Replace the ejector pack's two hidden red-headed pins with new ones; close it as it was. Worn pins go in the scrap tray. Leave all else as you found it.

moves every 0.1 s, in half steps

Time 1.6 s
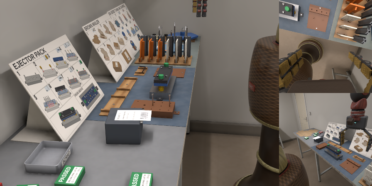C522 R566566669500600500494500600132e631436613

R503496499
B502503500
B507512500
B513525500
B520537500
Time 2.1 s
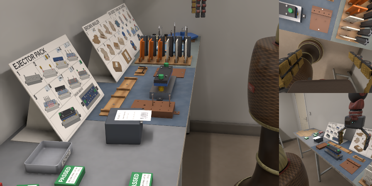C522 R564566663500600500494500600132e629436608

R498496487 B526546500
B530553500
B532558500
B533559500
B531557501
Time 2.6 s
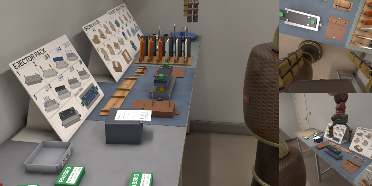C522 R550566633500600500494500600132e616436581

B528551501
B523543500
B518532500
B511520500
hold
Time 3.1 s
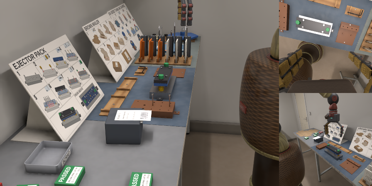C522 R542566615500600501494499600132e607436561

hold
hold
hold
hold
hold
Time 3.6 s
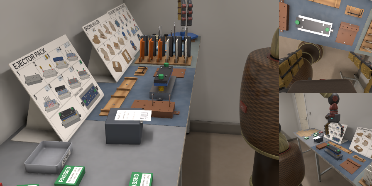C522 R542566616500600500494500600132e607436561

hold
hold
R490506478500504500460
R474518454500508500460
R457530428500512500460
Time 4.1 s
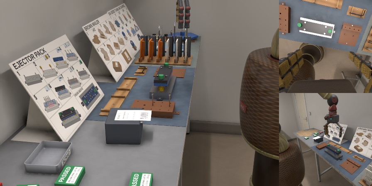C522 R538569611500600500497500600132e605437560

R448536415500514500500
R445538409499516502500
R445538409499516502500
R445538409499516502460
R446540411499516502460
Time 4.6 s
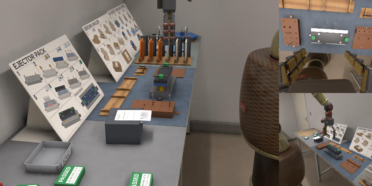C522 R524579588501600501512499599110e596440556

R451544419498516503460
R459550433498514503460
R474558454496508502460
R487562476497502501460
R495562492499500502464
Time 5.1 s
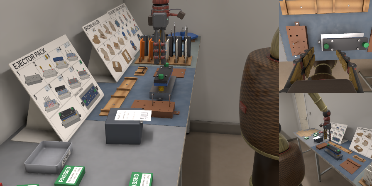C522 R516592576501600500519500598069e583446554

R501556498
R503532499
R503510499
hold
hold
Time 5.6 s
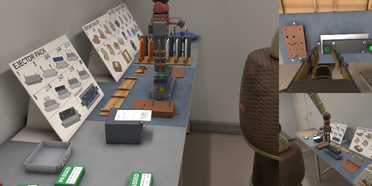C522 R516600576500600500519500598042e579450556

hold
hold
hold
R503494499
hold
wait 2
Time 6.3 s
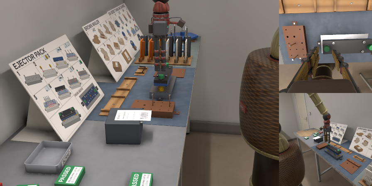C522 R516600576500600500519500598042e579449556

hold
R502508504500502500500
R502518508
R502526508
R502528504
R504528500
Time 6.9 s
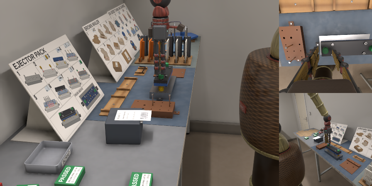C522 R516605577500600500520500598042e576452557

R503524499
R503514499
R503504499
hold
R501496498499500502470
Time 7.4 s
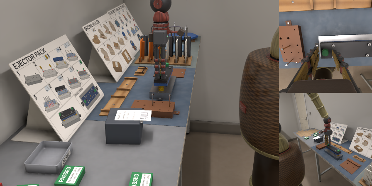C522 R516609577500600500520500598042e574454558

hold
hold
hold
hold
hold
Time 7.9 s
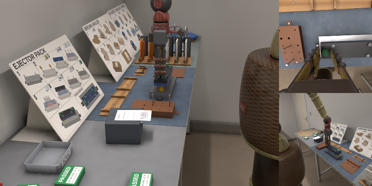C522 R516609577500600500520501598030e574454558

hold
hold
hold
hold
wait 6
R504484498
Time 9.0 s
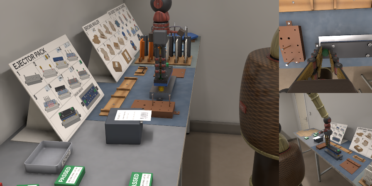C522 R516609577500600499520501598020e574454558

R503472499
R506452506
R510448518
R517460550
R526484581
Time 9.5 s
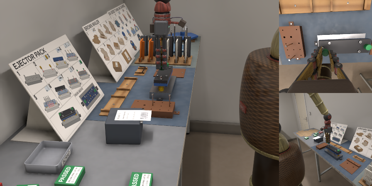C522 R517600580499600500520501598020e580449559

R532498601
R534498607
R537496606
R538496604
R536498603
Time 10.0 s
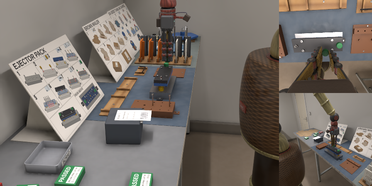C522 R525600608499600498520502598020e583451571

R533498604
R534506602
R535516601
R536538592
R536558580
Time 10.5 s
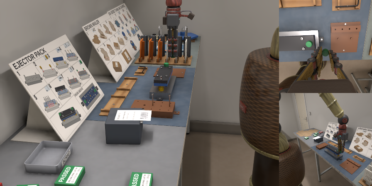C522 R534603634500600499520501598020e585457585

R534576565
R527582551
R518580532
R511574513
R503556502
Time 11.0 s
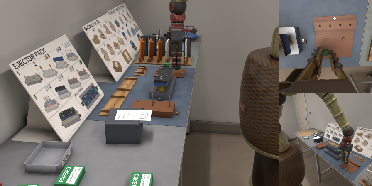C522 R539623646500600499520501598020e581470599

R502536497502500501522
R501514498
R501504498
hold
hold
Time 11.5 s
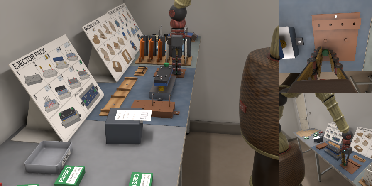C522 R539629645500600500520501598022e579474601

hold
hold
hold
hold
hold
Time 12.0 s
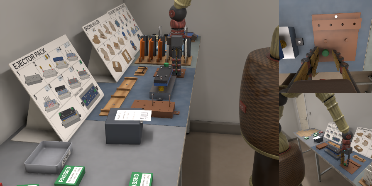C522 R539629645500600500520501598042e579474601

R500464496
R496430488
R481406470
R473408444
R461412430
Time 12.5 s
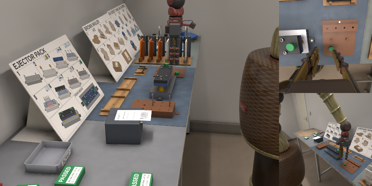C522 R535612638499600500520500598042e582463592

R458418423
R454432417
R455450415
R468486429498500499500
R481516454
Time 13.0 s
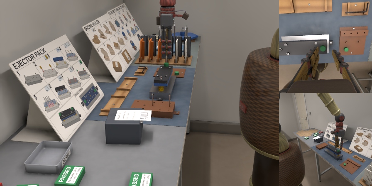C522 R525601619500600501520499598042e582454577

R494522480
R499508495
hold
hold
hold
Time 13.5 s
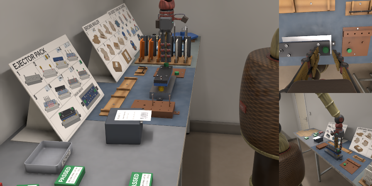C522 R524603618500600500520500598042e580455577

hold
R501508498
R502520501
R502526501
R502522501
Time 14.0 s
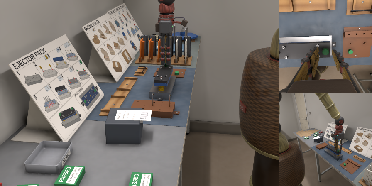C522 R524608618500600499520500598042e579458579

R501512498
hold
hold
R503496499502500501470
hold
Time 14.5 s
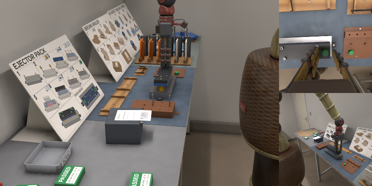C522 R524609618500600500520500598042e578459579

hold
hold
hold
hold
hold
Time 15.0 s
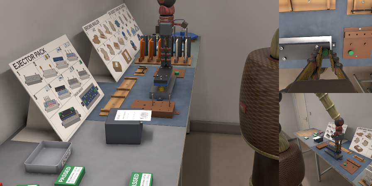C522 R524609618500600500520500598021e578459579

hold
hold
hold
R501496498500500500490
hold
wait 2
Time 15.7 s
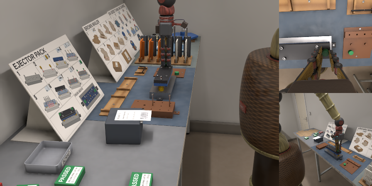C522 R524609618500600500520500598020e578459579

hold
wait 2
R501484498
R503472502
R511462516
R521468538
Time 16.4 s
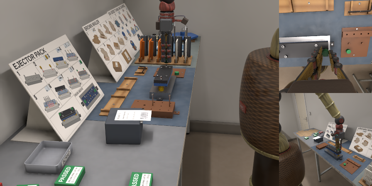C522 R525604621500600500520500598020e580457578

R533490569
R540510592
R546522602
R546520602
R547520601
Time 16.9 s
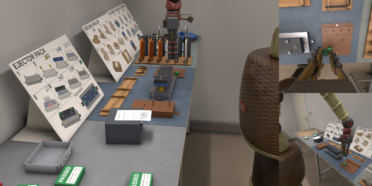C522 R535608644500600499520501598020e583461591

R546522598
R541540583
R532558563
R517572534
R507574511
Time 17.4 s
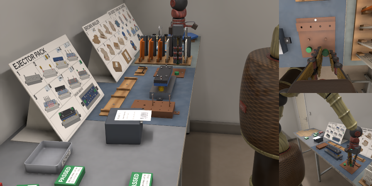C522 R542621661500600499520501598020e584472605

R502560497
R501540494502500501522
R500514496
R502504497
hold
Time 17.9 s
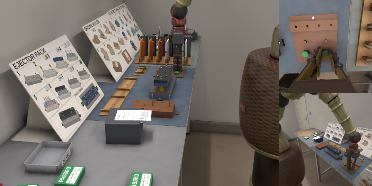C522 R542629661500600500520500598025e582478608

hold
hold
hold
hold
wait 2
R500468496500536500500
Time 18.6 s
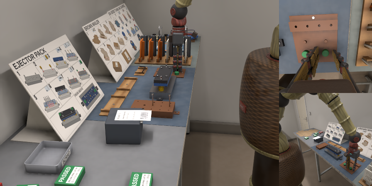C522 R542629661500600500522500598042e582478608

R499440490500572500500
R489426472500598500500
R483436448500606500500
R472446430500612500500
R469450423500612500500
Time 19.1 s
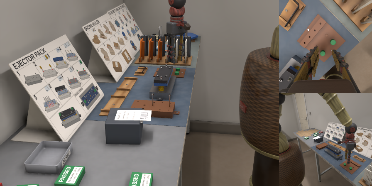C522 R538614650499600501589500545042e583467598

R470450421498612499500
R470452421498612499500
R471454420498614499500
R476460416497614501473
R480466413499614502500
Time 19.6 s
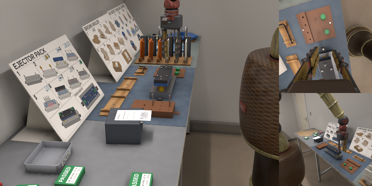C522 R531604632500600501592500460042e583457584

R485476409500612500500
R488486411498610499500
R491496418497604501500
R495518443499570502500
R499534471499532502500
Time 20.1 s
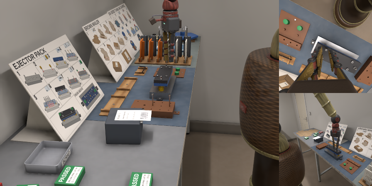C522 R527604611500600501527501404016e583453573

R502530489
hold
hold
hold
hold
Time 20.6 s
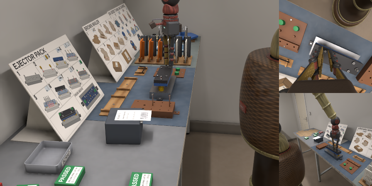C522 R527607611499600500526500403015e581455574

R500506500500516500500
R497514501500534500500
R496518500501544498500
R493514500500540500485
R497508498500526500500
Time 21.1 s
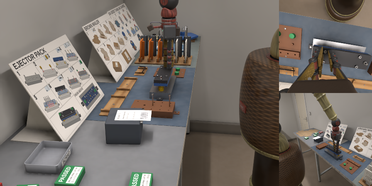C522 R526611611500600500498500400015e578458576

hold
hold
hold
R501496498
hold
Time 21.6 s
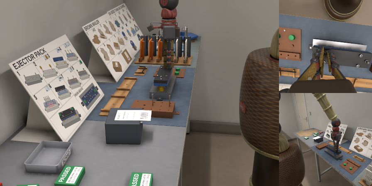C522 R526611611500600500496500400008e578458576

hold
hold
hold
R500496496500454500500
R502496492500406500500
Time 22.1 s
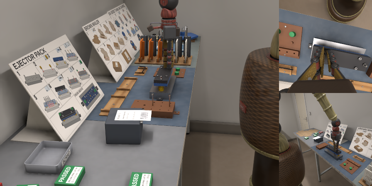C522 R526611611501600500515500401008e578458576

R503496490499380502500
R505496491499378502500
R505496491497376501500
R507496492498376499500
R509496493498376499500
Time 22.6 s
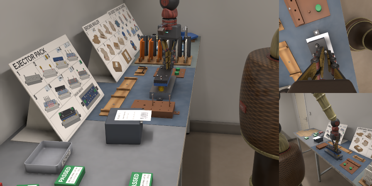C522 R527611610500600500593500464008e578457575

R509496493499378502500
R509496496499378502500
R509496496498376499500
R508496498499376497500
R508496498498376499500
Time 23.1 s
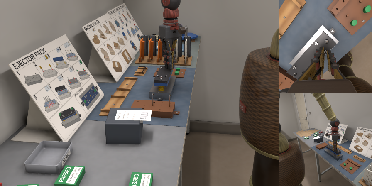C522 R528611610500600500577500564008e579457575

R509496501500378500500
R508496502500378500500
R506496501500376500500
R505496503498376499500
R505496503498376499500
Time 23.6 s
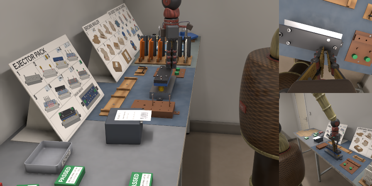C522 R528611611500600500482500598008e580457576

R502496504500378500500
R501498503500378500500
R501498503500376500500
R499498502500376500500
R499498502502378501500
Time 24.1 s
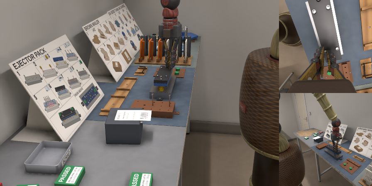C522 R528611612500600499405500531008e579458576

R498498499502378501500
R498498499500386500510
R498498499500426500507
R501498498500470500500
R503498499
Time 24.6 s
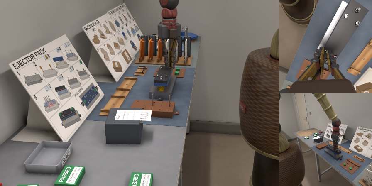C522 R527611612501600500405500467008e579458576

hold
hold
R501494498501508503500
R502492492502548501500
R505492487500594500500
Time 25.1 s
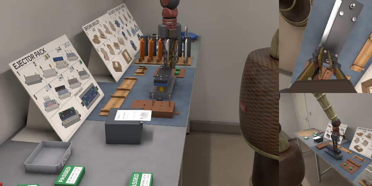C522 R527611612500600500401500488015e579458576

R506494490500620500500
R505496496500626500500
R503498499500626500500
R501498498500626500500
R501498498501626498500
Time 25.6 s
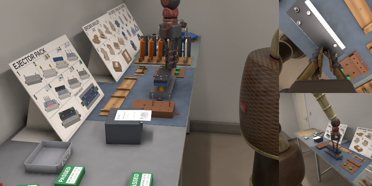C522 R527611611500600500435500576015e579457576

R502496497501626498500
R502496497500626500500
R504496498500626500500
R503496499500626500500
R503496499500626500500
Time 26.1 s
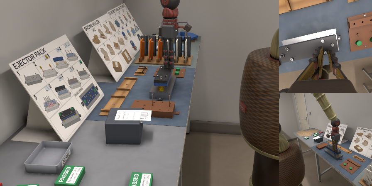C522 R527610611500600500547500588015e579457575

R501496498500626500500
R501498498500626500500
R501498498501626498500
R503496499501626498500
R503496499502626501500
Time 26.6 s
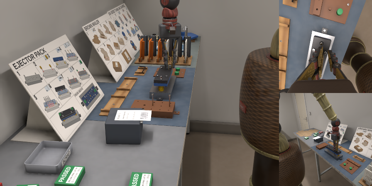C522 R527610611500600500600500498015e579458576

R504496498502626501500
R504496498500626500500
R503496499500626500500
R498498499500626500500
R498500496501626498500
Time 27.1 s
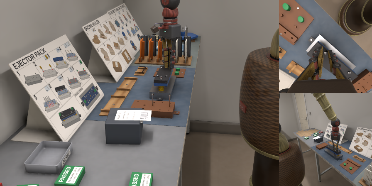C522 R527611611500600500544500410015e579457576

R494498499501626498500
R493498500502618501485
R496498500502578501500
R501498498500534500500
R503496499500506500500
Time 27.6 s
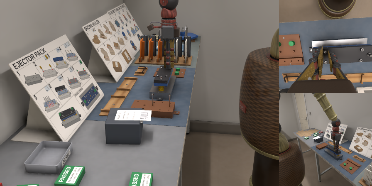C522 R526611611500600500478500402015e578458576

hold
hold
hold
hold
hold
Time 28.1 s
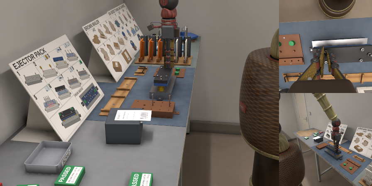C522 R526611611500600500478500402008e578458576

hold
R500496496500452500500
R501496494500402500500
R502496492499376502500
R505496491499374502500
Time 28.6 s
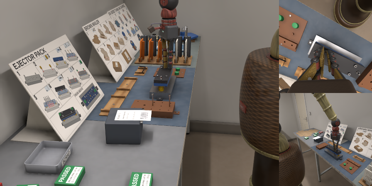C522 R526611610500600500541500409008e578458575

R505496491499374502500
R507496492500374500500
R509496493498374499500
R509496493498374499500
R509496496498374499500
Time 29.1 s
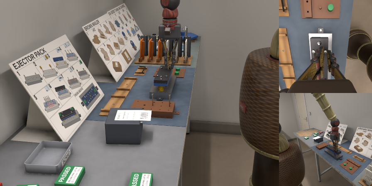C522 R527611610500600500600500495008e579457575

R509496496498374499500
R508496498498374499500
R510496499500374500500
R509496501500374500500
R508496502500374500500
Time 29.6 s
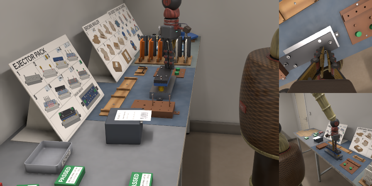C522 R528611610499600500550500586008e580457575

R506496501498374499500
R505496503498374499500
R505496503501374498500
R502496504500374500500
R501496503500374500500
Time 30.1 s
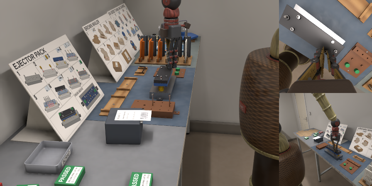C522 R528611612500600500446500584008e580457576

R501496503500374500500
R499496502500372500500
R497496501500372500500
R498496499500374500500
R498496499500382500510
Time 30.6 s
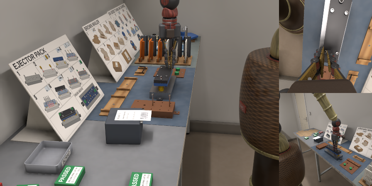C522 R527611612500600500400500491008e579458576

R499496497499422502507
R501496498
hold
hold
R501496498502500501500
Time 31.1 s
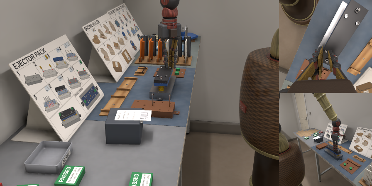C522 R527611612500600499405500467015e579458576

R501496498502508501500
R504496493500546500500
R506494490500590500500
R505494491501616498500
R503494495501622498500
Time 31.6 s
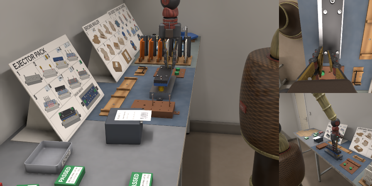C522 R527610611500600500404500528015e580457575

R502496497500624500500
R501496498500624500500
R503496499500622500500
R503496499500622500500
R503496499500622500500
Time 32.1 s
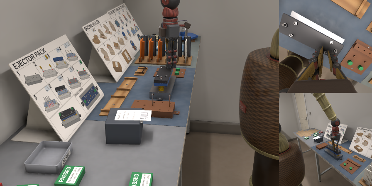C522 R527610611500600500478500598015e580457575

R501496498501622498500
R501496498501622498500
R502498497500622500500
R504498498502622501500
R503496499500622500500
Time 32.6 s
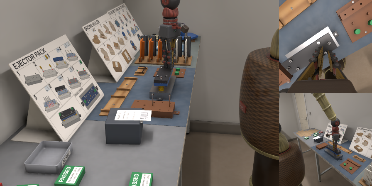C522 R527610611500600500575500567015e580457575

R501496498500622500500
R501496498500624500500
R502498497501622498500
R503496499500622500500
R503496499500622500500
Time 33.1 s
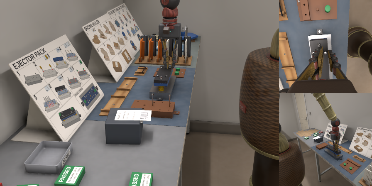C522 R527610611500600500594500467015e580457575

R503496499500622500500
R499498497501622498500
R498498496503622499500
R495498497503622499500
R494498499502616501485
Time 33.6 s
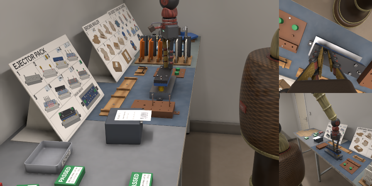C522 R526610611500600500517500401015e579458575

R496498500500576500500
R500498500500532500500
hold
hold
hold
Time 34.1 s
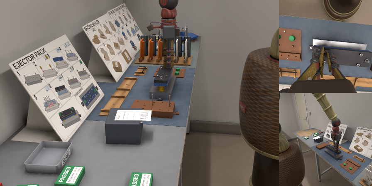C522 R526611611500600500494500400009e579458575

hold
hold
hold
hold
R500496496499452502500
R502496492499406502500
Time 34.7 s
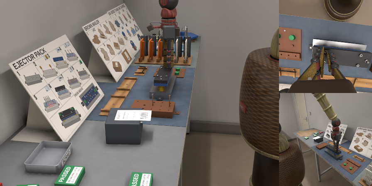C522 R526611611500600500504500400008e579458575

R502496492499380502500
R505496491500378500500
R505496491500378500500
R507496492500378500500
R509496493497378501500
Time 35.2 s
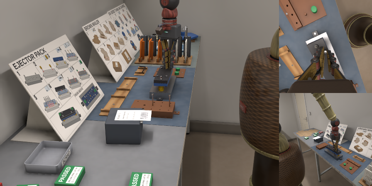C522 R527611610500600501589501454008e579458574

R508496495498378499500
R509496496498378499500
R509496496498378499500
R510496499498378499500
R509496501500378500500
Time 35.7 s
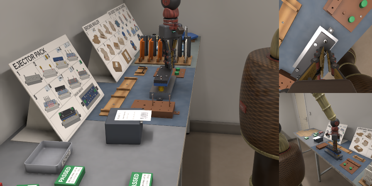C522 R528611610500600500583500555008e580457575

R509496501500376500500
R508496502500378500500
R506496501498378499500
R505496503498378499500
R505496503500378500500
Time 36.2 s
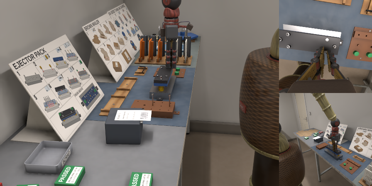C522 R528611611500600500492500600008e580457575

R502496504500378500500
R501496503500378500500
R501496503500376500500
R499496502502376501500
R499496502502378501500
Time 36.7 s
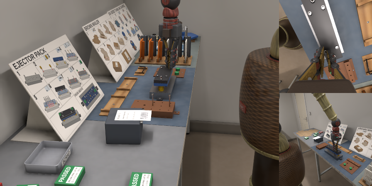C522 R528611612500600500409500541008e580458576

R498496499500378500500
R498496499500386500510
R498496499500424500507
hold
R503496499
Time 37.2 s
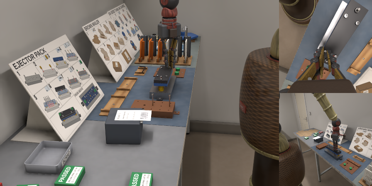C522 R527610612500600500405500467009e579458576

hold
hold
R502496497500508500500
R504496493500546500500
R504494489500590500500
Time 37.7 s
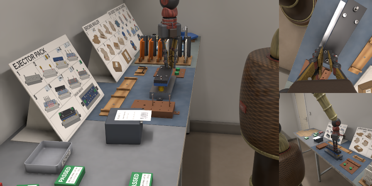C522 R527610612500600500402500478015e579458576

R505494491502618501500
R503494495502622501500
R502496497500622500500
R501496498500622500500
R503496499501624498500
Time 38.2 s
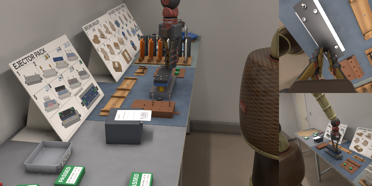C522 R527610611500600500432500573015e580457575

R503496499501624498500
R501496498500622500500
R501496498500622500500
R501496498500622500500
R503496499500624500500
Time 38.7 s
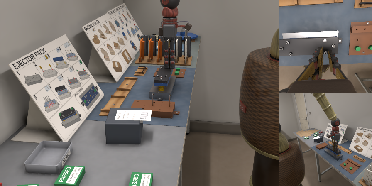C522 R527610611500600500531500595015e580457575

R503498499502624501500
R503496499503622499500
R502496497501622498500
R502496497500622500500
R501498498500622500500
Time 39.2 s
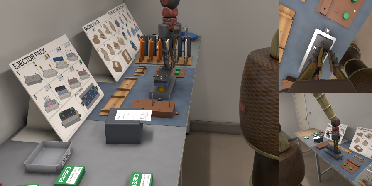C522 R527610611500600500598500518015e580457575

R503496499500622500500
R501496498500624500500
R502496497502624501500
R501498498502622501500
R499498497500622500500
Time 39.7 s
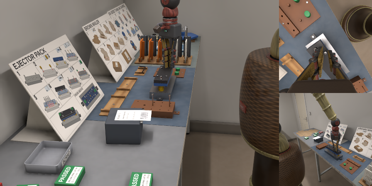C522 R527610611500600500563500423015e580457575

R494500499500622500500
R493498500501616498485
R496498500501576498500
R501498498500532500500
R504498498
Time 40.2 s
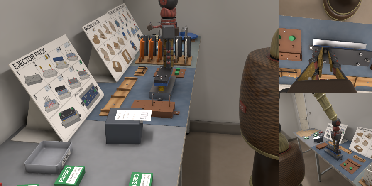C522 R526611611500600500492500400015e579458575

hold
hold
R501496498
Re486494503
hold
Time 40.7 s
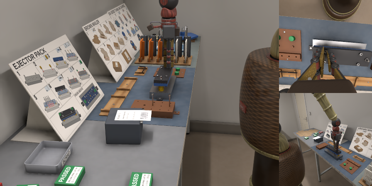C522 R526611611500600500492500400008e579458576

hold
hold
R502496497502452501500
R502496492500406500500
R502496492499380502500
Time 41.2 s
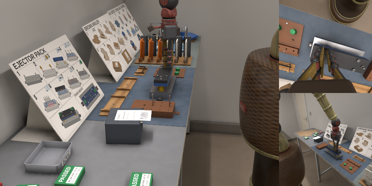C522 R526611611500600501523500403008e578458575

R505496491499378502500
R505496491499376502500
R507496492500376500500
R509496493498378499500
R508496495498378499500
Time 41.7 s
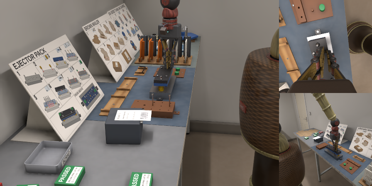C522 R527610610500600501596501473008e579457575

R509496496498378499500
R509496496498378499500
R508496498498378499500
R510496499500376500500
R509496501500376500500
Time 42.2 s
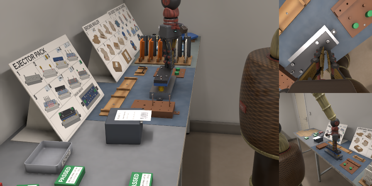C522 R528610610500600500578500563008e580457575

R508496502500378500500
R506496501498378499500
R505496503498378499500
R505496503501378498500
R502496504500378500500
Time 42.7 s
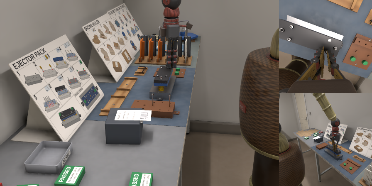C522 R528610611500600500472500596008e580457576

R501496503500376500500
R501496503500376500500
R499496502502376501500
R499496502500378500500
R497496501500378500500
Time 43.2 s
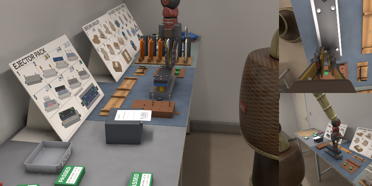C522 R527610612500600500402500521008e580457576

R498496499500386500510
R500496500502424501507
hold
R503496499
hold
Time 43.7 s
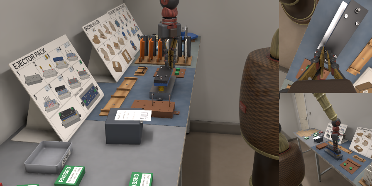C522 R527610612500600500406500467009e579458576

R503498499500500500500
R502498497500508500500
R502494492500546500500
R504492489500588500500
R506494490500612500500
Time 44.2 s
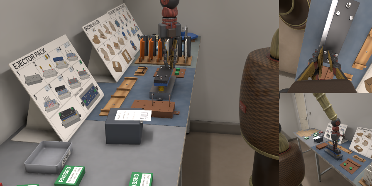C522 R527610611500600500400500496015e580457575

R504496493500618500500
R501496498500620500500
R500496500500620500500
R503498499501618498500
R504496498501618498500
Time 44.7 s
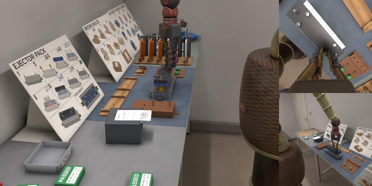C522 R527610611500600500437500578015e580457575

R504496498500618500500
R501496498502618501500
R503498499500618500500
R501496498500618500500
R503496499500618500500
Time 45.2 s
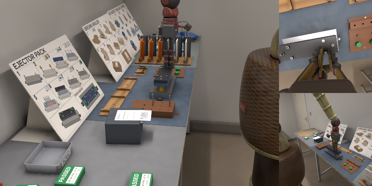C522 R527610611500600500543500590015e580457575

R501496498501618498500
R502496497501618498500
R502496497500618500500
R502498497502618501500
R501498494500618500500
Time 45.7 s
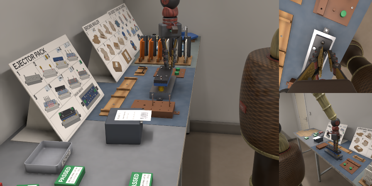C522 R527610611500600500600500510015e580457575

R498500492500618500500
R495498492500612500485
R499498495500574500500
hold
hold
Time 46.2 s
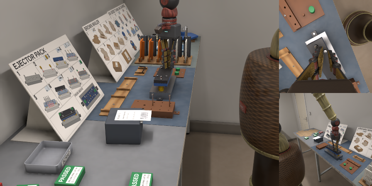C522 R526610610500600499580500440015e579457575

hold
R501498498
hold
hold
hold
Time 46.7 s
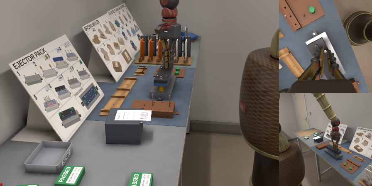C522 R526610610500600500580500440008e579457575

hold
R505498496500452500500
R508498495500402500500
R509498496500376500500
R509496496500374500500
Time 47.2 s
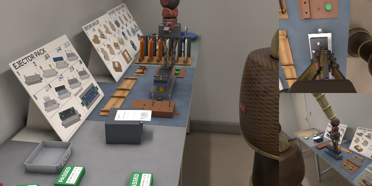C522 R527610610500600500598500479008e580457575

R510496499500374500500
R509496501500374500500
R509496501498374499500
R508496502498374499500
R505496503500374500500
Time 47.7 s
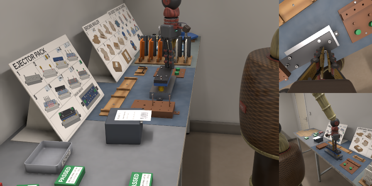C522 R528610610500600500555500584008e580457575

R505498503500374500500
R504496505500372500500
R502496504500372500500
R501496503500374500500
R501498503500374500500
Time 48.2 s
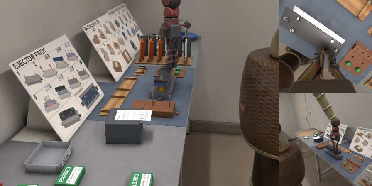C522 R528610612500600500450500587008e580457576

R499498502500374500500
R499496502500382500510
R500498500500422500507
hold
R504498498500494500500
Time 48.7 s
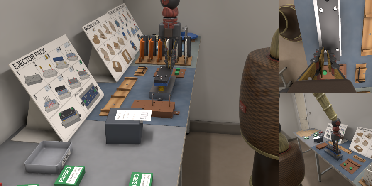C522 R528610612500600500403500526009e580458576

hold
hold
R498494499502506501500
R499494495502534501500
R500492488500566500500
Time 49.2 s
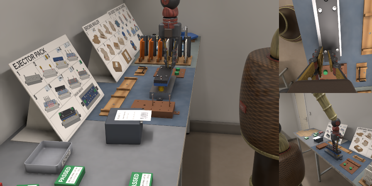C522 R528610612500600500406500533015e580457576

R500494488500584500500
R497496493500586500500
R496498495500586500500
R493498496500582500485
R495498497500554500500
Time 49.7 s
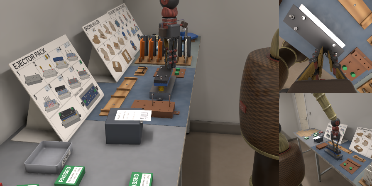C522 R526610610500600500452500588015e579457575

hold
hold
hold
hold
hold
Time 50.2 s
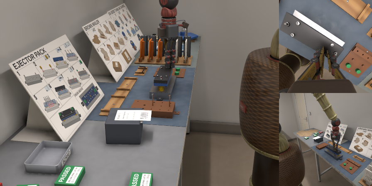C522 R526610610500600500461500592008e579458575

hold
hold
hold
R505496496500460500500
R506496494500418500500
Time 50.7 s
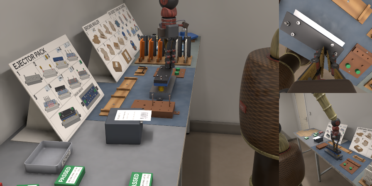C522 R526610610500600500453500588008e579458575

R507496492500396500500
R508496495500394500500
R508496495500394500500
R508496495500400500500
R507496497500436500500
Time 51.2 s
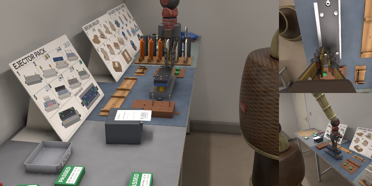C522 R527610610500600500403500526008e580457574

R504498498500474500500
hold
hold
R504494498
R504490498
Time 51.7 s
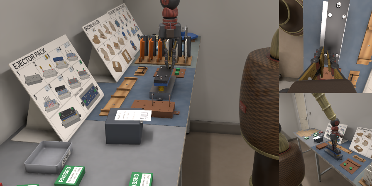C522 R527610609500600500400500506008e580457574

hold
hold
hold
R501500498
R501502498500500500510
R501502498500500500507
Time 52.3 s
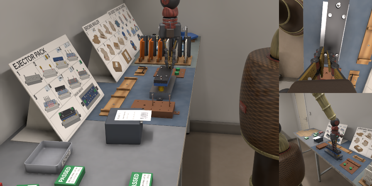C522 R527610609500600500400500506008e580457574

hold
hold
hold
hold
hold
hold
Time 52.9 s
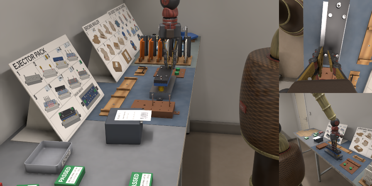C522 R527610609500600500400500506015e580457574

R503488499
R503480499500506500500
R501474498500546500500
R502476497500590500500
R500484496500618500500
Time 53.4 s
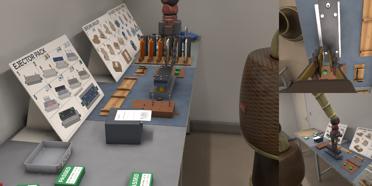C522 R527607609500600500403500526015e581455573

R498492492500622500500
R493496484500622500500
R490496478501622498500
R487496471501622498500
R482496468502622501500
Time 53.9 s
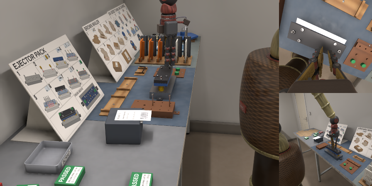C522 R525606605500600500485500599015e581455571

R479496464502622501500
R479496462500624500500
R478498459500624500500
R478498459500622500500
R479496457500622500500
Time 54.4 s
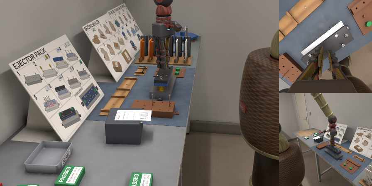C522 R519606596500600501580499561015e578455566

R478496459499622502500
R480496463499622502500
R481498465500622500500
R485500470500624500500
R488502474500624500500
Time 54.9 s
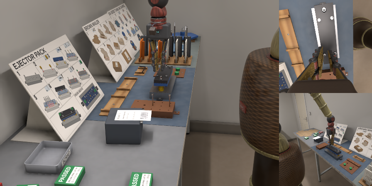C522 R514606587500600500592500460015e575455562

R492502481502622501500
R494502487502614501500
R498500492500576500500
Re486496503
hold
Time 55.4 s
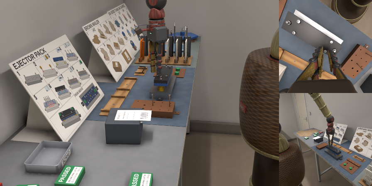C522 R512607584501600500538500408015e573456561

hold
R503498499
hold
R503498499500504500500
R505504499502524501500
R507512500502548501500
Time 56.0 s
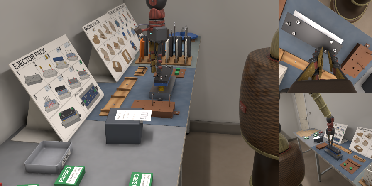C522 R512607584500600500533500406015e573456561

R511518497500560500500
R508516498500558500485
R505508499500538500500
R504500498
hold
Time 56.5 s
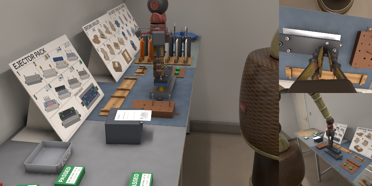C522 R513611584500600500496500400014e572458562

hold
hold
hold
hold
hold
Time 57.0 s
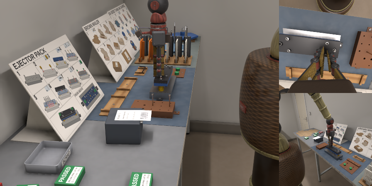C522 R514611584500600500496500400008e572457562

hold
R502496501500452500500
R501496503499404502500
R500496504499378502500
R500496504499378502500
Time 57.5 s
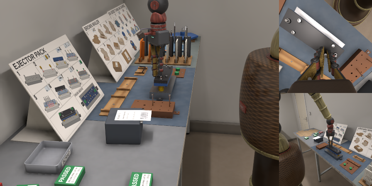C522 R513611585500600500556500417008e572458563

R498496503500378500500
R496496502500376500500
R497496501502376501500
R496496500499376502500
R497496498499378502500
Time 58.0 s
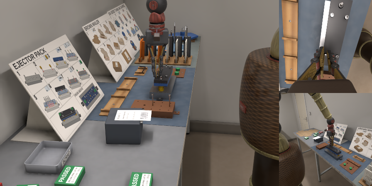C522 R512611586500600500600500509008e571458563

R497496498500378500500
R496496495500376500500
R497496493500376500500
R499496495499376502500
R500496493499376502500
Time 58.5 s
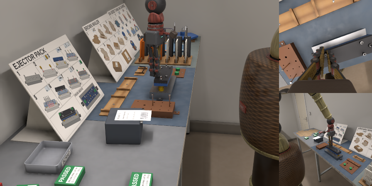C522 R511611585500600500549500587008e571458562

R501496494498376499500
R502496492500376500500
R504498493500378500500
R504498493500378500500
R506498494500378500500
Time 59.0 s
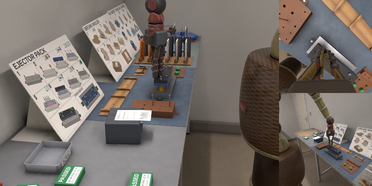C522 R511611583500600500438500579008e571458562

R508498495500384500510
R507498497500424500507
R504498498500468500500
hold
hold
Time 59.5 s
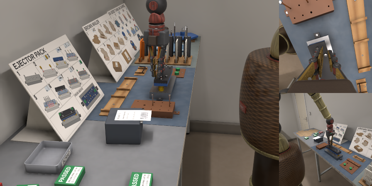C522 R511611583500600500410499544015e571458561

hold
R503496499500508500500
R505494503500548500500
R507492509500592500500
R507494509500616500500
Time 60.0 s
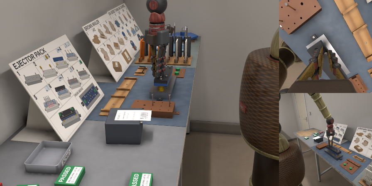C522 R512610584500600500436500577015e571458562

R505496503500622500500
R501498498500622500500
R499496497501622498500
R500498500501622498500
R499498502500622500500
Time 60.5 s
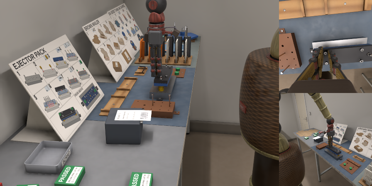C522 R512611585500600500536500593015e571458562

R500498504502624501500
R499498506502616501485
R500498504500576500500
hold
R501496498
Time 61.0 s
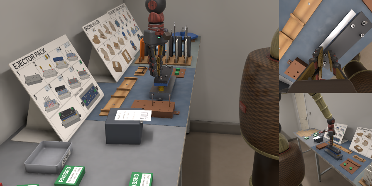C522 R511611586500600500585500552015e571458563

hold
hold
hold
hold
hold
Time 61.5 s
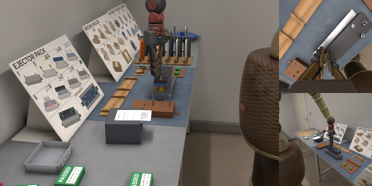C522 R511611586500600500585500552008e571458563

hold
R501496498500454500500
R499496495500406500500
R499496495500380500500
R500496493499378502500
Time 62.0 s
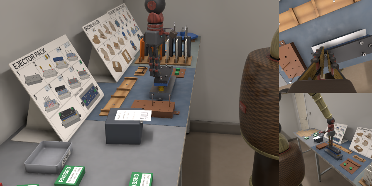C522 R511611585500600500539500592008e571459562

R502496492499376502500
R502496492500376500500
R504496493500378500500
R504496493498378499500
R506496494498378499500
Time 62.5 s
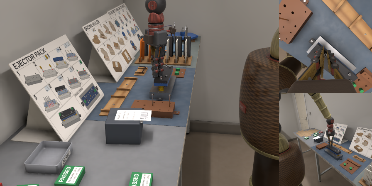C522 R511611583500600500438500578008e571458562

R506496494500384500510
R505496496500424500507
R504496498500468500500
hold
hold
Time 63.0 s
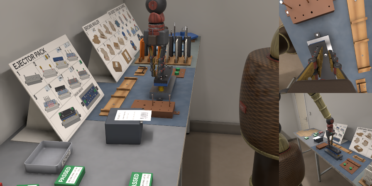C522 R511611583500600500410500544017e571458561

hold
R503498499500508500500
R504496505500550500500
R507494509500594500500
R505492508502620501500
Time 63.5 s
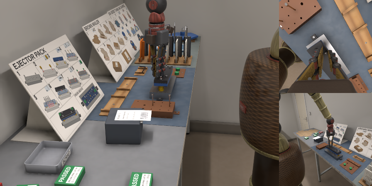C522 R512611584500600500436500577015e571458562

R503494502502626501500
R504496498500628500500
R504498498500626500500
R503498499500626500500
R501498498500626500500
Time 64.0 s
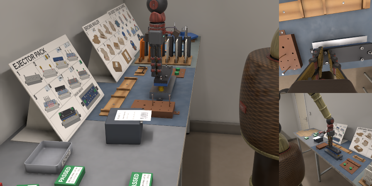C522 R512610584500600500540500592015e572458562

R501496498500628500500
R501496498500626500500
R503496499500626500500
R503496499500626500500
R503496499500626500500
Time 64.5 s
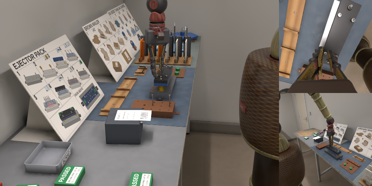C522 R512610584500600500600500506015e572458562

R501498498500626500500
R503498499501626498500
R504498500501628498500
R509498501502628501500
R512500500502618501485
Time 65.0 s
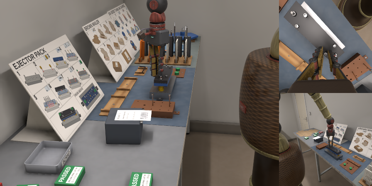C522 R513611585500600500551500414015e572458562

R510498499500576500500
R504496498500532500500
R501496498
hold
hold
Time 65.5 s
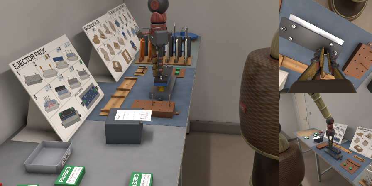C522 R513611585500600500529500404008e572458562

hold
hold
R502498501500452500500
R501498503500402500500
R498498503500376500500
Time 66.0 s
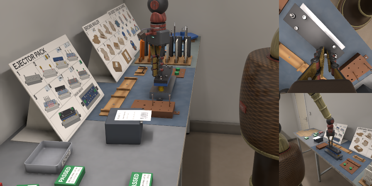C522 R513611585500600500566500425008e572458562

R498498503500374500500
R497498501500374500500
R496498500499374502500
R497498498500374500500
R497498498500372500500
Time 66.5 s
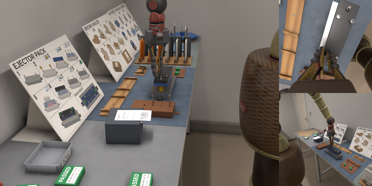C522 R512611586500600501597500524008e571458563

R496498495500372500500
R497498493498374499500
R499498495498374499500
R500498493497374501500
R502496492499374502500
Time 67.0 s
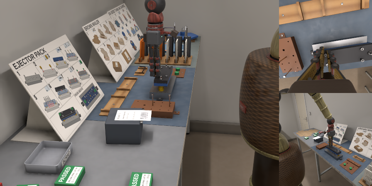C522 R511611585500600500522500598008e571459562

R502496492499374502500
R504498493500374500500
R504498493500374500500
R506498494500374500500
R506498494500380500510
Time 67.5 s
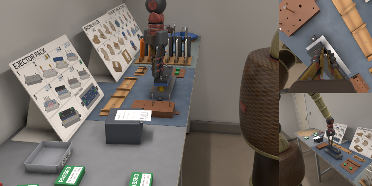C522 R511611583500600500423500564008e571458561

R505498496500422500507
R504498498500468500500
hold
hold
hold
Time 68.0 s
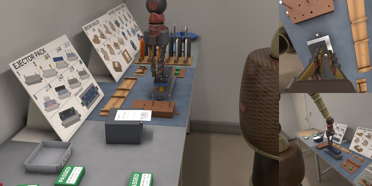C522 R511611583500600500410500544015e571458561

R502496501500508500500
R504494505500548500500
R507492509500594500500
R506492506500622500500
R503494502500626500500
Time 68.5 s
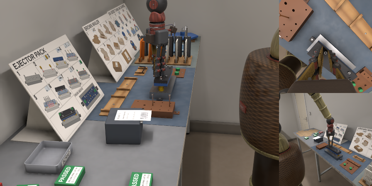C522 R512610584500600500455500589015e572458562

R501496498500626500500
R501498498503626499500
R503498499501626498500
R503496499500626500500
R503496499502628501500
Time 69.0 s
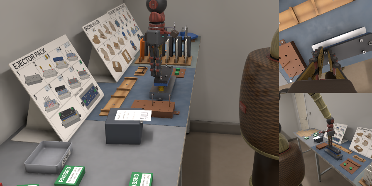C522 R512610585500600500559500581015e572458562

R503496499502628501500
R503498499500626500500
R501498503500626500500
R504500505500626500500
R506498506500618500485
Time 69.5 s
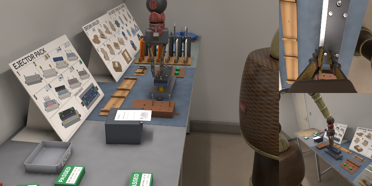C522 R512611585500600500599500485015e572458562

R507498504500578500500
hold
R501498498502506501500
hold
hold
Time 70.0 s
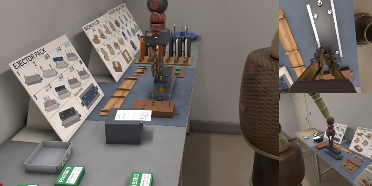C522 R513611586500600500592500461008e572458563

hold
hold
hold
hold
R501496498500450500500
R498496499500402500500
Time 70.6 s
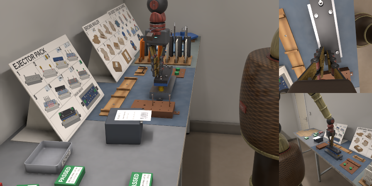C522 R513611586500600500593500463008e572458563

R497496498500376500500
R495496497498374499500
R496496495498374499500
R497496493500374500500
R500496493499374502500
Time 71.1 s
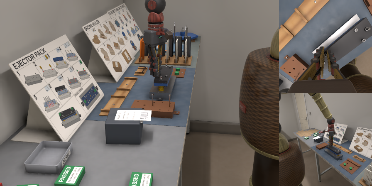C522 R511611585500600500570499571008e571459562

R500496493499372502500
R502496492498374499500
R502496492500374500500
R504496493500374500500
R506496494500372500500
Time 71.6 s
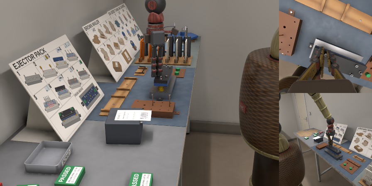C522 R511611584500600500468499595008e571458561

R506496494498374499500
R508496495498382499510
R507496497500422500507
hold
R503496499500494500500
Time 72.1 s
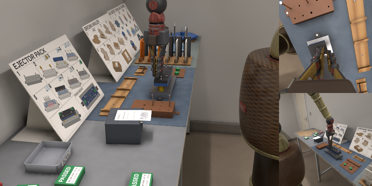C522 R511611583499600500410499544008e572458561

hold
hold
R500498500500510500500
R504496505500550500500
R507494509500596500500
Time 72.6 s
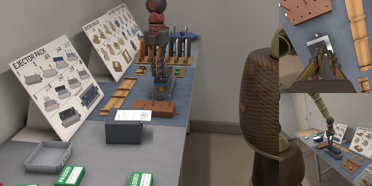C522 R511611583500600500412500548015e572458561

R506492506501622498500
R503494502501628498500
R501496498503628499500
R504498498502628501500
R504498498500628500500
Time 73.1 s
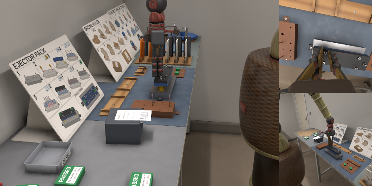C522 R512610584500600500509500600015e572458562

R503496499500628500500
R500496500500628500500
R501496498502628501500
R502498497500628500500
R502496497500628500500
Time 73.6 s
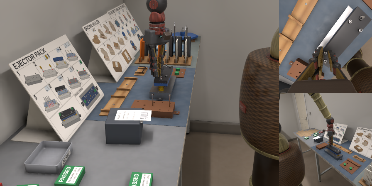C522 R512610584500600500593500536015e572458562

R503496499500628500500
R503496499502628501500
R504498500502628501500
R504498500500628500500
R509498501500628500500
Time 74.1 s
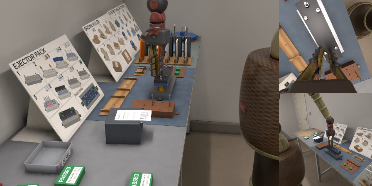C522 R512610584500600500573500432015e572458562

R509498501500620500485
R507498500500580500500
hold
R504498498
hold
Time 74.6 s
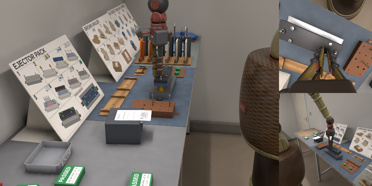C522 R513611585500600500524500403008e573458562

hold
hold
hold
R502496501500452500500
R501496503500402500500
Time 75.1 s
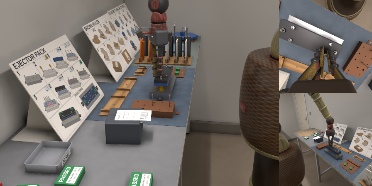C522 R513611585500600500534500406008e573458562

R498496503500374500500
R498496503500372500500
R496496502500372500500
R497496501500372500500
R496496500499372502500
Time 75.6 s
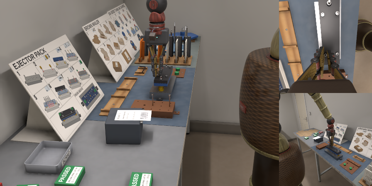C522 R512611586500600500597500477008e572458563

R497496498499372502500
R496496495500372500500
R496496495500372500500
R497496493500372500500
R500496493499372502500
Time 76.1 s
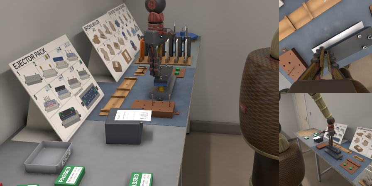C522 R511611585500600500555500584008e571459562

R500496493499370502500
R502496492498372499500
R502496492500372500500
R504496493500372500500
R506496494500372500500
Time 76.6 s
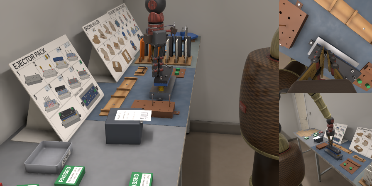C522 R511610584500600500449500586008e571458561

R506496494500380500510
R505496496500420500507
hold
hold
hold
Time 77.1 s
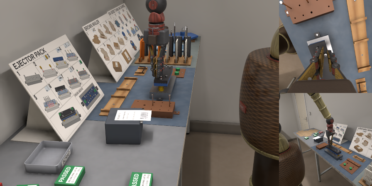C522 R511610583500600501410500544014e572458561

R503498499500500500500
R503498499500508500500
R505496503500548500500
R507492509500594500500
R507492509500622500500
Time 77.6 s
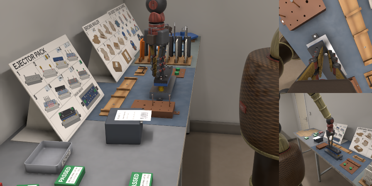C522 R512610584500600500428500570015e572458561

R505494503500628500500
R503498499500628500500
R501498498502628501500
R501496498502628501500
R502496497500628500500
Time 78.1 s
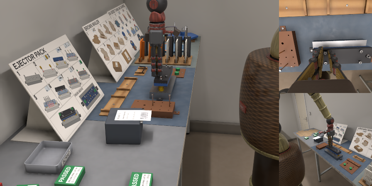C522 R512610584500600500531500595015e572458562

R501496498500628500500
R501496498500628500500
R503496499500626500500
R504496498500626500500
R503498499500628500500
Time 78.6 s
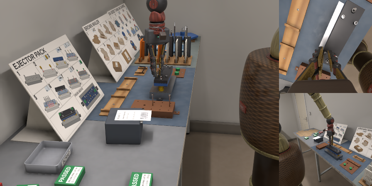C522 R512610584500600500599500515015e572458562

R501498498500628500500
R504498500500628500500
R506498501500628500500
R509498501503628499500
R510498499503618499485
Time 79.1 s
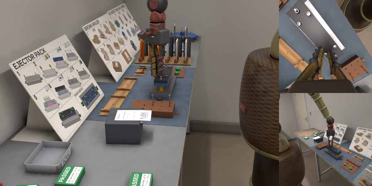C522 R513610585500600500566500425015e572458562

R508498498500578500500
hold
R503498499500506500500
hold
R501496498
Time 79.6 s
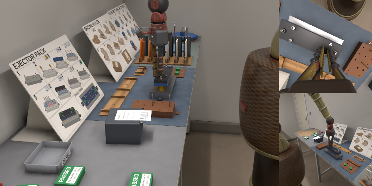C522 R514611585500600500526500403009e573458562

hold
hold
hold
hold
R500496500500450500500
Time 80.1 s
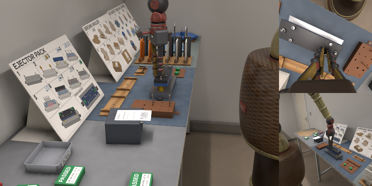C522 R514611585500600500528500404008e573458562

R499496502499402502500
R498496503499374502500
R496496502499372502500
R496496500500372500500
R496496500500374500500
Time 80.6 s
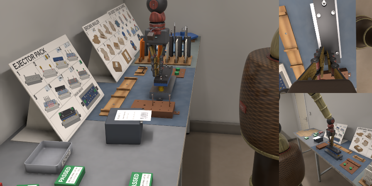C522 R512610586500600500598500479008e572458562

R495496497499374502500
R496496495499372502500
R496496495499372502500
R497496493500372500500
R500496493498372499500
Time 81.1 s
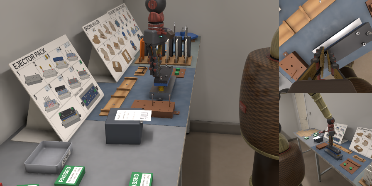C522 R511610585500600501563500578008e572458562

R501496491498372499500
R502496492498372499500
R502496492500372500500
R505496491500374500500
R507496492500374500500
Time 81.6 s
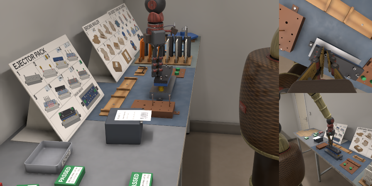C522 R511610584500600501458499591008e571458561

R508496495498372499500
R508496495498380499510
R507496497500422500507
R505496499500468500500
R503496499500494500500
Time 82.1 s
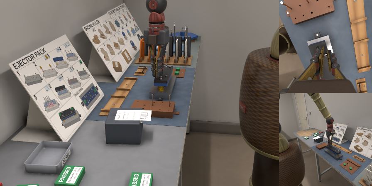C522 R512610583500600500410500544013e572458561

hold
hold
R503498499500508500500
R504496505500546500500
R507494509500586500500
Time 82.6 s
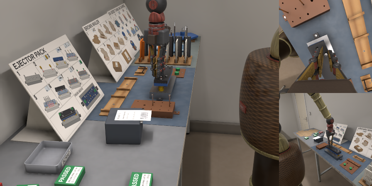C522 R512610583500600500416500554015e572458561

R505492508500610500500
R503494502500616500500
R503496499501618498500
R501498498501616498500
R501496498502616501500
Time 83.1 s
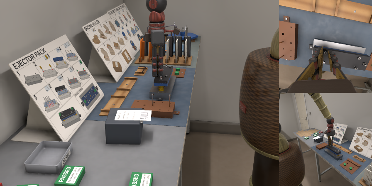C522 R512610584500600500508500600015e572458562

R504496498502616501500
R504496498500616500500
R501496498500616500500
R500496500500618500500
R503498499500616500500
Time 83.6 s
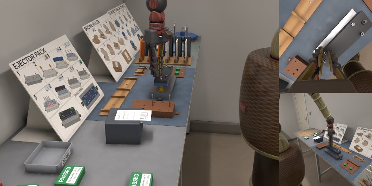C522 R512610584500600500584500554015e572458562

R503498499500616500500
R504496498500616500500
R501496498502616501500
R503496499502616501500
R503498499500616500500
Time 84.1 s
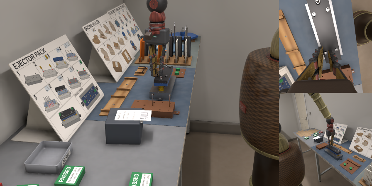C522 R512610584500600500586500449015e572458562

R504498500500618500500
R509500501500618500500
R512498500500608500485
R508498498500570500500
R504496498500530500500
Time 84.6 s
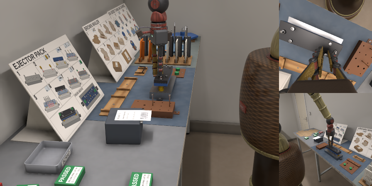C522 R514610585500600500521500402015e573457562

hold
hold
hold
hold
hold
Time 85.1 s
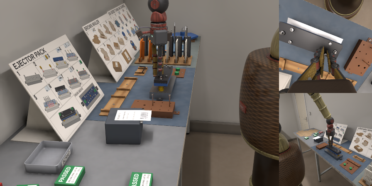C522 R513610585500600500520500402008e573458562

hold
hold
R502496501500452500500
R501496503500404500500
R498496503500378500500
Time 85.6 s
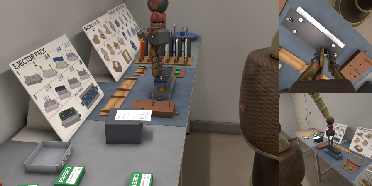C522 R513610585500600500558500419008e573458562

R498496503500378500500
R496496502499376502500
R497496501499376502500
R496496500499376502500
R497496498500376500500
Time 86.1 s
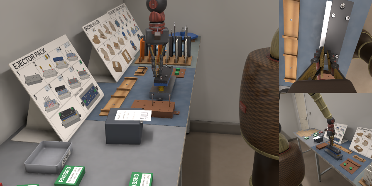C522 R512610586500600500600500502008e572458563

R496496495500376500500
R496496495500378500500
R499496495499378502500
R499496495499376502500
R500496493500376500500
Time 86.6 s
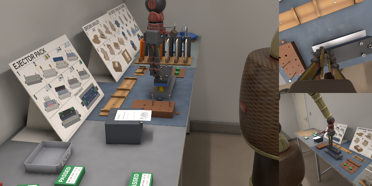C522 R511610585500600500536500593008e572458562

R500498493500376500500
R502498492500376500500
R504496493498384499500
R503496495500424500500
hold
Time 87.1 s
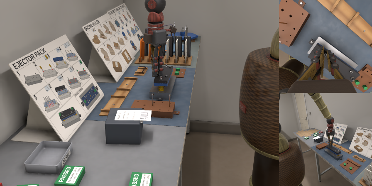C522 R511610584500600500452500588008e571458561

R503498499
R503498499500500500500
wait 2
R503494499
R503492499
hold
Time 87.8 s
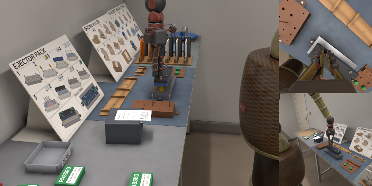C522 R511610584500600500452500588008e572458561

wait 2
R501498498
R501500498500500500510
R502500497500500500507
R503500499
R503498499
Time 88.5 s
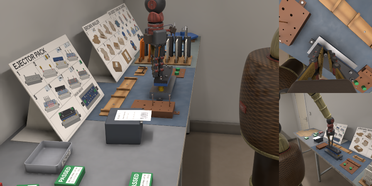C522 R511610584500600500452500588014e571458561

hold
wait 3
R501488498
R501480498500506500500
R503474499500542500500
R504476500500582500500
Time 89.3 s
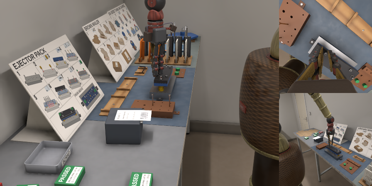C522 R511608584500600500461500592015e573457561

R505482510502604501500
R507492523500610500500
R513498545500610500500
R517498561500610500500
R522496576500608500500
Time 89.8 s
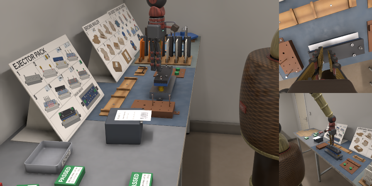C522 R513606592500600500551500586015e575456565

R524496580500610500500
R523498579503610499500
R521502571503608499500
R515504553503608499500
R512502535503602499500
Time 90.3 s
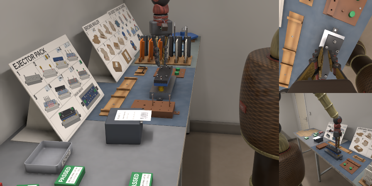C522 R517607611500600499600500508015e576459574

R507500516503566499500
R505498503502528501500
hold
R501496498500500500500
R501496498
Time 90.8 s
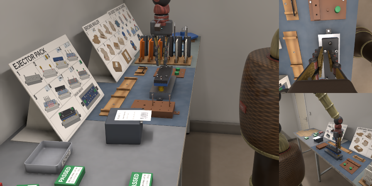C522 R518607613500600500598500478015e576459575

hold
R503500499500510500500
R503508502500528500500
R505514503500542500500
R506516506500546500500
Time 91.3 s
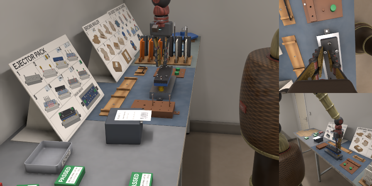C522 R518609613500600500593500463015e575460576

R504512505502538501485
hold
R504498498
R504496498500500500500
hold
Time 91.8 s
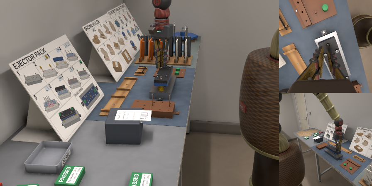C522 R519611614500600500585500448013e575461577

hold
hold
hold
hold
hold
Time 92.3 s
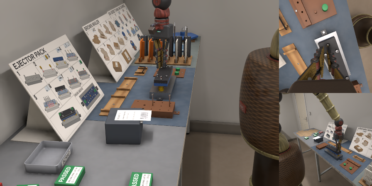C522 R519611614500600500585500448008e575461577

R500496500500450500500
R498496499500402500500
R496496500500374500500
R495496497499372502500
R496496495499372502500
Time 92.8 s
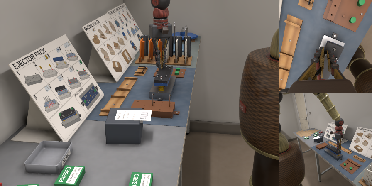C522 R517611614500600500595500532008e574462577

R497496493499374502500
R497496493500372500500
R500496493500372500500
R501496491500372500500
R502496492500374500500
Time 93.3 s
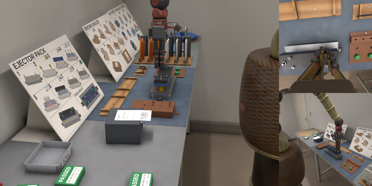C522 R516611613500600501514499599008e574462576

R502496492498372499500
R505496491498372499500
R507496492500372500500
R507498492500372500500
R508498495500372500500
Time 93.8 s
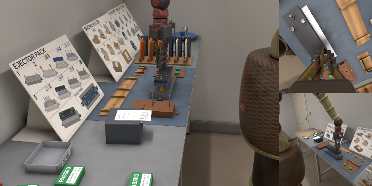C522 R517611612500600500417500556008e574461576

R509498496498372499500
R508498498500374500500
R510498499500374500500
R509498501500372500500
R508498502500380500510
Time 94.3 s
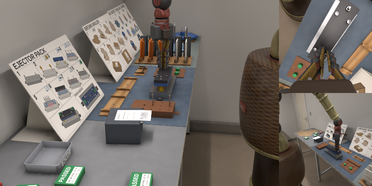C522 R519611612500600500413500451008e575461576

R506498501500422500507
R503498499500468500500
R503498499500494500500
hold
hold
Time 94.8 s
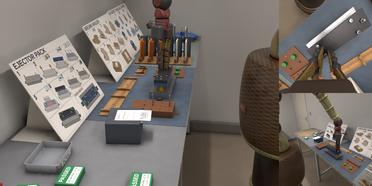C522 R519611612500600500427500432015e575461576

R501496498500508500500
R499494502500548500500
R494492506500590500500
R496492507502616501500
R499496502501620498500
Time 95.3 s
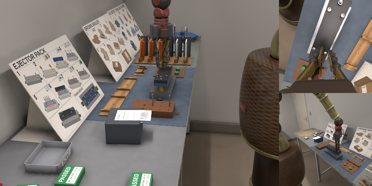C522 R518611613500600500401500487015e575461576

R501496498501622498500
R501496498500622500500
R504496498502622501500
R504496498500620500500
R501496498501620498500
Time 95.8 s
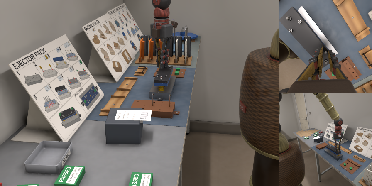C522 R518610613500600500440500580015e575461576

R501496498501622498500
R501498498500622500500
R503496499502622501500
R503496499500620500500
R502496497500620500500
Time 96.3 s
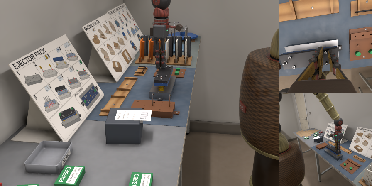C522 R518610613500600500530500595015e575461576

R502498497500622500500
R503496499500622500500
R502496501500622500500
R502498504500620500500
R504500505501620498500
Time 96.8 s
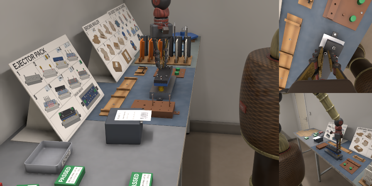C522 R518611613500600500599500511015e575461577

R506500506501614498485
R505498503502576501500
hold
hold
R501496498500500500500
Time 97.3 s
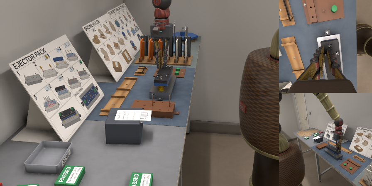C522 R518611614500600500595501468008e575461577

hold
hold
hold
hold
hold
R499496497500452500500
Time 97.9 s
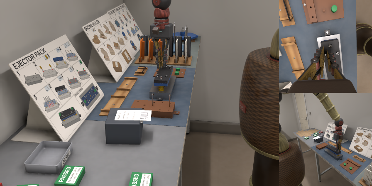C522 R518611614500600500595500467008e575461577

R497496498500406500500
R497496498500380500500
R496496495500380500500
R497496493500380500500
R497496493497378501500
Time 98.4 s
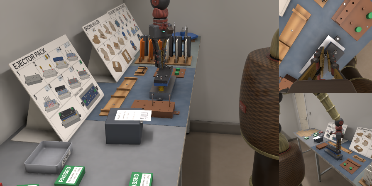C522 R517611614500600501582499557008e574462577

R500496493497378501500
R500496493500378500500
R502496492500380500500
R502496492500380500500
R504496493498378499500
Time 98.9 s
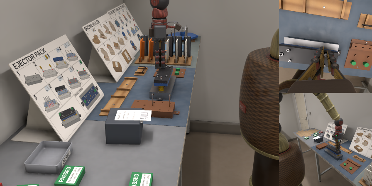C522 R516611613500600500491500600008e574461576

R505496491500378500500
R506496494500378500500
R508496495500378500500
R508496495498378499500
R509496496500380500500
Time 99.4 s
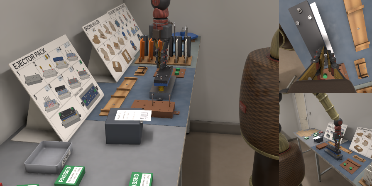C522 R517611611500600500409500541008e574461576

R508496498500380500500
R507496500500378500500
R509496501500378500500
R508496502500386500510
R506496501500426500507
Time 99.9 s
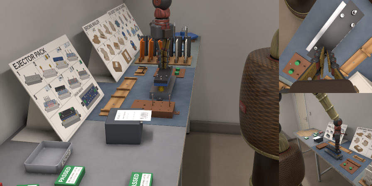C522 R519611612500600500418500442008e575461576

R503496499500470500500
hold
hold
hold
R503498499500508500500
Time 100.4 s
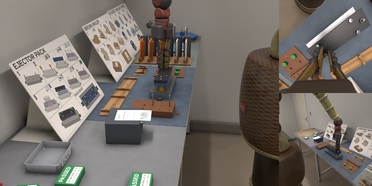C522 R519611612500600500427500432015e575461576

R499496502500548500500
R496494507500594500500
R497494505500620500500
R499494502501626498500
R501496498503628499500
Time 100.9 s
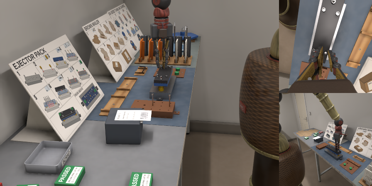C522 R518610613500600499400500500015e575461576

R501496498503628499500
R504498498500626500500
R501496498500626500500
R501496498500628500500
R501496498500628500500
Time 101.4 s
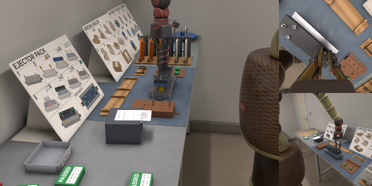C522 R518610613500600500455500589015e575461576

R504496498500626500500
R504496498501626498500
R503496499501626498500
R501496498502628501500
R500498500502628501500
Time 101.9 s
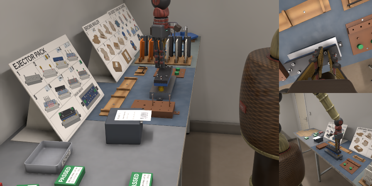C522 R518610613500600500560500580015e575461576

R502498501500626500500
R501498505500626500500
R503498507500618500485
R504498505500578500500
R504498500500534500500
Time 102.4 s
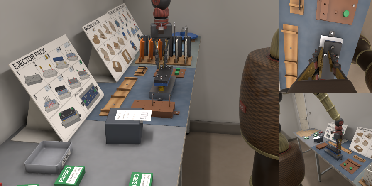C522 R518611614500600500600500495015e575461577

hold
hold
hold
hold
hold
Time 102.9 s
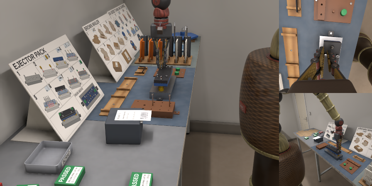C522 R518611614500600500600500492008e575461577

hold
hold
R499496497500450500500
R497496498500402500500
R496496495500374500500
R496496495499374502500
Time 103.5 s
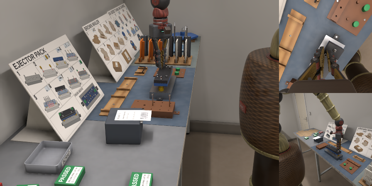C522 R517611614500600500590500544008e574462577

R497496493499374502500
R500496493499374502500
R500496493500372500500
R501496491500372500500
R502496492500374500500
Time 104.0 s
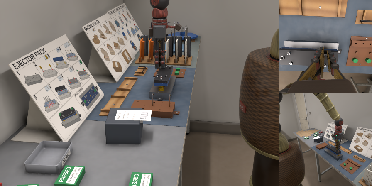C522 R516611613500600500501500600008e574461576

R504496493500374500500
R504496493500374500500
R506496494500372500500
R508496495498372499500
R508496495498374499500
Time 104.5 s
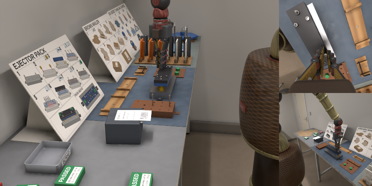C522 R517611612500600500411500546008e574461576

R508496498500374500500
R508496498499372502500
R509496501499372502500
R509496501500382500510
R506496501502422501507
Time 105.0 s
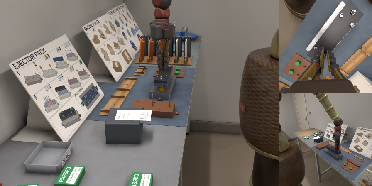C522 R519611612500600499413500451008e575461576

hold
R503496499500494500500
hold
R501498498
R502498497500510500500
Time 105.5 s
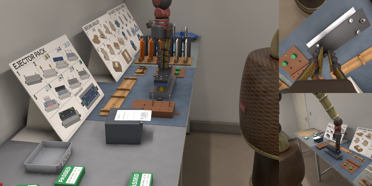C522 R519611612500600500427500431015e575461576

R499496502500550500500
R497492505500596500500
R497492505503622499500
R499494502503628499500
R501496498500628500500
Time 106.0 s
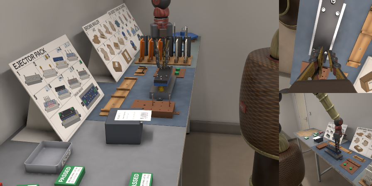C522 R518610613500600500400500501015e575461576

R501496498500630500500
R503498499500630500500
R501498498502628501500
R501496498500628500500
R502496497500628500500
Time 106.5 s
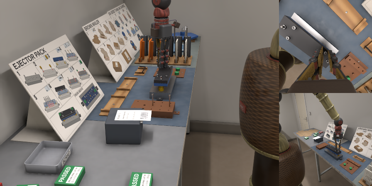C522 R518610613500600500457500590015e575461576

R503496499501628498500
R503498499501628498500
R501496498500628500500
R501496498500630500500
R503496499500630500500
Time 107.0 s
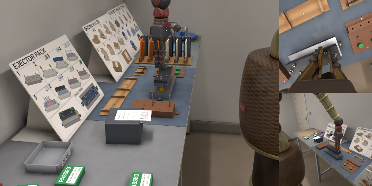C522 R518610613500600500563500578015e575461576

R501498503500628500500
R502500504502628501500
R503498507502620501485
R505498503500578500500
R503496502500532500500
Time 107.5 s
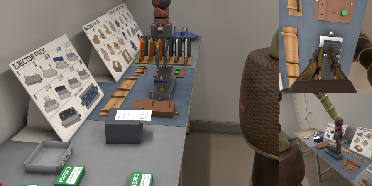C522 R518611614500600500599500490015e575461577

R503498499500506500500
hold
R502496497
hold
hold
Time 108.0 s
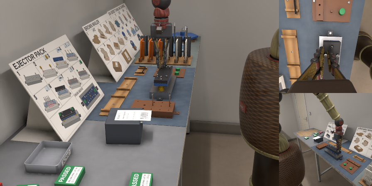C522 R518611614500600500599500487008e575461577

hold
hold
R499496497500450500500
R498496496500400500500
R496496495500374500500
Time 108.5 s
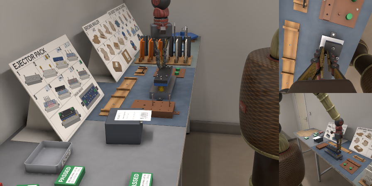C522 R518611614500600500598500519008e575461577

R496496495500374500500
R497496493500372500500
R500496493498372499500
R501496491497372501500
R502496492497372501500
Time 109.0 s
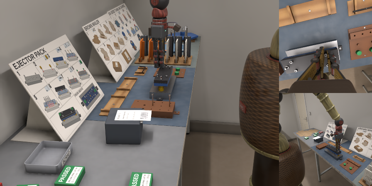C522 R516611613500600500526500596008e574462576

R502496492499370502500
R505496491500370500500
R507496492500372500500
R507496492500372500500
R508496495500372500500
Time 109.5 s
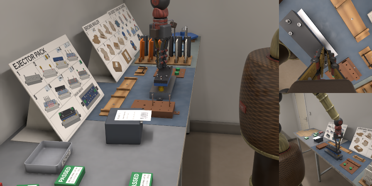C522 R517611612500600500425500566008e574461576

R509496496500372500500
R508496498500372500500
R510496499500370500500
R509496501500370500500
R508496502500380500510
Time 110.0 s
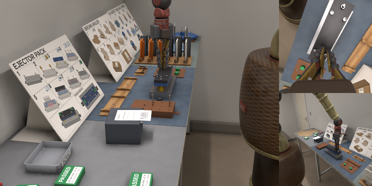C522 R519611611500600500408500461008e575460576

R506496501500422500507
R503496499500468500500
hold
hold
hold
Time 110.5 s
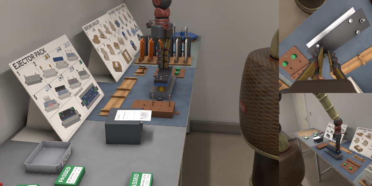C522 R519610612500600500427500432015e575460576

R503496499500508500500
R499496502500550500500
R496494507502596501500
R497494505502622501500
R499494502500628500500
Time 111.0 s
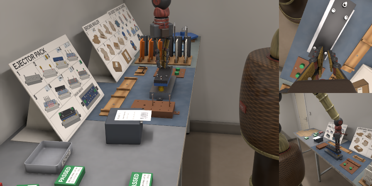C522 R518610613500600500402500479015e575461576

R501496498500628500500
R501496498501628498500
R502496497501628498500
R501496498500630500500
R503496499502630501500
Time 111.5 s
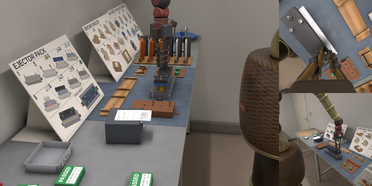C522 R518610613500600500430500571015e575461576

R503496499500628500500
R501496498500628500500
R501496498500628500500
R501496498501628498500
R504496498500628500500
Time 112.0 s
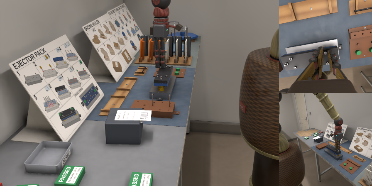C522 R518610613500600500544500590015e575461576

R503498499500628500500
R502498504500630500500
R501498505500630500500
R503498507500620500485
R505500503500578500500
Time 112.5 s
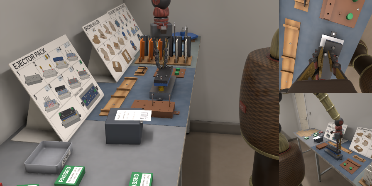C522 R518610614500600500600500501015e575461577

R504498500500532500500
hold
hold
hold
hold
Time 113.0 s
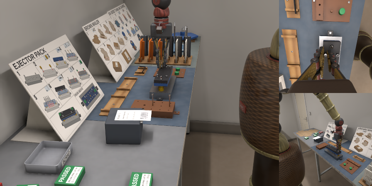C522 R518610614500600500599500487008e575461577

hold
hold
hold
R499496497500452500500
R497496498500402500500
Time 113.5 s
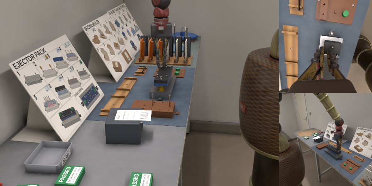C522 R518610614500600500600500508008e575461577

R496496495500374500500
R496496495500372500500
R497496493499372502500
R500496493499372502500
R500496493499372502500
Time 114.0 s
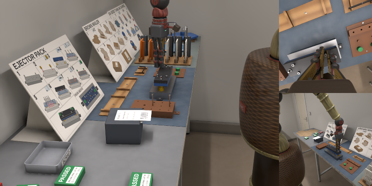C522 R517610614500600500547500588008e574461577

R501496491500370500500
R502496492500370500500
R505496491500372500500
R505496491500372500500
R507496492500372500500
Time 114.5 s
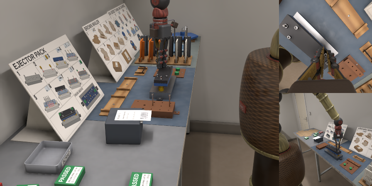C522 R517610612500600501433499574008e574461576

R508496495498372499500
R508496495498372499500
R508496498500370500500
R508496498500370500500
R509496501500372500500
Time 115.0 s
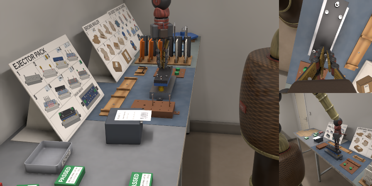C522 R518610611500600500402500482008e575461575

R509496501500380500510
R506496501499422502507
R503496499500466500500
hold
hold
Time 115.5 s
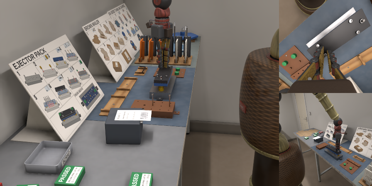C522 R519610612500600500427500431013e575460575

hold
R503498499500510500500
R501496503500550500500
R497494505500596500500
R495492504500622500500
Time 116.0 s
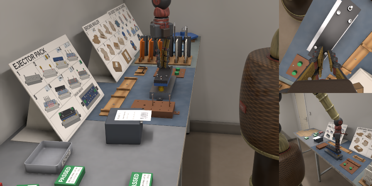C522 R518610613500600500405500468015e575461576

R499494502500628500500
R500496500502628501500
R501496498503628499500
R502496497501628498500
R501496498500628500500
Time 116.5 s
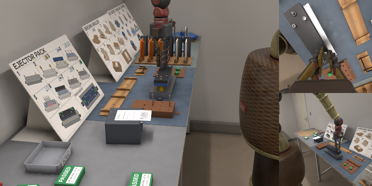C522 R518610613500600500422500563015e575461576

R503498499500628500500
R503496499500628500500
R503496499500628500500
R501496498502628501500
R504496498501628498500
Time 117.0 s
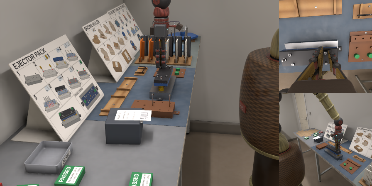C522 R518610613500600500533500594015e575461576

R502496497501626498500
R502498501500626500500
R501500503502628501500
R503498507500628500500
R503498507500620500485
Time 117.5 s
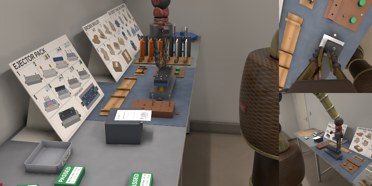C522 R518610614500600500599500513015e575461576

R504498505500580500500
R503498499
hold
hold
hold
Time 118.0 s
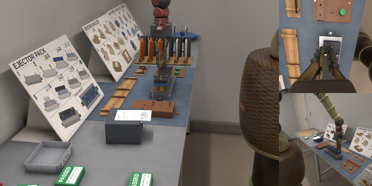C522 R518610614500600500599500489008e575461577

hold
hold
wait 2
R499496497500452500500
R498496496500404500500
R496496495500378500500
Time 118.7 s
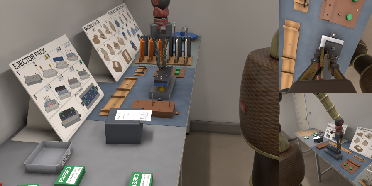C522 R518610614500600500598500520008e575461577

R496496495499378502500
R499496495499378502500
R500496493499376502500
R500496493500376500500
R501496491498376499500
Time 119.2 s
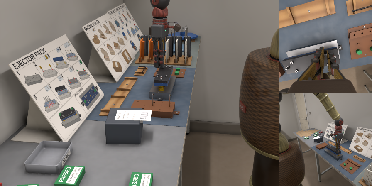C522 R516610613500600500529500596008e574461576

R502496492498376499500
R504496493500376500500
R505496491500376500500
R506496494500376500500
R508496495500376500500
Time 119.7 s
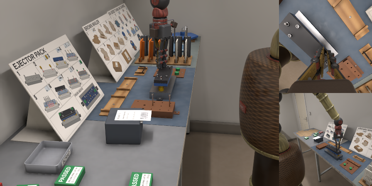C522 R517610612500600500429500571008e574461576

R508496495500384500510
R507496497500424500507
R504496498500468500500
hold
hold
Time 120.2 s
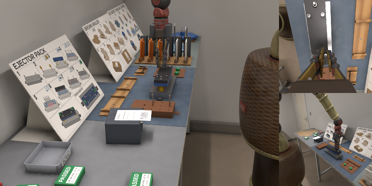C522 R518610611500600500403500523013e575460575

hold
R503496499500506500500
R502494504500534500500
R504494509500564500500
R503494507500582500500
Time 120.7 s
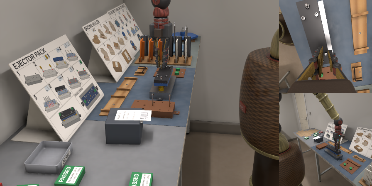C522 R518610612500600500410500543015e575461576

R500498500500586500500
R496498495500586500500
R493498496500580500485
R495498497500552500500
R499498497500522500500
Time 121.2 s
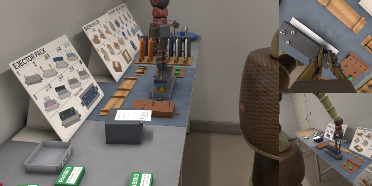C522 R516610612500600500456500590015e574461576

hold
hold
hold
hold
hold
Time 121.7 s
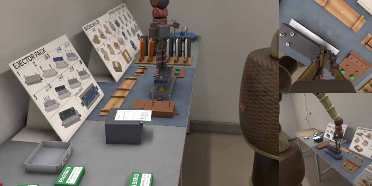C522 R516610612500600500458500591008e574461576

hold
hold
R504496498502458501500
R505496496502418501500
R508496495500394500500
R508496495500394500500
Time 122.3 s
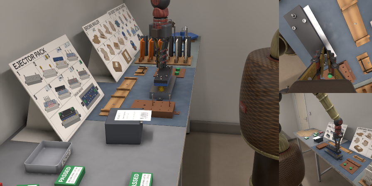C522 R517610612500600500417500555008e575461576

R507496497500394500500
R507496497500400500500
R505496499500434500500
R504496498500472500500
hold
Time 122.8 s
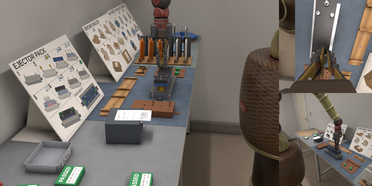C522 R518610611500600500400500501008e575461575

hold
R501494498
R501492498
R503492499
R503494499
hold
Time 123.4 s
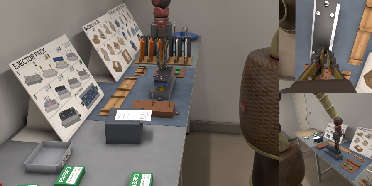C522 R518609611500600500400500501008e575460575

hold
R502500497
R502502497500500500510
R502500497500500500507
R503498499
R503496499
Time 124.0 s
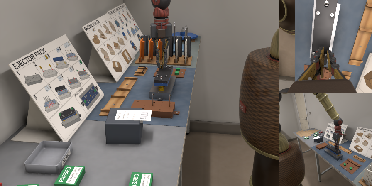C522 R518610611500600500400500501010e575461575

hold
hold
hold
hold
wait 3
R501488498
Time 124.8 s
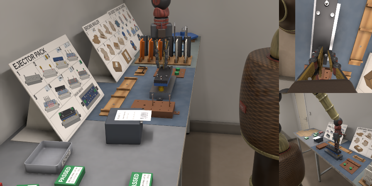C522 R518610611500600500400500501015e575461575

R501480498502508501500
R501474498502548501500
R503476495500592500500
R504484486500616500500
R504492474500622500500
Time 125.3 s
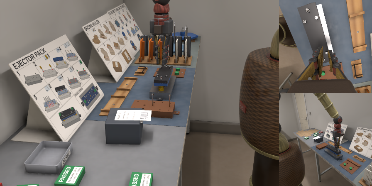C522 R518606611500600500414500551015e577458574

R507496453500622500500
R509496438500622500500
R513496424500620500500
R511496420500618500500
R510498422500618500500
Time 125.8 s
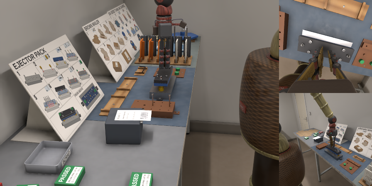C522 R520606597500600501491499600015e579455566

R510502429498618499500
R510504445498620499500
R508504460500618500500
R504500477499584502500
R503498490499538502500
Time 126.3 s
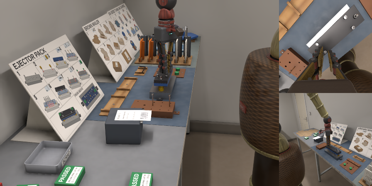C522 R521607583500600501582499557015e579453560

hold
hold
hold
R502504497500506500500
R506512494500510500500
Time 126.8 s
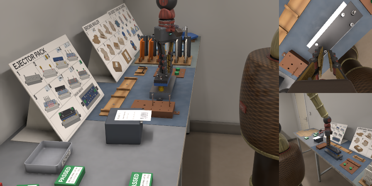C522 R521607582500600500585500553015e579454560

R507516492500512500500
R505514491500512500500
R504508493
hold
hold
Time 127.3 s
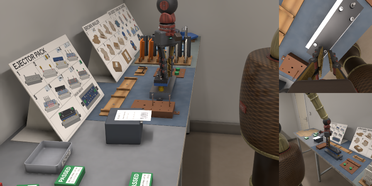C522 R522611581500600500589500546015e577455560

R503498499500500500485
hold
hold
hold
hold
hold
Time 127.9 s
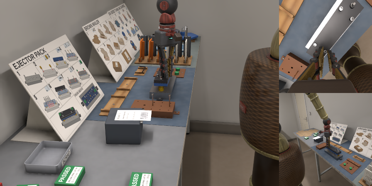C522 R522611581500600500589500546009e577455560

hold
hold
hold
hold
R504496500500456500500
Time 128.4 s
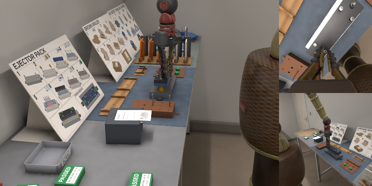C522 R522611581500600500589500546008e577455560

R506496501500410500500
R505496503499386502500
R505496503500386500500
R504496505500384500500
R502496504500384500500
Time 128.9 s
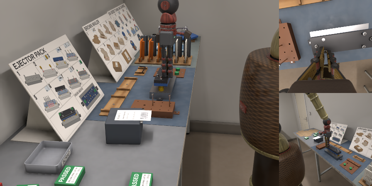C522 R523611582500600500520500598008e578455561

R501496505500384500500
R500496504500384500500
R500496504500384500500
R498496503500386500500
R497496501501386503500
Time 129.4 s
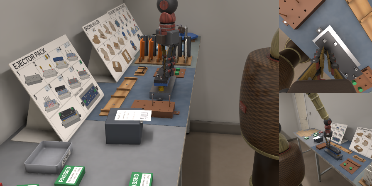C522 R522611584500600500435501576008e577456561

R497496501501384503500
R496496500499384502500
R497496498500384500500
R497496498500386500500
R498496496499386502500
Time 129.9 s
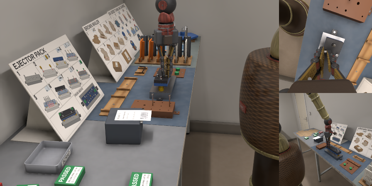C522 R521611584500600500403500477008e577456561

R499496495499386502500
R499496495499392502510
R500496496500428500507
R502496497500470500500
hold
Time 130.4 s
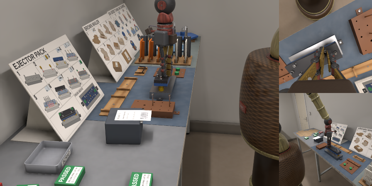C522 R520611583500600500442500418008e576456561

hold
hold
R501498498500508500500
R505496496500544500500
R509494493500584500500
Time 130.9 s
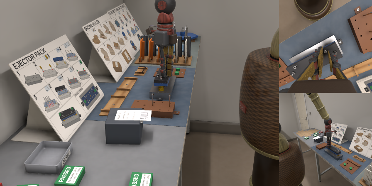C522 R520611583500600500433500425015e576456561

R510494495500608500500
R507494497500612500500
R504496498500614500500
R501498498501614498500
R503498499501614498500
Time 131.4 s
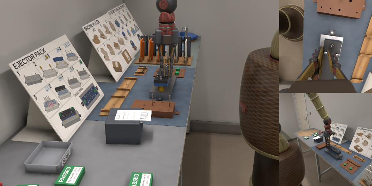C522 R521610582500600500400500502015e577455561

R503498499503612499500
R503496499502612501500
R502496497500614500500
R501496498500614500500
R503498499500614500500
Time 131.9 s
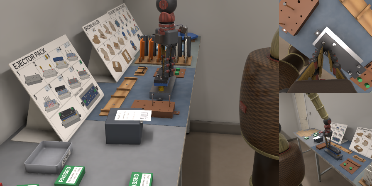C522 R521610582500600500447500585015e577455561

R503498499500612500500
R507498497500614500500
R508498495500614500500
R508500495500606500485
R506500494501568498500
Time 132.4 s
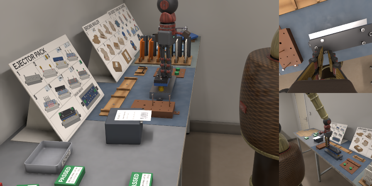C522 R522611582500600500549500587015e578455560

R504498498501528498500
hold
hold
hold
hold
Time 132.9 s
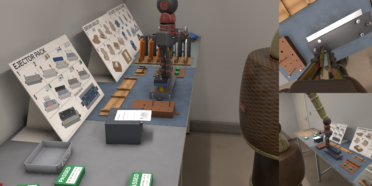C522 R523611582501600500559500581008e577455560

hold
hold
hold
R504496500499456502500
R505496503499414502500
R504496505500390500500
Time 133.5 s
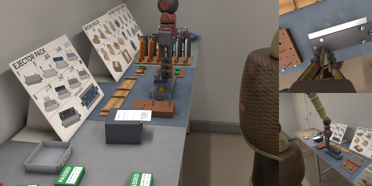C522 R523611582500600499534501594008e578455561

R502496504502388501500
R502496504502386501500
R501496503500386500500
R500496504500386500500
R498496503500386500500
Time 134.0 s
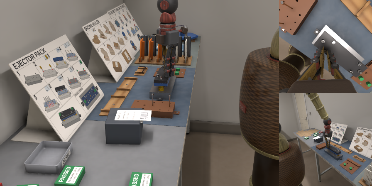C522 R523611583500600500441500581008e578455561

R499496502500386500500
R497496501500386500500
R497496501500388500500
R497496498499388502500
R497496498499386502500
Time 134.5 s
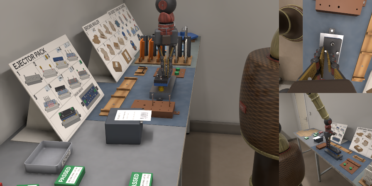C522 R521611584500600500400500495008e577456561

R498496496499386502500
R498496496499386502500
R499496495499394502510
R500496496500430500507
hold
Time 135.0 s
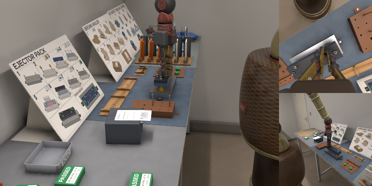C522 R520611583500600500440500420008e576456561

hold
hold
hold
R501498498500508500500
R505496496500548500500
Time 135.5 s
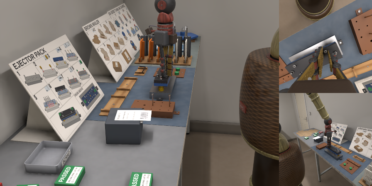C522 R520611583500600500441500420015e576456561

R511494493502594501500
R510492495502622501500
R507494497500628500500
R501496498500628500500
R501498498500628500500
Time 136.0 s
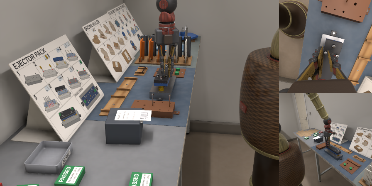C522 R521610582500600500400500503015e577455561

R501498498500628500500
R503498499500628500500
R503498499501628498500
R503496499501628498500
R503496499500628500500
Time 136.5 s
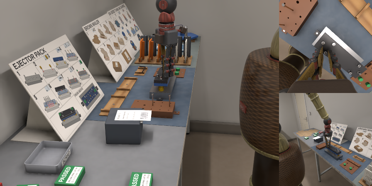C522 R521610582500600500459500591015e577455561

R503496499502628501500
R503496499500628500500
R501496498500628500500
R502498497500628500500
R503500495501628498500
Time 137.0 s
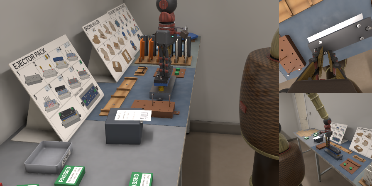C522 R521610582500600500563500577015e577455561

R502500492500628500500
R503500490500618500485
R502498492500578500500
hold
R501496498500506500500
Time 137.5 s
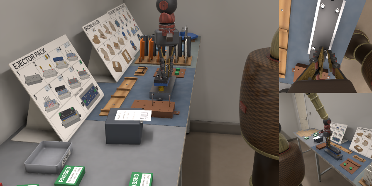C522 R521611581500600500600500510009e577455560

hold
hold
hold
hold
R504496500500450500500
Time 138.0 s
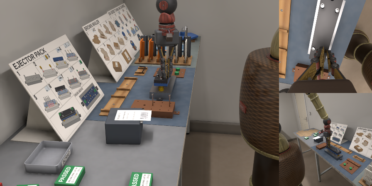C522 R521611581500600500600500509008e577455560

R507496500500402500500
R508496502499374502500
R507496504500372500500
R507496504500372500500
R504496505500372500500
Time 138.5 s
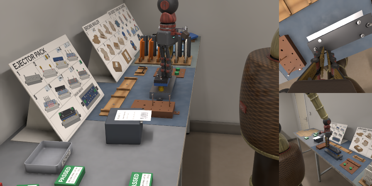C522 R523611582500600500547500588008e578455560

R504496505500372500500
R501496505500372500500
R500496504502372501500
R500496504500372500500
R498496503499372502500
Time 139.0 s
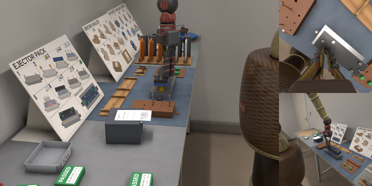C522 R523611583500600500442500581008e577455561

R496496502499374502500
R497496501501374503500
R496496500502372501500
R497496498500372500500
R496496495500372500500
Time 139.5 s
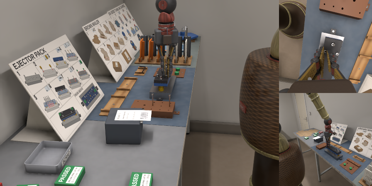C522 R521611584500600500401501484008e577456561

R496496495499372502500
R499496495499380502510
R500496496499422502507
R502496497500468500500
R501496498500494500500
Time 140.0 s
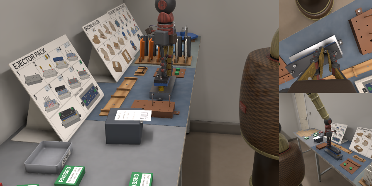C522 R520611583500600500442500419014e577456561

R501496498500508500500
R505496496500548500500
R511494493500592500500
R510494495500618500500
R507494497500624500500
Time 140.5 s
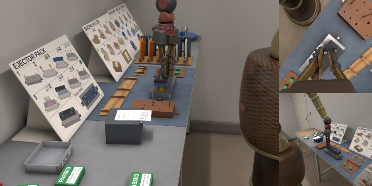C522 R521610582500600500409500458015e577455561

R503498499500624500500
R501498498502622501500
R501498498503622499500
R503496499500624500500
R503496499500624500500
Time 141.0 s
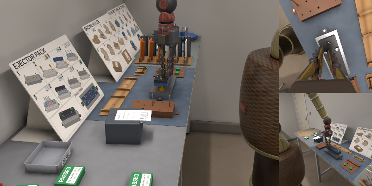C522 R521610582500600500420500560015e577455560

R503498499500624500500
R504498498500622500500
R507500497500624500500
R509498496500624500500
R510498495500616500485
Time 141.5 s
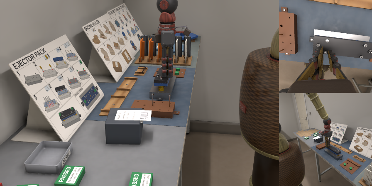C522 R522611582500600500515500599015e578455561

R508498495500576500500
hold
hold
R500496500500500500500
hold
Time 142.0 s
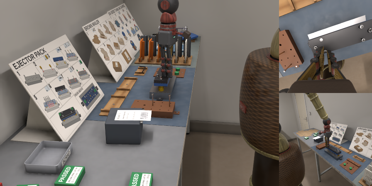C522 R523611582500600500546500589009e578455560

hold
hold
hold
hold
R502496501500452500500
R502496504500404500500
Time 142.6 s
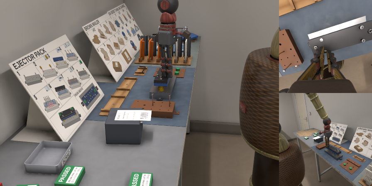C522 R523611582500600500537500593008e578455560

R501496505500378500500
R501496505500378500500
R500496504499378502500
R498496503499376502500
R496496502501376503500
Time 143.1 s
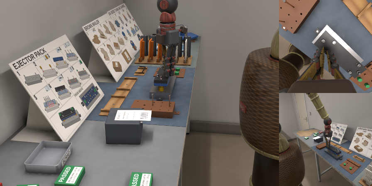C522 R523611584500600499437501578008e577455561

R497496501502376501500
R496496500501376503500
R497496498499376502500
R497496498499378502500
R496496495500378500500
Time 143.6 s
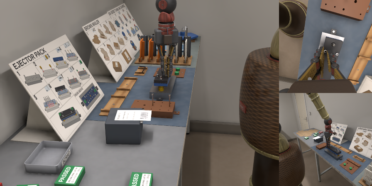C522 R521611584500600500402500482008e577456561

R497496493500376500500
R499496495499384502510
R500496496499424502507
hold
R504496498500494500500
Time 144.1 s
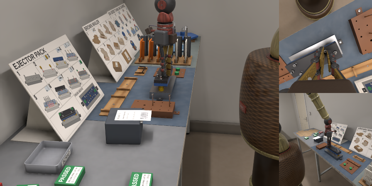C522 R520611583500600500442500419008e576456561

hold
hold
R501498498500510500500
R505496496500550500500
R510494492500596500500
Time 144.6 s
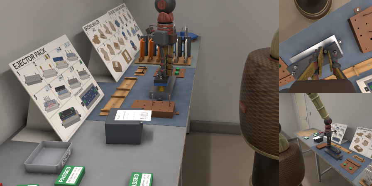C522 R520611583500600500433500426015e577456561

R509492493500622500500
R507494497500628500500
R503498499500630500500
R503498499501630498500
R503498499501628498500
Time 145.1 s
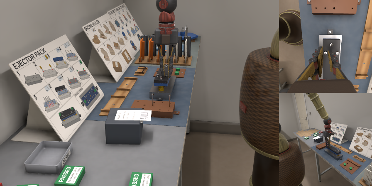C522 R521610582500600500404500526015e577455561

R501496498502628501500
R501496498502628501500
R504496498500628500500
R504498498500628500500
R503498499500630500500
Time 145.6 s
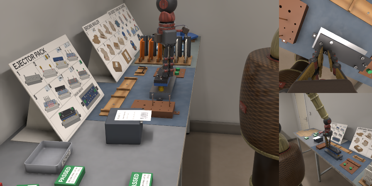C522 R521610582500600500481500598015e578455560

R501496498500630500500
R500496500500630500500
R502498497500628500500
R505500496500628500500
R504498493500628500500
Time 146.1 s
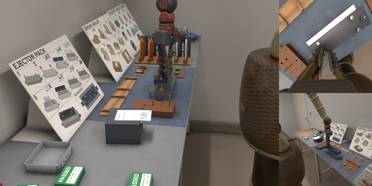C522 R521610582500600500580500560015e578455560

R503498490500620500485
R500498493500580500500
hold
R501498498500506500500
hold
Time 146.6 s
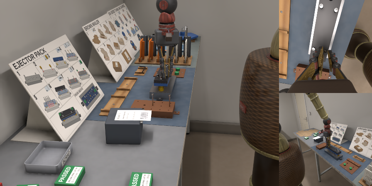C522 R521611581500600500600500507011e577455560

hold
hold
hold
hold
hold
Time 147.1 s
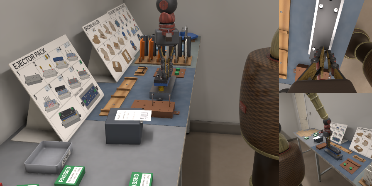C522 R521611581500600500600500507008e577455560

R504496500500450500500
R507496500500400500500
R508496502500374500500
R507496504500372500500
R507496504500372500500
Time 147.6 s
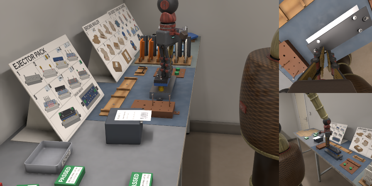C522 R523611582500600500559500581008e578455560

R504496505500372500500
R504496505500372500500
R501496505500370500500
R500496504500370500500
R500496504500372500500
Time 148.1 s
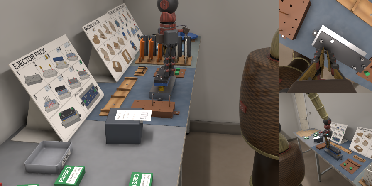C522 R523611583500600500463500593008e578455561

R498496503499372502500
R496496502499372502500
R497496501499370502500
R496496500502370501500
R497496498502372501500
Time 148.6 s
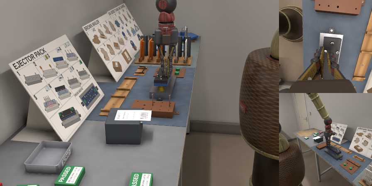C522 R521610584500600500400500496008e577455561

R496496495499372502500
R496496495497372501500
R499496495499380502510
R500496496500420500507
R502496497500466500500
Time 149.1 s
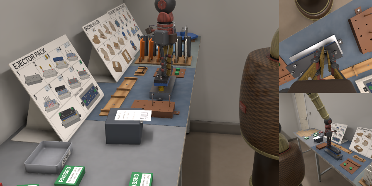C522 R520610583500600500442500419008e577456561

hold
hold
hold
R501496498500508500500
R505496496500550500500
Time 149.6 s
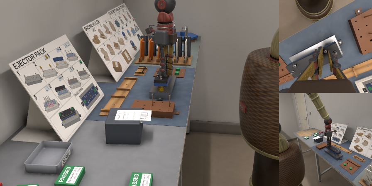C522 R520610583500600500441500419015e576456561

R509494493502596501500
R510494495502624501500
R507494497500628500500
R504498498500628500500
R501498498500628500500
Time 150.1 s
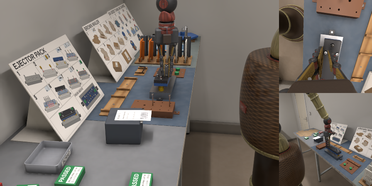C522 R521610583500600500400500504015e578455561

R501498498500630500500
R503496499500630500500
R503496499501628498500
R503496499501628498500
R501498498500628500500
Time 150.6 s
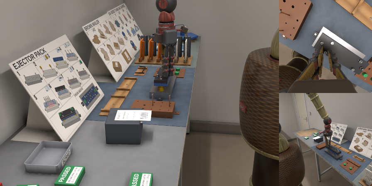C522 R521610582500600500470500595015e577455560

R503498499500630500500
R504496498500630500500
R500496500502630501500
R502498497501628498500
R503500495500628500500
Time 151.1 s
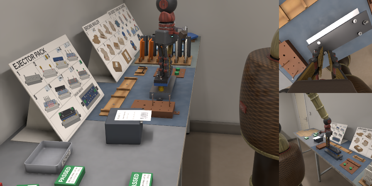C522 R521610582500600500573500568015e577455560

R502498492500628500500
R503498490500620500485
R502498492500580500500
hold
R501498498500506500500
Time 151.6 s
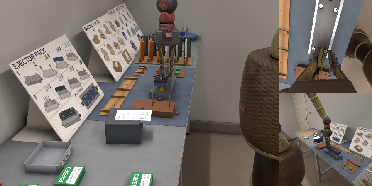C522 R521610581500600500600500506014e577455560

hold
hold
R503496499
hold
hold
hold
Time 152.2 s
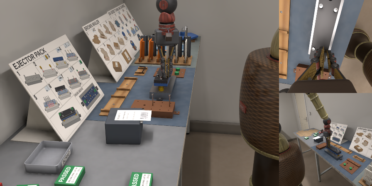C522 R521610581500600500600500506008e577455560

R504496500500450500500
R506496501500400500500
R508496502500374500500
R507496504500372500500
R507496504500372500500
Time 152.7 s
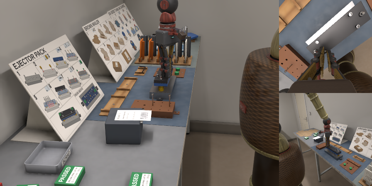C522 R523610581500600500568500574008e578455560

R504496505500372500500
R504496505500370500500
R501496505500370500500
R500496504499372502500
R500496504499372502500
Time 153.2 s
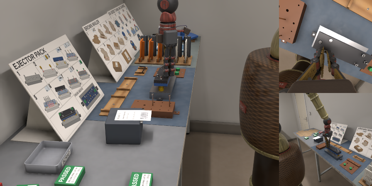C522 R523610583500600500463500593008e578455561

R498496503500372500500
R496496502502370501500
R496496500500370500500
R496496500499372502500
R497496498499372502500
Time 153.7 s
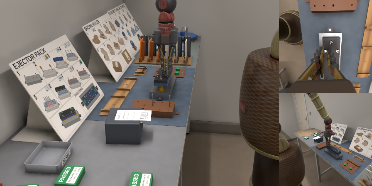C522 R521610584501600500400501507008e577455561

R496496495499372502500
R497496493499370502500
R499496495499378502510
R500496496499420502507
R502496497500468500500
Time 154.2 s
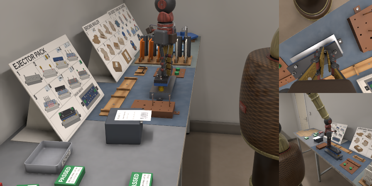C522 R520610583500600500440500420008e577455561

hold
hold
hold
R501496498500508500500
R505496496500550500500
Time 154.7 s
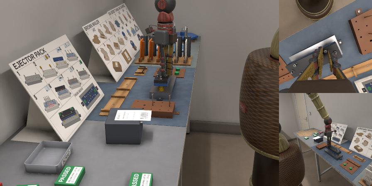C522 R520610583500600500442500419015e577455561

R510494492500596500500
R510494495500622500500
R507494497502628501500
R503498499500628500500
R501498498500628500500
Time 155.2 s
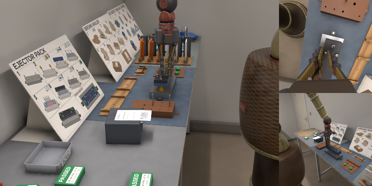C522 R521610582500600500400500504015e578455560

R503498499501628498500
R503496499501630498500
R504496498500630500500
R501496498502628501500
R503498499500628500500
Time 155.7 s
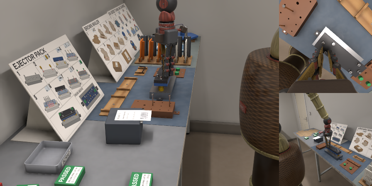C522 R521610582500600500460500591015e578455560

R501498498500628500500
R503498499500630500500
R500496500502628501500
R502498497500628500500
R503498495500628500500
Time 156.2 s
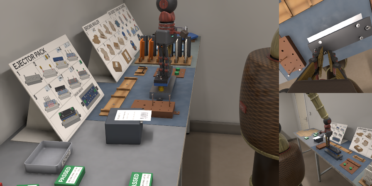C522 R521610582500600500564500577015e578455560

R502498492500630500500
R503498490500622500485
R502498492500580500500
hold
hold
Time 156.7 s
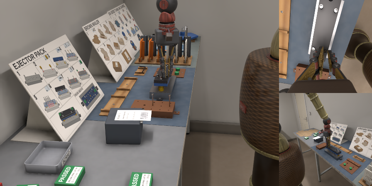C522 R521610581500600500600500507009e577455560

R503498499500500500500
hold
hold
hold
hold
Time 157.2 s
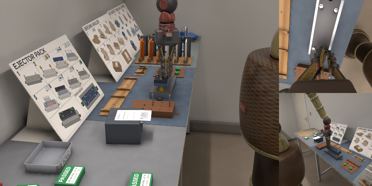C522 R521610581500600500600500507008e577455560

R504498500500450500500
R507496500500402500500
R508496502500374500500
R508496502500374500500
R507496504500372500500
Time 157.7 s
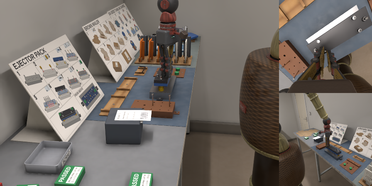C522 R522610581500600500568500574008e578455560

R504496505500372500500
R504496505500372500500
R502496504500380500510
R501498503500422500507
R502498501500468500500
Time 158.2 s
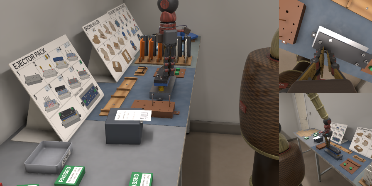C522 R523610583500600500474500596011e578455561

hold
R501496498502506501500
R498494496502544501500
R493492496500584500500
R493494496500606500500
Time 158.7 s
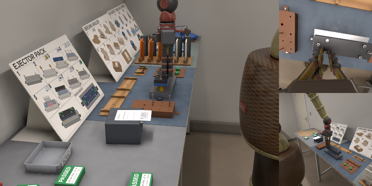C522 R522610583500600500510500599015e578455561

R497496498500610500500
R501498498500612500500
R503496499500612500500
R502498501500612500500
R502498504500612500500
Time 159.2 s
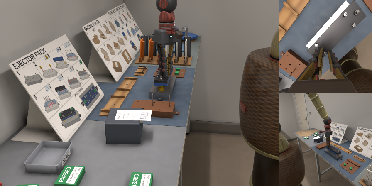C522 R521610583500600500588500548015e578455561

R501498505500612500500
R503498507500604500485
R504498505500568500500
hold
hold
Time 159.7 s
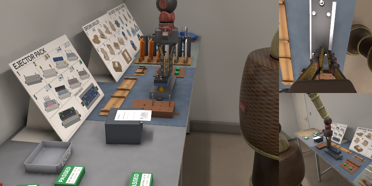C522 R521610584500600500600500490009e577455561

hold
hold
hold
hold
R501496498500458500500
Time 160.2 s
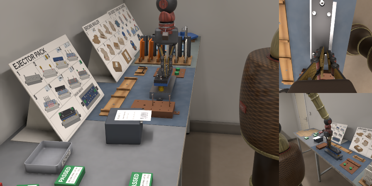C522 R521610584500600500600500492008e577455561

R498496499500418500500
R497496498500394500500
R498496496500394500500
R499496495500392500500
R499496495500400500500
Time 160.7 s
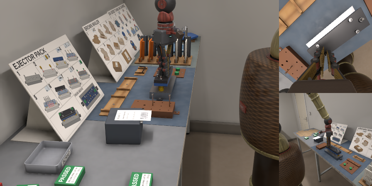C522 R520610584500600500574500567008e577455561

R499498497500434500500
R501498498500472500500
hold
hold
R501494498
R501492498
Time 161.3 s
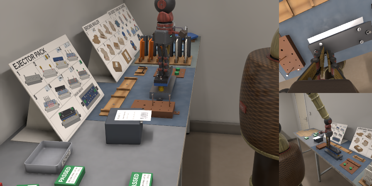C522 R520610583500600500551500586008e577455561

Re488490504
R503494499e488494504
hold
hold
hold
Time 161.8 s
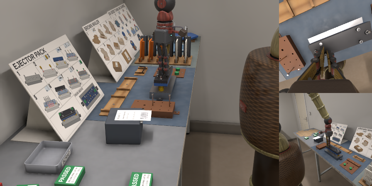C522 R520610583500600500551500586008e576454561

R501498498
R501500498499500502510
R501502498500500500507
hold
hold
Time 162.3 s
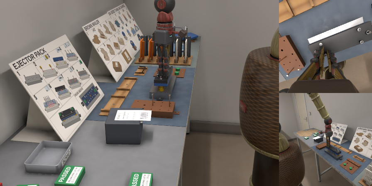C522 R520610583500600500551500586012e575455561

hold
hold
hold
hold
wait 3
R502478501
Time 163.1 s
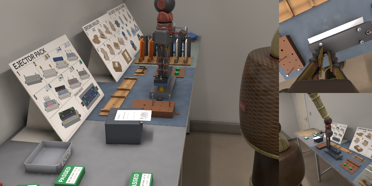C522 R520610583500600500551500586015e575455561

R502460504499494502540
R503460511499460502540
R504476516500420500540
R502490524500398500540
R498492527500392500540
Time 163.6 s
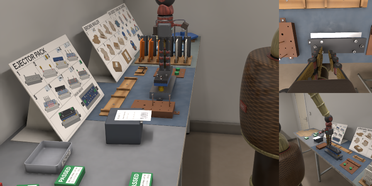C522 R520604587500600500509500600022e579452562

R500494528500390500540
R501494529500390500540
R502494527500390500535
R501494526500390500500
R500496523501392503500
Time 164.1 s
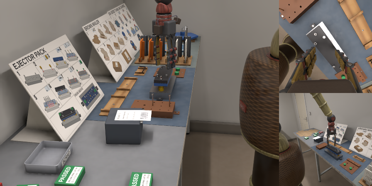C522 R520603594500600500424501565065e579452565

R502500520501398503500
R503508514500432500500
R502516508500470500500
R502522504
R502522501502500501500
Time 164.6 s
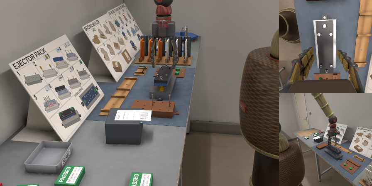C522 R520607598500600499402500520074e577455568

R503522499
R502522497
R502524497
R504522498500500500466
R503514499
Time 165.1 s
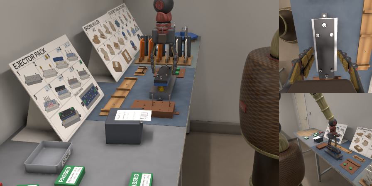C522 R520613598500600500402500520074e573459570

hold
hold
hold
hold
hold
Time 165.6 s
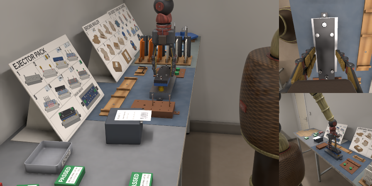C522 R520614598500600500402500520058e573459570

hold
hold
hold
hold
hold
R504488498
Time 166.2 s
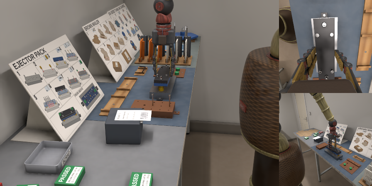C522 R520614598500600500402500520056e573459570

R504480498
R504470498
R504464498
hold
R501476498
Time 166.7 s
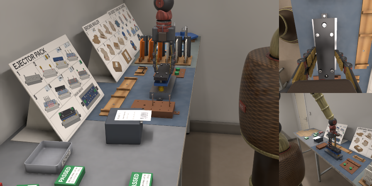C522 R520611598500600500402500520056e575457569

hold
hold
hold
hold
R501488498
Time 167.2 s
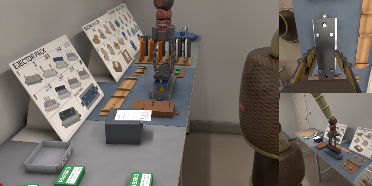C522 R520610598500600500402500520056e576456569

R503486499
R501470498
R500452500
R488444504
R476452509
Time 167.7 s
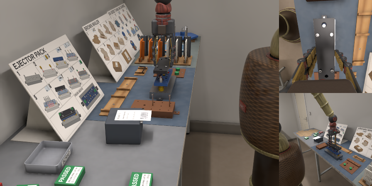C522 R519604598500600500402500520056e578453567

R447470522
R420484531
R404492540
R401492541
R405488538
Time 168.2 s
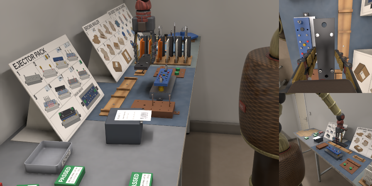C522 R497602607501600499402502520056e568460572

R407490535
R415504533
R427524528
R453546521
R475558511
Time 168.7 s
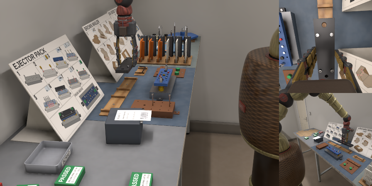C522 R479609614501600500402501520056e555474577

R495566501
R502562497
R505550496
R504536498
R503522499
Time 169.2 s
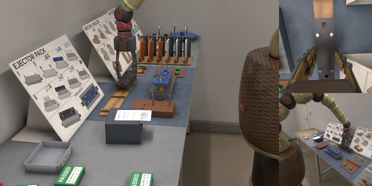C522 R478625614500600500402500520056e550484580

R505522499500500500514
R503510499
R504500498
hold
hold
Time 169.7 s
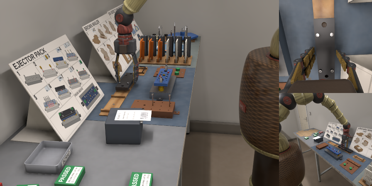C522 R478627615500600500402500520070e548487580

hold
hold
hold
R504470498500496500500
R509442496500492500500
R525416489502488501500
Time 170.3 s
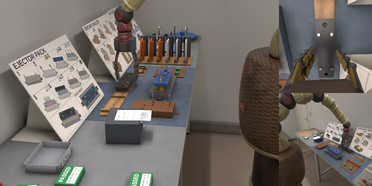C522 R478622614500600500402500518070e550483580

R549412480500488500500
R569412474500488500500
R584420473498488499460
R600442474498486499460
R612466476499486497460
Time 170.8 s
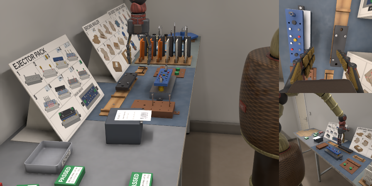C522 R496603609499600500400499507070e566463573

R623484478499488497500
R619492481499488497460
R606506482499490497460
R585522486499492497466
R552542491
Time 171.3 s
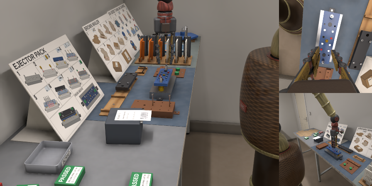C522 R521603605499600500400499498036e580454571

R521550496
R505536499
R501512498500498500500
hold
hold
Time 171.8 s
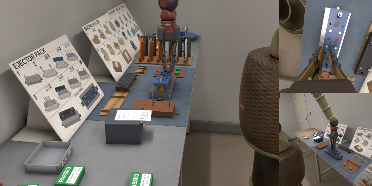C522 R525611605500600500400500496016e578457573

hold
R501504498
R501512498
R504516498
R504514498
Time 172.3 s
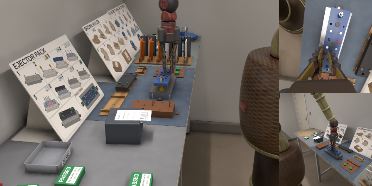C522 R525614605500600500400500496015e577458573

R504508498
hold
R504498498502500501492
R504498498500500500485
hold
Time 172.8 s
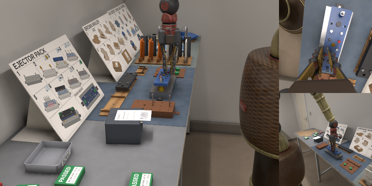C522 R526615604500600500400500496016e576459574

hold
hold
hold
hold
hold
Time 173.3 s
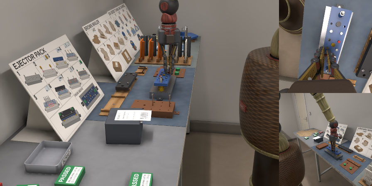C522 R525615604500600500400500496007e576459574

hold
hold
R504474498
R504452498
R504430498
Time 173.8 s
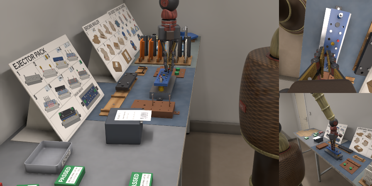C522 R526611604500600500400500496007e578457572

R503424499
R501414498
R499410495
R482422473
R466442447
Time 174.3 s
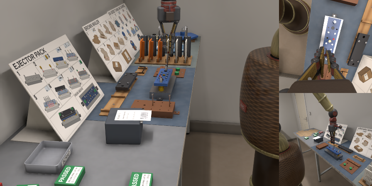C522 R524590601500600500400500496007e588447565

R449470422
R441486408500500500500
R438496402497500501500
R437498399495500504500
R439498400490500508500
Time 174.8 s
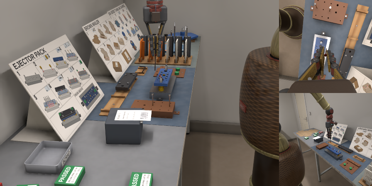C522 R510588581500600500400500496007e582447556

R439496400488500509500
R438496402487500511500
R436498401488500509500
R434498400488500509500
R435496398488500509500
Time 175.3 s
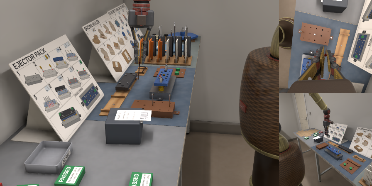C522 R492588553494599490400493496007e576449549

R437498399487500511500
R436496401487500511500
R438498402487500511500
R435496403487502511500
R438498402488502509500
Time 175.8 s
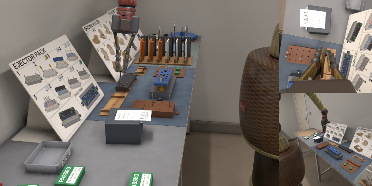C522 R476588528486597481401486498007e568453541

R435496403488500509500
R435498403488500509500
R435496403487500511500
R435496403487500511500
R437496404487500511500
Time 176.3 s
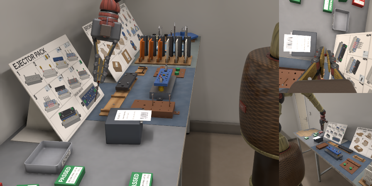C522 R460588503481594472402479499007e560460532

R437498404488500509500
R437498404488500509500
R436500405487500511500
R436508408487500511500
R444522415487500511500
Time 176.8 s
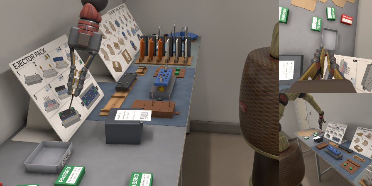C522 R444589478475589463404473501007e551470523

R449536425487502511500
R456548437487502511500
R461556444487500511500
R468556453488500509500
R473548463490502508500
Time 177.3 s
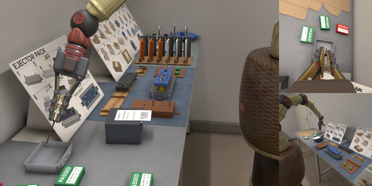C522 R434602462470584454405468504007e542486516

R484526481494502506500
R496508495
hold
hold
hold
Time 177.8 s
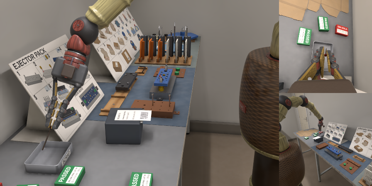C522 R433605460468582453406466505007e541489515

hold
hold
R501496505
hold
R501496505
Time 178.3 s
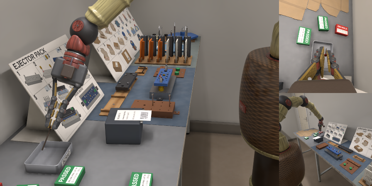C522 R432605461468582453406466505007e541490515

hold
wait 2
R503512499
R503528499
R504542498
R502540497
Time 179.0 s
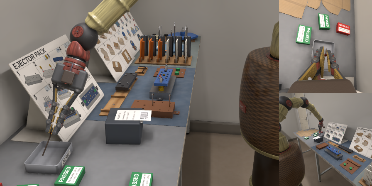C522 R432610460468582453406466505007e539493515

R502536497
R502530497499500502513
R503518499
hold
hold
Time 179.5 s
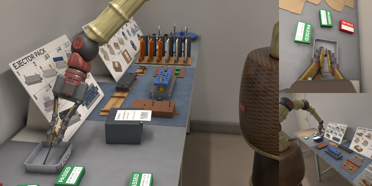C522 R432617459467582453406466505011e538498514

hold
Re483508497
hold
hold
hold
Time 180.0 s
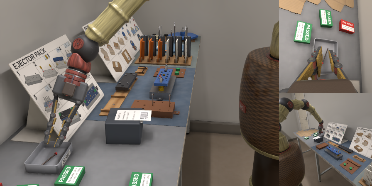C522 R432618459467582453406466505020e537498514

hold
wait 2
R503494502
hold
R504494500
hold
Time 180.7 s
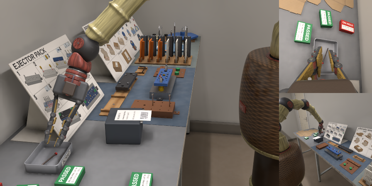C522 R432617459467582453406466505020e537498514

R503496502
hold
R504492505499502497500
R509472512491520488500
R516452524484540476500
R527442540481554470500
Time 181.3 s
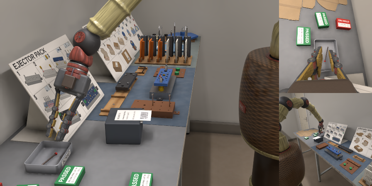C522 R433613461468582453405474519020e539493515

R540446557484556465500
R550452577488558462500
R556458590489560461500
R561466597489562461500
R562474598490562462496
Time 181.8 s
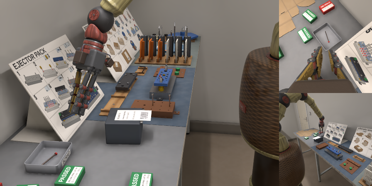C522 R445602479471586458425506566020e546476523

R564484599492562463500
R564494599494564464500
R564498604494564464500
R564498604495564466500
R564498604496566467500
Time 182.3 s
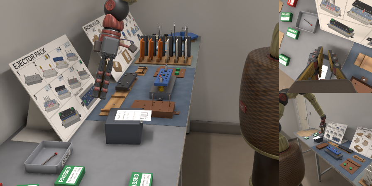C522 R462601507477592467482529594016e553465533

R565498602496566467500
R565498602497568470500
R562498603499568471500
R565500602500568472500
R565500602500568472500
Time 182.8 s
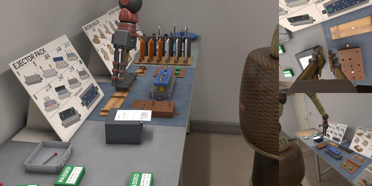C522 R478601532483596476544529585016e559457543

R565498602501570475500
R562498603503570476500
R562498603503570479500
R563498601505570480500
R565498602507570481500
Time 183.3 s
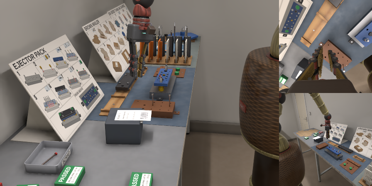C522 R491601555489598484586517549016e565453552

R565498602507570481500
R563498601508572484500
R563498601509572485500
R563498601510572487500
R562500598510570487500
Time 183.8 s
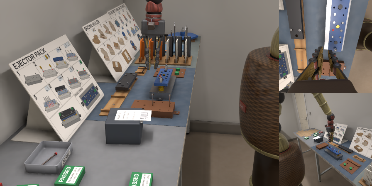C522 R508601582496600495599503483016e571450561

R554512584509560489500
R542528565510548492500
R524546538508528495500
R510550515
R503534502
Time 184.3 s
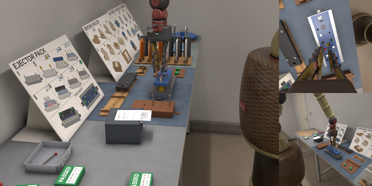C522 R515609594500600499590500456016e570454569

R503512499
hold
hold
hold
R501498498
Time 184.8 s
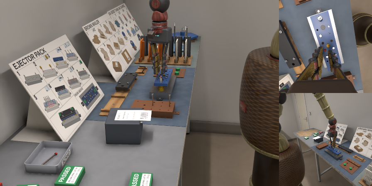C522 R515611594500600500590500456016e569455569

R499498495
hold
hold
hold
R501504498
R501512498
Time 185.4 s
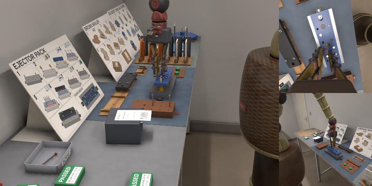C522 R515611594500600500590500456016e568455569

R501518498
R499514497
R501508498
hold
hold
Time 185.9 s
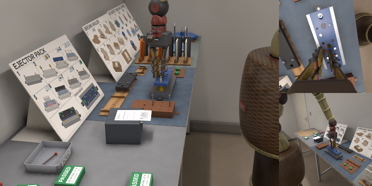C522 R514615594500600500590500457016e566457570

R504498498500500500484
hold
hold
hold
hold
hold
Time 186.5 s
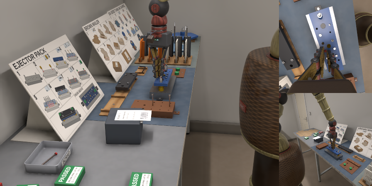C522 R515615594500600500590500457007e566457570

hold
hold
hold
hold
hold
R501476498
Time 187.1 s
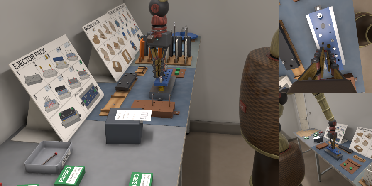C522 R515615594500600500590500456007e566457570

R501452498
R501432498
R503426499
R503416499
R499412495
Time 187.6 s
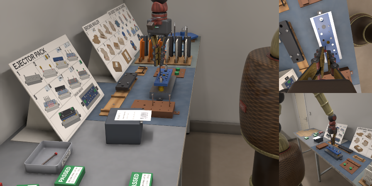C522 R515600594499600500590501457007e575449566

R483420474
R468442448
R449468425
R440486410
R437498404496500502500
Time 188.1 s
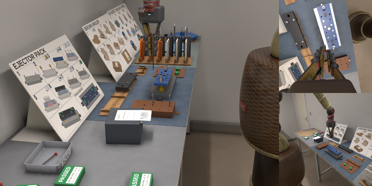C522 R505588580500600501590500456007e576445557

R437498404492500505500
R437496404489500507500
R437494404488500509500
R437496404487500511500
R435498403485500510500
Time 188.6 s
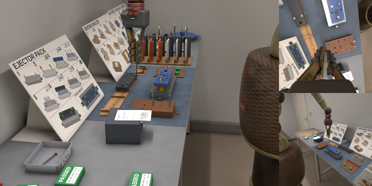C522 R490588558497600495590501457007e569448548

R435498403485500510500
R434498404487500511500
R436496405487500511500
R436496405487502511500
R436496405485502510500
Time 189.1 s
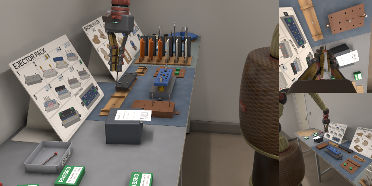C522 R472588531489598483590502456007e562453541

R434496404485500510500
R436498405487500511500
R436498405487500511500
R436496405487500511500
R435494407488500509500
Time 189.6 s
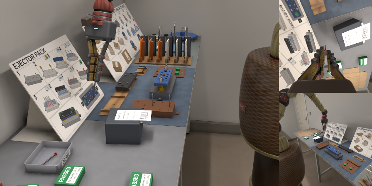C522 R457588509483595474590504456007e553461532

R435496407488500509500
R435498407485500510500
R435502407485502510500
R435504410486502512500
R440518417486500512500
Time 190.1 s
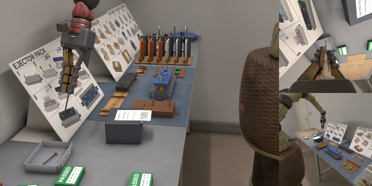C522 R439588482477590464589505455007e545471523

R448532427487500511500
R455550438485500510500
R460556446487502511500
R467558457488502509500
R473548467490502508500
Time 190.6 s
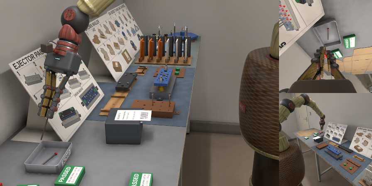C522 R428601465471584455589506455007e536487517

R485528482
R495508497497500505500
R500494504498500503500
hold
hold
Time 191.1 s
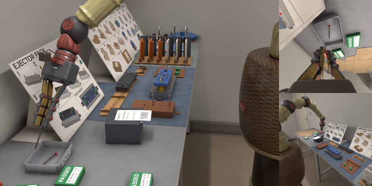C522 R426604462468582452589507455007e535491516

hold
R502498504
R503496507
hold
R504496505
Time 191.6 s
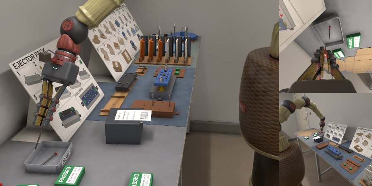C522 R425605463469582452589507455007e535491516

hold
hold
hold
R503512502
R504528505
R504542505
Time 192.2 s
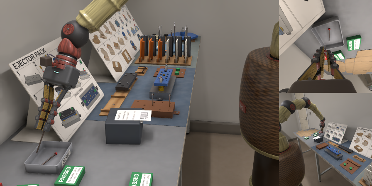C522 R426609463469582452589507455007e534493516

R501538505
R504536505
R504530505499500502513
R504518505
R502506504500500500500
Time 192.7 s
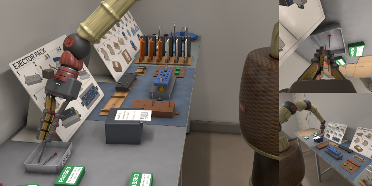C522 R426617464469582452589507455007e532499516

R503498502
hold
hold
hold
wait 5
R503494502
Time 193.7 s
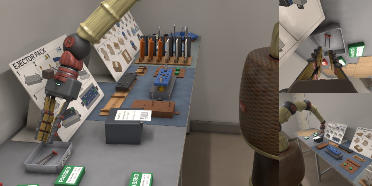C522 R426617464469582452589507455020e532499516

hold
hold
Re490506497
hold
hold
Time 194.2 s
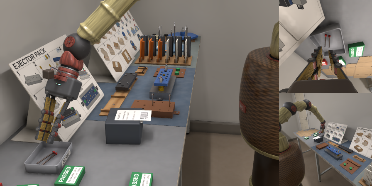C522 R426617464469582452589507455020e532498516

R510472511
R517450522
R527436540503500499500
R540446557508500495500
R552454573512500491500
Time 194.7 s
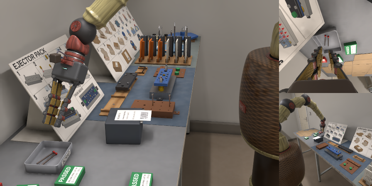C522 R432607472470584455589508455020e536487520

R561460585514500488500
R570466589517500487500
R576474588517500487500
R584484581516500489500
R588492579516498489500
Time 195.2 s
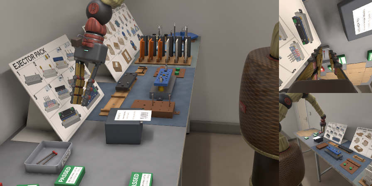C522 R448601491476591465589506455020e545471527

R591496578517498487500
R592496576517500487500
R592498576517500487500
R592496576517500487500
R592496576517500487500
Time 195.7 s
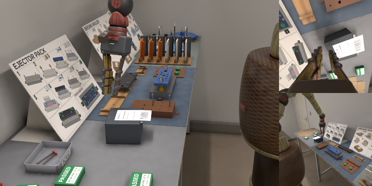C522 R472600512486597479590503456020e555460532

R591496578519500488500
R591496578519500488500
R592496576517500487500
R592496576517500487500
R588500574517500487500
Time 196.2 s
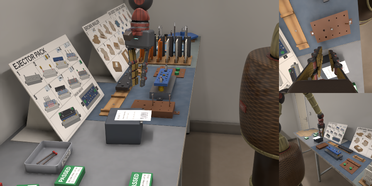C522 R495600530495600493590501456020e565451537

R576512564516498489500
R561528550512500491500
R535544531
R513550513504500498500
R505536503
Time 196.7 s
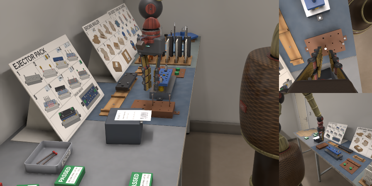C522 R505609539500600500590500456020e564453539

hold
hold
hold
hold
hold
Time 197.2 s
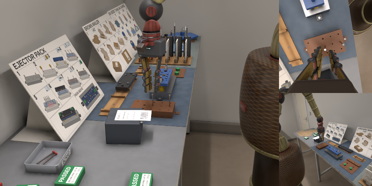C522 R505610539500600500590500456020e563453539

R499498502
R497498501
hold
hold
R502498501
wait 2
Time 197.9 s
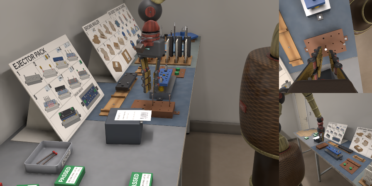C522 R504610539500600500590500456020e563454539

R502506501
R503516499
R504522500
R504520500
R503510502
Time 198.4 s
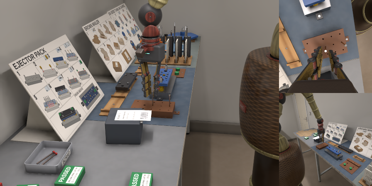C522 R504615539500600500590500456020e561456539

hold
hold
R503498502500500500480
R502498501
hold
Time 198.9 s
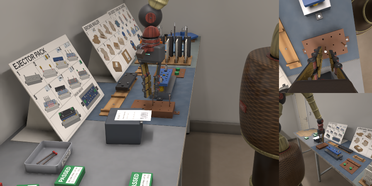C522 R504615539500600500590500456018e560457539

hold
hold
hold
hold
hold
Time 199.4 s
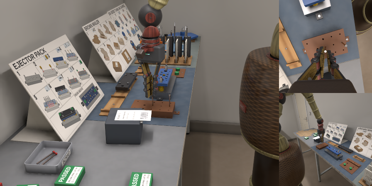C522 R504615539500600500590500456007e560457539

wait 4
R504496500
hold
hold
hold
R502474501
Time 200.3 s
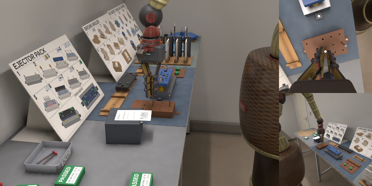C522 R505615539500600500590500456007e560457539

R502452501
R502430501
R503424502
R501412503
R502410508
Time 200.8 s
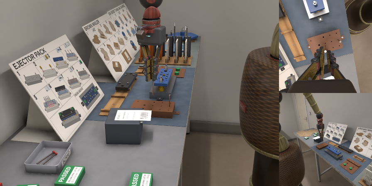C522 R505597539499600500590501456007e571448539

R508426537
R514450574
R520476603
R520490617
R524498619
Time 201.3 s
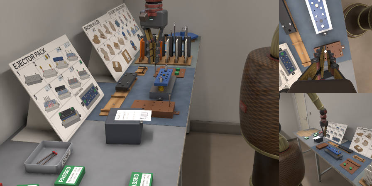C522 R508588560500600499590500456007e579442547

R524500619
R525498618
R523498617
R522500607
R518506590
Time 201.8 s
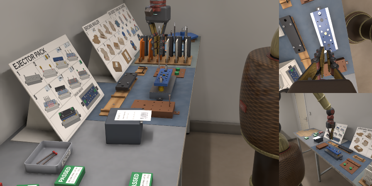C522 R514588588500600499590500456007e581443560

R513520557
R506532525
R505526503
hold
hold
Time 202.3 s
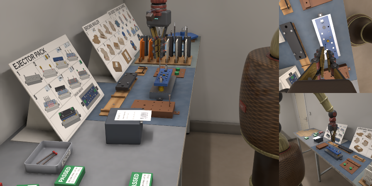C522 R514594594500600500590500456007e578446564

R504496498
hold
hold
hold
R500498496
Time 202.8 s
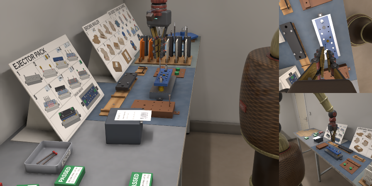C522 R515594594500600500590500456007e578446564

hold
hold
hold
R503508499
R503518499
R504524498
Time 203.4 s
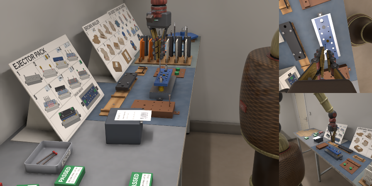C522 R515596594500600500590500456007e577447565

R501520498
R502516497
R502514497
hold
hold
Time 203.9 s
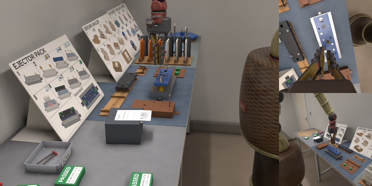C522 R514601593500600500590500456007e574450566

hold
R503496499
hold
hold
R501506498
R501518498
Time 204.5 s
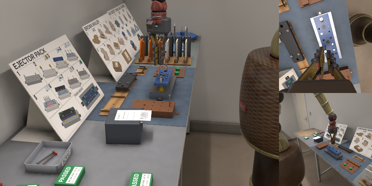C522 R514602594500600500590500456007e574450566

R502526497
R501528498
R501528498
R504528498
R504518498
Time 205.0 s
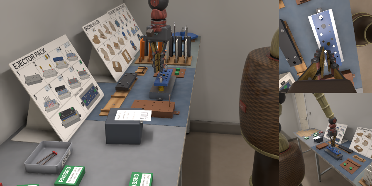C522 R514610593500600500590500456007e570454568

hold
hold
hold
hold
R501506498
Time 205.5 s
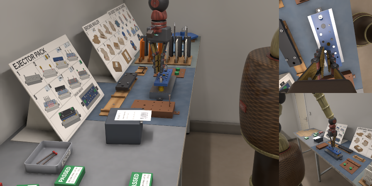C522 R514610593500600500590500456007e569455568

R501514498
R504522498
R503520499500500500510
R503512499499500502508
hold
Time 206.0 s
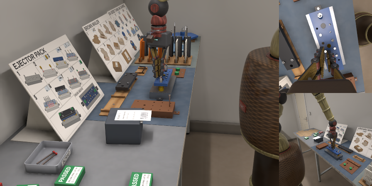C522 R514615594500600500590500456007e566458570

hold
hold
hold
hold
hold
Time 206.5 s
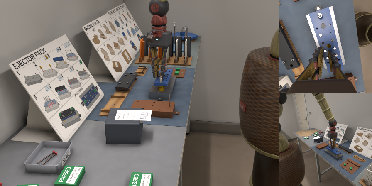C522 R514615594500600500590500456015e567458570

hold
R502466497
R502436497500498500500
R502422489502486501500
R506436478500468500505
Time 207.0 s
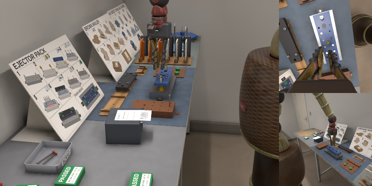C522 R515604592499600500593501462015e572452567

R505460461500434500500
R506482448498404499500
R508496437499386497500
R507496434500382500500
R510496433500382500500
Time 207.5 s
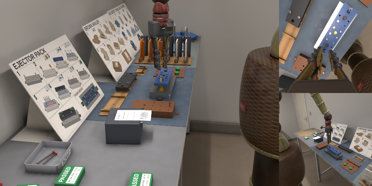C522 R516601579500600500589500546020e575448559

R511494434499384502500
R510496433498384499500
R509496435498382499500
R509498435498382499500
R509496435497382501500
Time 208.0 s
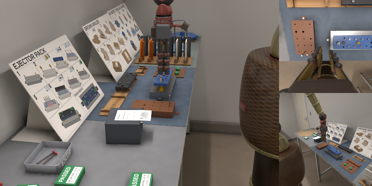C522 R518601562500600501507499600020e577446551

R509496435497384501500
R509496435497384501500
R510496436500384500500
R509496435500382500500
R509496438498382499500
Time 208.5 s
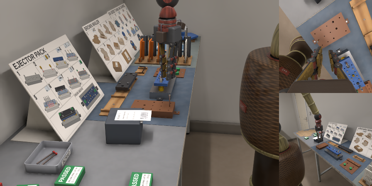C522 R520600545500600501418499558020e579444542

R508500440498386499500
R507512450497404501500
R507526462497426501500
R505542480497458501500
R502548492e452528494
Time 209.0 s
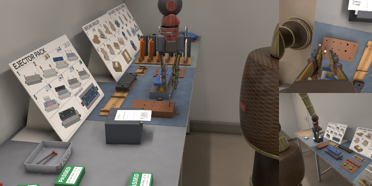C522 R521607535500600500400500496020e576447537

R503534499
R502512501500500500500
hold
hold
hold
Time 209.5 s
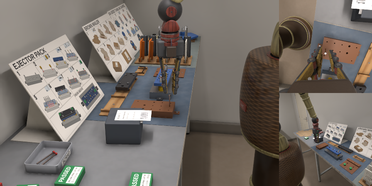C522 R521610535500600500400500496020e572449537

hold
hold
R502498504
hold
R502498504
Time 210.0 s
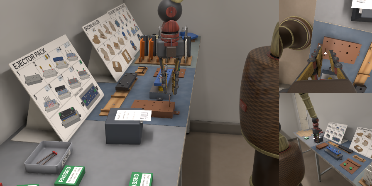C522 R521610535500600500400500496020e571449537

hold
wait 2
R501506503e499514502
R502514504
R503522502
R501516503
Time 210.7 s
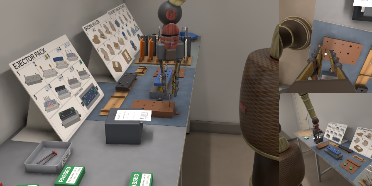C522 R521613536500600500400500496020e571452537

R502512501
hold
R503498502
R503498502499500502480
hold
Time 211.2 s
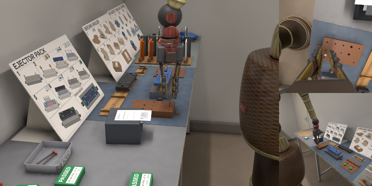C522 R521615536500600500400500496020e569453537

hold
hold
hold
hold
hold
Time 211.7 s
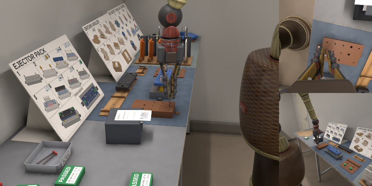C522 R521615536500600500400500496007e569453537

hold
hold
hold
hold
hold
R502474501
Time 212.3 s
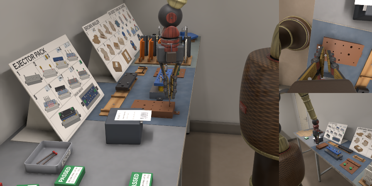C522 R521615536500600500400500496007e569453537

R502450501
R502428501
R503424502
R501414503
R501410510
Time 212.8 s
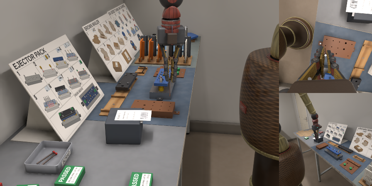C522 R521597536499600500400499496007e582444537

R501426540
R506452576499500497500
R509478606
R508492619
R510498623
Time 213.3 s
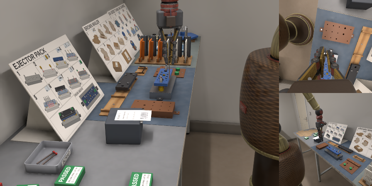C522 R522588557500600499400500496007e589439545

R510498623
R510498623
R511498621
R511500621
R509500620
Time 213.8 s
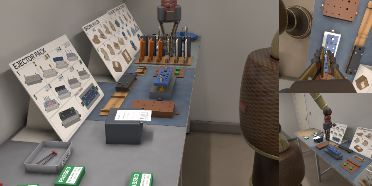C522 R524588588500600499400500496007e589441558

R508502610
R509506594
R506518560
R505530526
R502526504
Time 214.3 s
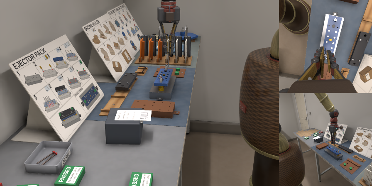C522 R525593605501600499400501496007e585445568

R501510498
hold
hold
hold
hold
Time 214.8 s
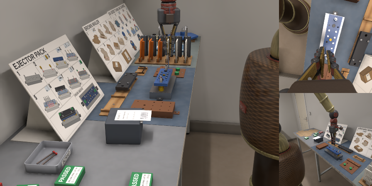C522 R525594605500600500400500496007e585446568

hold
R503496495
R503496495
hold
hold
R501508498
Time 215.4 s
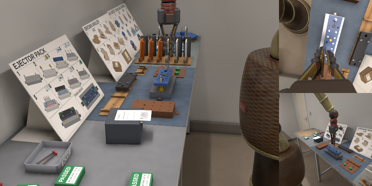C522 R525594604500600500400500496007e585446568

R500520500
R500526500
R502522501
R503516499
R503512499
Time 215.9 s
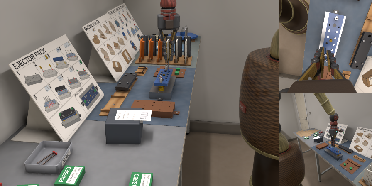C522 R525600605500600500400500496007e581449570

R501506498
hold
hold
hold
R504506498
R505516496
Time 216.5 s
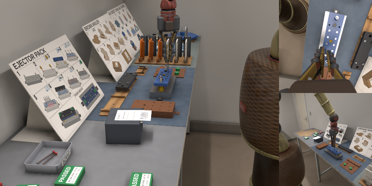C522 R525602605500600500400500496007e580450571

R505526496
R502528497
R502530497
R504526498
R504516498
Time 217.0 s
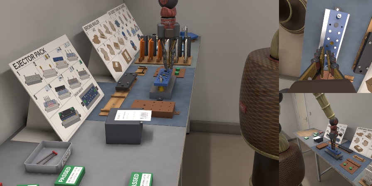C522 R525609604500600500400500496007e577454573

hold
hold
R504496498
R504492498
R503496499
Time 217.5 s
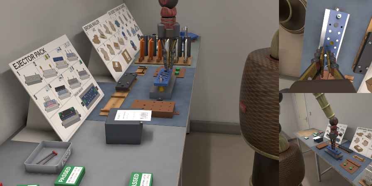C522 R525609604500600500400500496006e577454573

R503504499
R503506499
hold
hold
R504496498
R504490498
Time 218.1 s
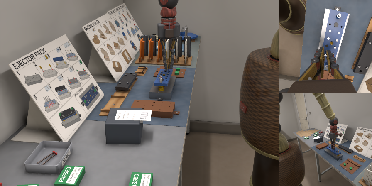C522 R525609604500600500400500496006e576454573

R504496498
R503506495
R503508495
hold
hold
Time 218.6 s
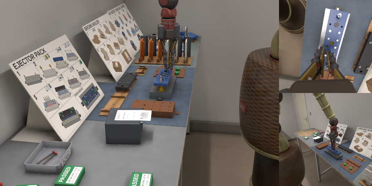C522 R525610605500600500400500496006e576454573

hold
R502508497
R502518497
R504526498
R503524495499500502510
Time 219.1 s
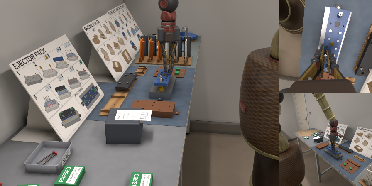C522 R525613605500600500400500496007e574456574

R503514495499500502508
hold
hold
hold
hold
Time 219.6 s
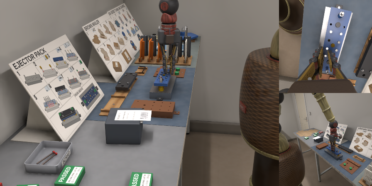C522 R525615604500600500400500496015e574457575

hold
R502496501
hold
hold
hold
R501466498
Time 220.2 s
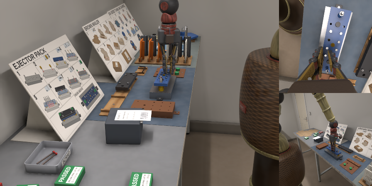C522 R525615604500600500400500496015e574457575

R498438499
R478428505500504500500
R455446508501508498540
R420478517501512498540
R399506521498514499540
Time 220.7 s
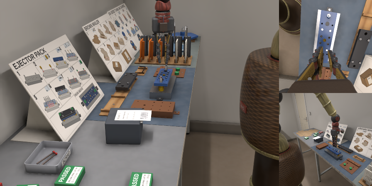C522 R517603606500600501400500501015e575454572

R388522524498516499540
R388522524499518502540
R391522523501518503540
R396522522502516504540
R410530518503514502540
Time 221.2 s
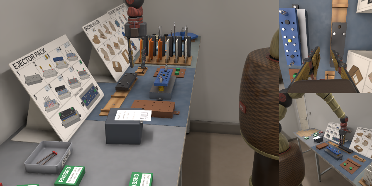C522 R488609612501600499401501516040e558469577

R431542514501510503538
R461552507501506503500
R487552502
R501534498
hold
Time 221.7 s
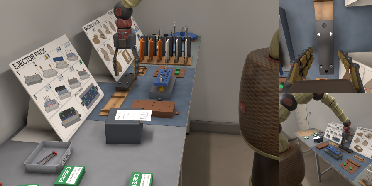C522 R478621614501600500402501520078e549482580

R503496499
hold
hold
R501508498500500500494
R501520498
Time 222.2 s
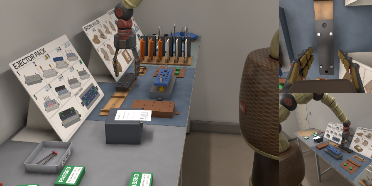C522 R478622615500600500402500520078e549482580

R504528498
R503524499
R504512498
hold
hold
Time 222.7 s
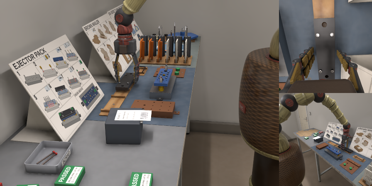C522 R478627614500600500402500520072e547485581

R501496498500500500468
hold
hold
hold
hold
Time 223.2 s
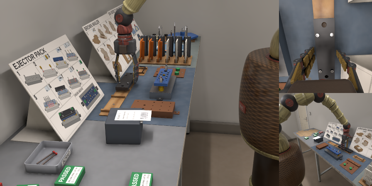C522 R478627614500600500402500520065e547486581

hold
hold
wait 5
R504496498
hold
hold
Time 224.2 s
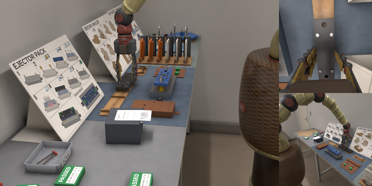C522 R478627614500600500402500521056e547485581

R504480498
R504466498
R504450498
R507442497
R519432492
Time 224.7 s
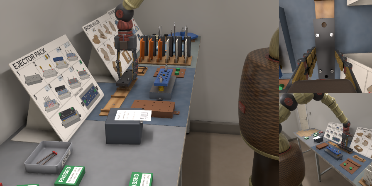C522 R479621614500600500402500520056e550481580

R528428489
R535422484
R545424480
R554432476
R565444474
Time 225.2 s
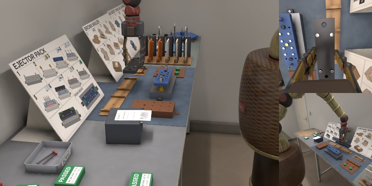C522 R489606610500600500402500520056e560466575

R575464468
R578476467
R580486464
R577488465
R575490468
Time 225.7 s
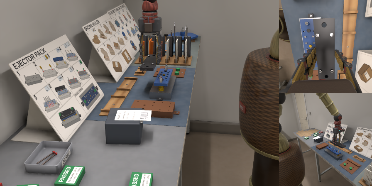C522 R508602602500600500402500521056e572455570

R569490471
R554492476
R539496482
R520502491
R510508495
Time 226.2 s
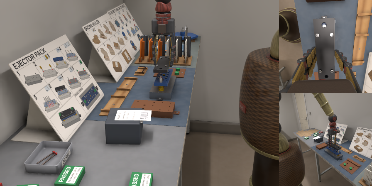C522 R519603597500600500402500520056e577452568

R504504498
Re484502507
hold
hold
R503490499
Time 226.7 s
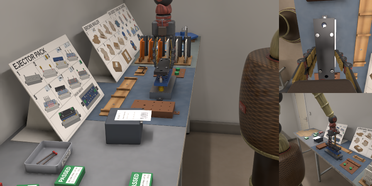C522 R520605597500600500402501520056e576452568

hold
R503492499
R501500498
R502508501
R502510501
R503508499
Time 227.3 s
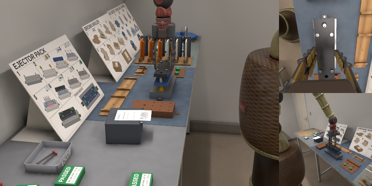C522 R520608598501600500402501520056e574454569

R502506497
R502506497
hold
hold
hold
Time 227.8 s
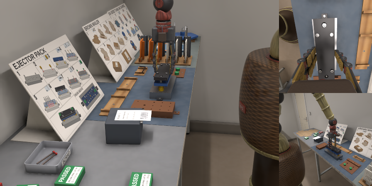C522 R520611598500600500402500520056e573455570

R503496499
R503502499
R503506499
R502510497500500500514
R502506497
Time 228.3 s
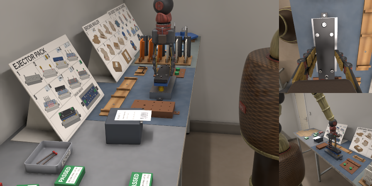C522 R520614598500600500402500521056e571457571

hold
hold
hold
hold
hold
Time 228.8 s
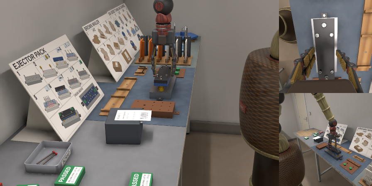C522 R520614598500600500402500520070e571457571

hold
hold
R503496499
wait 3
R501478498
R502460497
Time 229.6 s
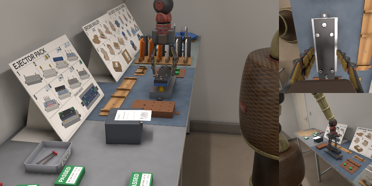C522 R519612598500600500402500521070e571457571

R503446495
R505450487500494500460
R503458467500464500460
R506472443500430500460
R509482431500412500500
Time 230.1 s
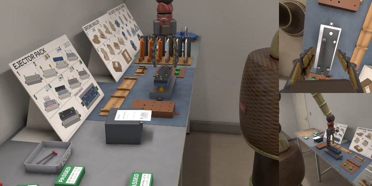C522 R520603590500600500401500489068e578450565

R510492433500416500500
R508512456497446501460
R506530478497478501460
R503528495498498499465
hold
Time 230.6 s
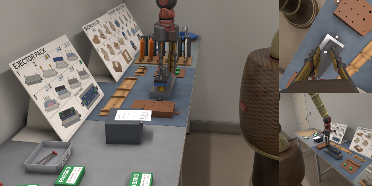C522 R521607582501600500409501458028e576451561

hold
R504496498499500502500
hold
hold
hold
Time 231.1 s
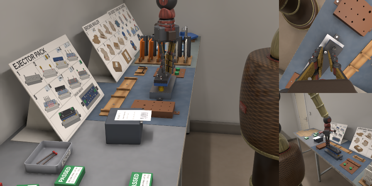C522 R521607582500600500409500458015e576451561

hold
hold
R502502501500474500500
R498508503500448500500
R495512504500432500500
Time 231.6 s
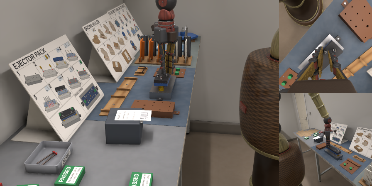C522 R521608583500600500421500439015e575452562

R494510506502436501485
R498506503501458503500
hold
R504498498500498500500
R501496498
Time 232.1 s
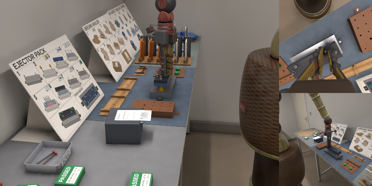C522 R520610583500600500438500421014e574453562

hold
hold
hold
hold
hold
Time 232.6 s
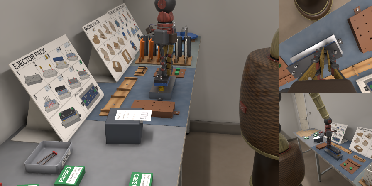C522 R520610583500600500438500421008e573453562

R504500500500550500500
R506502501500598500500
R508502502500626500500
R509502501500628500500
R508502498501630498500e491500504
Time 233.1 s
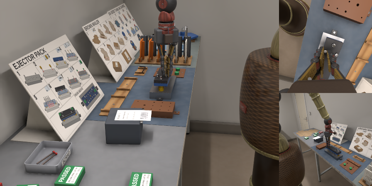C522 R521610584500600500400500496008e574453563

R508502498501630498500
R508502495501630498500
R508502495500628500500
R506500494500628500500
R506500494500630500500
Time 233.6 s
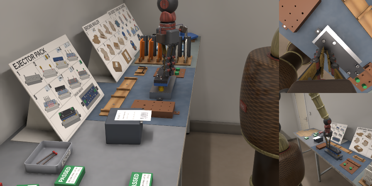C522 R523610583500600500452500588008e574452563

R504500493500630500500
R502500492500628500500
R502500492500628500500
R500500493500630500500
R500500493500630500500
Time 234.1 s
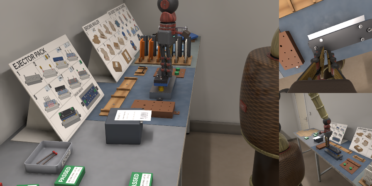C522 R522610582500600500558500582008e574452562

R497500493500628500500
R496500495500628500500
R496500495500622500510
R498500496500580500507
R501500498499534502500
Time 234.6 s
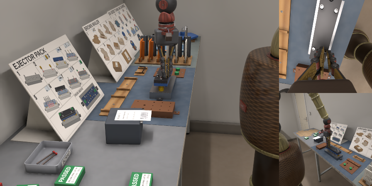C522 R521610581501600500600499506008e573453561

hold
hold
hold
R503496499500492500500
R502492504500452500500
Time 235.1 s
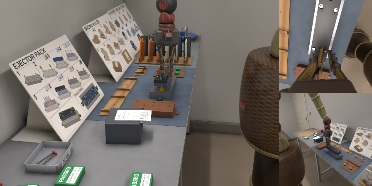C522 R521611581500600500600500509015e574453562

R502490508500408500500
R502490508500380500500
R502494504500376500500
R503496499499374502500
R502498497499374502500
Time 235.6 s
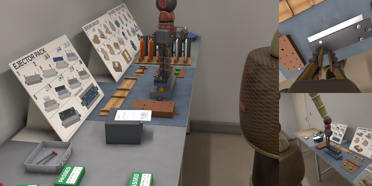C522 R521610582500600499544501590015e574452562

R503498499500374500500
R503498499500376500500
R501498498500376500500
R502498497499376502500
R503498499499374502500
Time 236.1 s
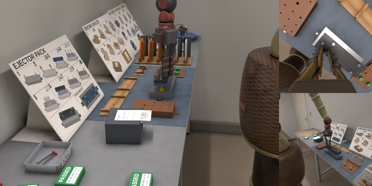C522 R521610582500600499441500581015e574452562

R505498503500374500500
R503498507500376500500
R500498507500384500485
R501498505499424502500
R501498503501468503500
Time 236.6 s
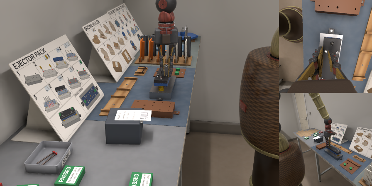C522 R521610584500600499400500506015e574453563

hold
hold
R501496498500500500500
hold
hold
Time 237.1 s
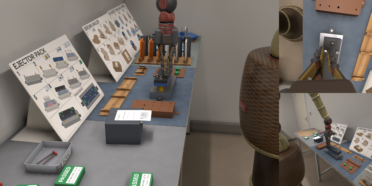C522 R521610584500600500400500505008e574453563

hold
hold
R504496498500548500500
R507496497500596500500
R508496495500624500500
R506496494501626498500
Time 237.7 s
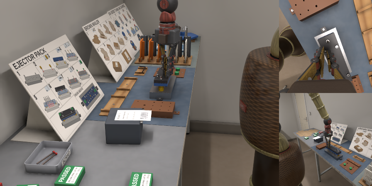C522 R522610584500600500416500555008e575453563

R507496492501626498500
R505496491500624500500
R504496493499624502500
R502496492500624500500
R500496493500626500500
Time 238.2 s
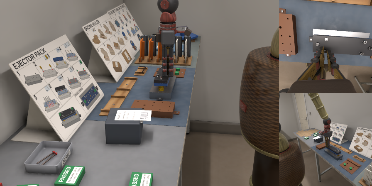C522 R523610582500600500520500598008e575453562

R500496493500626500500
R497496493500626500500
R497496493500624500500
R496496495502624501500
R498496496502616501510
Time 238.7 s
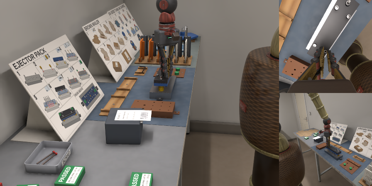C522 R522610581501600500592499538008e574453561

R498496499499578502507
R501496498499532502500
hold
hold
hold
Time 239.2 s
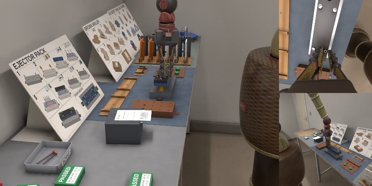C522 R521610581500600500600500505015e574453561

R502496501500492500500
R501496505500450500500
R501494510500404500500
R502494508500378500500
R501494503500372500500
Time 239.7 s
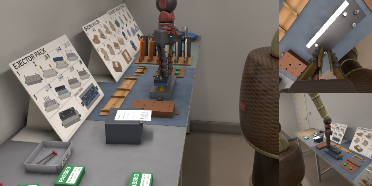C522 R521610583500600500577500564015e575453562

R501496498499372502500
R502498497499372502500
R503498499500372500500
R503496499500372500500
R501496498500372500500
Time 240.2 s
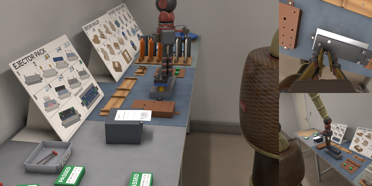C522 R521610582500600500476500597015e575453562

R503496499499372502500
R503498499499370502500
R503496499499370502500
R501496498500372500500
R501496498502372501500
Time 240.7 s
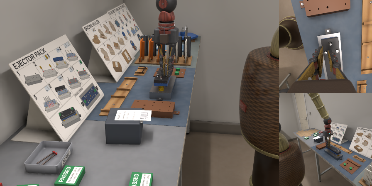C522 R521610582500600500402500521015e575453562

R500498500500372500500
R501500503499372502500
R498500503499372502500
R496500502499380502485
R496496502500420500500
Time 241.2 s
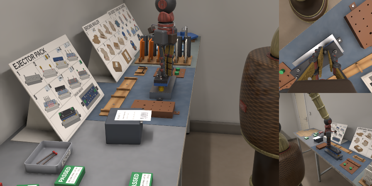C522 R520610583500600500429500430015e574454562

hold
R501496498
hold
hold
hold
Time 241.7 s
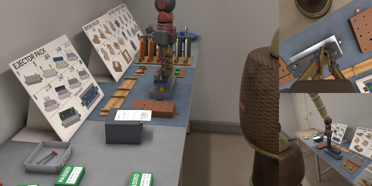C522 R520610583500600500440500420008e574454562

hold
hold
hold
R503498502500548500500
R505498503500598500500
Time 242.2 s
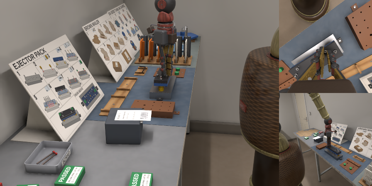C522 R520610583500600499425500434008e574454562

R508498502502626501500
R509496501503628499500
R507496500501628498500
R508498498500628500500
R508498498500628500500
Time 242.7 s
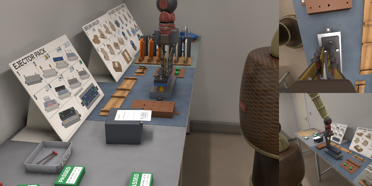C522 R522610584499600500408499538008e575453562

R508498495500630500500
R508498495501630498500
R506498494501628498500
R504498493500628500500
R504498493500628500500
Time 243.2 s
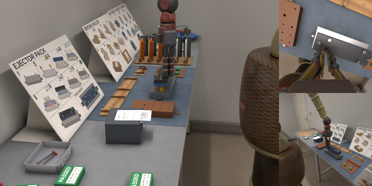C522 R523610583500600501494499600008e576453561

R502498492500628500500
R500498493500628500500
R500498493500630500500
R499498495500630500500
R497498493500628500500
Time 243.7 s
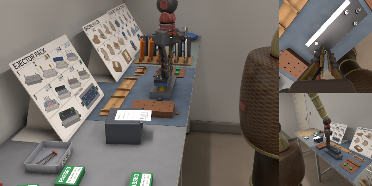C522 R522610581500600500587500549008e575453561

R498496496500620500510
R499496497499578502507
R501496498499534502500
hold
hold
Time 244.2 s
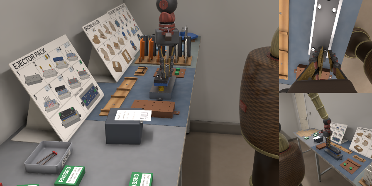C522 R522610581500600499600500504017e575453561

hold
R500498500502490501500
R501496503502452501500
R502494508500408500500
R502492508500384500500
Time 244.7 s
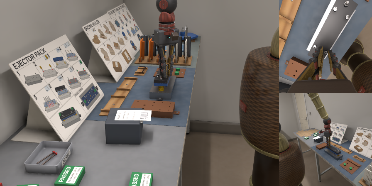C522 R521610582500600500590500544015e575453561

R502494504500378500500
R501496498500378500500
R501498498500376500500
R501498498500376500500
R503498499500378500500
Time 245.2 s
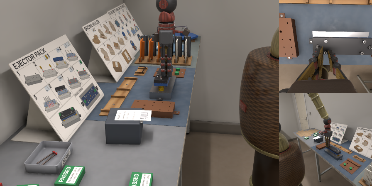C522 R521610582500600500504500600015e575453561

R503496499499378502500
R503496499499378502500
R502496501500376500500
R503498502500376500500
R501500505500378500500
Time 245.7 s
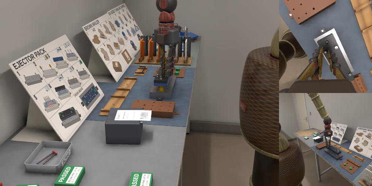C522 R521610583500600500415500552015e575453561

R502500508500386500485
R501498505500424500500
hold
hold
hold
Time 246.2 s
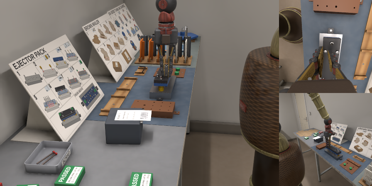C522 R521610584500600500401500511011e575454562

R503498499
hold
hold
hold
hold
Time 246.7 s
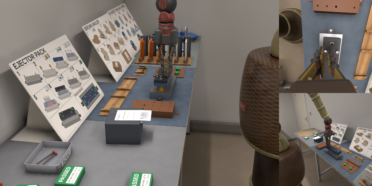C522 R521610584500600500401500511008e575454562

R505498499500546500500
R507498497500594500500
R508498495502620501500
R508498495500622500500
R506498494500622500500
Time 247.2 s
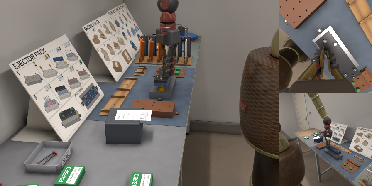C522 R522610583499600500433499574008e576453562

R506498494498624499500
R504498493501622498500
R502498492501622498500
R502498492500622500500
R500498493499624502500
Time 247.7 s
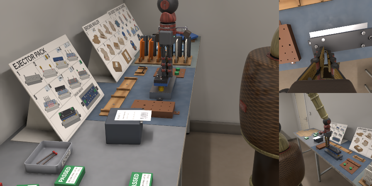C522 R523610582500600500542500591008e576453561

R500498493500624500500
R499498495500624500500
R496498495500622500500
R498498496499614502510
R499498497499576502507
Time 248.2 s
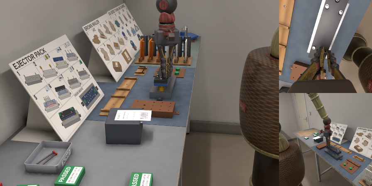C522 R521611581500600500599500511008e575454561

hold
hold
R501496498500500500500
hold
R500496500500492500500
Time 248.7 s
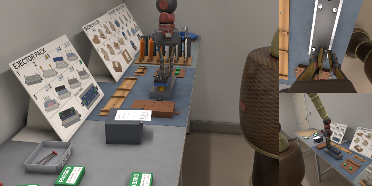C522 R521610581500600500600500505015e575454561

R502496504500450500500
R502494508500404500500
R502494508499376502500
R501496503499372502500
R502496501500372500500
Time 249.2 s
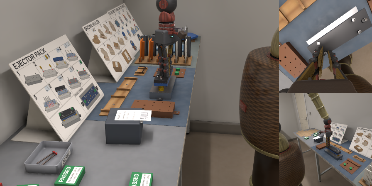C522 R521610582500600499569501573015e576454561

R501496498502372501500
R503496499500370500500
R504498498500370500500
R503496499500372500500
R501498498499372502500
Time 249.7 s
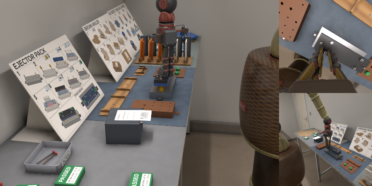C522 R521610582500600500455500589015e576454561

R501496498499372502500
R503496499500372500500
R503496499500372500500
R501498498500372500500
R500498500499372502500
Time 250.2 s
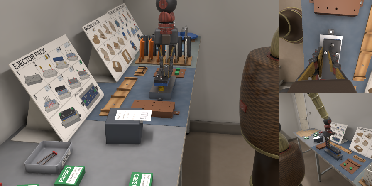C522 R521610582500600500400500499015e576454561

R499498502499370502500
R497498505499370502500
R495500504500380500485
R496498502500422500500
R500498500500466500500
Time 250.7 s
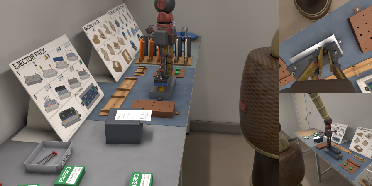C522 R520611583500600500440500420015e575455562

hold
hold
Re488496500
R501496498
hold
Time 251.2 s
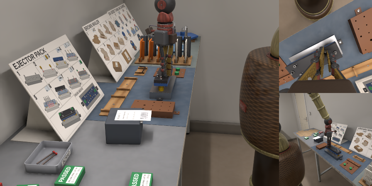C522 R520611583500600500440500420008e574454562

hold
hold
R504496500502550501500
R506496501502600501500
R508496502500628500500
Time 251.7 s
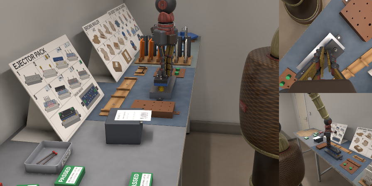C522 R521611584500600500412500452008e575454562

R509496501500628500500
R507496500501628498500
R508496498501628498500
R508496495501628498500
R508496495500628500500
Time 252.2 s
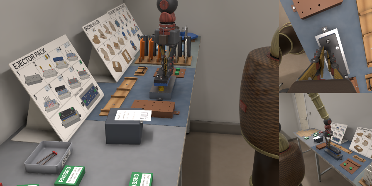C522 R522611584500600500418500558008e576454562

R506496494500628500500
R506496494500630500500
R504496493500630500500
R502496492500628500500
R501496491500628500500
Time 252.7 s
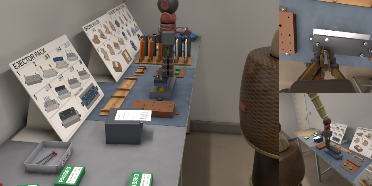C522 R523611582500600500516500599008e576454561

R500496493500628500500
R500496493500628500500
R497496493499628502500
R496496495499630502500
R496496495500622500510
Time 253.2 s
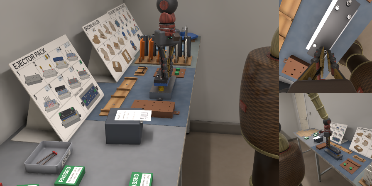C522 R522611581500600500596500528008e575454561

R498496496500580500507
hold
hold
hold
hold
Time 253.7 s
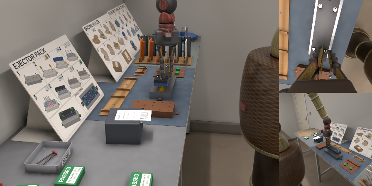C522 R521611581500600500600500505015e575454561

R502498501500492500500
R503496507500452500500
R501494510500410500500
R502494508499384502500
R503496502499378502500
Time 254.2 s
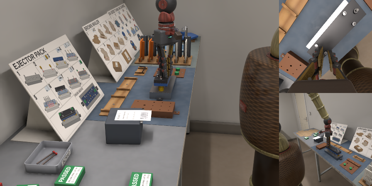C522 R521610582500600499579500562015e575454561

R503496499500376500500
R501496498502376501500
R501496498500376500500
R504498498500378500500
R503496499499378502500
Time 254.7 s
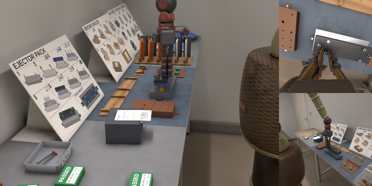C522 R521610582500600500483500599015e575454561

R503498499499378502500
R502496501500378500500
R503498502500376500500
R501498505500376500500
R503500507499386502485
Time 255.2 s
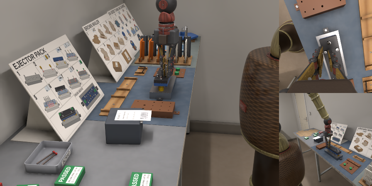C522 R521611583500600500406500533015e575454562

R501498505499426502500
R503498502500468500500
hold
hold
hold
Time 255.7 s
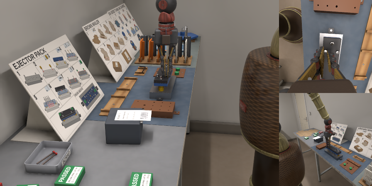C522 R521611584500600500401500510008e575454562

hold
hold
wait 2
R504496498500548500500
R507496497500596500500
R508496495502620501500
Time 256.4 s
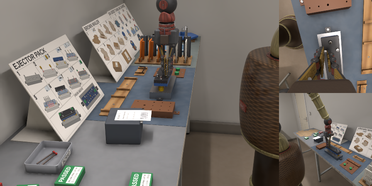C522 R522611584500600500408500540008e576454562

R506496494502622501500
R504496493500622500500
R504496493498624499500
R502496492498622499500
R502496492500622500500
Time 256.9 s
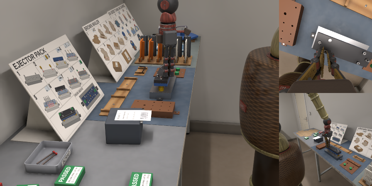C522 R523611583500600500491500600008e576454561

R501496491500622500500
R500496493500624500500
R497496493500624500500
R497496493500624500500
R496496495502622501500
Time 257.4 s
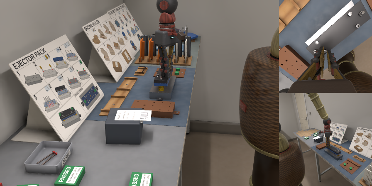C522 R522611581501600500576500565008e576454561

R498496496502614501510
R499496497501576503507
R501496498499532502500
hold
hold
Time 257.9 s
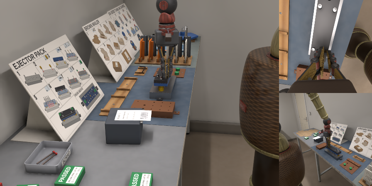C522 R521611581500600500600500504010e575454561

hold
R503498499500492500500
R501496505500452500500
R501494510500408500500
R500494507500382500500
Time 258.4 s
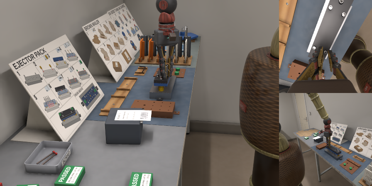C522 R521611582500600500594500535015e576454561

R501496503500378500500
R503496499499378502500
R503496499499378502500
R503496499499378502500
R501496498500376500500
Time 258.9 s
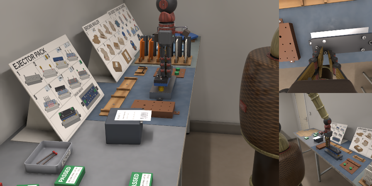C522 R521610582500600500526500597015e576454561

R501498498500376500500
R501498498500378500500
R504498500499378502500
R505498503499378502500
R504498505500376500500
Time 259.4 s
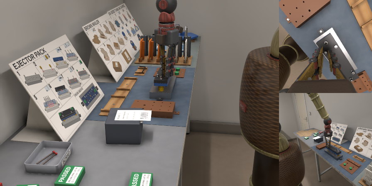C522 R522611583500600499421500561015e576454562

R500498507502384501485
R500498504502424501500
hold
R503498499500496500500
hold
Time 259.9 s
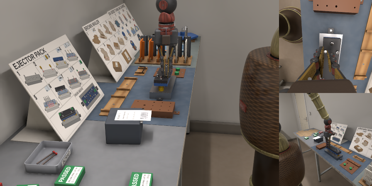C522 R521611584500600500401500511009e576455562

hold
hold
hold
hold
hold
R505496499500546500500
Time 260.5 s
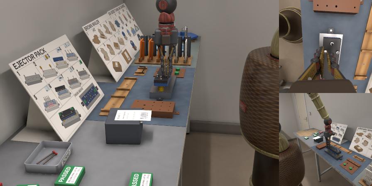C522 R521611584500600500401500511008e576455562

R507496497500592500500
R507496497500618500500
R508496495500620500500
R506496494500620500500
R506496494500620500500
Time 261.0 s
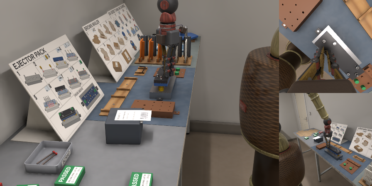C522 R522611583500600500449500586008e576454562

R504496493500620500500
R502496492500620500500
R502496492500620500500
R500496493500612500510
R501496494498574499507
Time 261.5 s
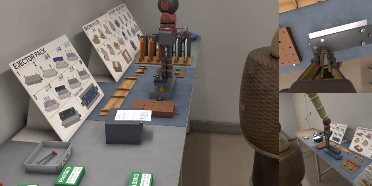C522 R523611582500600500547500588008e576454561

R502496497
hold
hold
hold
R501496498502492501500
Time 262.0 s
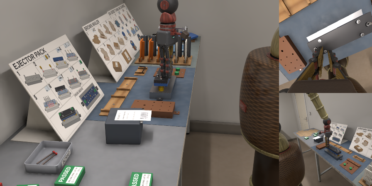C522 R523611581500600500558500581015e576454561

R499496502502452501500
R497496505500406500500
R501496505498380499500
R507498504500382500485
R508498502499422502500
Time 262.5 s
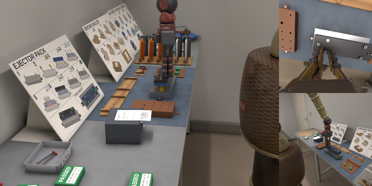C522 R522611582500600500498500600015e576454561

hold
R503496499500494500500
hold
R501498498
hold
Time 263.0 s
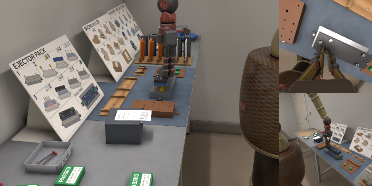C522 R523611583500600500474500597008e576454561

hold
hold
hold
R502498497500550500500
R501498494500600500500
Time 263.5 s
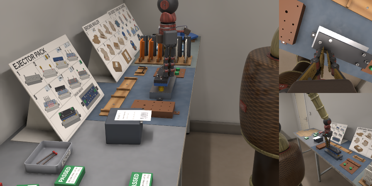C522 R523611583500600500485500599008e576454561

R501498491500626500500
R500498493500626500500
R498498492500628500500
R497498493500628500500
R496498495500628500500
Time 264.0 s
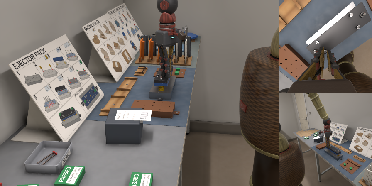C522 R522611581500600500581500559008e576454561

R496498495500622500500
R498498496500580500500
R501496498502534501500
hold
hold
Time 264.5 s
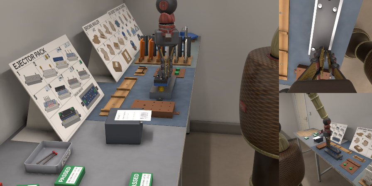C522 R521611581500600500600500504009e576454560

hold
hold
hold
R502496501
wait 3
R502496501500500500510
R502496501500500500506
hold
hold
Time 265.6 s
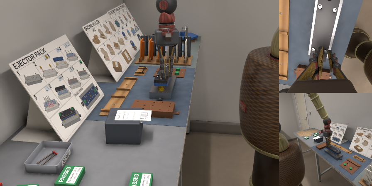C522 R521611581500600500600500504018e576454561

hold
hold
hold
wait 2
R503486499
R503476499500492500500
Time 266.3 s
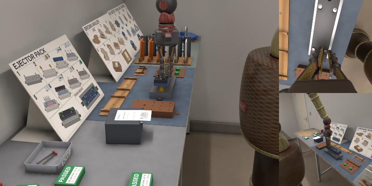C522 R521610581500600500600500504015e576454560

R501470498499454502500
R503474499499412502500
R501482505500386500500
R501490514500382500500
R498496527500380500500
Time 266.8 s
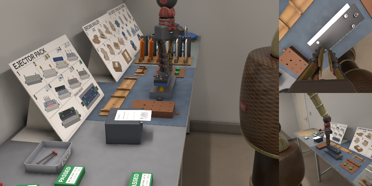C522 R521605582500600500573500568015e579451560

R497498540500380500500
R497498552500380500500
R495496558500382500500
R496496561500382500500
R495498562502382501500
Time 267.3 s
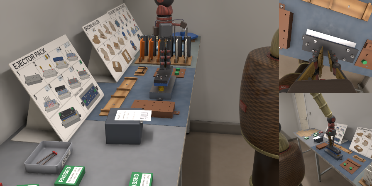C522 R520605595500600499479501598015e578454567

R495498562502380501500
R496496561502380501500
R496498554500380500500
R498502543500382500500
R499504532502382501500
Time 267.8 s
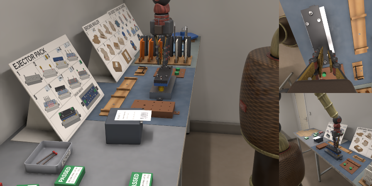C522 R518606610501600499405501531015e576457574

R499502521501388503500
R502498508501426503500
R502496501
hold
Re484500507
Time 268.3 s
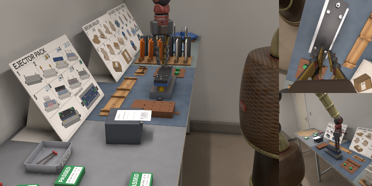C522 R518607613500600500402500479015e576458576

R501496498500500500500
hold
R503498499
R504500498500512500500
R502506497501534498500
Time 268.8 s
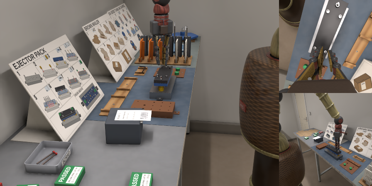C522 R518607613500600500402500481015e575458576

R501510494501552498500
R500512493500558500500
R500508493500546500485
R501504494500524500500
hold
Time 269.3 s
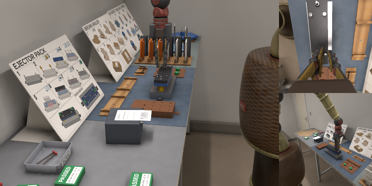C522 R518610612500600500402500518015e573459577

hold
hold
hold
hold
hold
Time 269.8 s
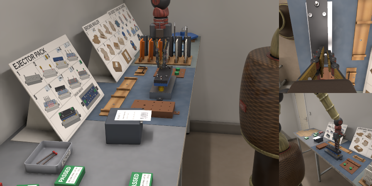C522 R518610612500600500402500519008e573459577

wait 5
R502496497
hold
hold
R499500497502546501500
R497502498502592501500
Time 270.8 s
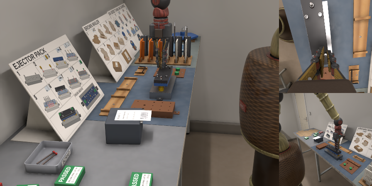C522 R517610612500600500407500538008e573459576

R496502500500616500500
R496502502500618500500
R498502503500618500500
R498502503500618500500
R500500504500618500500
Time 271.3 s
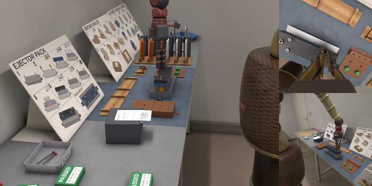C522 R516610613501600500483500599008e572460577

R501500503502620501500
R502500504502620501500
R504500505502620501500
R505500503500620500500
R505500503502618501500
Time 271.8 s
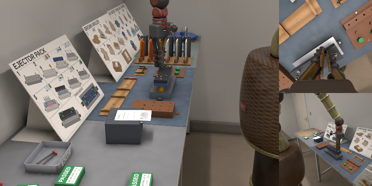C522 R517610614501600500576500565008e573460578

R506500501502618501500
R506500501502620501500
R507500500500620500500
R508500498500620500500
R508500498502618501500
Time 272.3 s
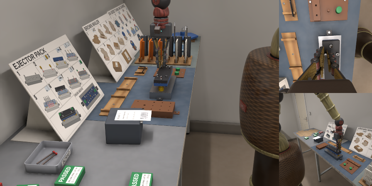C522 R518610614500600500595500469008e574460578

R507498497502612501510
R505498496500574500507
R504500498500532500500
hold
hold
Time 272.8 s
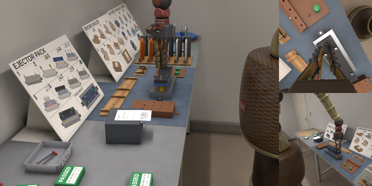C522 R519611614500600500573500432015e574460578

R501494498
R501494498500492500500
R499492495500456500500
R495490492500416500500
R495490492500392500500
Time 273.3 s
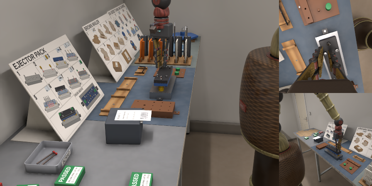C522 R518610613500600500593500464015e574460577

R499494495500388500500
R501496498499386502500
R503496499499386502500
R504496498500388500500
R507498497500388500500
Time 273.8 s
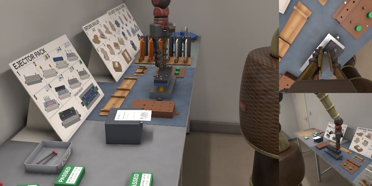C522 R518610613500600500582500558015e574459577

R508500495500386500500
R509500496499394502485
R509498496500430500500
hold
hold
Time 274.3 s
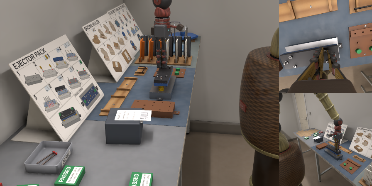C522 R519610612500600500534500594009e575459577

R501498498500500500500
hold
hold
hold
hold
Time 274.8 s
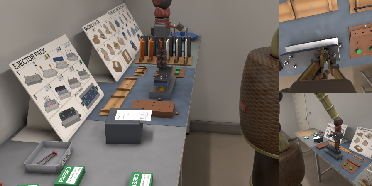C522 R519610612500600500534500594008e574459577

hold
R500498496500550500500
R499498495502600501500
R497498493502626501500
R496498495500628500500
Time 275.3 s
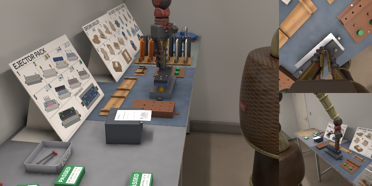C522 R519610612500600500584499554008e574459576

R496498495500628500500
R495498497502630501500
R496498500502630501500
R496498500502628501500
R496498502502628501500
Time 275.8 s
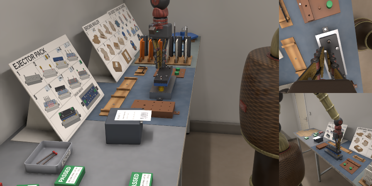C522 R517610612501600500585500448008e573460576

R496498502502628501500
R498498503502630501500
R500498504502630501500
R500498504502630501500
R501498505502620501510
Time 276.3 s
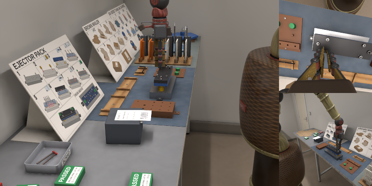C522 R516610613500600500501500400008e573460577

R501496503500578500507
R502496501500532500500
hold
R501496498502500501500
hold
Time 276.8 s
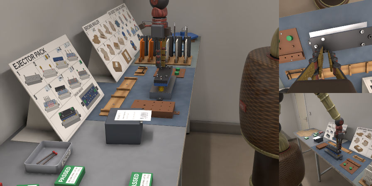C522 R516610613500600500466500406015e573461577

R504496498500492500500
R509494496500450500500
R512494496500404500500
R510494495499378502500
R507496497499372502500
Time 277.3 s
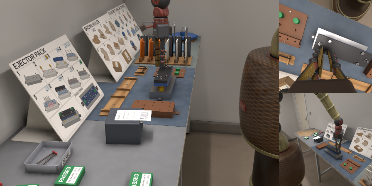C522 R518610613500600500530500405015e574460577

R504496498500370500500
R503496499500370500500
R501496498499372502500
R501496498499372502500
R504496498500372500500
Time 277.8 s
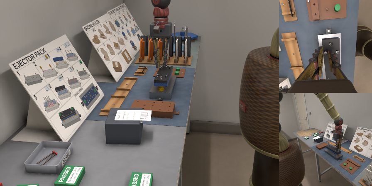C522 R518610613500600500599500486015e574460577

R504496498500372500500
R501498498500372500500
R501498498499370502500
R501498498499370502500
R504496498500372500500
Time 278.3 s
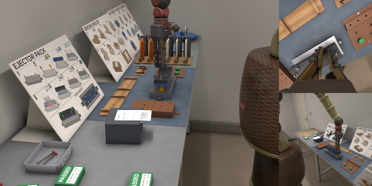C522 R518610613500600500556501583015e574460577

R505496499500372500500
R507498500500372500500
R508500502499372502500
R508498502499380502485
R506498501500420500500
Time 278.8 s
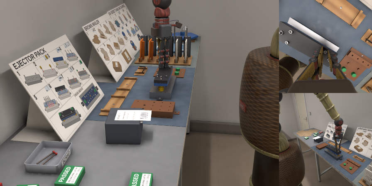C522 R519610614500600499454501589015e575460577

hold
R501498498502494501500
R501496498
hold
hold
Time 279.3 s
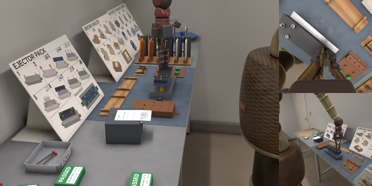C522 R519610614500600500448500586008e575460577

hold
hold
hold
R504496498500550500500
R504496493500600500500
R502496492500626500500
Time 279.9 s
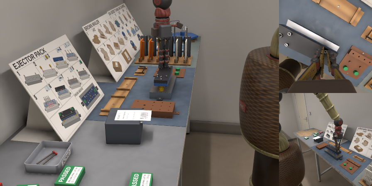C522 R519610613500600500478500598008e575460577

R502496492500628500500
R501496491498628499500
R500496493500628500500
R497496493500628500500
R497496493500630500500
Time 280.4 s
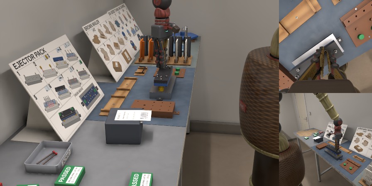C522 R519611612500600500578500563008e574460576

R496496495500630500500
R495496497500628500500
R495496497500628500500
R496496500502628501500
R496496500502628501500
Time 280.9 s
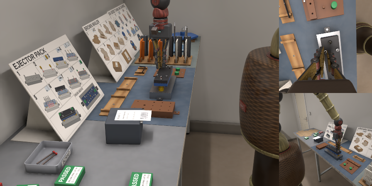C522 R517611612500600500590500457008e573460576

R496496502502628501500
R496496502500630500500
R498496503500630500500
R500496504502628501500
R500496504502620501510
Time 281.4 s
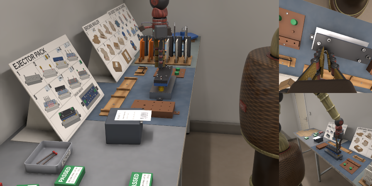C522 R516611613500600499501499400008e573461577

R501496503502580501507
hold
hold
hold
hold
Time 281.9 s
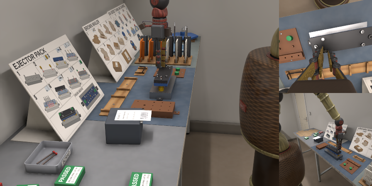C522 R516611613500600500466500406015e573461577

R504496498500492500500
R509494496500452500500
R513492494500408500500
R512492496500382500500
R507494497500376500500
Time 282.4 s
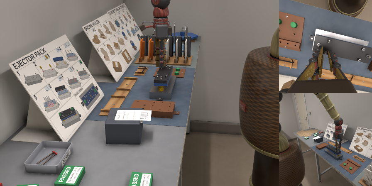C522 R518610613500600500518500402015e574460576

R503498499499376502500
R501498498499376502500
R503498499500376500500
R501496498500374500500
R501496498500376500500
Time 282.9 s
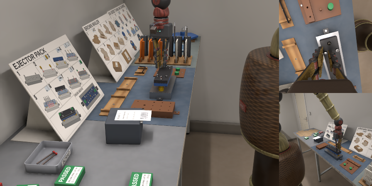C522 R518610613500600500595500470015e574460577

R501496498500376500500
R505498496500376500500
R506498494500376500500
R508498495499376502500
R509498496499384502485
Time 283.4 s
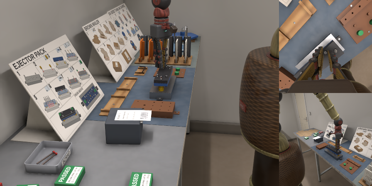C522 R518610612500600500579500561015e574460576

R508498498500424500500
R505498499500468500500
hold
hold
R502496497500500500500
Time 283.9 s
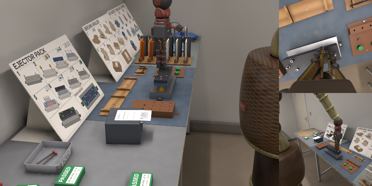C522 R519611612500600500544500590008e575460577

hold
hold
R500496496500548500500
R499496495500596500500
R497496493500622500500
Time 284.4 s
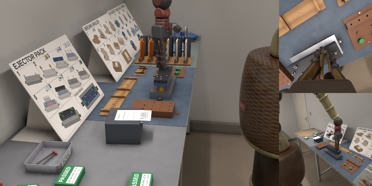C522 R519611612500600500562500579008e575460576

R496496495500624500500
R496496495500624500500
R495496497500624500500
R496496500500624500500
R496496500502624501500
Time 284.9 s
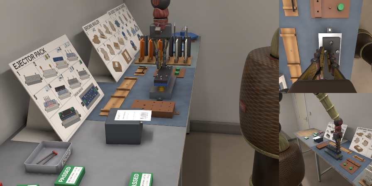C522 R517611612500600500596500473008e574460576

R497496501502624501500
R496496502502624501500
R498496503500624500500
R498496503500624500500
R500496504500624500500
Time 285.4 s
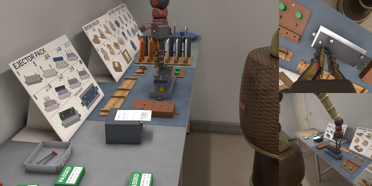C522 R516611613500600499521499402008e573461577

R502496504503616499510
R501496503503578499507
hold
R501496498
hold
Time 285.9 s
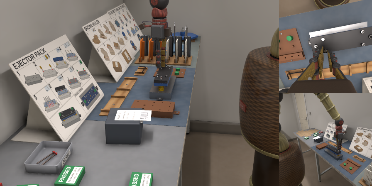C522 R516611613500600500466500406015e573461577

hold
R504496498500492500500
R508494498499456502500
R512494496499414502500
R510494495500388500500
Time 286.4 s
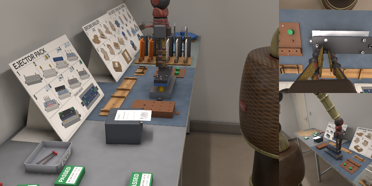C522 R517610613500600500495500400015e574460577

R507496497500384500500
R501496498500384500500
R503496499500384500500
R501496498500384500500
R504496498499384502500
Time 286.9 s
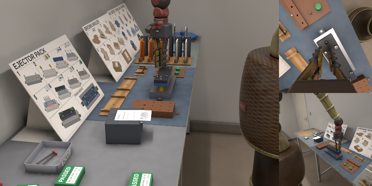C522 R518610613500600500582500442015e574460576

R504496498499384502500
R503496499500382500500
R501498498500382500500
R501498498500384500500
R503496499500384500500
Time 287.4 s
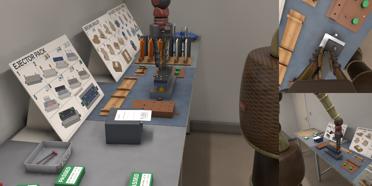C522 R518610613500600500592500539015e574460577

R503496499500384500500
R502496497500384500500
R502498497500384500500
R504498498499384502500
R506498501499384502500
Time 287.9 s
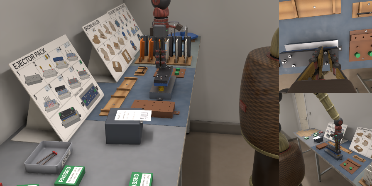C522 R518610613500600500516500599015e574460577

R508498502500384500500
R510498503500390500485
R506498501500428500500
R504498500500470500500
hold
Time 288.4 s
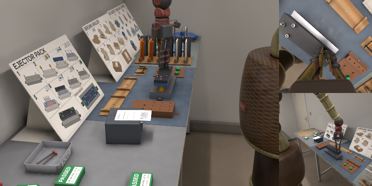C522 R519611614500600500446500584009e575460577

hold
hold
hold
hold
R502496497500546500500
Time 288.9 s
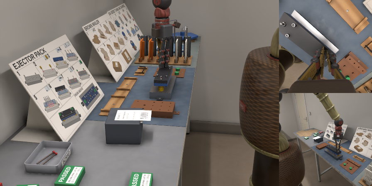C522 R519611614500600500446500584008e575460577

R504496493502590501500
R502496492502614501500
R502496492500616500500
R500496493498616499500
R500496493500616500500
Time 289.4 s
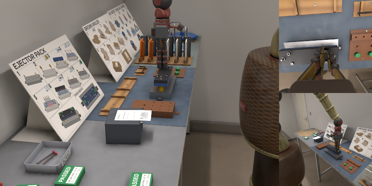C522 R519611612500600500532500595008e575460576

R499496495500616500500
R497496493500618500500
R496496495500616500500
R496496495502616501500
R497496498502616501500
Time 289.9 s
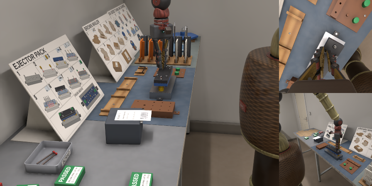C522 R518611611501600500597500523008e574460576

R497496498502616501500
R496496500500616500500
R497496501500616500500
R496496502502618501500
R498496503502618501500
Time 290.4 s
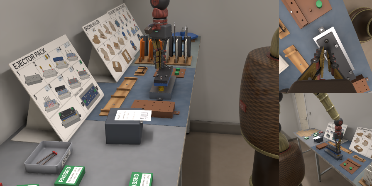C522 R517611612500600499571499429008e573461576

R498496503502616501500
R500496504500616500500
R500496504501616498500
R502496504503608499510
R502496501503570499507
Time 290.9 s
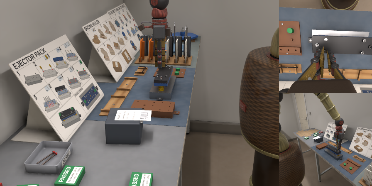C522 R516611613500600500479500402008e573461577

R503496499502530501500
hold
hold
hold
R504496498500492500500
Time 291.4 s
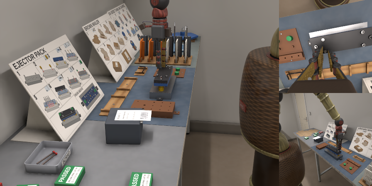C522 R516611613500600500466500406015e573461577

R507494497500454500500
R512494496500414500500
R510494495499390502500
R507496497499384502500
R503496499500382500500
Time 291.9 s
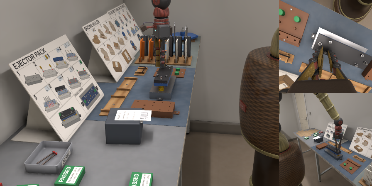C522 R518610613500600500524500403015e574460577

R503498499500382500500
R501496498500384500500
R501496498500384500500
R501496498500384500500
R504498498500382500500
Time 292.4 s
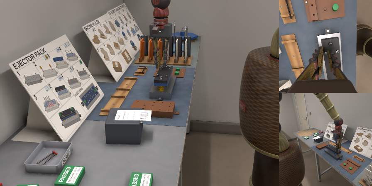C522 R518610613500600500598500480015e574460577

R504496498499384502500
R503496499499384502500
R501496498500384500500
R501498498500382500500
R501496498500382500500
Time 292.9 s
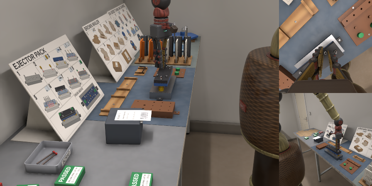C522 R518610613500600500569500573015e574460577

R503496499500384500500
R505496499500384500500
R505498499500384500500
R509500501499384502500
R510500503499390502485
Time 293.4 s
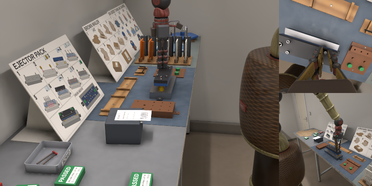C522 R518610613500600500485500599015e574460577

R508498502500428500500
hold
R501496498500494500500
hold
hold
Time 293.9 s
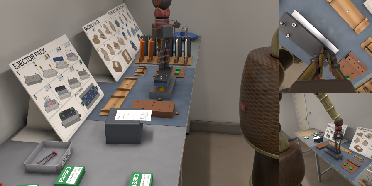C522 R519611614500600500445500584009e575460577

hold
hold
hold
hold
R502496497502546501500
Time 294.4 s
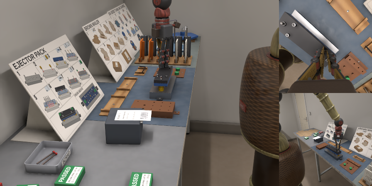C522 R519611614500600499445501584008e575460577

R504496493502590501500
R502496492500616500500
R502496492500616500500
R500496493500616500500
R500496493500616500500
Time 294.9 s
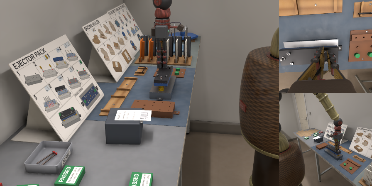C522 R519611612500600500531500595008e575460576

R500496493500618500500
R497496493500618500500
R496496495500616500500
R496496495500616500500
R497496498500616500500
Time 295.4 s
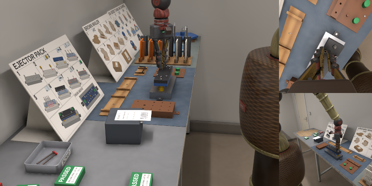C522 R518611612501600500597499523008e574460576

R497496498502618501500
R496496500502618501500
R496496500502616501500
R497496501500616500500
R498496503502616501500
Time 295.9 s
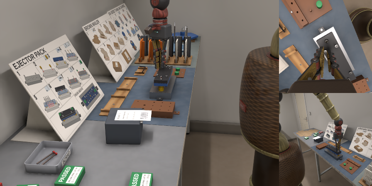C522 R517611612501600500578499437008e573461576

R498496503502616501500
R500496504502616501500
R500496504502618501500
R502496504502610501510
R502496501500572500507
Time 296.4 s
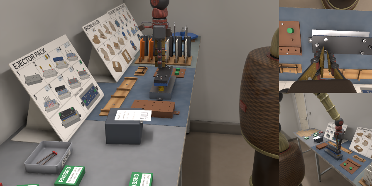C522 R516611613500600500479500402008e573461577

R502496501500530500500
hold
R504496498502490501500
R508494495502448501500
R513494494500404500500
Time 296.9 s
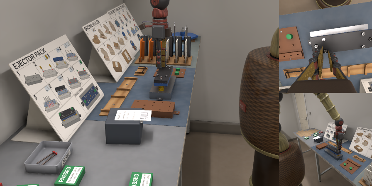C522 R517611613500600500478500402015e574461577

R512494496500378500500
R507496497500372500500
R501496498500370500500
R501498498500370500500
R501496498500372500500
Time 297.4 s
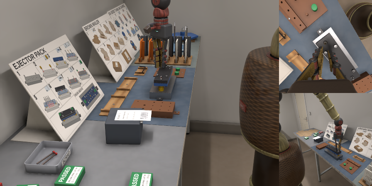C522 R518610613500600500577500436015e574460576

R504496498499372502500
R503496499499372502500
R503496499500370500500
R501496498500370500500
R501496498500370500500
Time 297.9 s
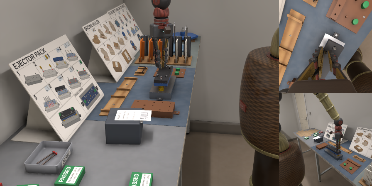C522 R518610613500600500595500531015e574460576

R503498499500372500500
R503498499500372500500
R504498498500372500500
R505498499500370500500
R509498501500370500500
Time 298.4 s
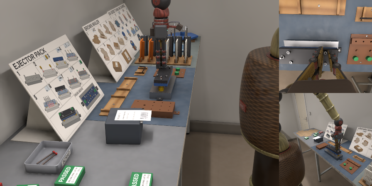C522 R518611613500600500503500600015e574461577

R510498503499380502485
R508498502499422502500
R504496500500466500500
R501496498
hold
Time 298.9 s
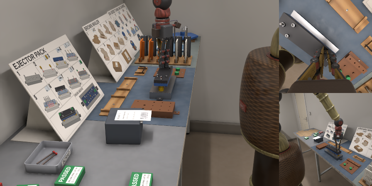C522 R519611614500600500447500585009e575461577

hold
hold
hold
hold
hold
R502496497500544500500
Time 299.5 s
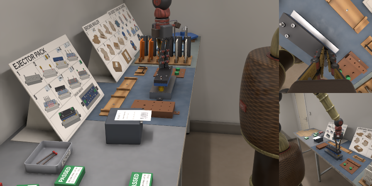C522 R519611614500600500449500586008e575461577

R503496495500590500500
R502496492502614501500
R502496492502614501500
R500496493500614500500
R500496493500614500500
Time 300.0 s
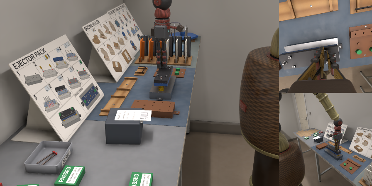C522 R519611612500600500542500591008e575460576

R499496495500614500500
R497496493500614500500
R496496495499616502500
R496496495502616501500
R497496498502614501500
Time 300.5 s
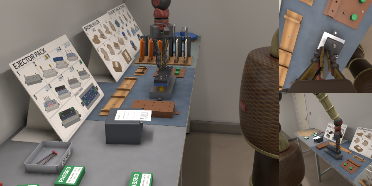C522 R518611611501600500599499514008e574461576

R496496500502614501500
R496496500500614500500
R497496501500616500500
R497496501502616501500
R499496502502608501500
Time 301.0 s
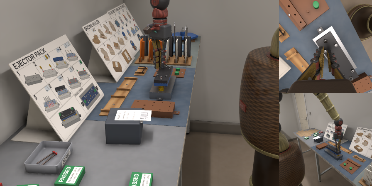C522 R517611612500600500566500425009e573461576

R500496500502570501500
R500496500500530500500
hold
hold
hold
R503496499502500501510
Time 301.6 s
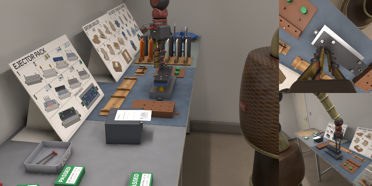C522 R516611612500600500548500412008e573461576

R503496499500500500506
hold
hold
hold
R502496497
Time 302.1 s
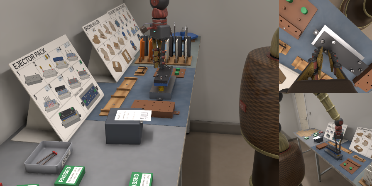C522 R516611612500600499548499412015e573461577

R502496497
hold
hold
R503486499
R503476499502492501500
R501468498502454501500
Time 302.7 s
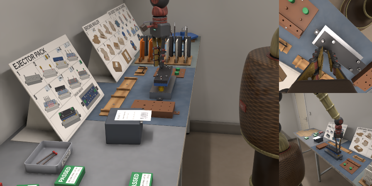C522 R517608612500600500552500414015e574460576

R502472497500414500500
R500480493500390500500
R499492486500384500500
R498498473500384500500
R497498463498384499500
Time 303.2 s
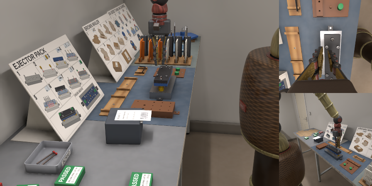C522 R516606609500600501600500492015e576458573

R496496453498384499500
R494496448499384502500
R493496442499384502500
R493496442499386502500
R493496442498386499500
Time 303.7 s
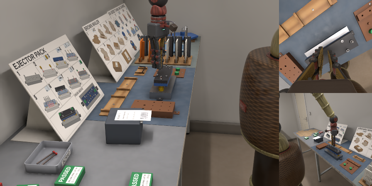C522 R514606595500600500560500580015e575456567

R494496445498384499500
R493498449500384500500
R495502457499384502500
R498502468499384502500
R499502478497392501500
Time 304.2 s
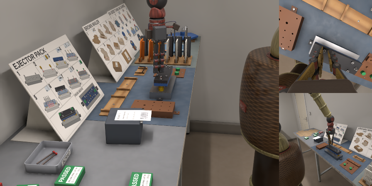C522 R512606585500600500464500593015e574455562

R500500488498430499500
R500500496500470500500
hold
hold
hold
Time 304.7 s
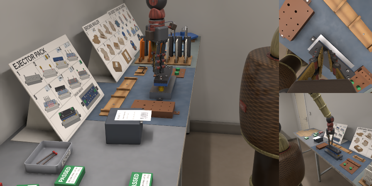C522 R512607584500600500444500583015e573456561

R501502498500514500500
R499508497500526500500
R497512498500532500500
R495512497500530500500
R497506498500520500500
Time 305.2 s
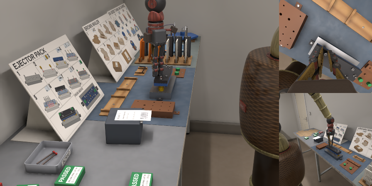C522 R511610584500600500463500593015e571458561

hold
hold
R503496499500500500485
hold
hold
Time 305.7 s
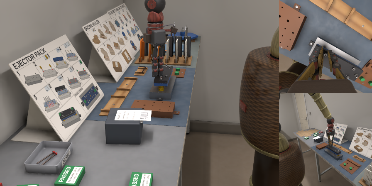C522 R511610584500600500465500594012e571458562

hold
hold
hold
hold
hold
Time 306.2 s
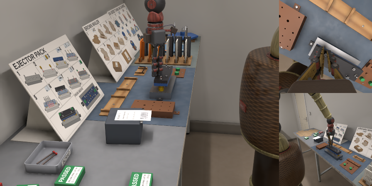C522 R511610584500600500465500594008e571458562

R502500501502544501500
R502502504502590501500
R502502504500614500500
R504502505500616500500
R505502503500616500500
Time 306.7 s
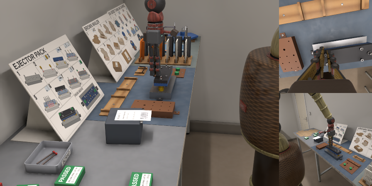C522 R511610585500600500541500591008e571458562

R507502504500618500500
R508502502500618500500
R509502501501616498500
R507502500503616499500
R508502498501616498500
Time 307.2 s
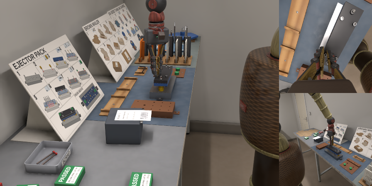C522 R512610586500600500599500513008e571458563

R508500498500618500500
R509500496500618500500
R508500495502616501500
R508500495501616498500
R507500492501616498500
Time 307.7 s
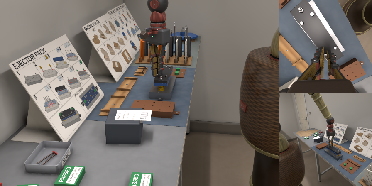C522 R513610585500600500564500423008e572457563

R505500491500618500500
R505500491502618501500
R502500492500610500510
R501500494500572500507
R502500497
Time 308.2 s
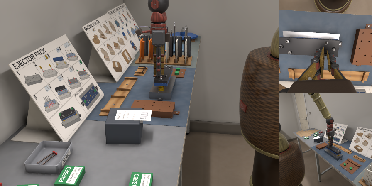C522 R513610584500600500487500401008e572457562

hold
R501500498500500500500
hold
R501494498500492500500
R498492499500454500500
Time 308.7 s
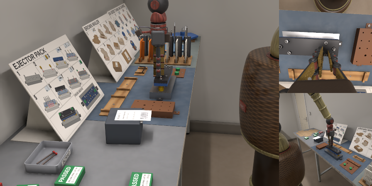C522 R513610584500600500491500400015e572457562

R493490500500414500500
R493492500500390500500
R498494499500384500500
R504496498499384502500
R504496498499384502500
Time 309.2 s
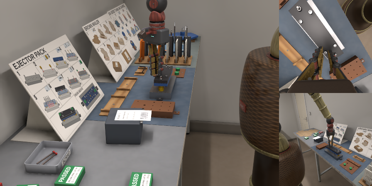C522 R512610584500600500576500435015e572457562

R503498499500384500500
R500498500500384500500
R501498498500384500500
R503496499500384500500
R504496498500384500500
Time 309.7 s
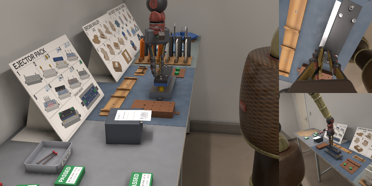C522 R512610584500600500595500530015e572457562

R503496499500384500500
R501496498500384500500
R501498498500384500500
R501498498498384499500
R503498499498384499500
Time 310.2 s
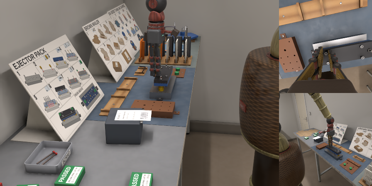C522 R511610584500600500525500597015e572457562

R505498499500382500500
R501498498499382502500
R497498493500384500500
R496500491500392500485
R497498493500428500500
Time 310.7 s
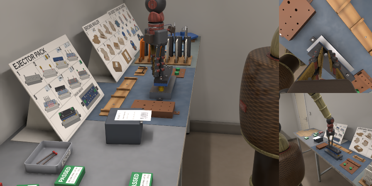C522 R511610583500600500434500575015e571458561

hold
hold
hold
hold
hold
hold
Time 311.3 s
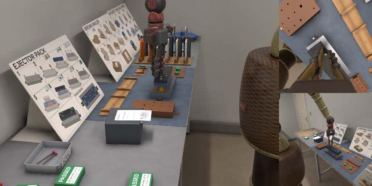C522 R511610583500600500430500572013e571458561

hold
hold
hold
hold
hold
hold
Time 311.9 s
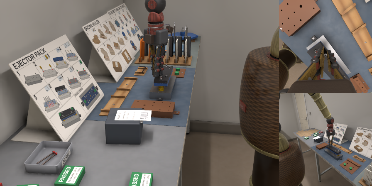C522 R511610583500600500430500572008e571458561

R502498501500548500500
R501498503502598501500
R500498504502628501500
R501498505500628500500
R502498504500630500500
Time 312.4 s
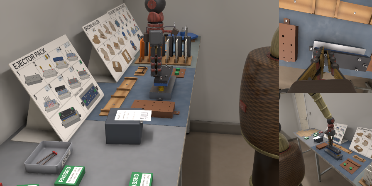C522 R510610584500600500500500600008e571458562

R504498505500630500500
R505498503501628498500
R508498502500628500500
R508498502503628499500
R509498501503630499500
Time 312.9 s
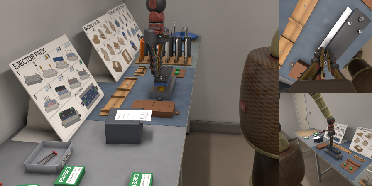C522 R511610586500600500594500534008e571458563

R508498498501630498500
R508498498500630500500
R509498496500628500500
R508498495500628500500
R507498492500630500500
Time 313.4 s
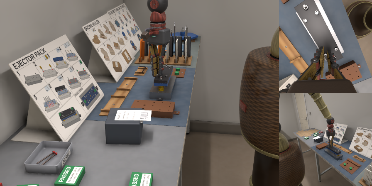C522 R513610585500600500571500430008e572458563

R507498492500630500500
R505498491501628498500
R502498492501620498510
R501498494501580498507
R502498497500534500500
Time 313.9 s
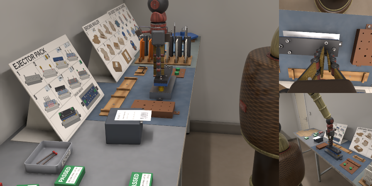C522 R513610584500600500490500401008e572457562

hold
hold
hold
R501494498500492500500
R496492500500450500500
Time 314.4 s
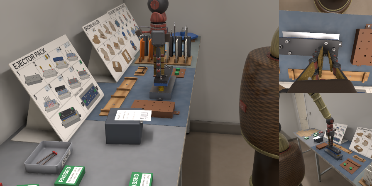C522 R514610584500600500489500401015e572457562

R491492499499404502500
R493494500499378502500
R500496500499374502500
R503496499500372500500
R503496499500372500500
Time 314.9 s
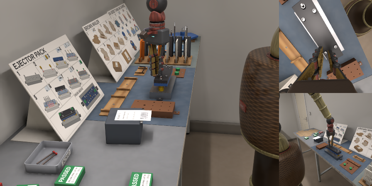C522 R512610584500600500582500443015e572457562

R501498498500372500500
R501498498499372502500
R503498499499372502500
R503496499500372500500
R503496499500372500500
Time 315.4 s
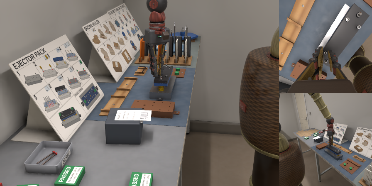C522 R512610584500600500592500539015e572457562

R501496498500372500500
R503496499500374500500
R501496498500372500500
R501498498500372500500
R502500497500372500500
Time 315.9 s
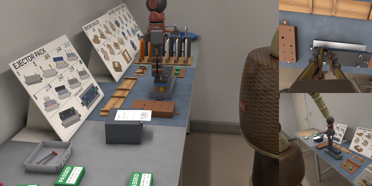C522 R512610584500600500495500600015e572457562

R497500493499372502500
R495498492500380500485
R497498493500422500500
R499498497500468500500
hold
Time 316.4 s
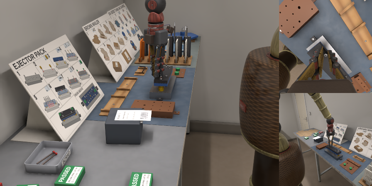C522 R511610583500600500433500574011e571458561

R503496499
hold
hold
hold
hold
hold
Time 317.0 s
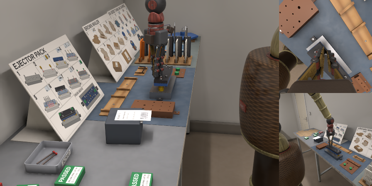C522 R511610583500600500433500575008e571458561

R502496501500548500500
R501496503500598500500
R501496505500626500500
R501496505501628498500
R504496505501628498500
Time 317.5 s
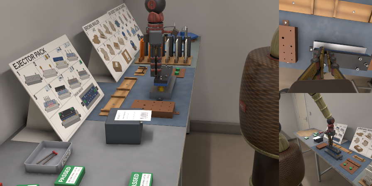C522 R510610585500600500514500599008e571458562

R505496503501628498500
R507496504502628501500
R508496502500628500500
R509496501500626500500
R509496501501626498500
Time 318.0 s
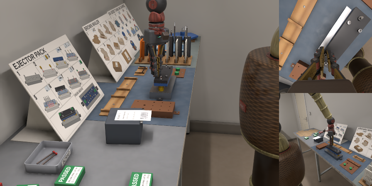C522 R511611586499600500591501541008e572458563

R508496498501628498500
R509496496501628498500
R508496495500628500500
R509496493500628500500
R507496492500628500500
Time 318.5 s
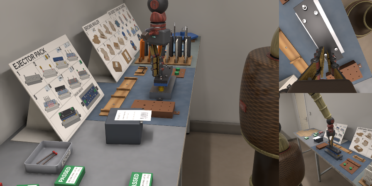C522 R513611585500600500570500429008e572458563

R505496491501628498500
R503496490501628498500
R502496492500620500510
R501496494499578502507
R502496497500532500500
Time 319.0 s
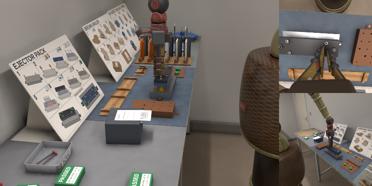C522 R514611584500600500488500401008e572457562

hold
hold
hold
R501496498499492502500
R496494500499450502500
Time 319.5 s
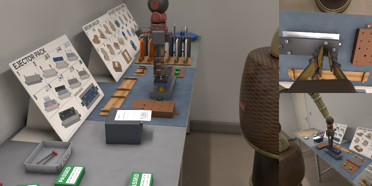C522 R513610584500600500492500400015e572457562

R493494500500404500500
R493494500500378500500
R498496499500372500500
R501496498499372502500
R503496499499372502500
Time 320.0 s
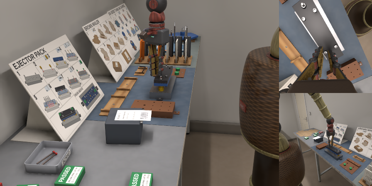C522 R512610584500600500583500444015e572457562

R503496499500372500500
R503498499500372500500
R501498498500372500500
R503498499500372500500
R503496499500372500500
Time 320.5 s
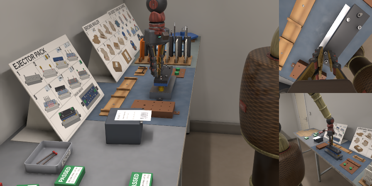C522 R512610584500600500587500549015e572458562

R504496498498372499500
R501496498498372499500
R501496498499370502500
R501498498499370502500
R504500498500372500500
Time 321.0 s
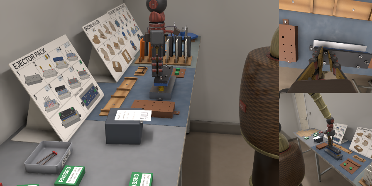C522 R512610584500600500494500600015e572457562

R498498496500372500500
R495498492500380500485
R498498492500420500500
R500498496
hold
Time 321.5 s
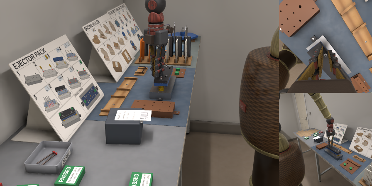C522 R511610583500600500432500573015e571458561

hold
hold
hold
hold
hold
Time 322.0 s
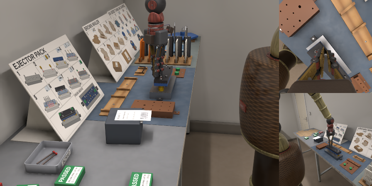C522 R511610583500600500432500573008e571458561

hold
R500496500500548500500
R501498503500598500500
R500498504500626500500
R501498505502628501500
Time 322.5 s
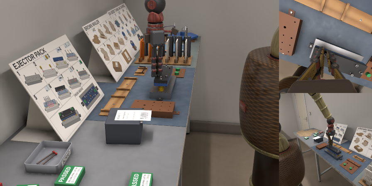C522 R511611584500600500490500600008e571458562

R502498504502628501500
R504498505500628500500
R505498503500628500500
R508498502501628498500
R508496502501628498500
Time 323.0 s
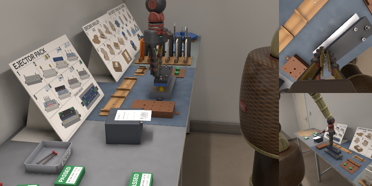C522 R511611586500600500585500553008e571458563

R509498501500628500500
R508498498500628500500
R508498498501628498500
R509496496501630498500
R508496495501630498500
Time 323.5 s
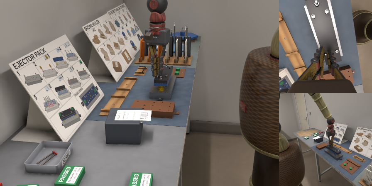C522 R513611586500600500584500446008e572458563

R507496492502628501500
R507496492500628500500
R505498491500628500500
R502498492501620498510
R501496494501578498507
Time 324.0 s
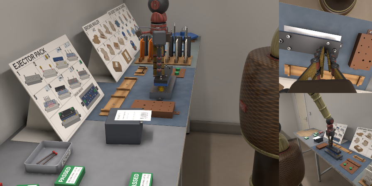C522 R513611584500600500494500400008e572457562

R502496497500534500500
hold
hold
hold
R501496498500490500500
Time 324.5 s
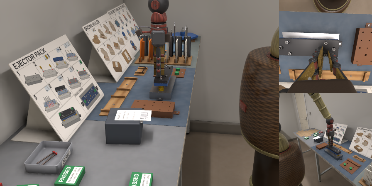C522 R514611584500600500487500401015e572457562

R496496500500450500500
R491494499500404500500
R493494500500378500500
R498496499500372500500
R503496499497372501500
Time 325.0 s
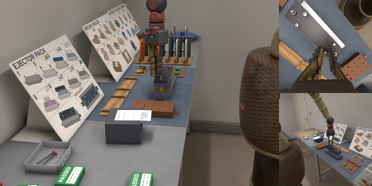C522 R512610584500600500568500427015e572458562

R503496499497370501500
R503496499499370502500
R503498499500372500500
R503498499500372500500
R501498498500372500500
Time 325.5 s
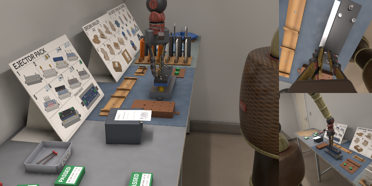C522 R512610584500600500596500529015e572458562

R501496498499372502500
R504496498499372502500
R503496499500370500500
R503498499500370500500
R501498498500370500500
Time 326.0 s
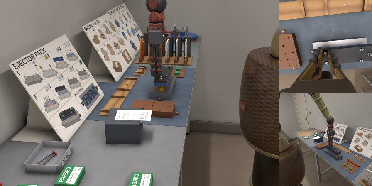C522 R512610584500600500515500599015e572458562

R502500497500372500500
R497498493499372502500
R496498491500380500485
R497498493500420500500
hold
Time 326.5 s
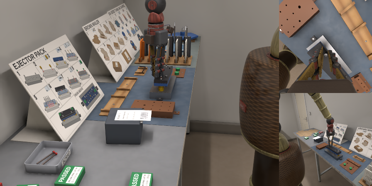C522 R511611583500600500431500573013e571458561

hold
hold
hold
hold
hold
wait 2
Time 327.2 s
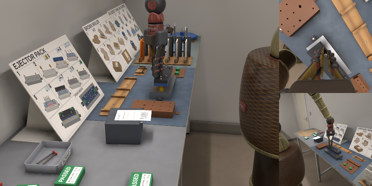C522 R511611583500600500431500573008e571458561

R502496501500548500500
R501496503500598500500
R500496504500626500500
R501496505500628500500
R504496505503630499500
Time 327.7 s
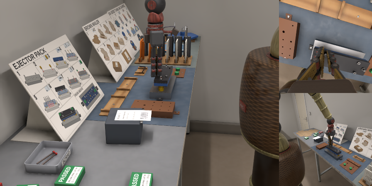C522 R510611584500600499500501600008e571458562

R504496505503630499500
R505496503501628498500
R508496502500628500500
R509496501500628500500
R509496501500628500500
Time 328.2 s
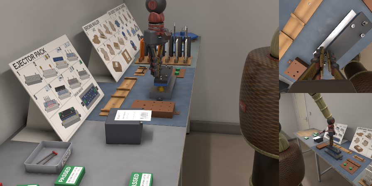C522 R511611586500600500590500543008e571458563

R508496498501628498500
R509496496501628498500
R508496495501628498500
R509496493500630500500
R507496492500630500500
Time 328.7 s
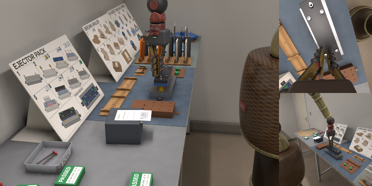C522 R513611586500600500578500438008e572458563

R505496491500628500500
R505496491500628500500
R502496492500620500510
R501496494501580498507
hold
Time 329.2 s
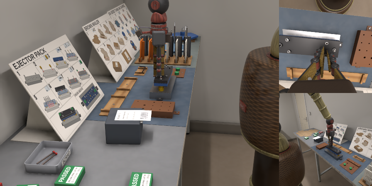C522 R514611584500600500490500401008e572457562

R501496498500506500500
hold
hold
R501496498500490500500
R497494498500450500500
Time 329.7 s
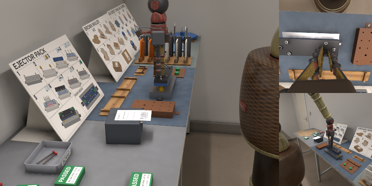C522 R513611584500600500489500401015e572457562

R491494499500406500500
R493494500499380502500
R500496500499374502500
R503496499499372502500
R503498499500372500500
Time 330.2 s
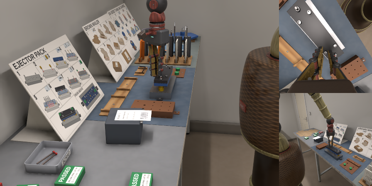C522 R512610584500600500575500434015e572458562

R503498499500372500500
R503498499500372500500
R503496499500374500500
R501496498500374500500
R502496497500372500500
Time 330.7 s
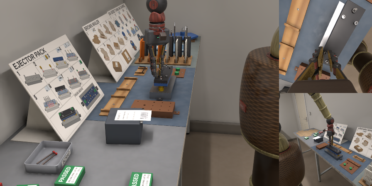C522 R512610584500600500593500538015e572458562

R501496498499372502500
R503496499499372502500
R503496499500374500500
R501498498500374500500
R502500497500372500500
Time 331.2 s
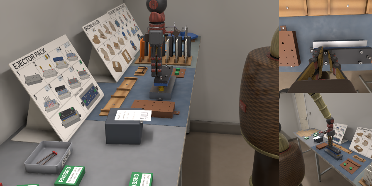C522 R512610584500600500508500600015e572458562

R496498495500372500500
R495500492500380500485
R497500493500422500500
R502498497500468500500
hold
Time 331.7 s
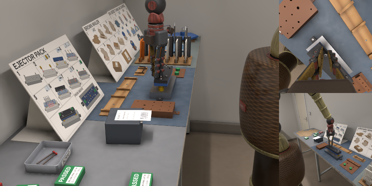C522 R511611583500600500435500576013e571458562

R503496499
hold
hold
hold
hold
hold
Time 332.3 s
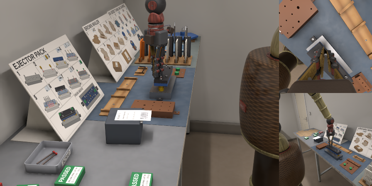C522 R511611583500600500435500576008e571458562

R500496500500548500500
R499496502500598500500
R500496504500626500500
R501496505502626501500
R502496504503626499500
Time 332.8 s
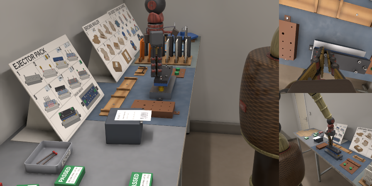C522 R511611584500600500504500600008e571458562

R504496505501626498500
R505496503500628500500
R505496503502628501500
R508496502502628501500
R509496501500626500500
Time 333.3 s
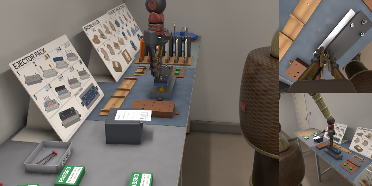C522 R511611586500600500591500541008e571458563

R508496498500628500500
R508496498501628498500
R509496496501628498500
R508496495500626500500
R506496494500626500500
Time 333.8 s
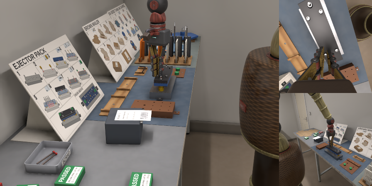C522 R513611585500600500577500437008e572458563

R507496492500626500500
R505496491501628498500
R502496492501620498510
R503496495500578500507
R502496497500532500500
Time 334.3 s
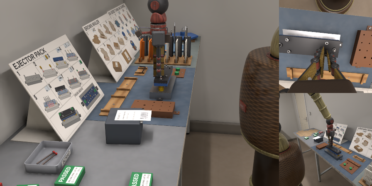C522 R513611584500600500490500401008e572458562

hold
hold
hold
R501496498500492500500
R498494499500458500500
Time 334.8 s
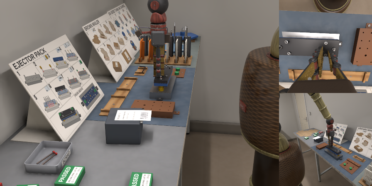C522 R513611584500600500489500401015e572458562

R493492500499418502500
R493494500499394502500
R498496499500388500500
R503498499500386500500
R503496499500388500500
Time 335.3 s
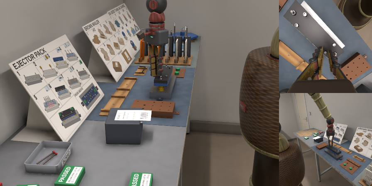C522 R512610584500600500560500420015e572458562

R502498497499388502500
R501498494499388502500
R503500490500388500500
R505498491500396500485
R506498494500430500500
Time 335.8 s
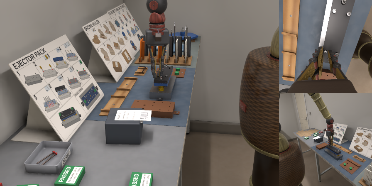C522 R512611583500600500599500513015e572458561

hold
hold
hold
hold
hold
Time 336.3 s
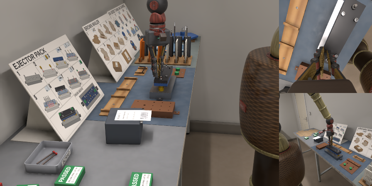C522 R512611583500600500597500525008e572458561

hold
hold
hold
R499496497500546500500
R497496498500594500500
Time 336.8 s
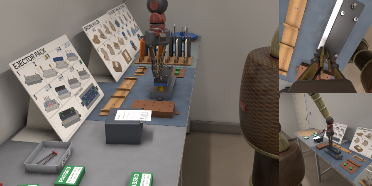C522 R512611583500600500599500516008e572458561

R496496500500620500500
R496496500500620500500
R497496501502620501500
R499496502502614501500
R499498502500576500500
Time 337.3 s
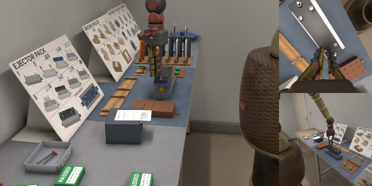C522 R511611583500600500565500424009e571458561

R502498501500532500500
hold
hold
hold
R503496499500500500510
R503496499500500500506
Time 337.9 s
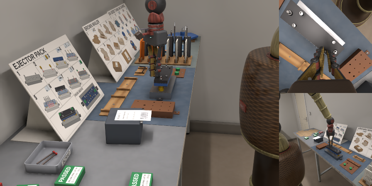C522 R511611584500600500553500415009e571458562

hold
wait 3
R501498498
hold
hold
hold
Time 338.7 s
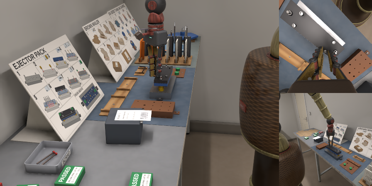C522 R511611584500600500553500415015e571458562

R501486498
R501474498500492500500
R501468498500450500500
R505472499500406500500
R505482503500380500500
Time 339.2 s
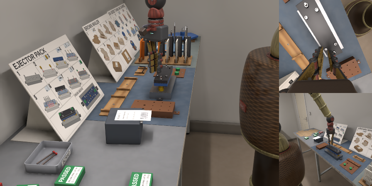C522 R511606584500600500583500445015e573456561

R508492510500374500500
R513498517500374500500
R518498525499374502500
R523496532499376502500
R526496539500378500500
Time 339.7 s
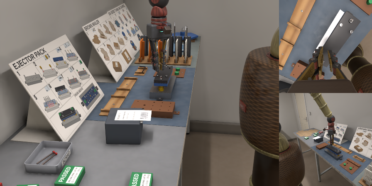C522 R515606590499600500588501548015e575455563

R528496543500378500500
R530496544500378500500
R530496544500380500500
R532496545502380501500
R530498544502380501500
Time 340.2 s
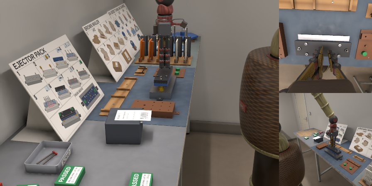C522 R522606601499600499502501600015e579455569

R529498541502378501500
R525498536500378500500
R523500532500376500500
R518502525502374501500
R513504517502374501500
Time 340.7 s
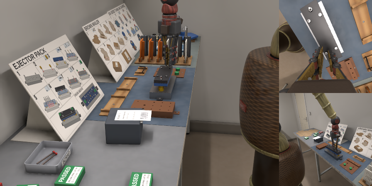C522 R527607610500600499413500549015e581455574

R508500507502404501500
R504498500502450501500
Re480492509
Re480494509
hold
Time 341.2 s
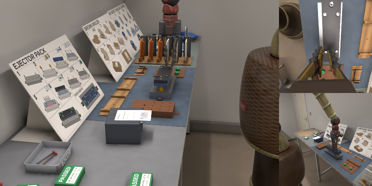C522 R527607610499600500402499519015e580454575

hold
hold
R503502502500490500500
R503508507500480500500
R502514508500476500500
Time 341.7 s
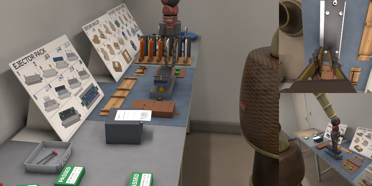C522 R527608611500600500401500510015e579455576

R501512510500478500500
R501506505500484500500
hold
hold
R504496498500500500485
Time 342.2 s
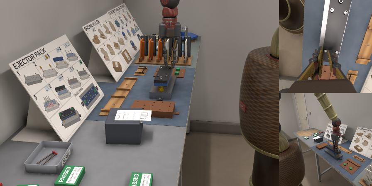C522 R527610613500600500400500501015e578456577

hold
hold
hold
hold
hold
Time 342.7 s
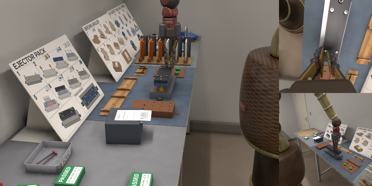C522 R527610613500600499400500501009e578457577

hold
hold
hold
hold
R505498496500546500500
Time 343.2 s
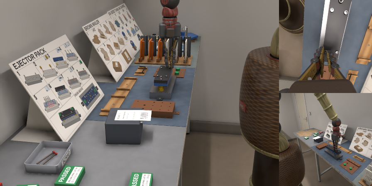C522 R527610613500600499400500502008e578457577

R507502497501592498500
R508502495501618498500
R506502494501618498500
R506502494500620500500
R504502493500620500500
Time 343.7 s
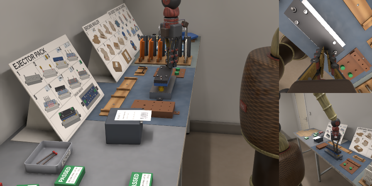C522 R529610612500600500448500586008e579456577

R502502492500620500500
R502502492501620498500
R500502493500620500500
R500500493500620500500
R499500495500620500500
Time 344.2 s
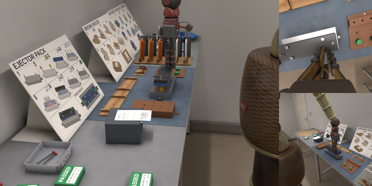C522 R529610610500600500547500588008e579456576

R499500495500618500500
R498500496500618500500
R497500498502620501500
R496500500500620500500
R496500500500620500500
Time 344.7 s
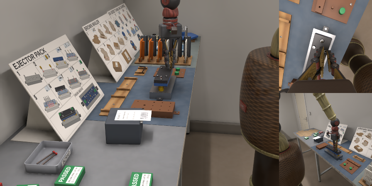C522 R527610609500600499600500505008e578456576

R496500502500620500500
R496500502503620499500
R498500503503620499500
R500500504503620499500
R500500504500620500500
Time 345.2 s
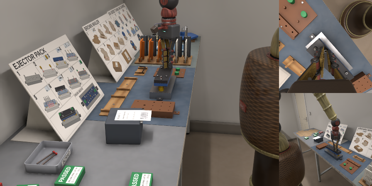C522 R526610610500600500555500417008e578457576

R501500505500618500500
R503500507501618498500
R504500505503612499510
R505500503503574499507
R504498500501532498500
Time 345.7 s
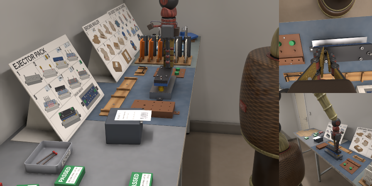C522 R526610611499600500475500403008e578457576

hold
hold
hold
R502496497502492501500
R508494495501452503500
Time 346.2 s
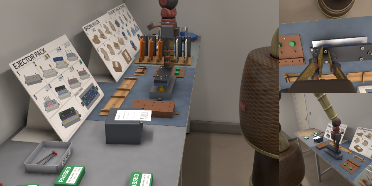C522 R526611611500600500478500402015e577457576

R512492496499410502500
R511492497500384500500
R505494499500378500500
R501496498500378500500
R501496498500378500500
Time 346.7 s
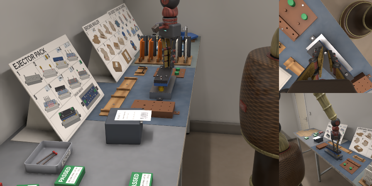C522 R527610611500600500571500429015e579456576

R503496499500378500500
R504496498499378502500
R503496499499380502500
R501496498500380500500
R501496498500378500500
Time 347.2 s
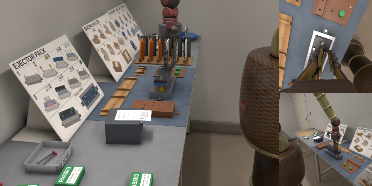C522 R527610611500600500596500526015e579456576

R501498498500378500500
R503496499500378500500
R503496499500378500500
R502496497499378502500
R501496498499378502500
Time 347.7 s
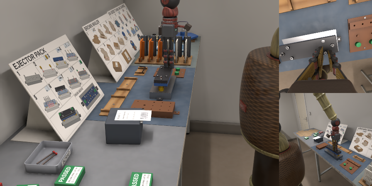C522 R527610611500600500524500597015e579456576

R503496499500378500500
R503496499500378500500
R502498497500380500500
R501498498500380500500
R502498501500378500500
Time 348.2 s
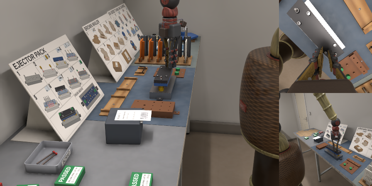C522 R527610611500600500435500576015e579456576

R503498502499378502500
R501498505499378502500
R500498507499386502485
R500498504500426500500
R503498499502470501500
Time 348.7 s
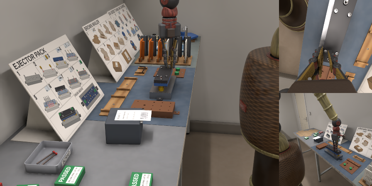C522 R527610613500600500400500490015e578457577

R502496497502494501500
hold
R503496499
hold
hold
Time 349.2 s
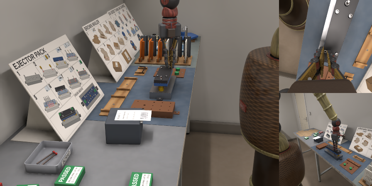C522 R527610612500600500401500489008e579457577

hold
hold
R505496499500548500500
R507496500500594500500
R508498498500620500500
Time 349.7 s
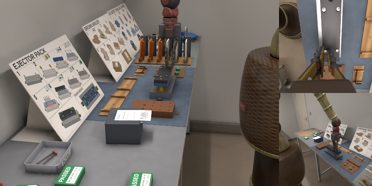C522 R528610612500600500404500529008e579457577

R508496495501622498500
R508496495501622498500
R506496494501622498500
R506496494500622500500
R504498493500622500500
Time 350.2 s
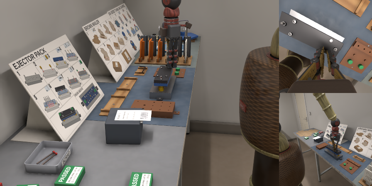C522 R529610611500600500479500598008e580456576

R502498492500622500500
R501496494500622500500
R500496493500622500500
R499496495500622500500
R499498495500622500500
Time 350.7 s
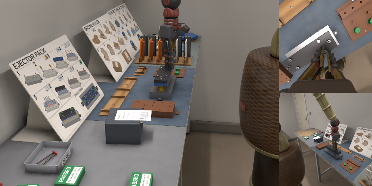C522 R528610610500600500575500566008e579456575

R498498496500622500500
R497498498500622500500
R497498498500622500500
R496498500500622500500
R497498501500622500500
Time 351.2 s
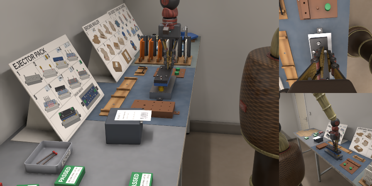C522 R527610610500600500594500467008e579457575

R496498502501622498500
R498498503501622498500
R498498503503622499500
R500498504502622501500
R501496505502622501500
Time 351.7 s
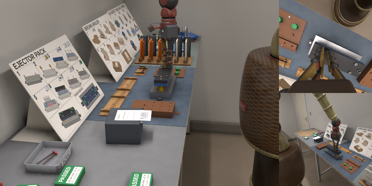C522 R526610611500600499517499401008e578457576

R501496505502614501510
R502496504503574499507
R502496501501530498500
hold
R502498497500492500500
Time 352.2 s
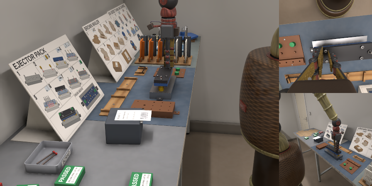C522 R526610612500600499474500403015e578457576

R508496495502454501500
R513492494501410503500
R512492496499384502500
R507494497500378500500
R503498499500378500500
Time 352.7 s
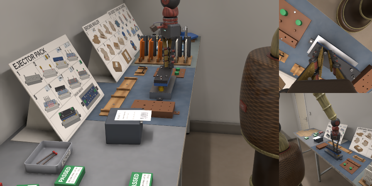C522 R527610611500600500554500416015e579457576

R501498498500380500500
R503498499500380500500
R504496498500378500500
R504496498500378500500
R501496498500380500500
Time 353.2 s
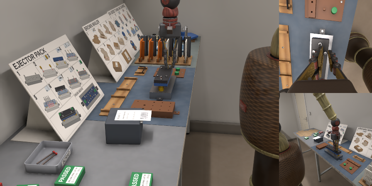C522 R527610611500600500600500505015e579456576

R501498498500380500500
R501496498498378499500
R504496498498378499500
R503496499499380502500
R503498499499380502500
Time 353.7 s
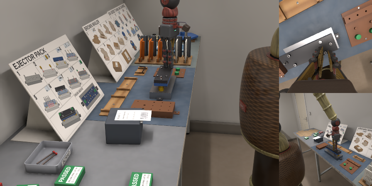C522 R527610611500600500546500589015e579457576

R501496498499378502500
R501496498500378500500
R501496498500378500500
R504498498500380500500
R503498499499380502500
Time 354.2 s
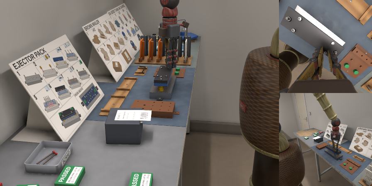C522 R527610611501600500445501584015e579457576

R503498499499380502500
R503498502501378503500
R501498505502378501500
R500498507500386500485
R500498504500426500500
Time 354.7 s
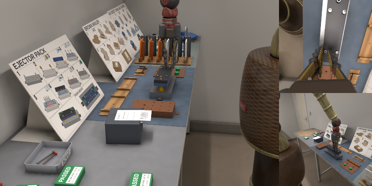C522 R527610612500600500400500506015e579457576

R502498501500470500500
hold
hold
hold
hold
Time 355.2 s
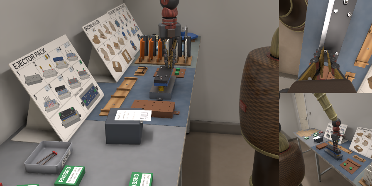C522 R527611613500600500400500492008e579457577

hold
hold
hold
R504496498500546500500
R507496497500592500500
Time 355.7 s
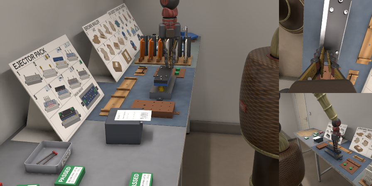C522 R527611613500600500401500512008e579457577

R509496496500618500500
R508496495500620500500
R506496494500622500500
R506496494501622498500
R504496493501622498500
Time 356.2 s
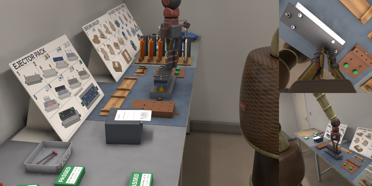C522 R529611612500600500452500588008e580457576

R502496492500620500500
R502496492500620500500
R500496493500622500500
R500496493500622500500
R499496495500622500500
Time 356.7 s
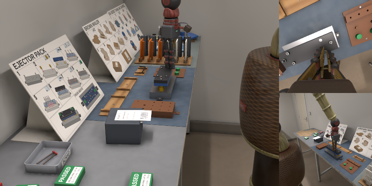C522 R528611610500600500561500579008e579457575

R498496496500620500500
R498496496502620501500
R497496498502622501500
R496496500502622501500
R496496500500622500500
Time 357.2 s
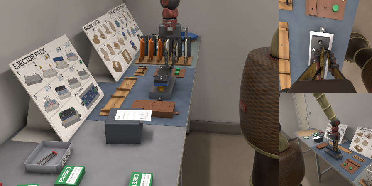C522 R527611610500600500599500486008e579457575

R497496501500620500500
R496496502503620499500
R498496503503620499500
R500496504503622499500
R501496505502622501500
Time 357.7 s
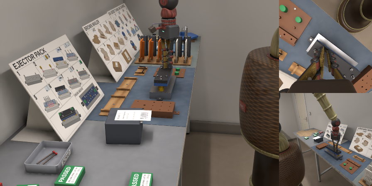C522 R526611610500600500537500407008e578457576

R501496505502622501500
R502496504501614498510
R503496502501574498507
hold
R503496499502504501500
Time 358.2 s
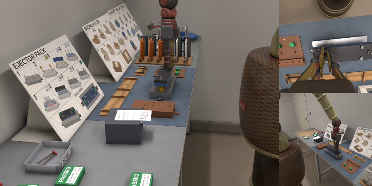C522 R526611611500600500474500403012e578458576

hold
hold
R504496498500492500500
R508496495500454500500
R512494496500410500500
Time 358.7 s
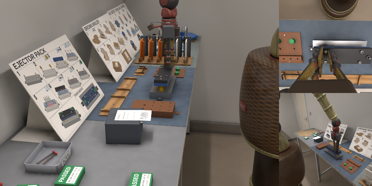C522 R526611611500600500485500401015e578457576

R509494496500384500500
R505494499499380502500
R504496498499378502500
R503496499500378500500
R501496498500378500500
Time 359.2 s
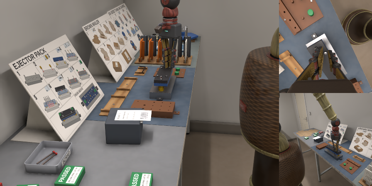C522 R527610611500600500583500445015e579457576

R501496498500380500500
R502498497499378502500
R503498499499378502500
R503496499500378500500
R503496499500380500500
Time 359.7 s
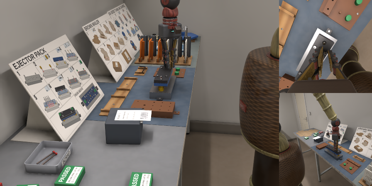C522 R527610611500600500589500546015e579457576

R502496497500378500500
R501496498500378500500
R501496498499378502500
R501496498499380502500
R503498499500380500500
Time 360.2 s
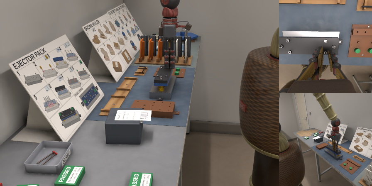C522 R527610611500600500505500600015e579457576

R503496499500378500500
R501496498500378500500
R501496498499378502500
R503498499499378502500
R503498502499378502500
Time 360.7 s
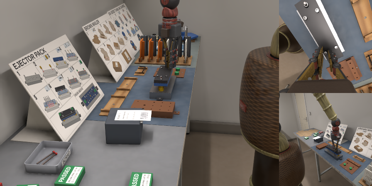C522 R527610611500600499415500553015e579457576

R503500507502380501500
R500498507502386501485
R501498503500426500500
R500496500500468500500
hold
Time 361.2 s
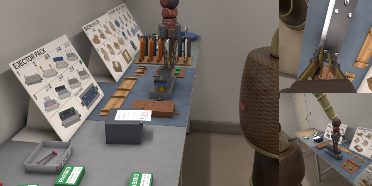C522 R527611613500600500400500490009e579458577

hold
hold
hold
hold
hold
hold
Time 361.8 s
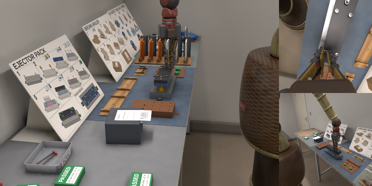C522 R527611613500600500400500490008e579458576

R505496499500548500500
R508496498500594500500
R509496496500620500500
R508496495500620500500
R506496494500622500500
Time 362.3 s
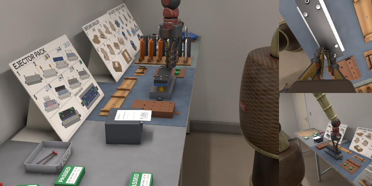C522 R528611612500600500426500567008e580457576

R506496494500622500500
R504496493500622500500
R502496492500622500500
R502496492500622500500
R500496493500620500500
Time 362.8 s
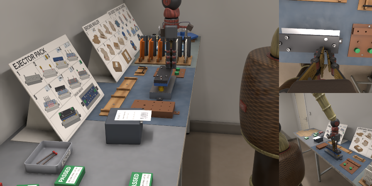C522 R529611611500600500522500597008e580457576

R500496493500620500500
R499496495500622500500
R499496495500622500500
R498496496500622500500
R497496498500622500500
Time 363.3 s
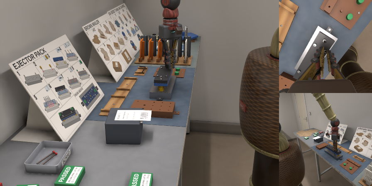C522 R528611610500600500596500529008e579457575

R497496498500622500500
R496496500502622501500
R497496501503622499500
R496496502503620499500
R498496503500620500500
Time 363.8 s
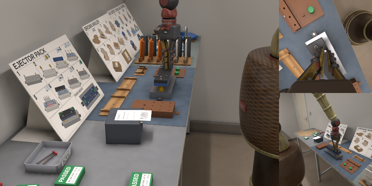C522 R526611610500600500572500431008e578458575

R500496504502622501500
R500496504502622501500
R501496505503622499500
R502496504501614498510
R503496502501574498507
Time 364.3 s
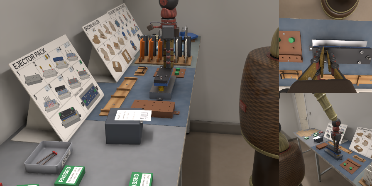C522 R526611611500600499479499402008e578458576

R503496499500530500500
R503496499
hold
hold
R502496497502492501500
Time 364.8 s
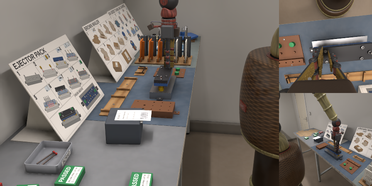C522 R526611612500600499474499403015e578458576

R507496497502454501500
R512494496500410500500
R512494496500384500500
R507494497500380500500
R503496499500378500500
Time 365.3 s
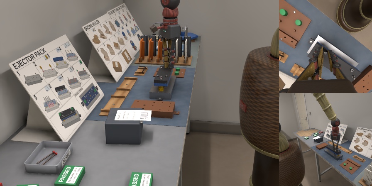C522 R527610611500600500544500410015e579457576

R501496498500378500500
R501498498500378500500
R501496498500380500500
R503496499499380502500
R503496499499380502500
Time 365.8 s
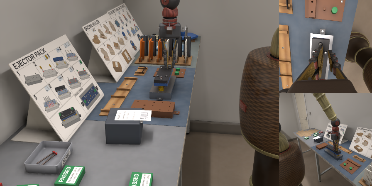C522 R527610611500600500600500504015e579457576

R504498498500378500500
R501496498500378500500
R501496498500378500500
R503496499500380500500
R504498498500380500500
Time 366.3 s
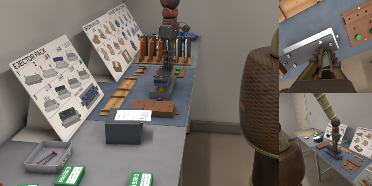C522 R527610611500600500555500584015e579457576

R501496498500378500500
R501496498500378500500
R501496498499378502500
R504498498499380502500
R503498499500380500500
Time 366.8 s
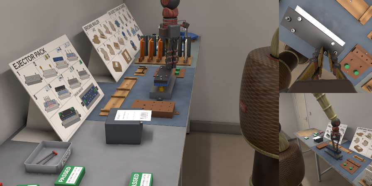C522 R527611611500600500445500584015e579457576

R503498499500378500500
R502498501500378500500
R501498505499380502500
R500498507499388502485
R501498505500426500500
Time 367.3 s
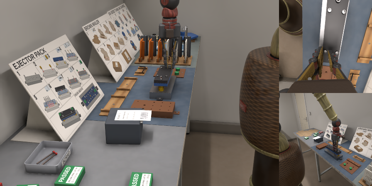C522 R527611613500600499400500498015e579458577

R502498501502468501500
hold
hold
hold
hold
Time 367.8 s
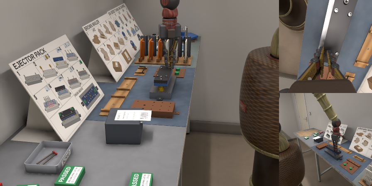C522 R527611613500600500400500492008e579458577

hold
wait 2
R505496496500546500500
R507496497500594500500
R508496495500620500500
R508496495500622500500
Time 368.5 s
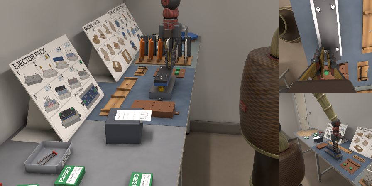C522 R528611613500600500409500542008e579458576

R507496492500622500500
R505496491500622500500
R504496493498620499500
R502496492498620499500
R501496491500622500500
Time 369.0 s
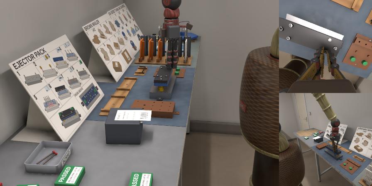C522 R529611611500600500481500598008e580457576

R500496493500622500500
R499496495500620500500
R497496493500620500500
R496496495502622501500
R495496497502622501500
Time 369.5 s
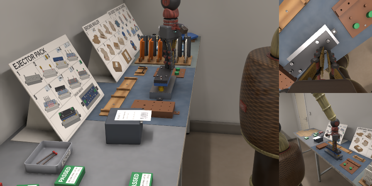C522 R528611610501600500582500557008e579457575

R497496498502620501500
R496496500500620500500
R497496501502622501500
R496496502502622501500
R498496503502620501500
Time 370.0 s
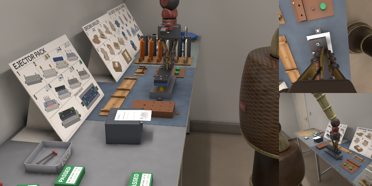C522 R526611610500600500590500456008e579458575

R498494503500620500500
R500494504501622498500
R501494505501622498500
R501496505503622499500
R502496504503614499500
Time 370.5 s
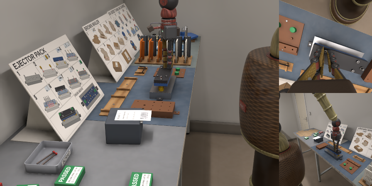C522 R526611611500600499507499400009e578458576

R501496503503574499500
R502496501500532500500
hold
hold
hold
R501494498502498501510
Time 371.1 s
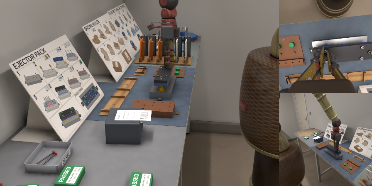C522 R526611611500600499473499404008e578458576

R501494498502498501507
hold
R503496499500500500500
hold
hold
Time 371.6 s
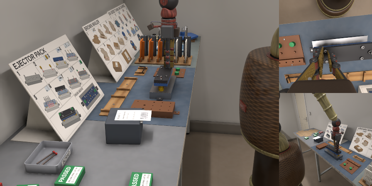C522 R526611612500600500474500404015e578458576

hold
hold
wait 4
R504474500
R504452505500494500500
R505450515500466500500
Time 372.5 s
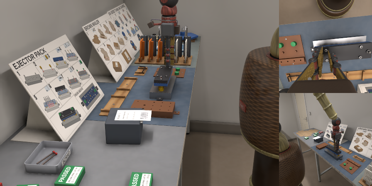C522 R526607612500600500475500403015e581456575

R510468522500434500500
R513486533500408500500
R513494540500394500500
R515498544500388500500
R516498543500388500500
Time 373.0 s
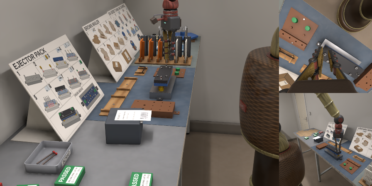C522 R529603621500600500549500413015e583455578

R516498543500388500500
R517502541500386500526
R518508539500386500500
R518510539501388503500
R518512539501388503500
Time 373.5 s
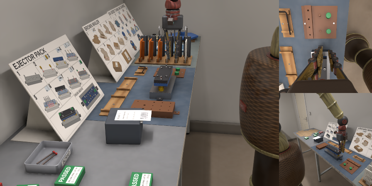C522 R532605632500600500600500492021e584458584

R520514537500388500500
R521518536500386500500
R519520535502386501500
R519524530502388501500
R516524528502392501500
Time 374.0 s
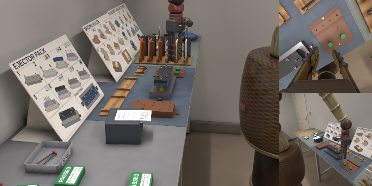C522 R537611641500600499562501579041e584462591

R514530523502414501500
R513540517502442501500
R508548510500470500500
R505550503
R503532499
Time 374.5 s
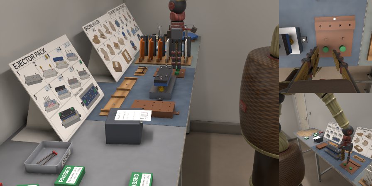C522 R539622645500600499520501598041e581470598

hold
R503496499
hold
Re487494511
R500496500
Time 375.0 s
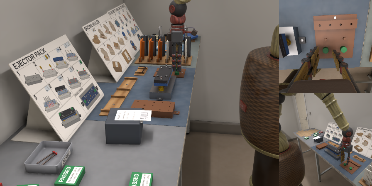C522 R539624645500600500520500598041e581470599

hold
hold
hold
hold
R501494498
Re494496506
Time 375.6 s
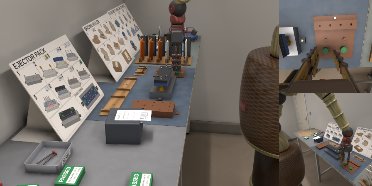C522 R539623645500600499521501598041e580470599

hold
hold
hold
R504508498
R504518498
R504524498
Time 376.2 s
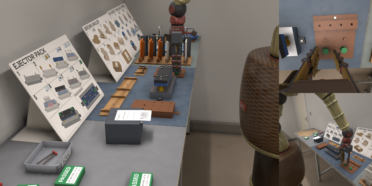C522 R539625645500600499521501598041e579471600

R502520501
R503512499502500501500
hold
hold
R503496499500500500471
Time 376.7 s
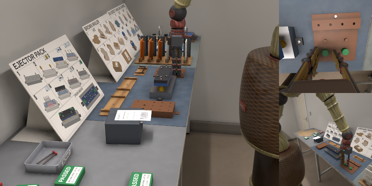C522 R539629645500600500521500598041e579473601

hold
hold
R501496498
hold
hold
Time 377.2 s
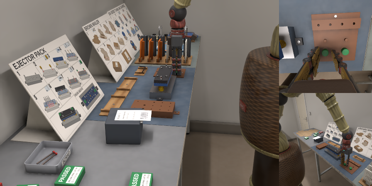C522 R539629646500600500521500598034e579473601

hold
hold
hold
hold
hold
hold
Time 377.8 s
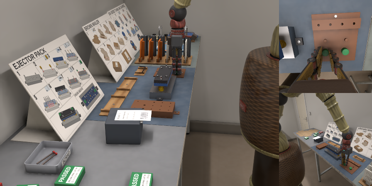C522 R539629646500600500521500598020e579473601

R501470498500500500490
R499444495
R493420484
R489418468
R479410453
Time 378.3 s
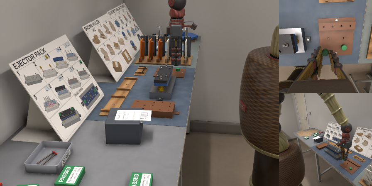C522 R537614642500600500521500598020e582464595

R472408441
R468412429
R467424419
R467448403
R468470394
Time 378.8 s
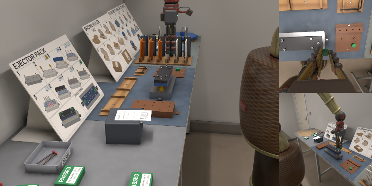C522 R529596622500600500521500598020e585451578

R468486387
R468492387
R469494385
R469492385
R469492385
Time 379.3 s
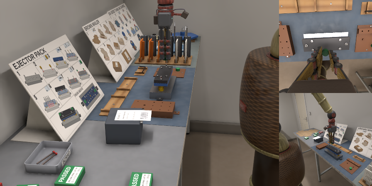C522 R521595593500600501521499598020e583448564

R470494391499500502500
R475502413
R483508439
R491508469
hold
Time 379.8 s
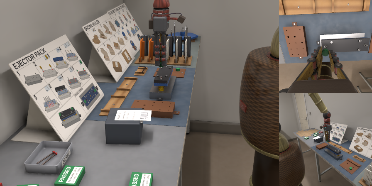C522 R516596577500600500521500598020e581447556

hold
hold
hold
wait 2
R503498499
R502500501
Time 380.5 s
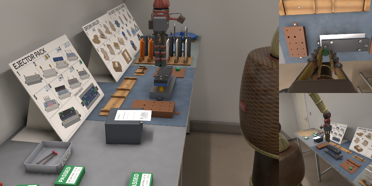C522 R516596577500600500521500598020e581447556

hold
hold
hold
R501512498
R501526498
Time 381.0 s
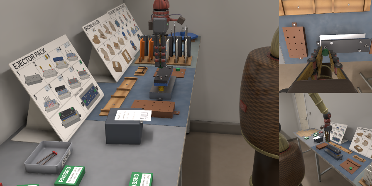C522 R515598577500600500521500598020e580448556

R503536499
R500532500
R502526501
R503516499
R503510499
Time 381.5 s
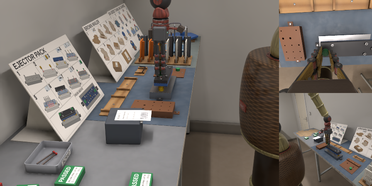C522 R515605577500600500521500598020e575452558

R503508499
R503508499
R501506498
hold
hold
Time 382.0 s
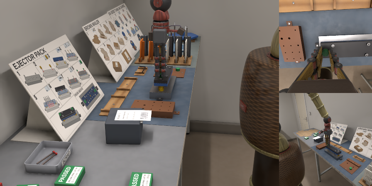C522 R515608577500600500521500598020e574454558

hold
hold
R502508501
R502516501
R500514500
hold
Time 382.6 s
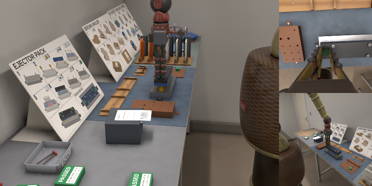C522 R515609577500600500521500598020e573454559

R502508501
hold
hold
R502500501
R502494501
R502492501
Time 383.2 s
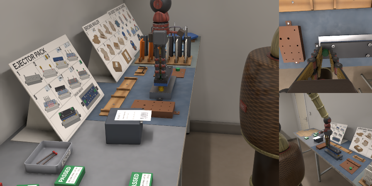C522 R515609577500600500520500598020e573454559

hold
hold
R502494501
R500496500500500500522
R500498500
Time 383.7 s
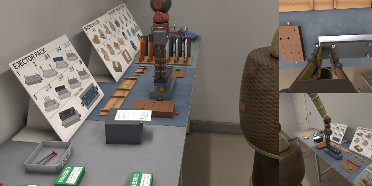C522 R516609577500600500520500598020e573454559

hold
hold
hold
hold
hold
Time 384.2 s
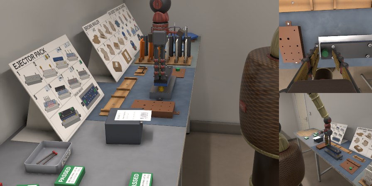C522 R515609577500600500520500598042e573454559

hold
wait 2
R505474508
R509454520
R517456552
R530480581
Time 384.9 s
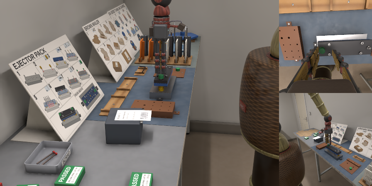C522 R517603582500600500520500598042e577451560

R533496604
R534500611
R535498612
R536496610
R537496609
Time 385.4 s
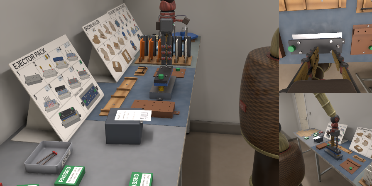C522 R525603609500600499520501598042e581453573

R537500609
R536504608
R536512608
R537520606
R538528604
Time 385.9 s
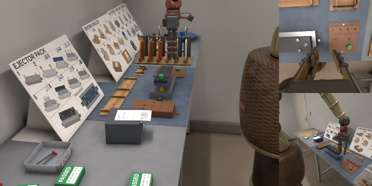C522 R534606637500600499521501598042e583458588

R539532603
R538534600
R532540582
R523550558
R513556529
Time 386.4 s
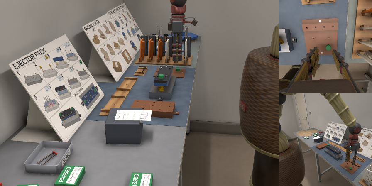C522 R541614658500600499521501598042e584469603

R505554510
R501534498
hold
R501496498
hold
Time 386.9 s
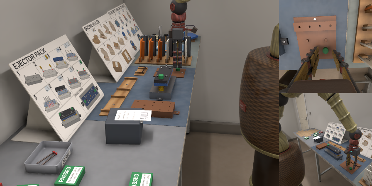C522 R542624661500600500520500598042e583474606

hold
R500508500
R500518500
R503524499
R503522499
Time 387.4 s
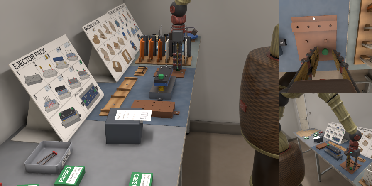C522 R542627661500600500520500598042e582476608

hold
R501502498
hold
R502496497500500500470
hold
hold
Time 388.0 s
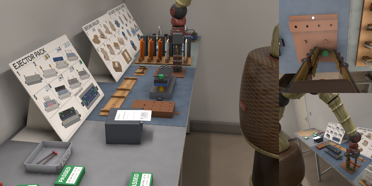C522 R542629661500600500520500598042e581478608

hold
hold
hold
hold
hold
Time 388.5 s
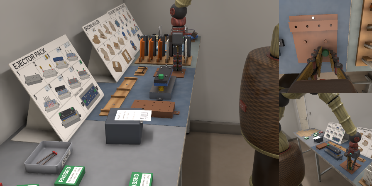C522 R542629661500600500520500598021e581478608

hold
hold
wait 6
R501472498
R501448494
R495430481
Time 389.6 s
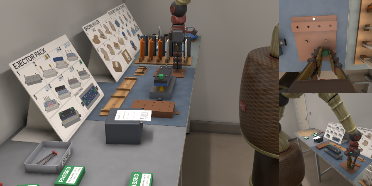C522 R542625661500600500520500598020e582475607

R490432459
R481432439
R475434425
R473434416
R474434415
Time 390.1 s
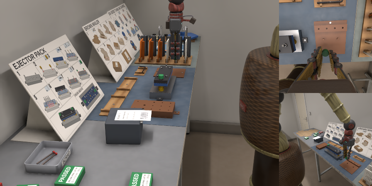C522 R537608646500600501521499598020e584461593

R472434415497500501490
R470440414
R461452414
R455468415
R461488432
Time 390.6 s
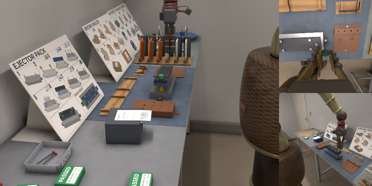C522 R528596625500600500521500598020e585452578

R474502454
R490506478
hold
hold
R504496498
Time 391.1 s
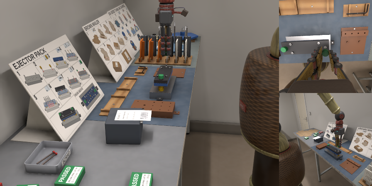C522 R524597619500600499521501598020e583452576

hold
hold
R501512498
R501528498
R501538498
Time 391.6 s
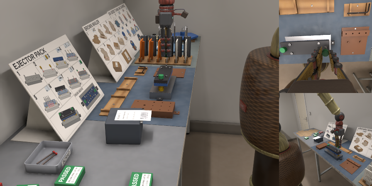C522 R524599618500600499521501598020e581453577

R501532498502500501500
R501524498
R504516498
R503510499
R503508499
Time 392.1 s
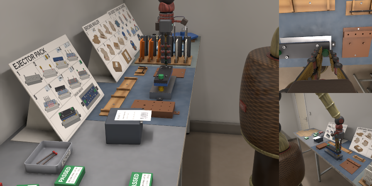C522 R524606619500600500521500598020e579457579

R501506498
R501504498
R501500498
hold
hold
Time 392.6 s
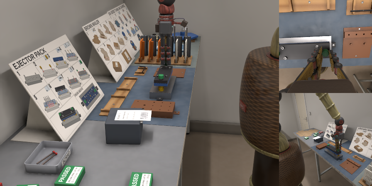C522 R524608619500600500521500598020e578458579

R504508498
R504518498
R501516498
hold
hold
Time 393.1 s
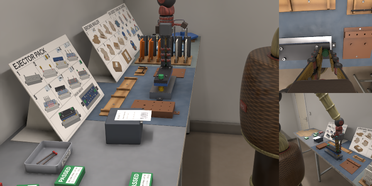C522 R524609619500600500521500598020e577459580

R501500498
R503492499
hold
R503490499
hold
hold
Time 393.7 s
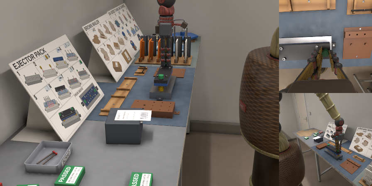C522 R524609619500600500521500598020e577458579

R501494498
R501496498500500500522
hold
hold
hold
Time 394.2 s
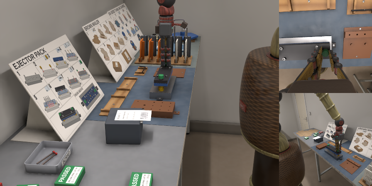C522 R524609619500600500521500598020e577459580

hold
hold
R504498498
hold
hold
hold
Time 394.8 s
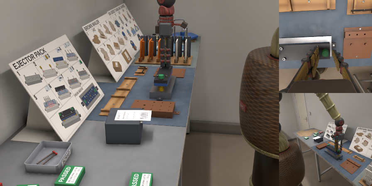C522 R524609619500600500521500598042e577459580

R504468498
R507440492500500500540
R519420476502500501540
R534422455500500500540
R546428439500500500540
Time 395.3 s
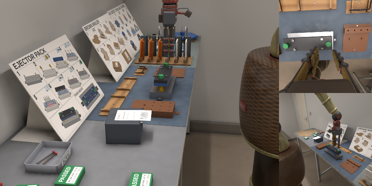C522 R527597614500600500520500598042e585450573

R553432431498500499540
R557438429498500499540
R556440431498500499540
R545450441498500499540
R534460455498500499540
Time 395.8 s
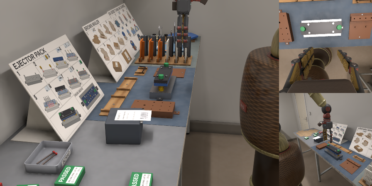C522 R541581597499600501521500598079e603438558

R519478476498500499540
R507490492499500497536
hold
R500498500
hold
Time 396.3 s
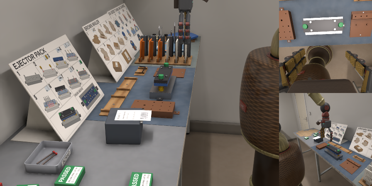C522 R542579595500600500520500598120e605437556

hold
hold
R504496498
hold
hold
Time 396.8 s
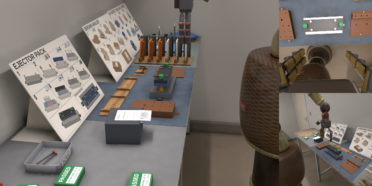C522 R542579595500600500521500598120e605437555

hold
hold
hold
hold
hold
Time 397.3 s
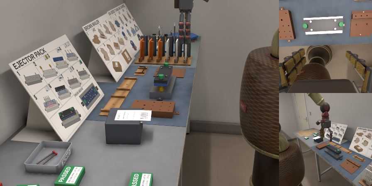C522 R542579595500600500521500598120e605437555

done
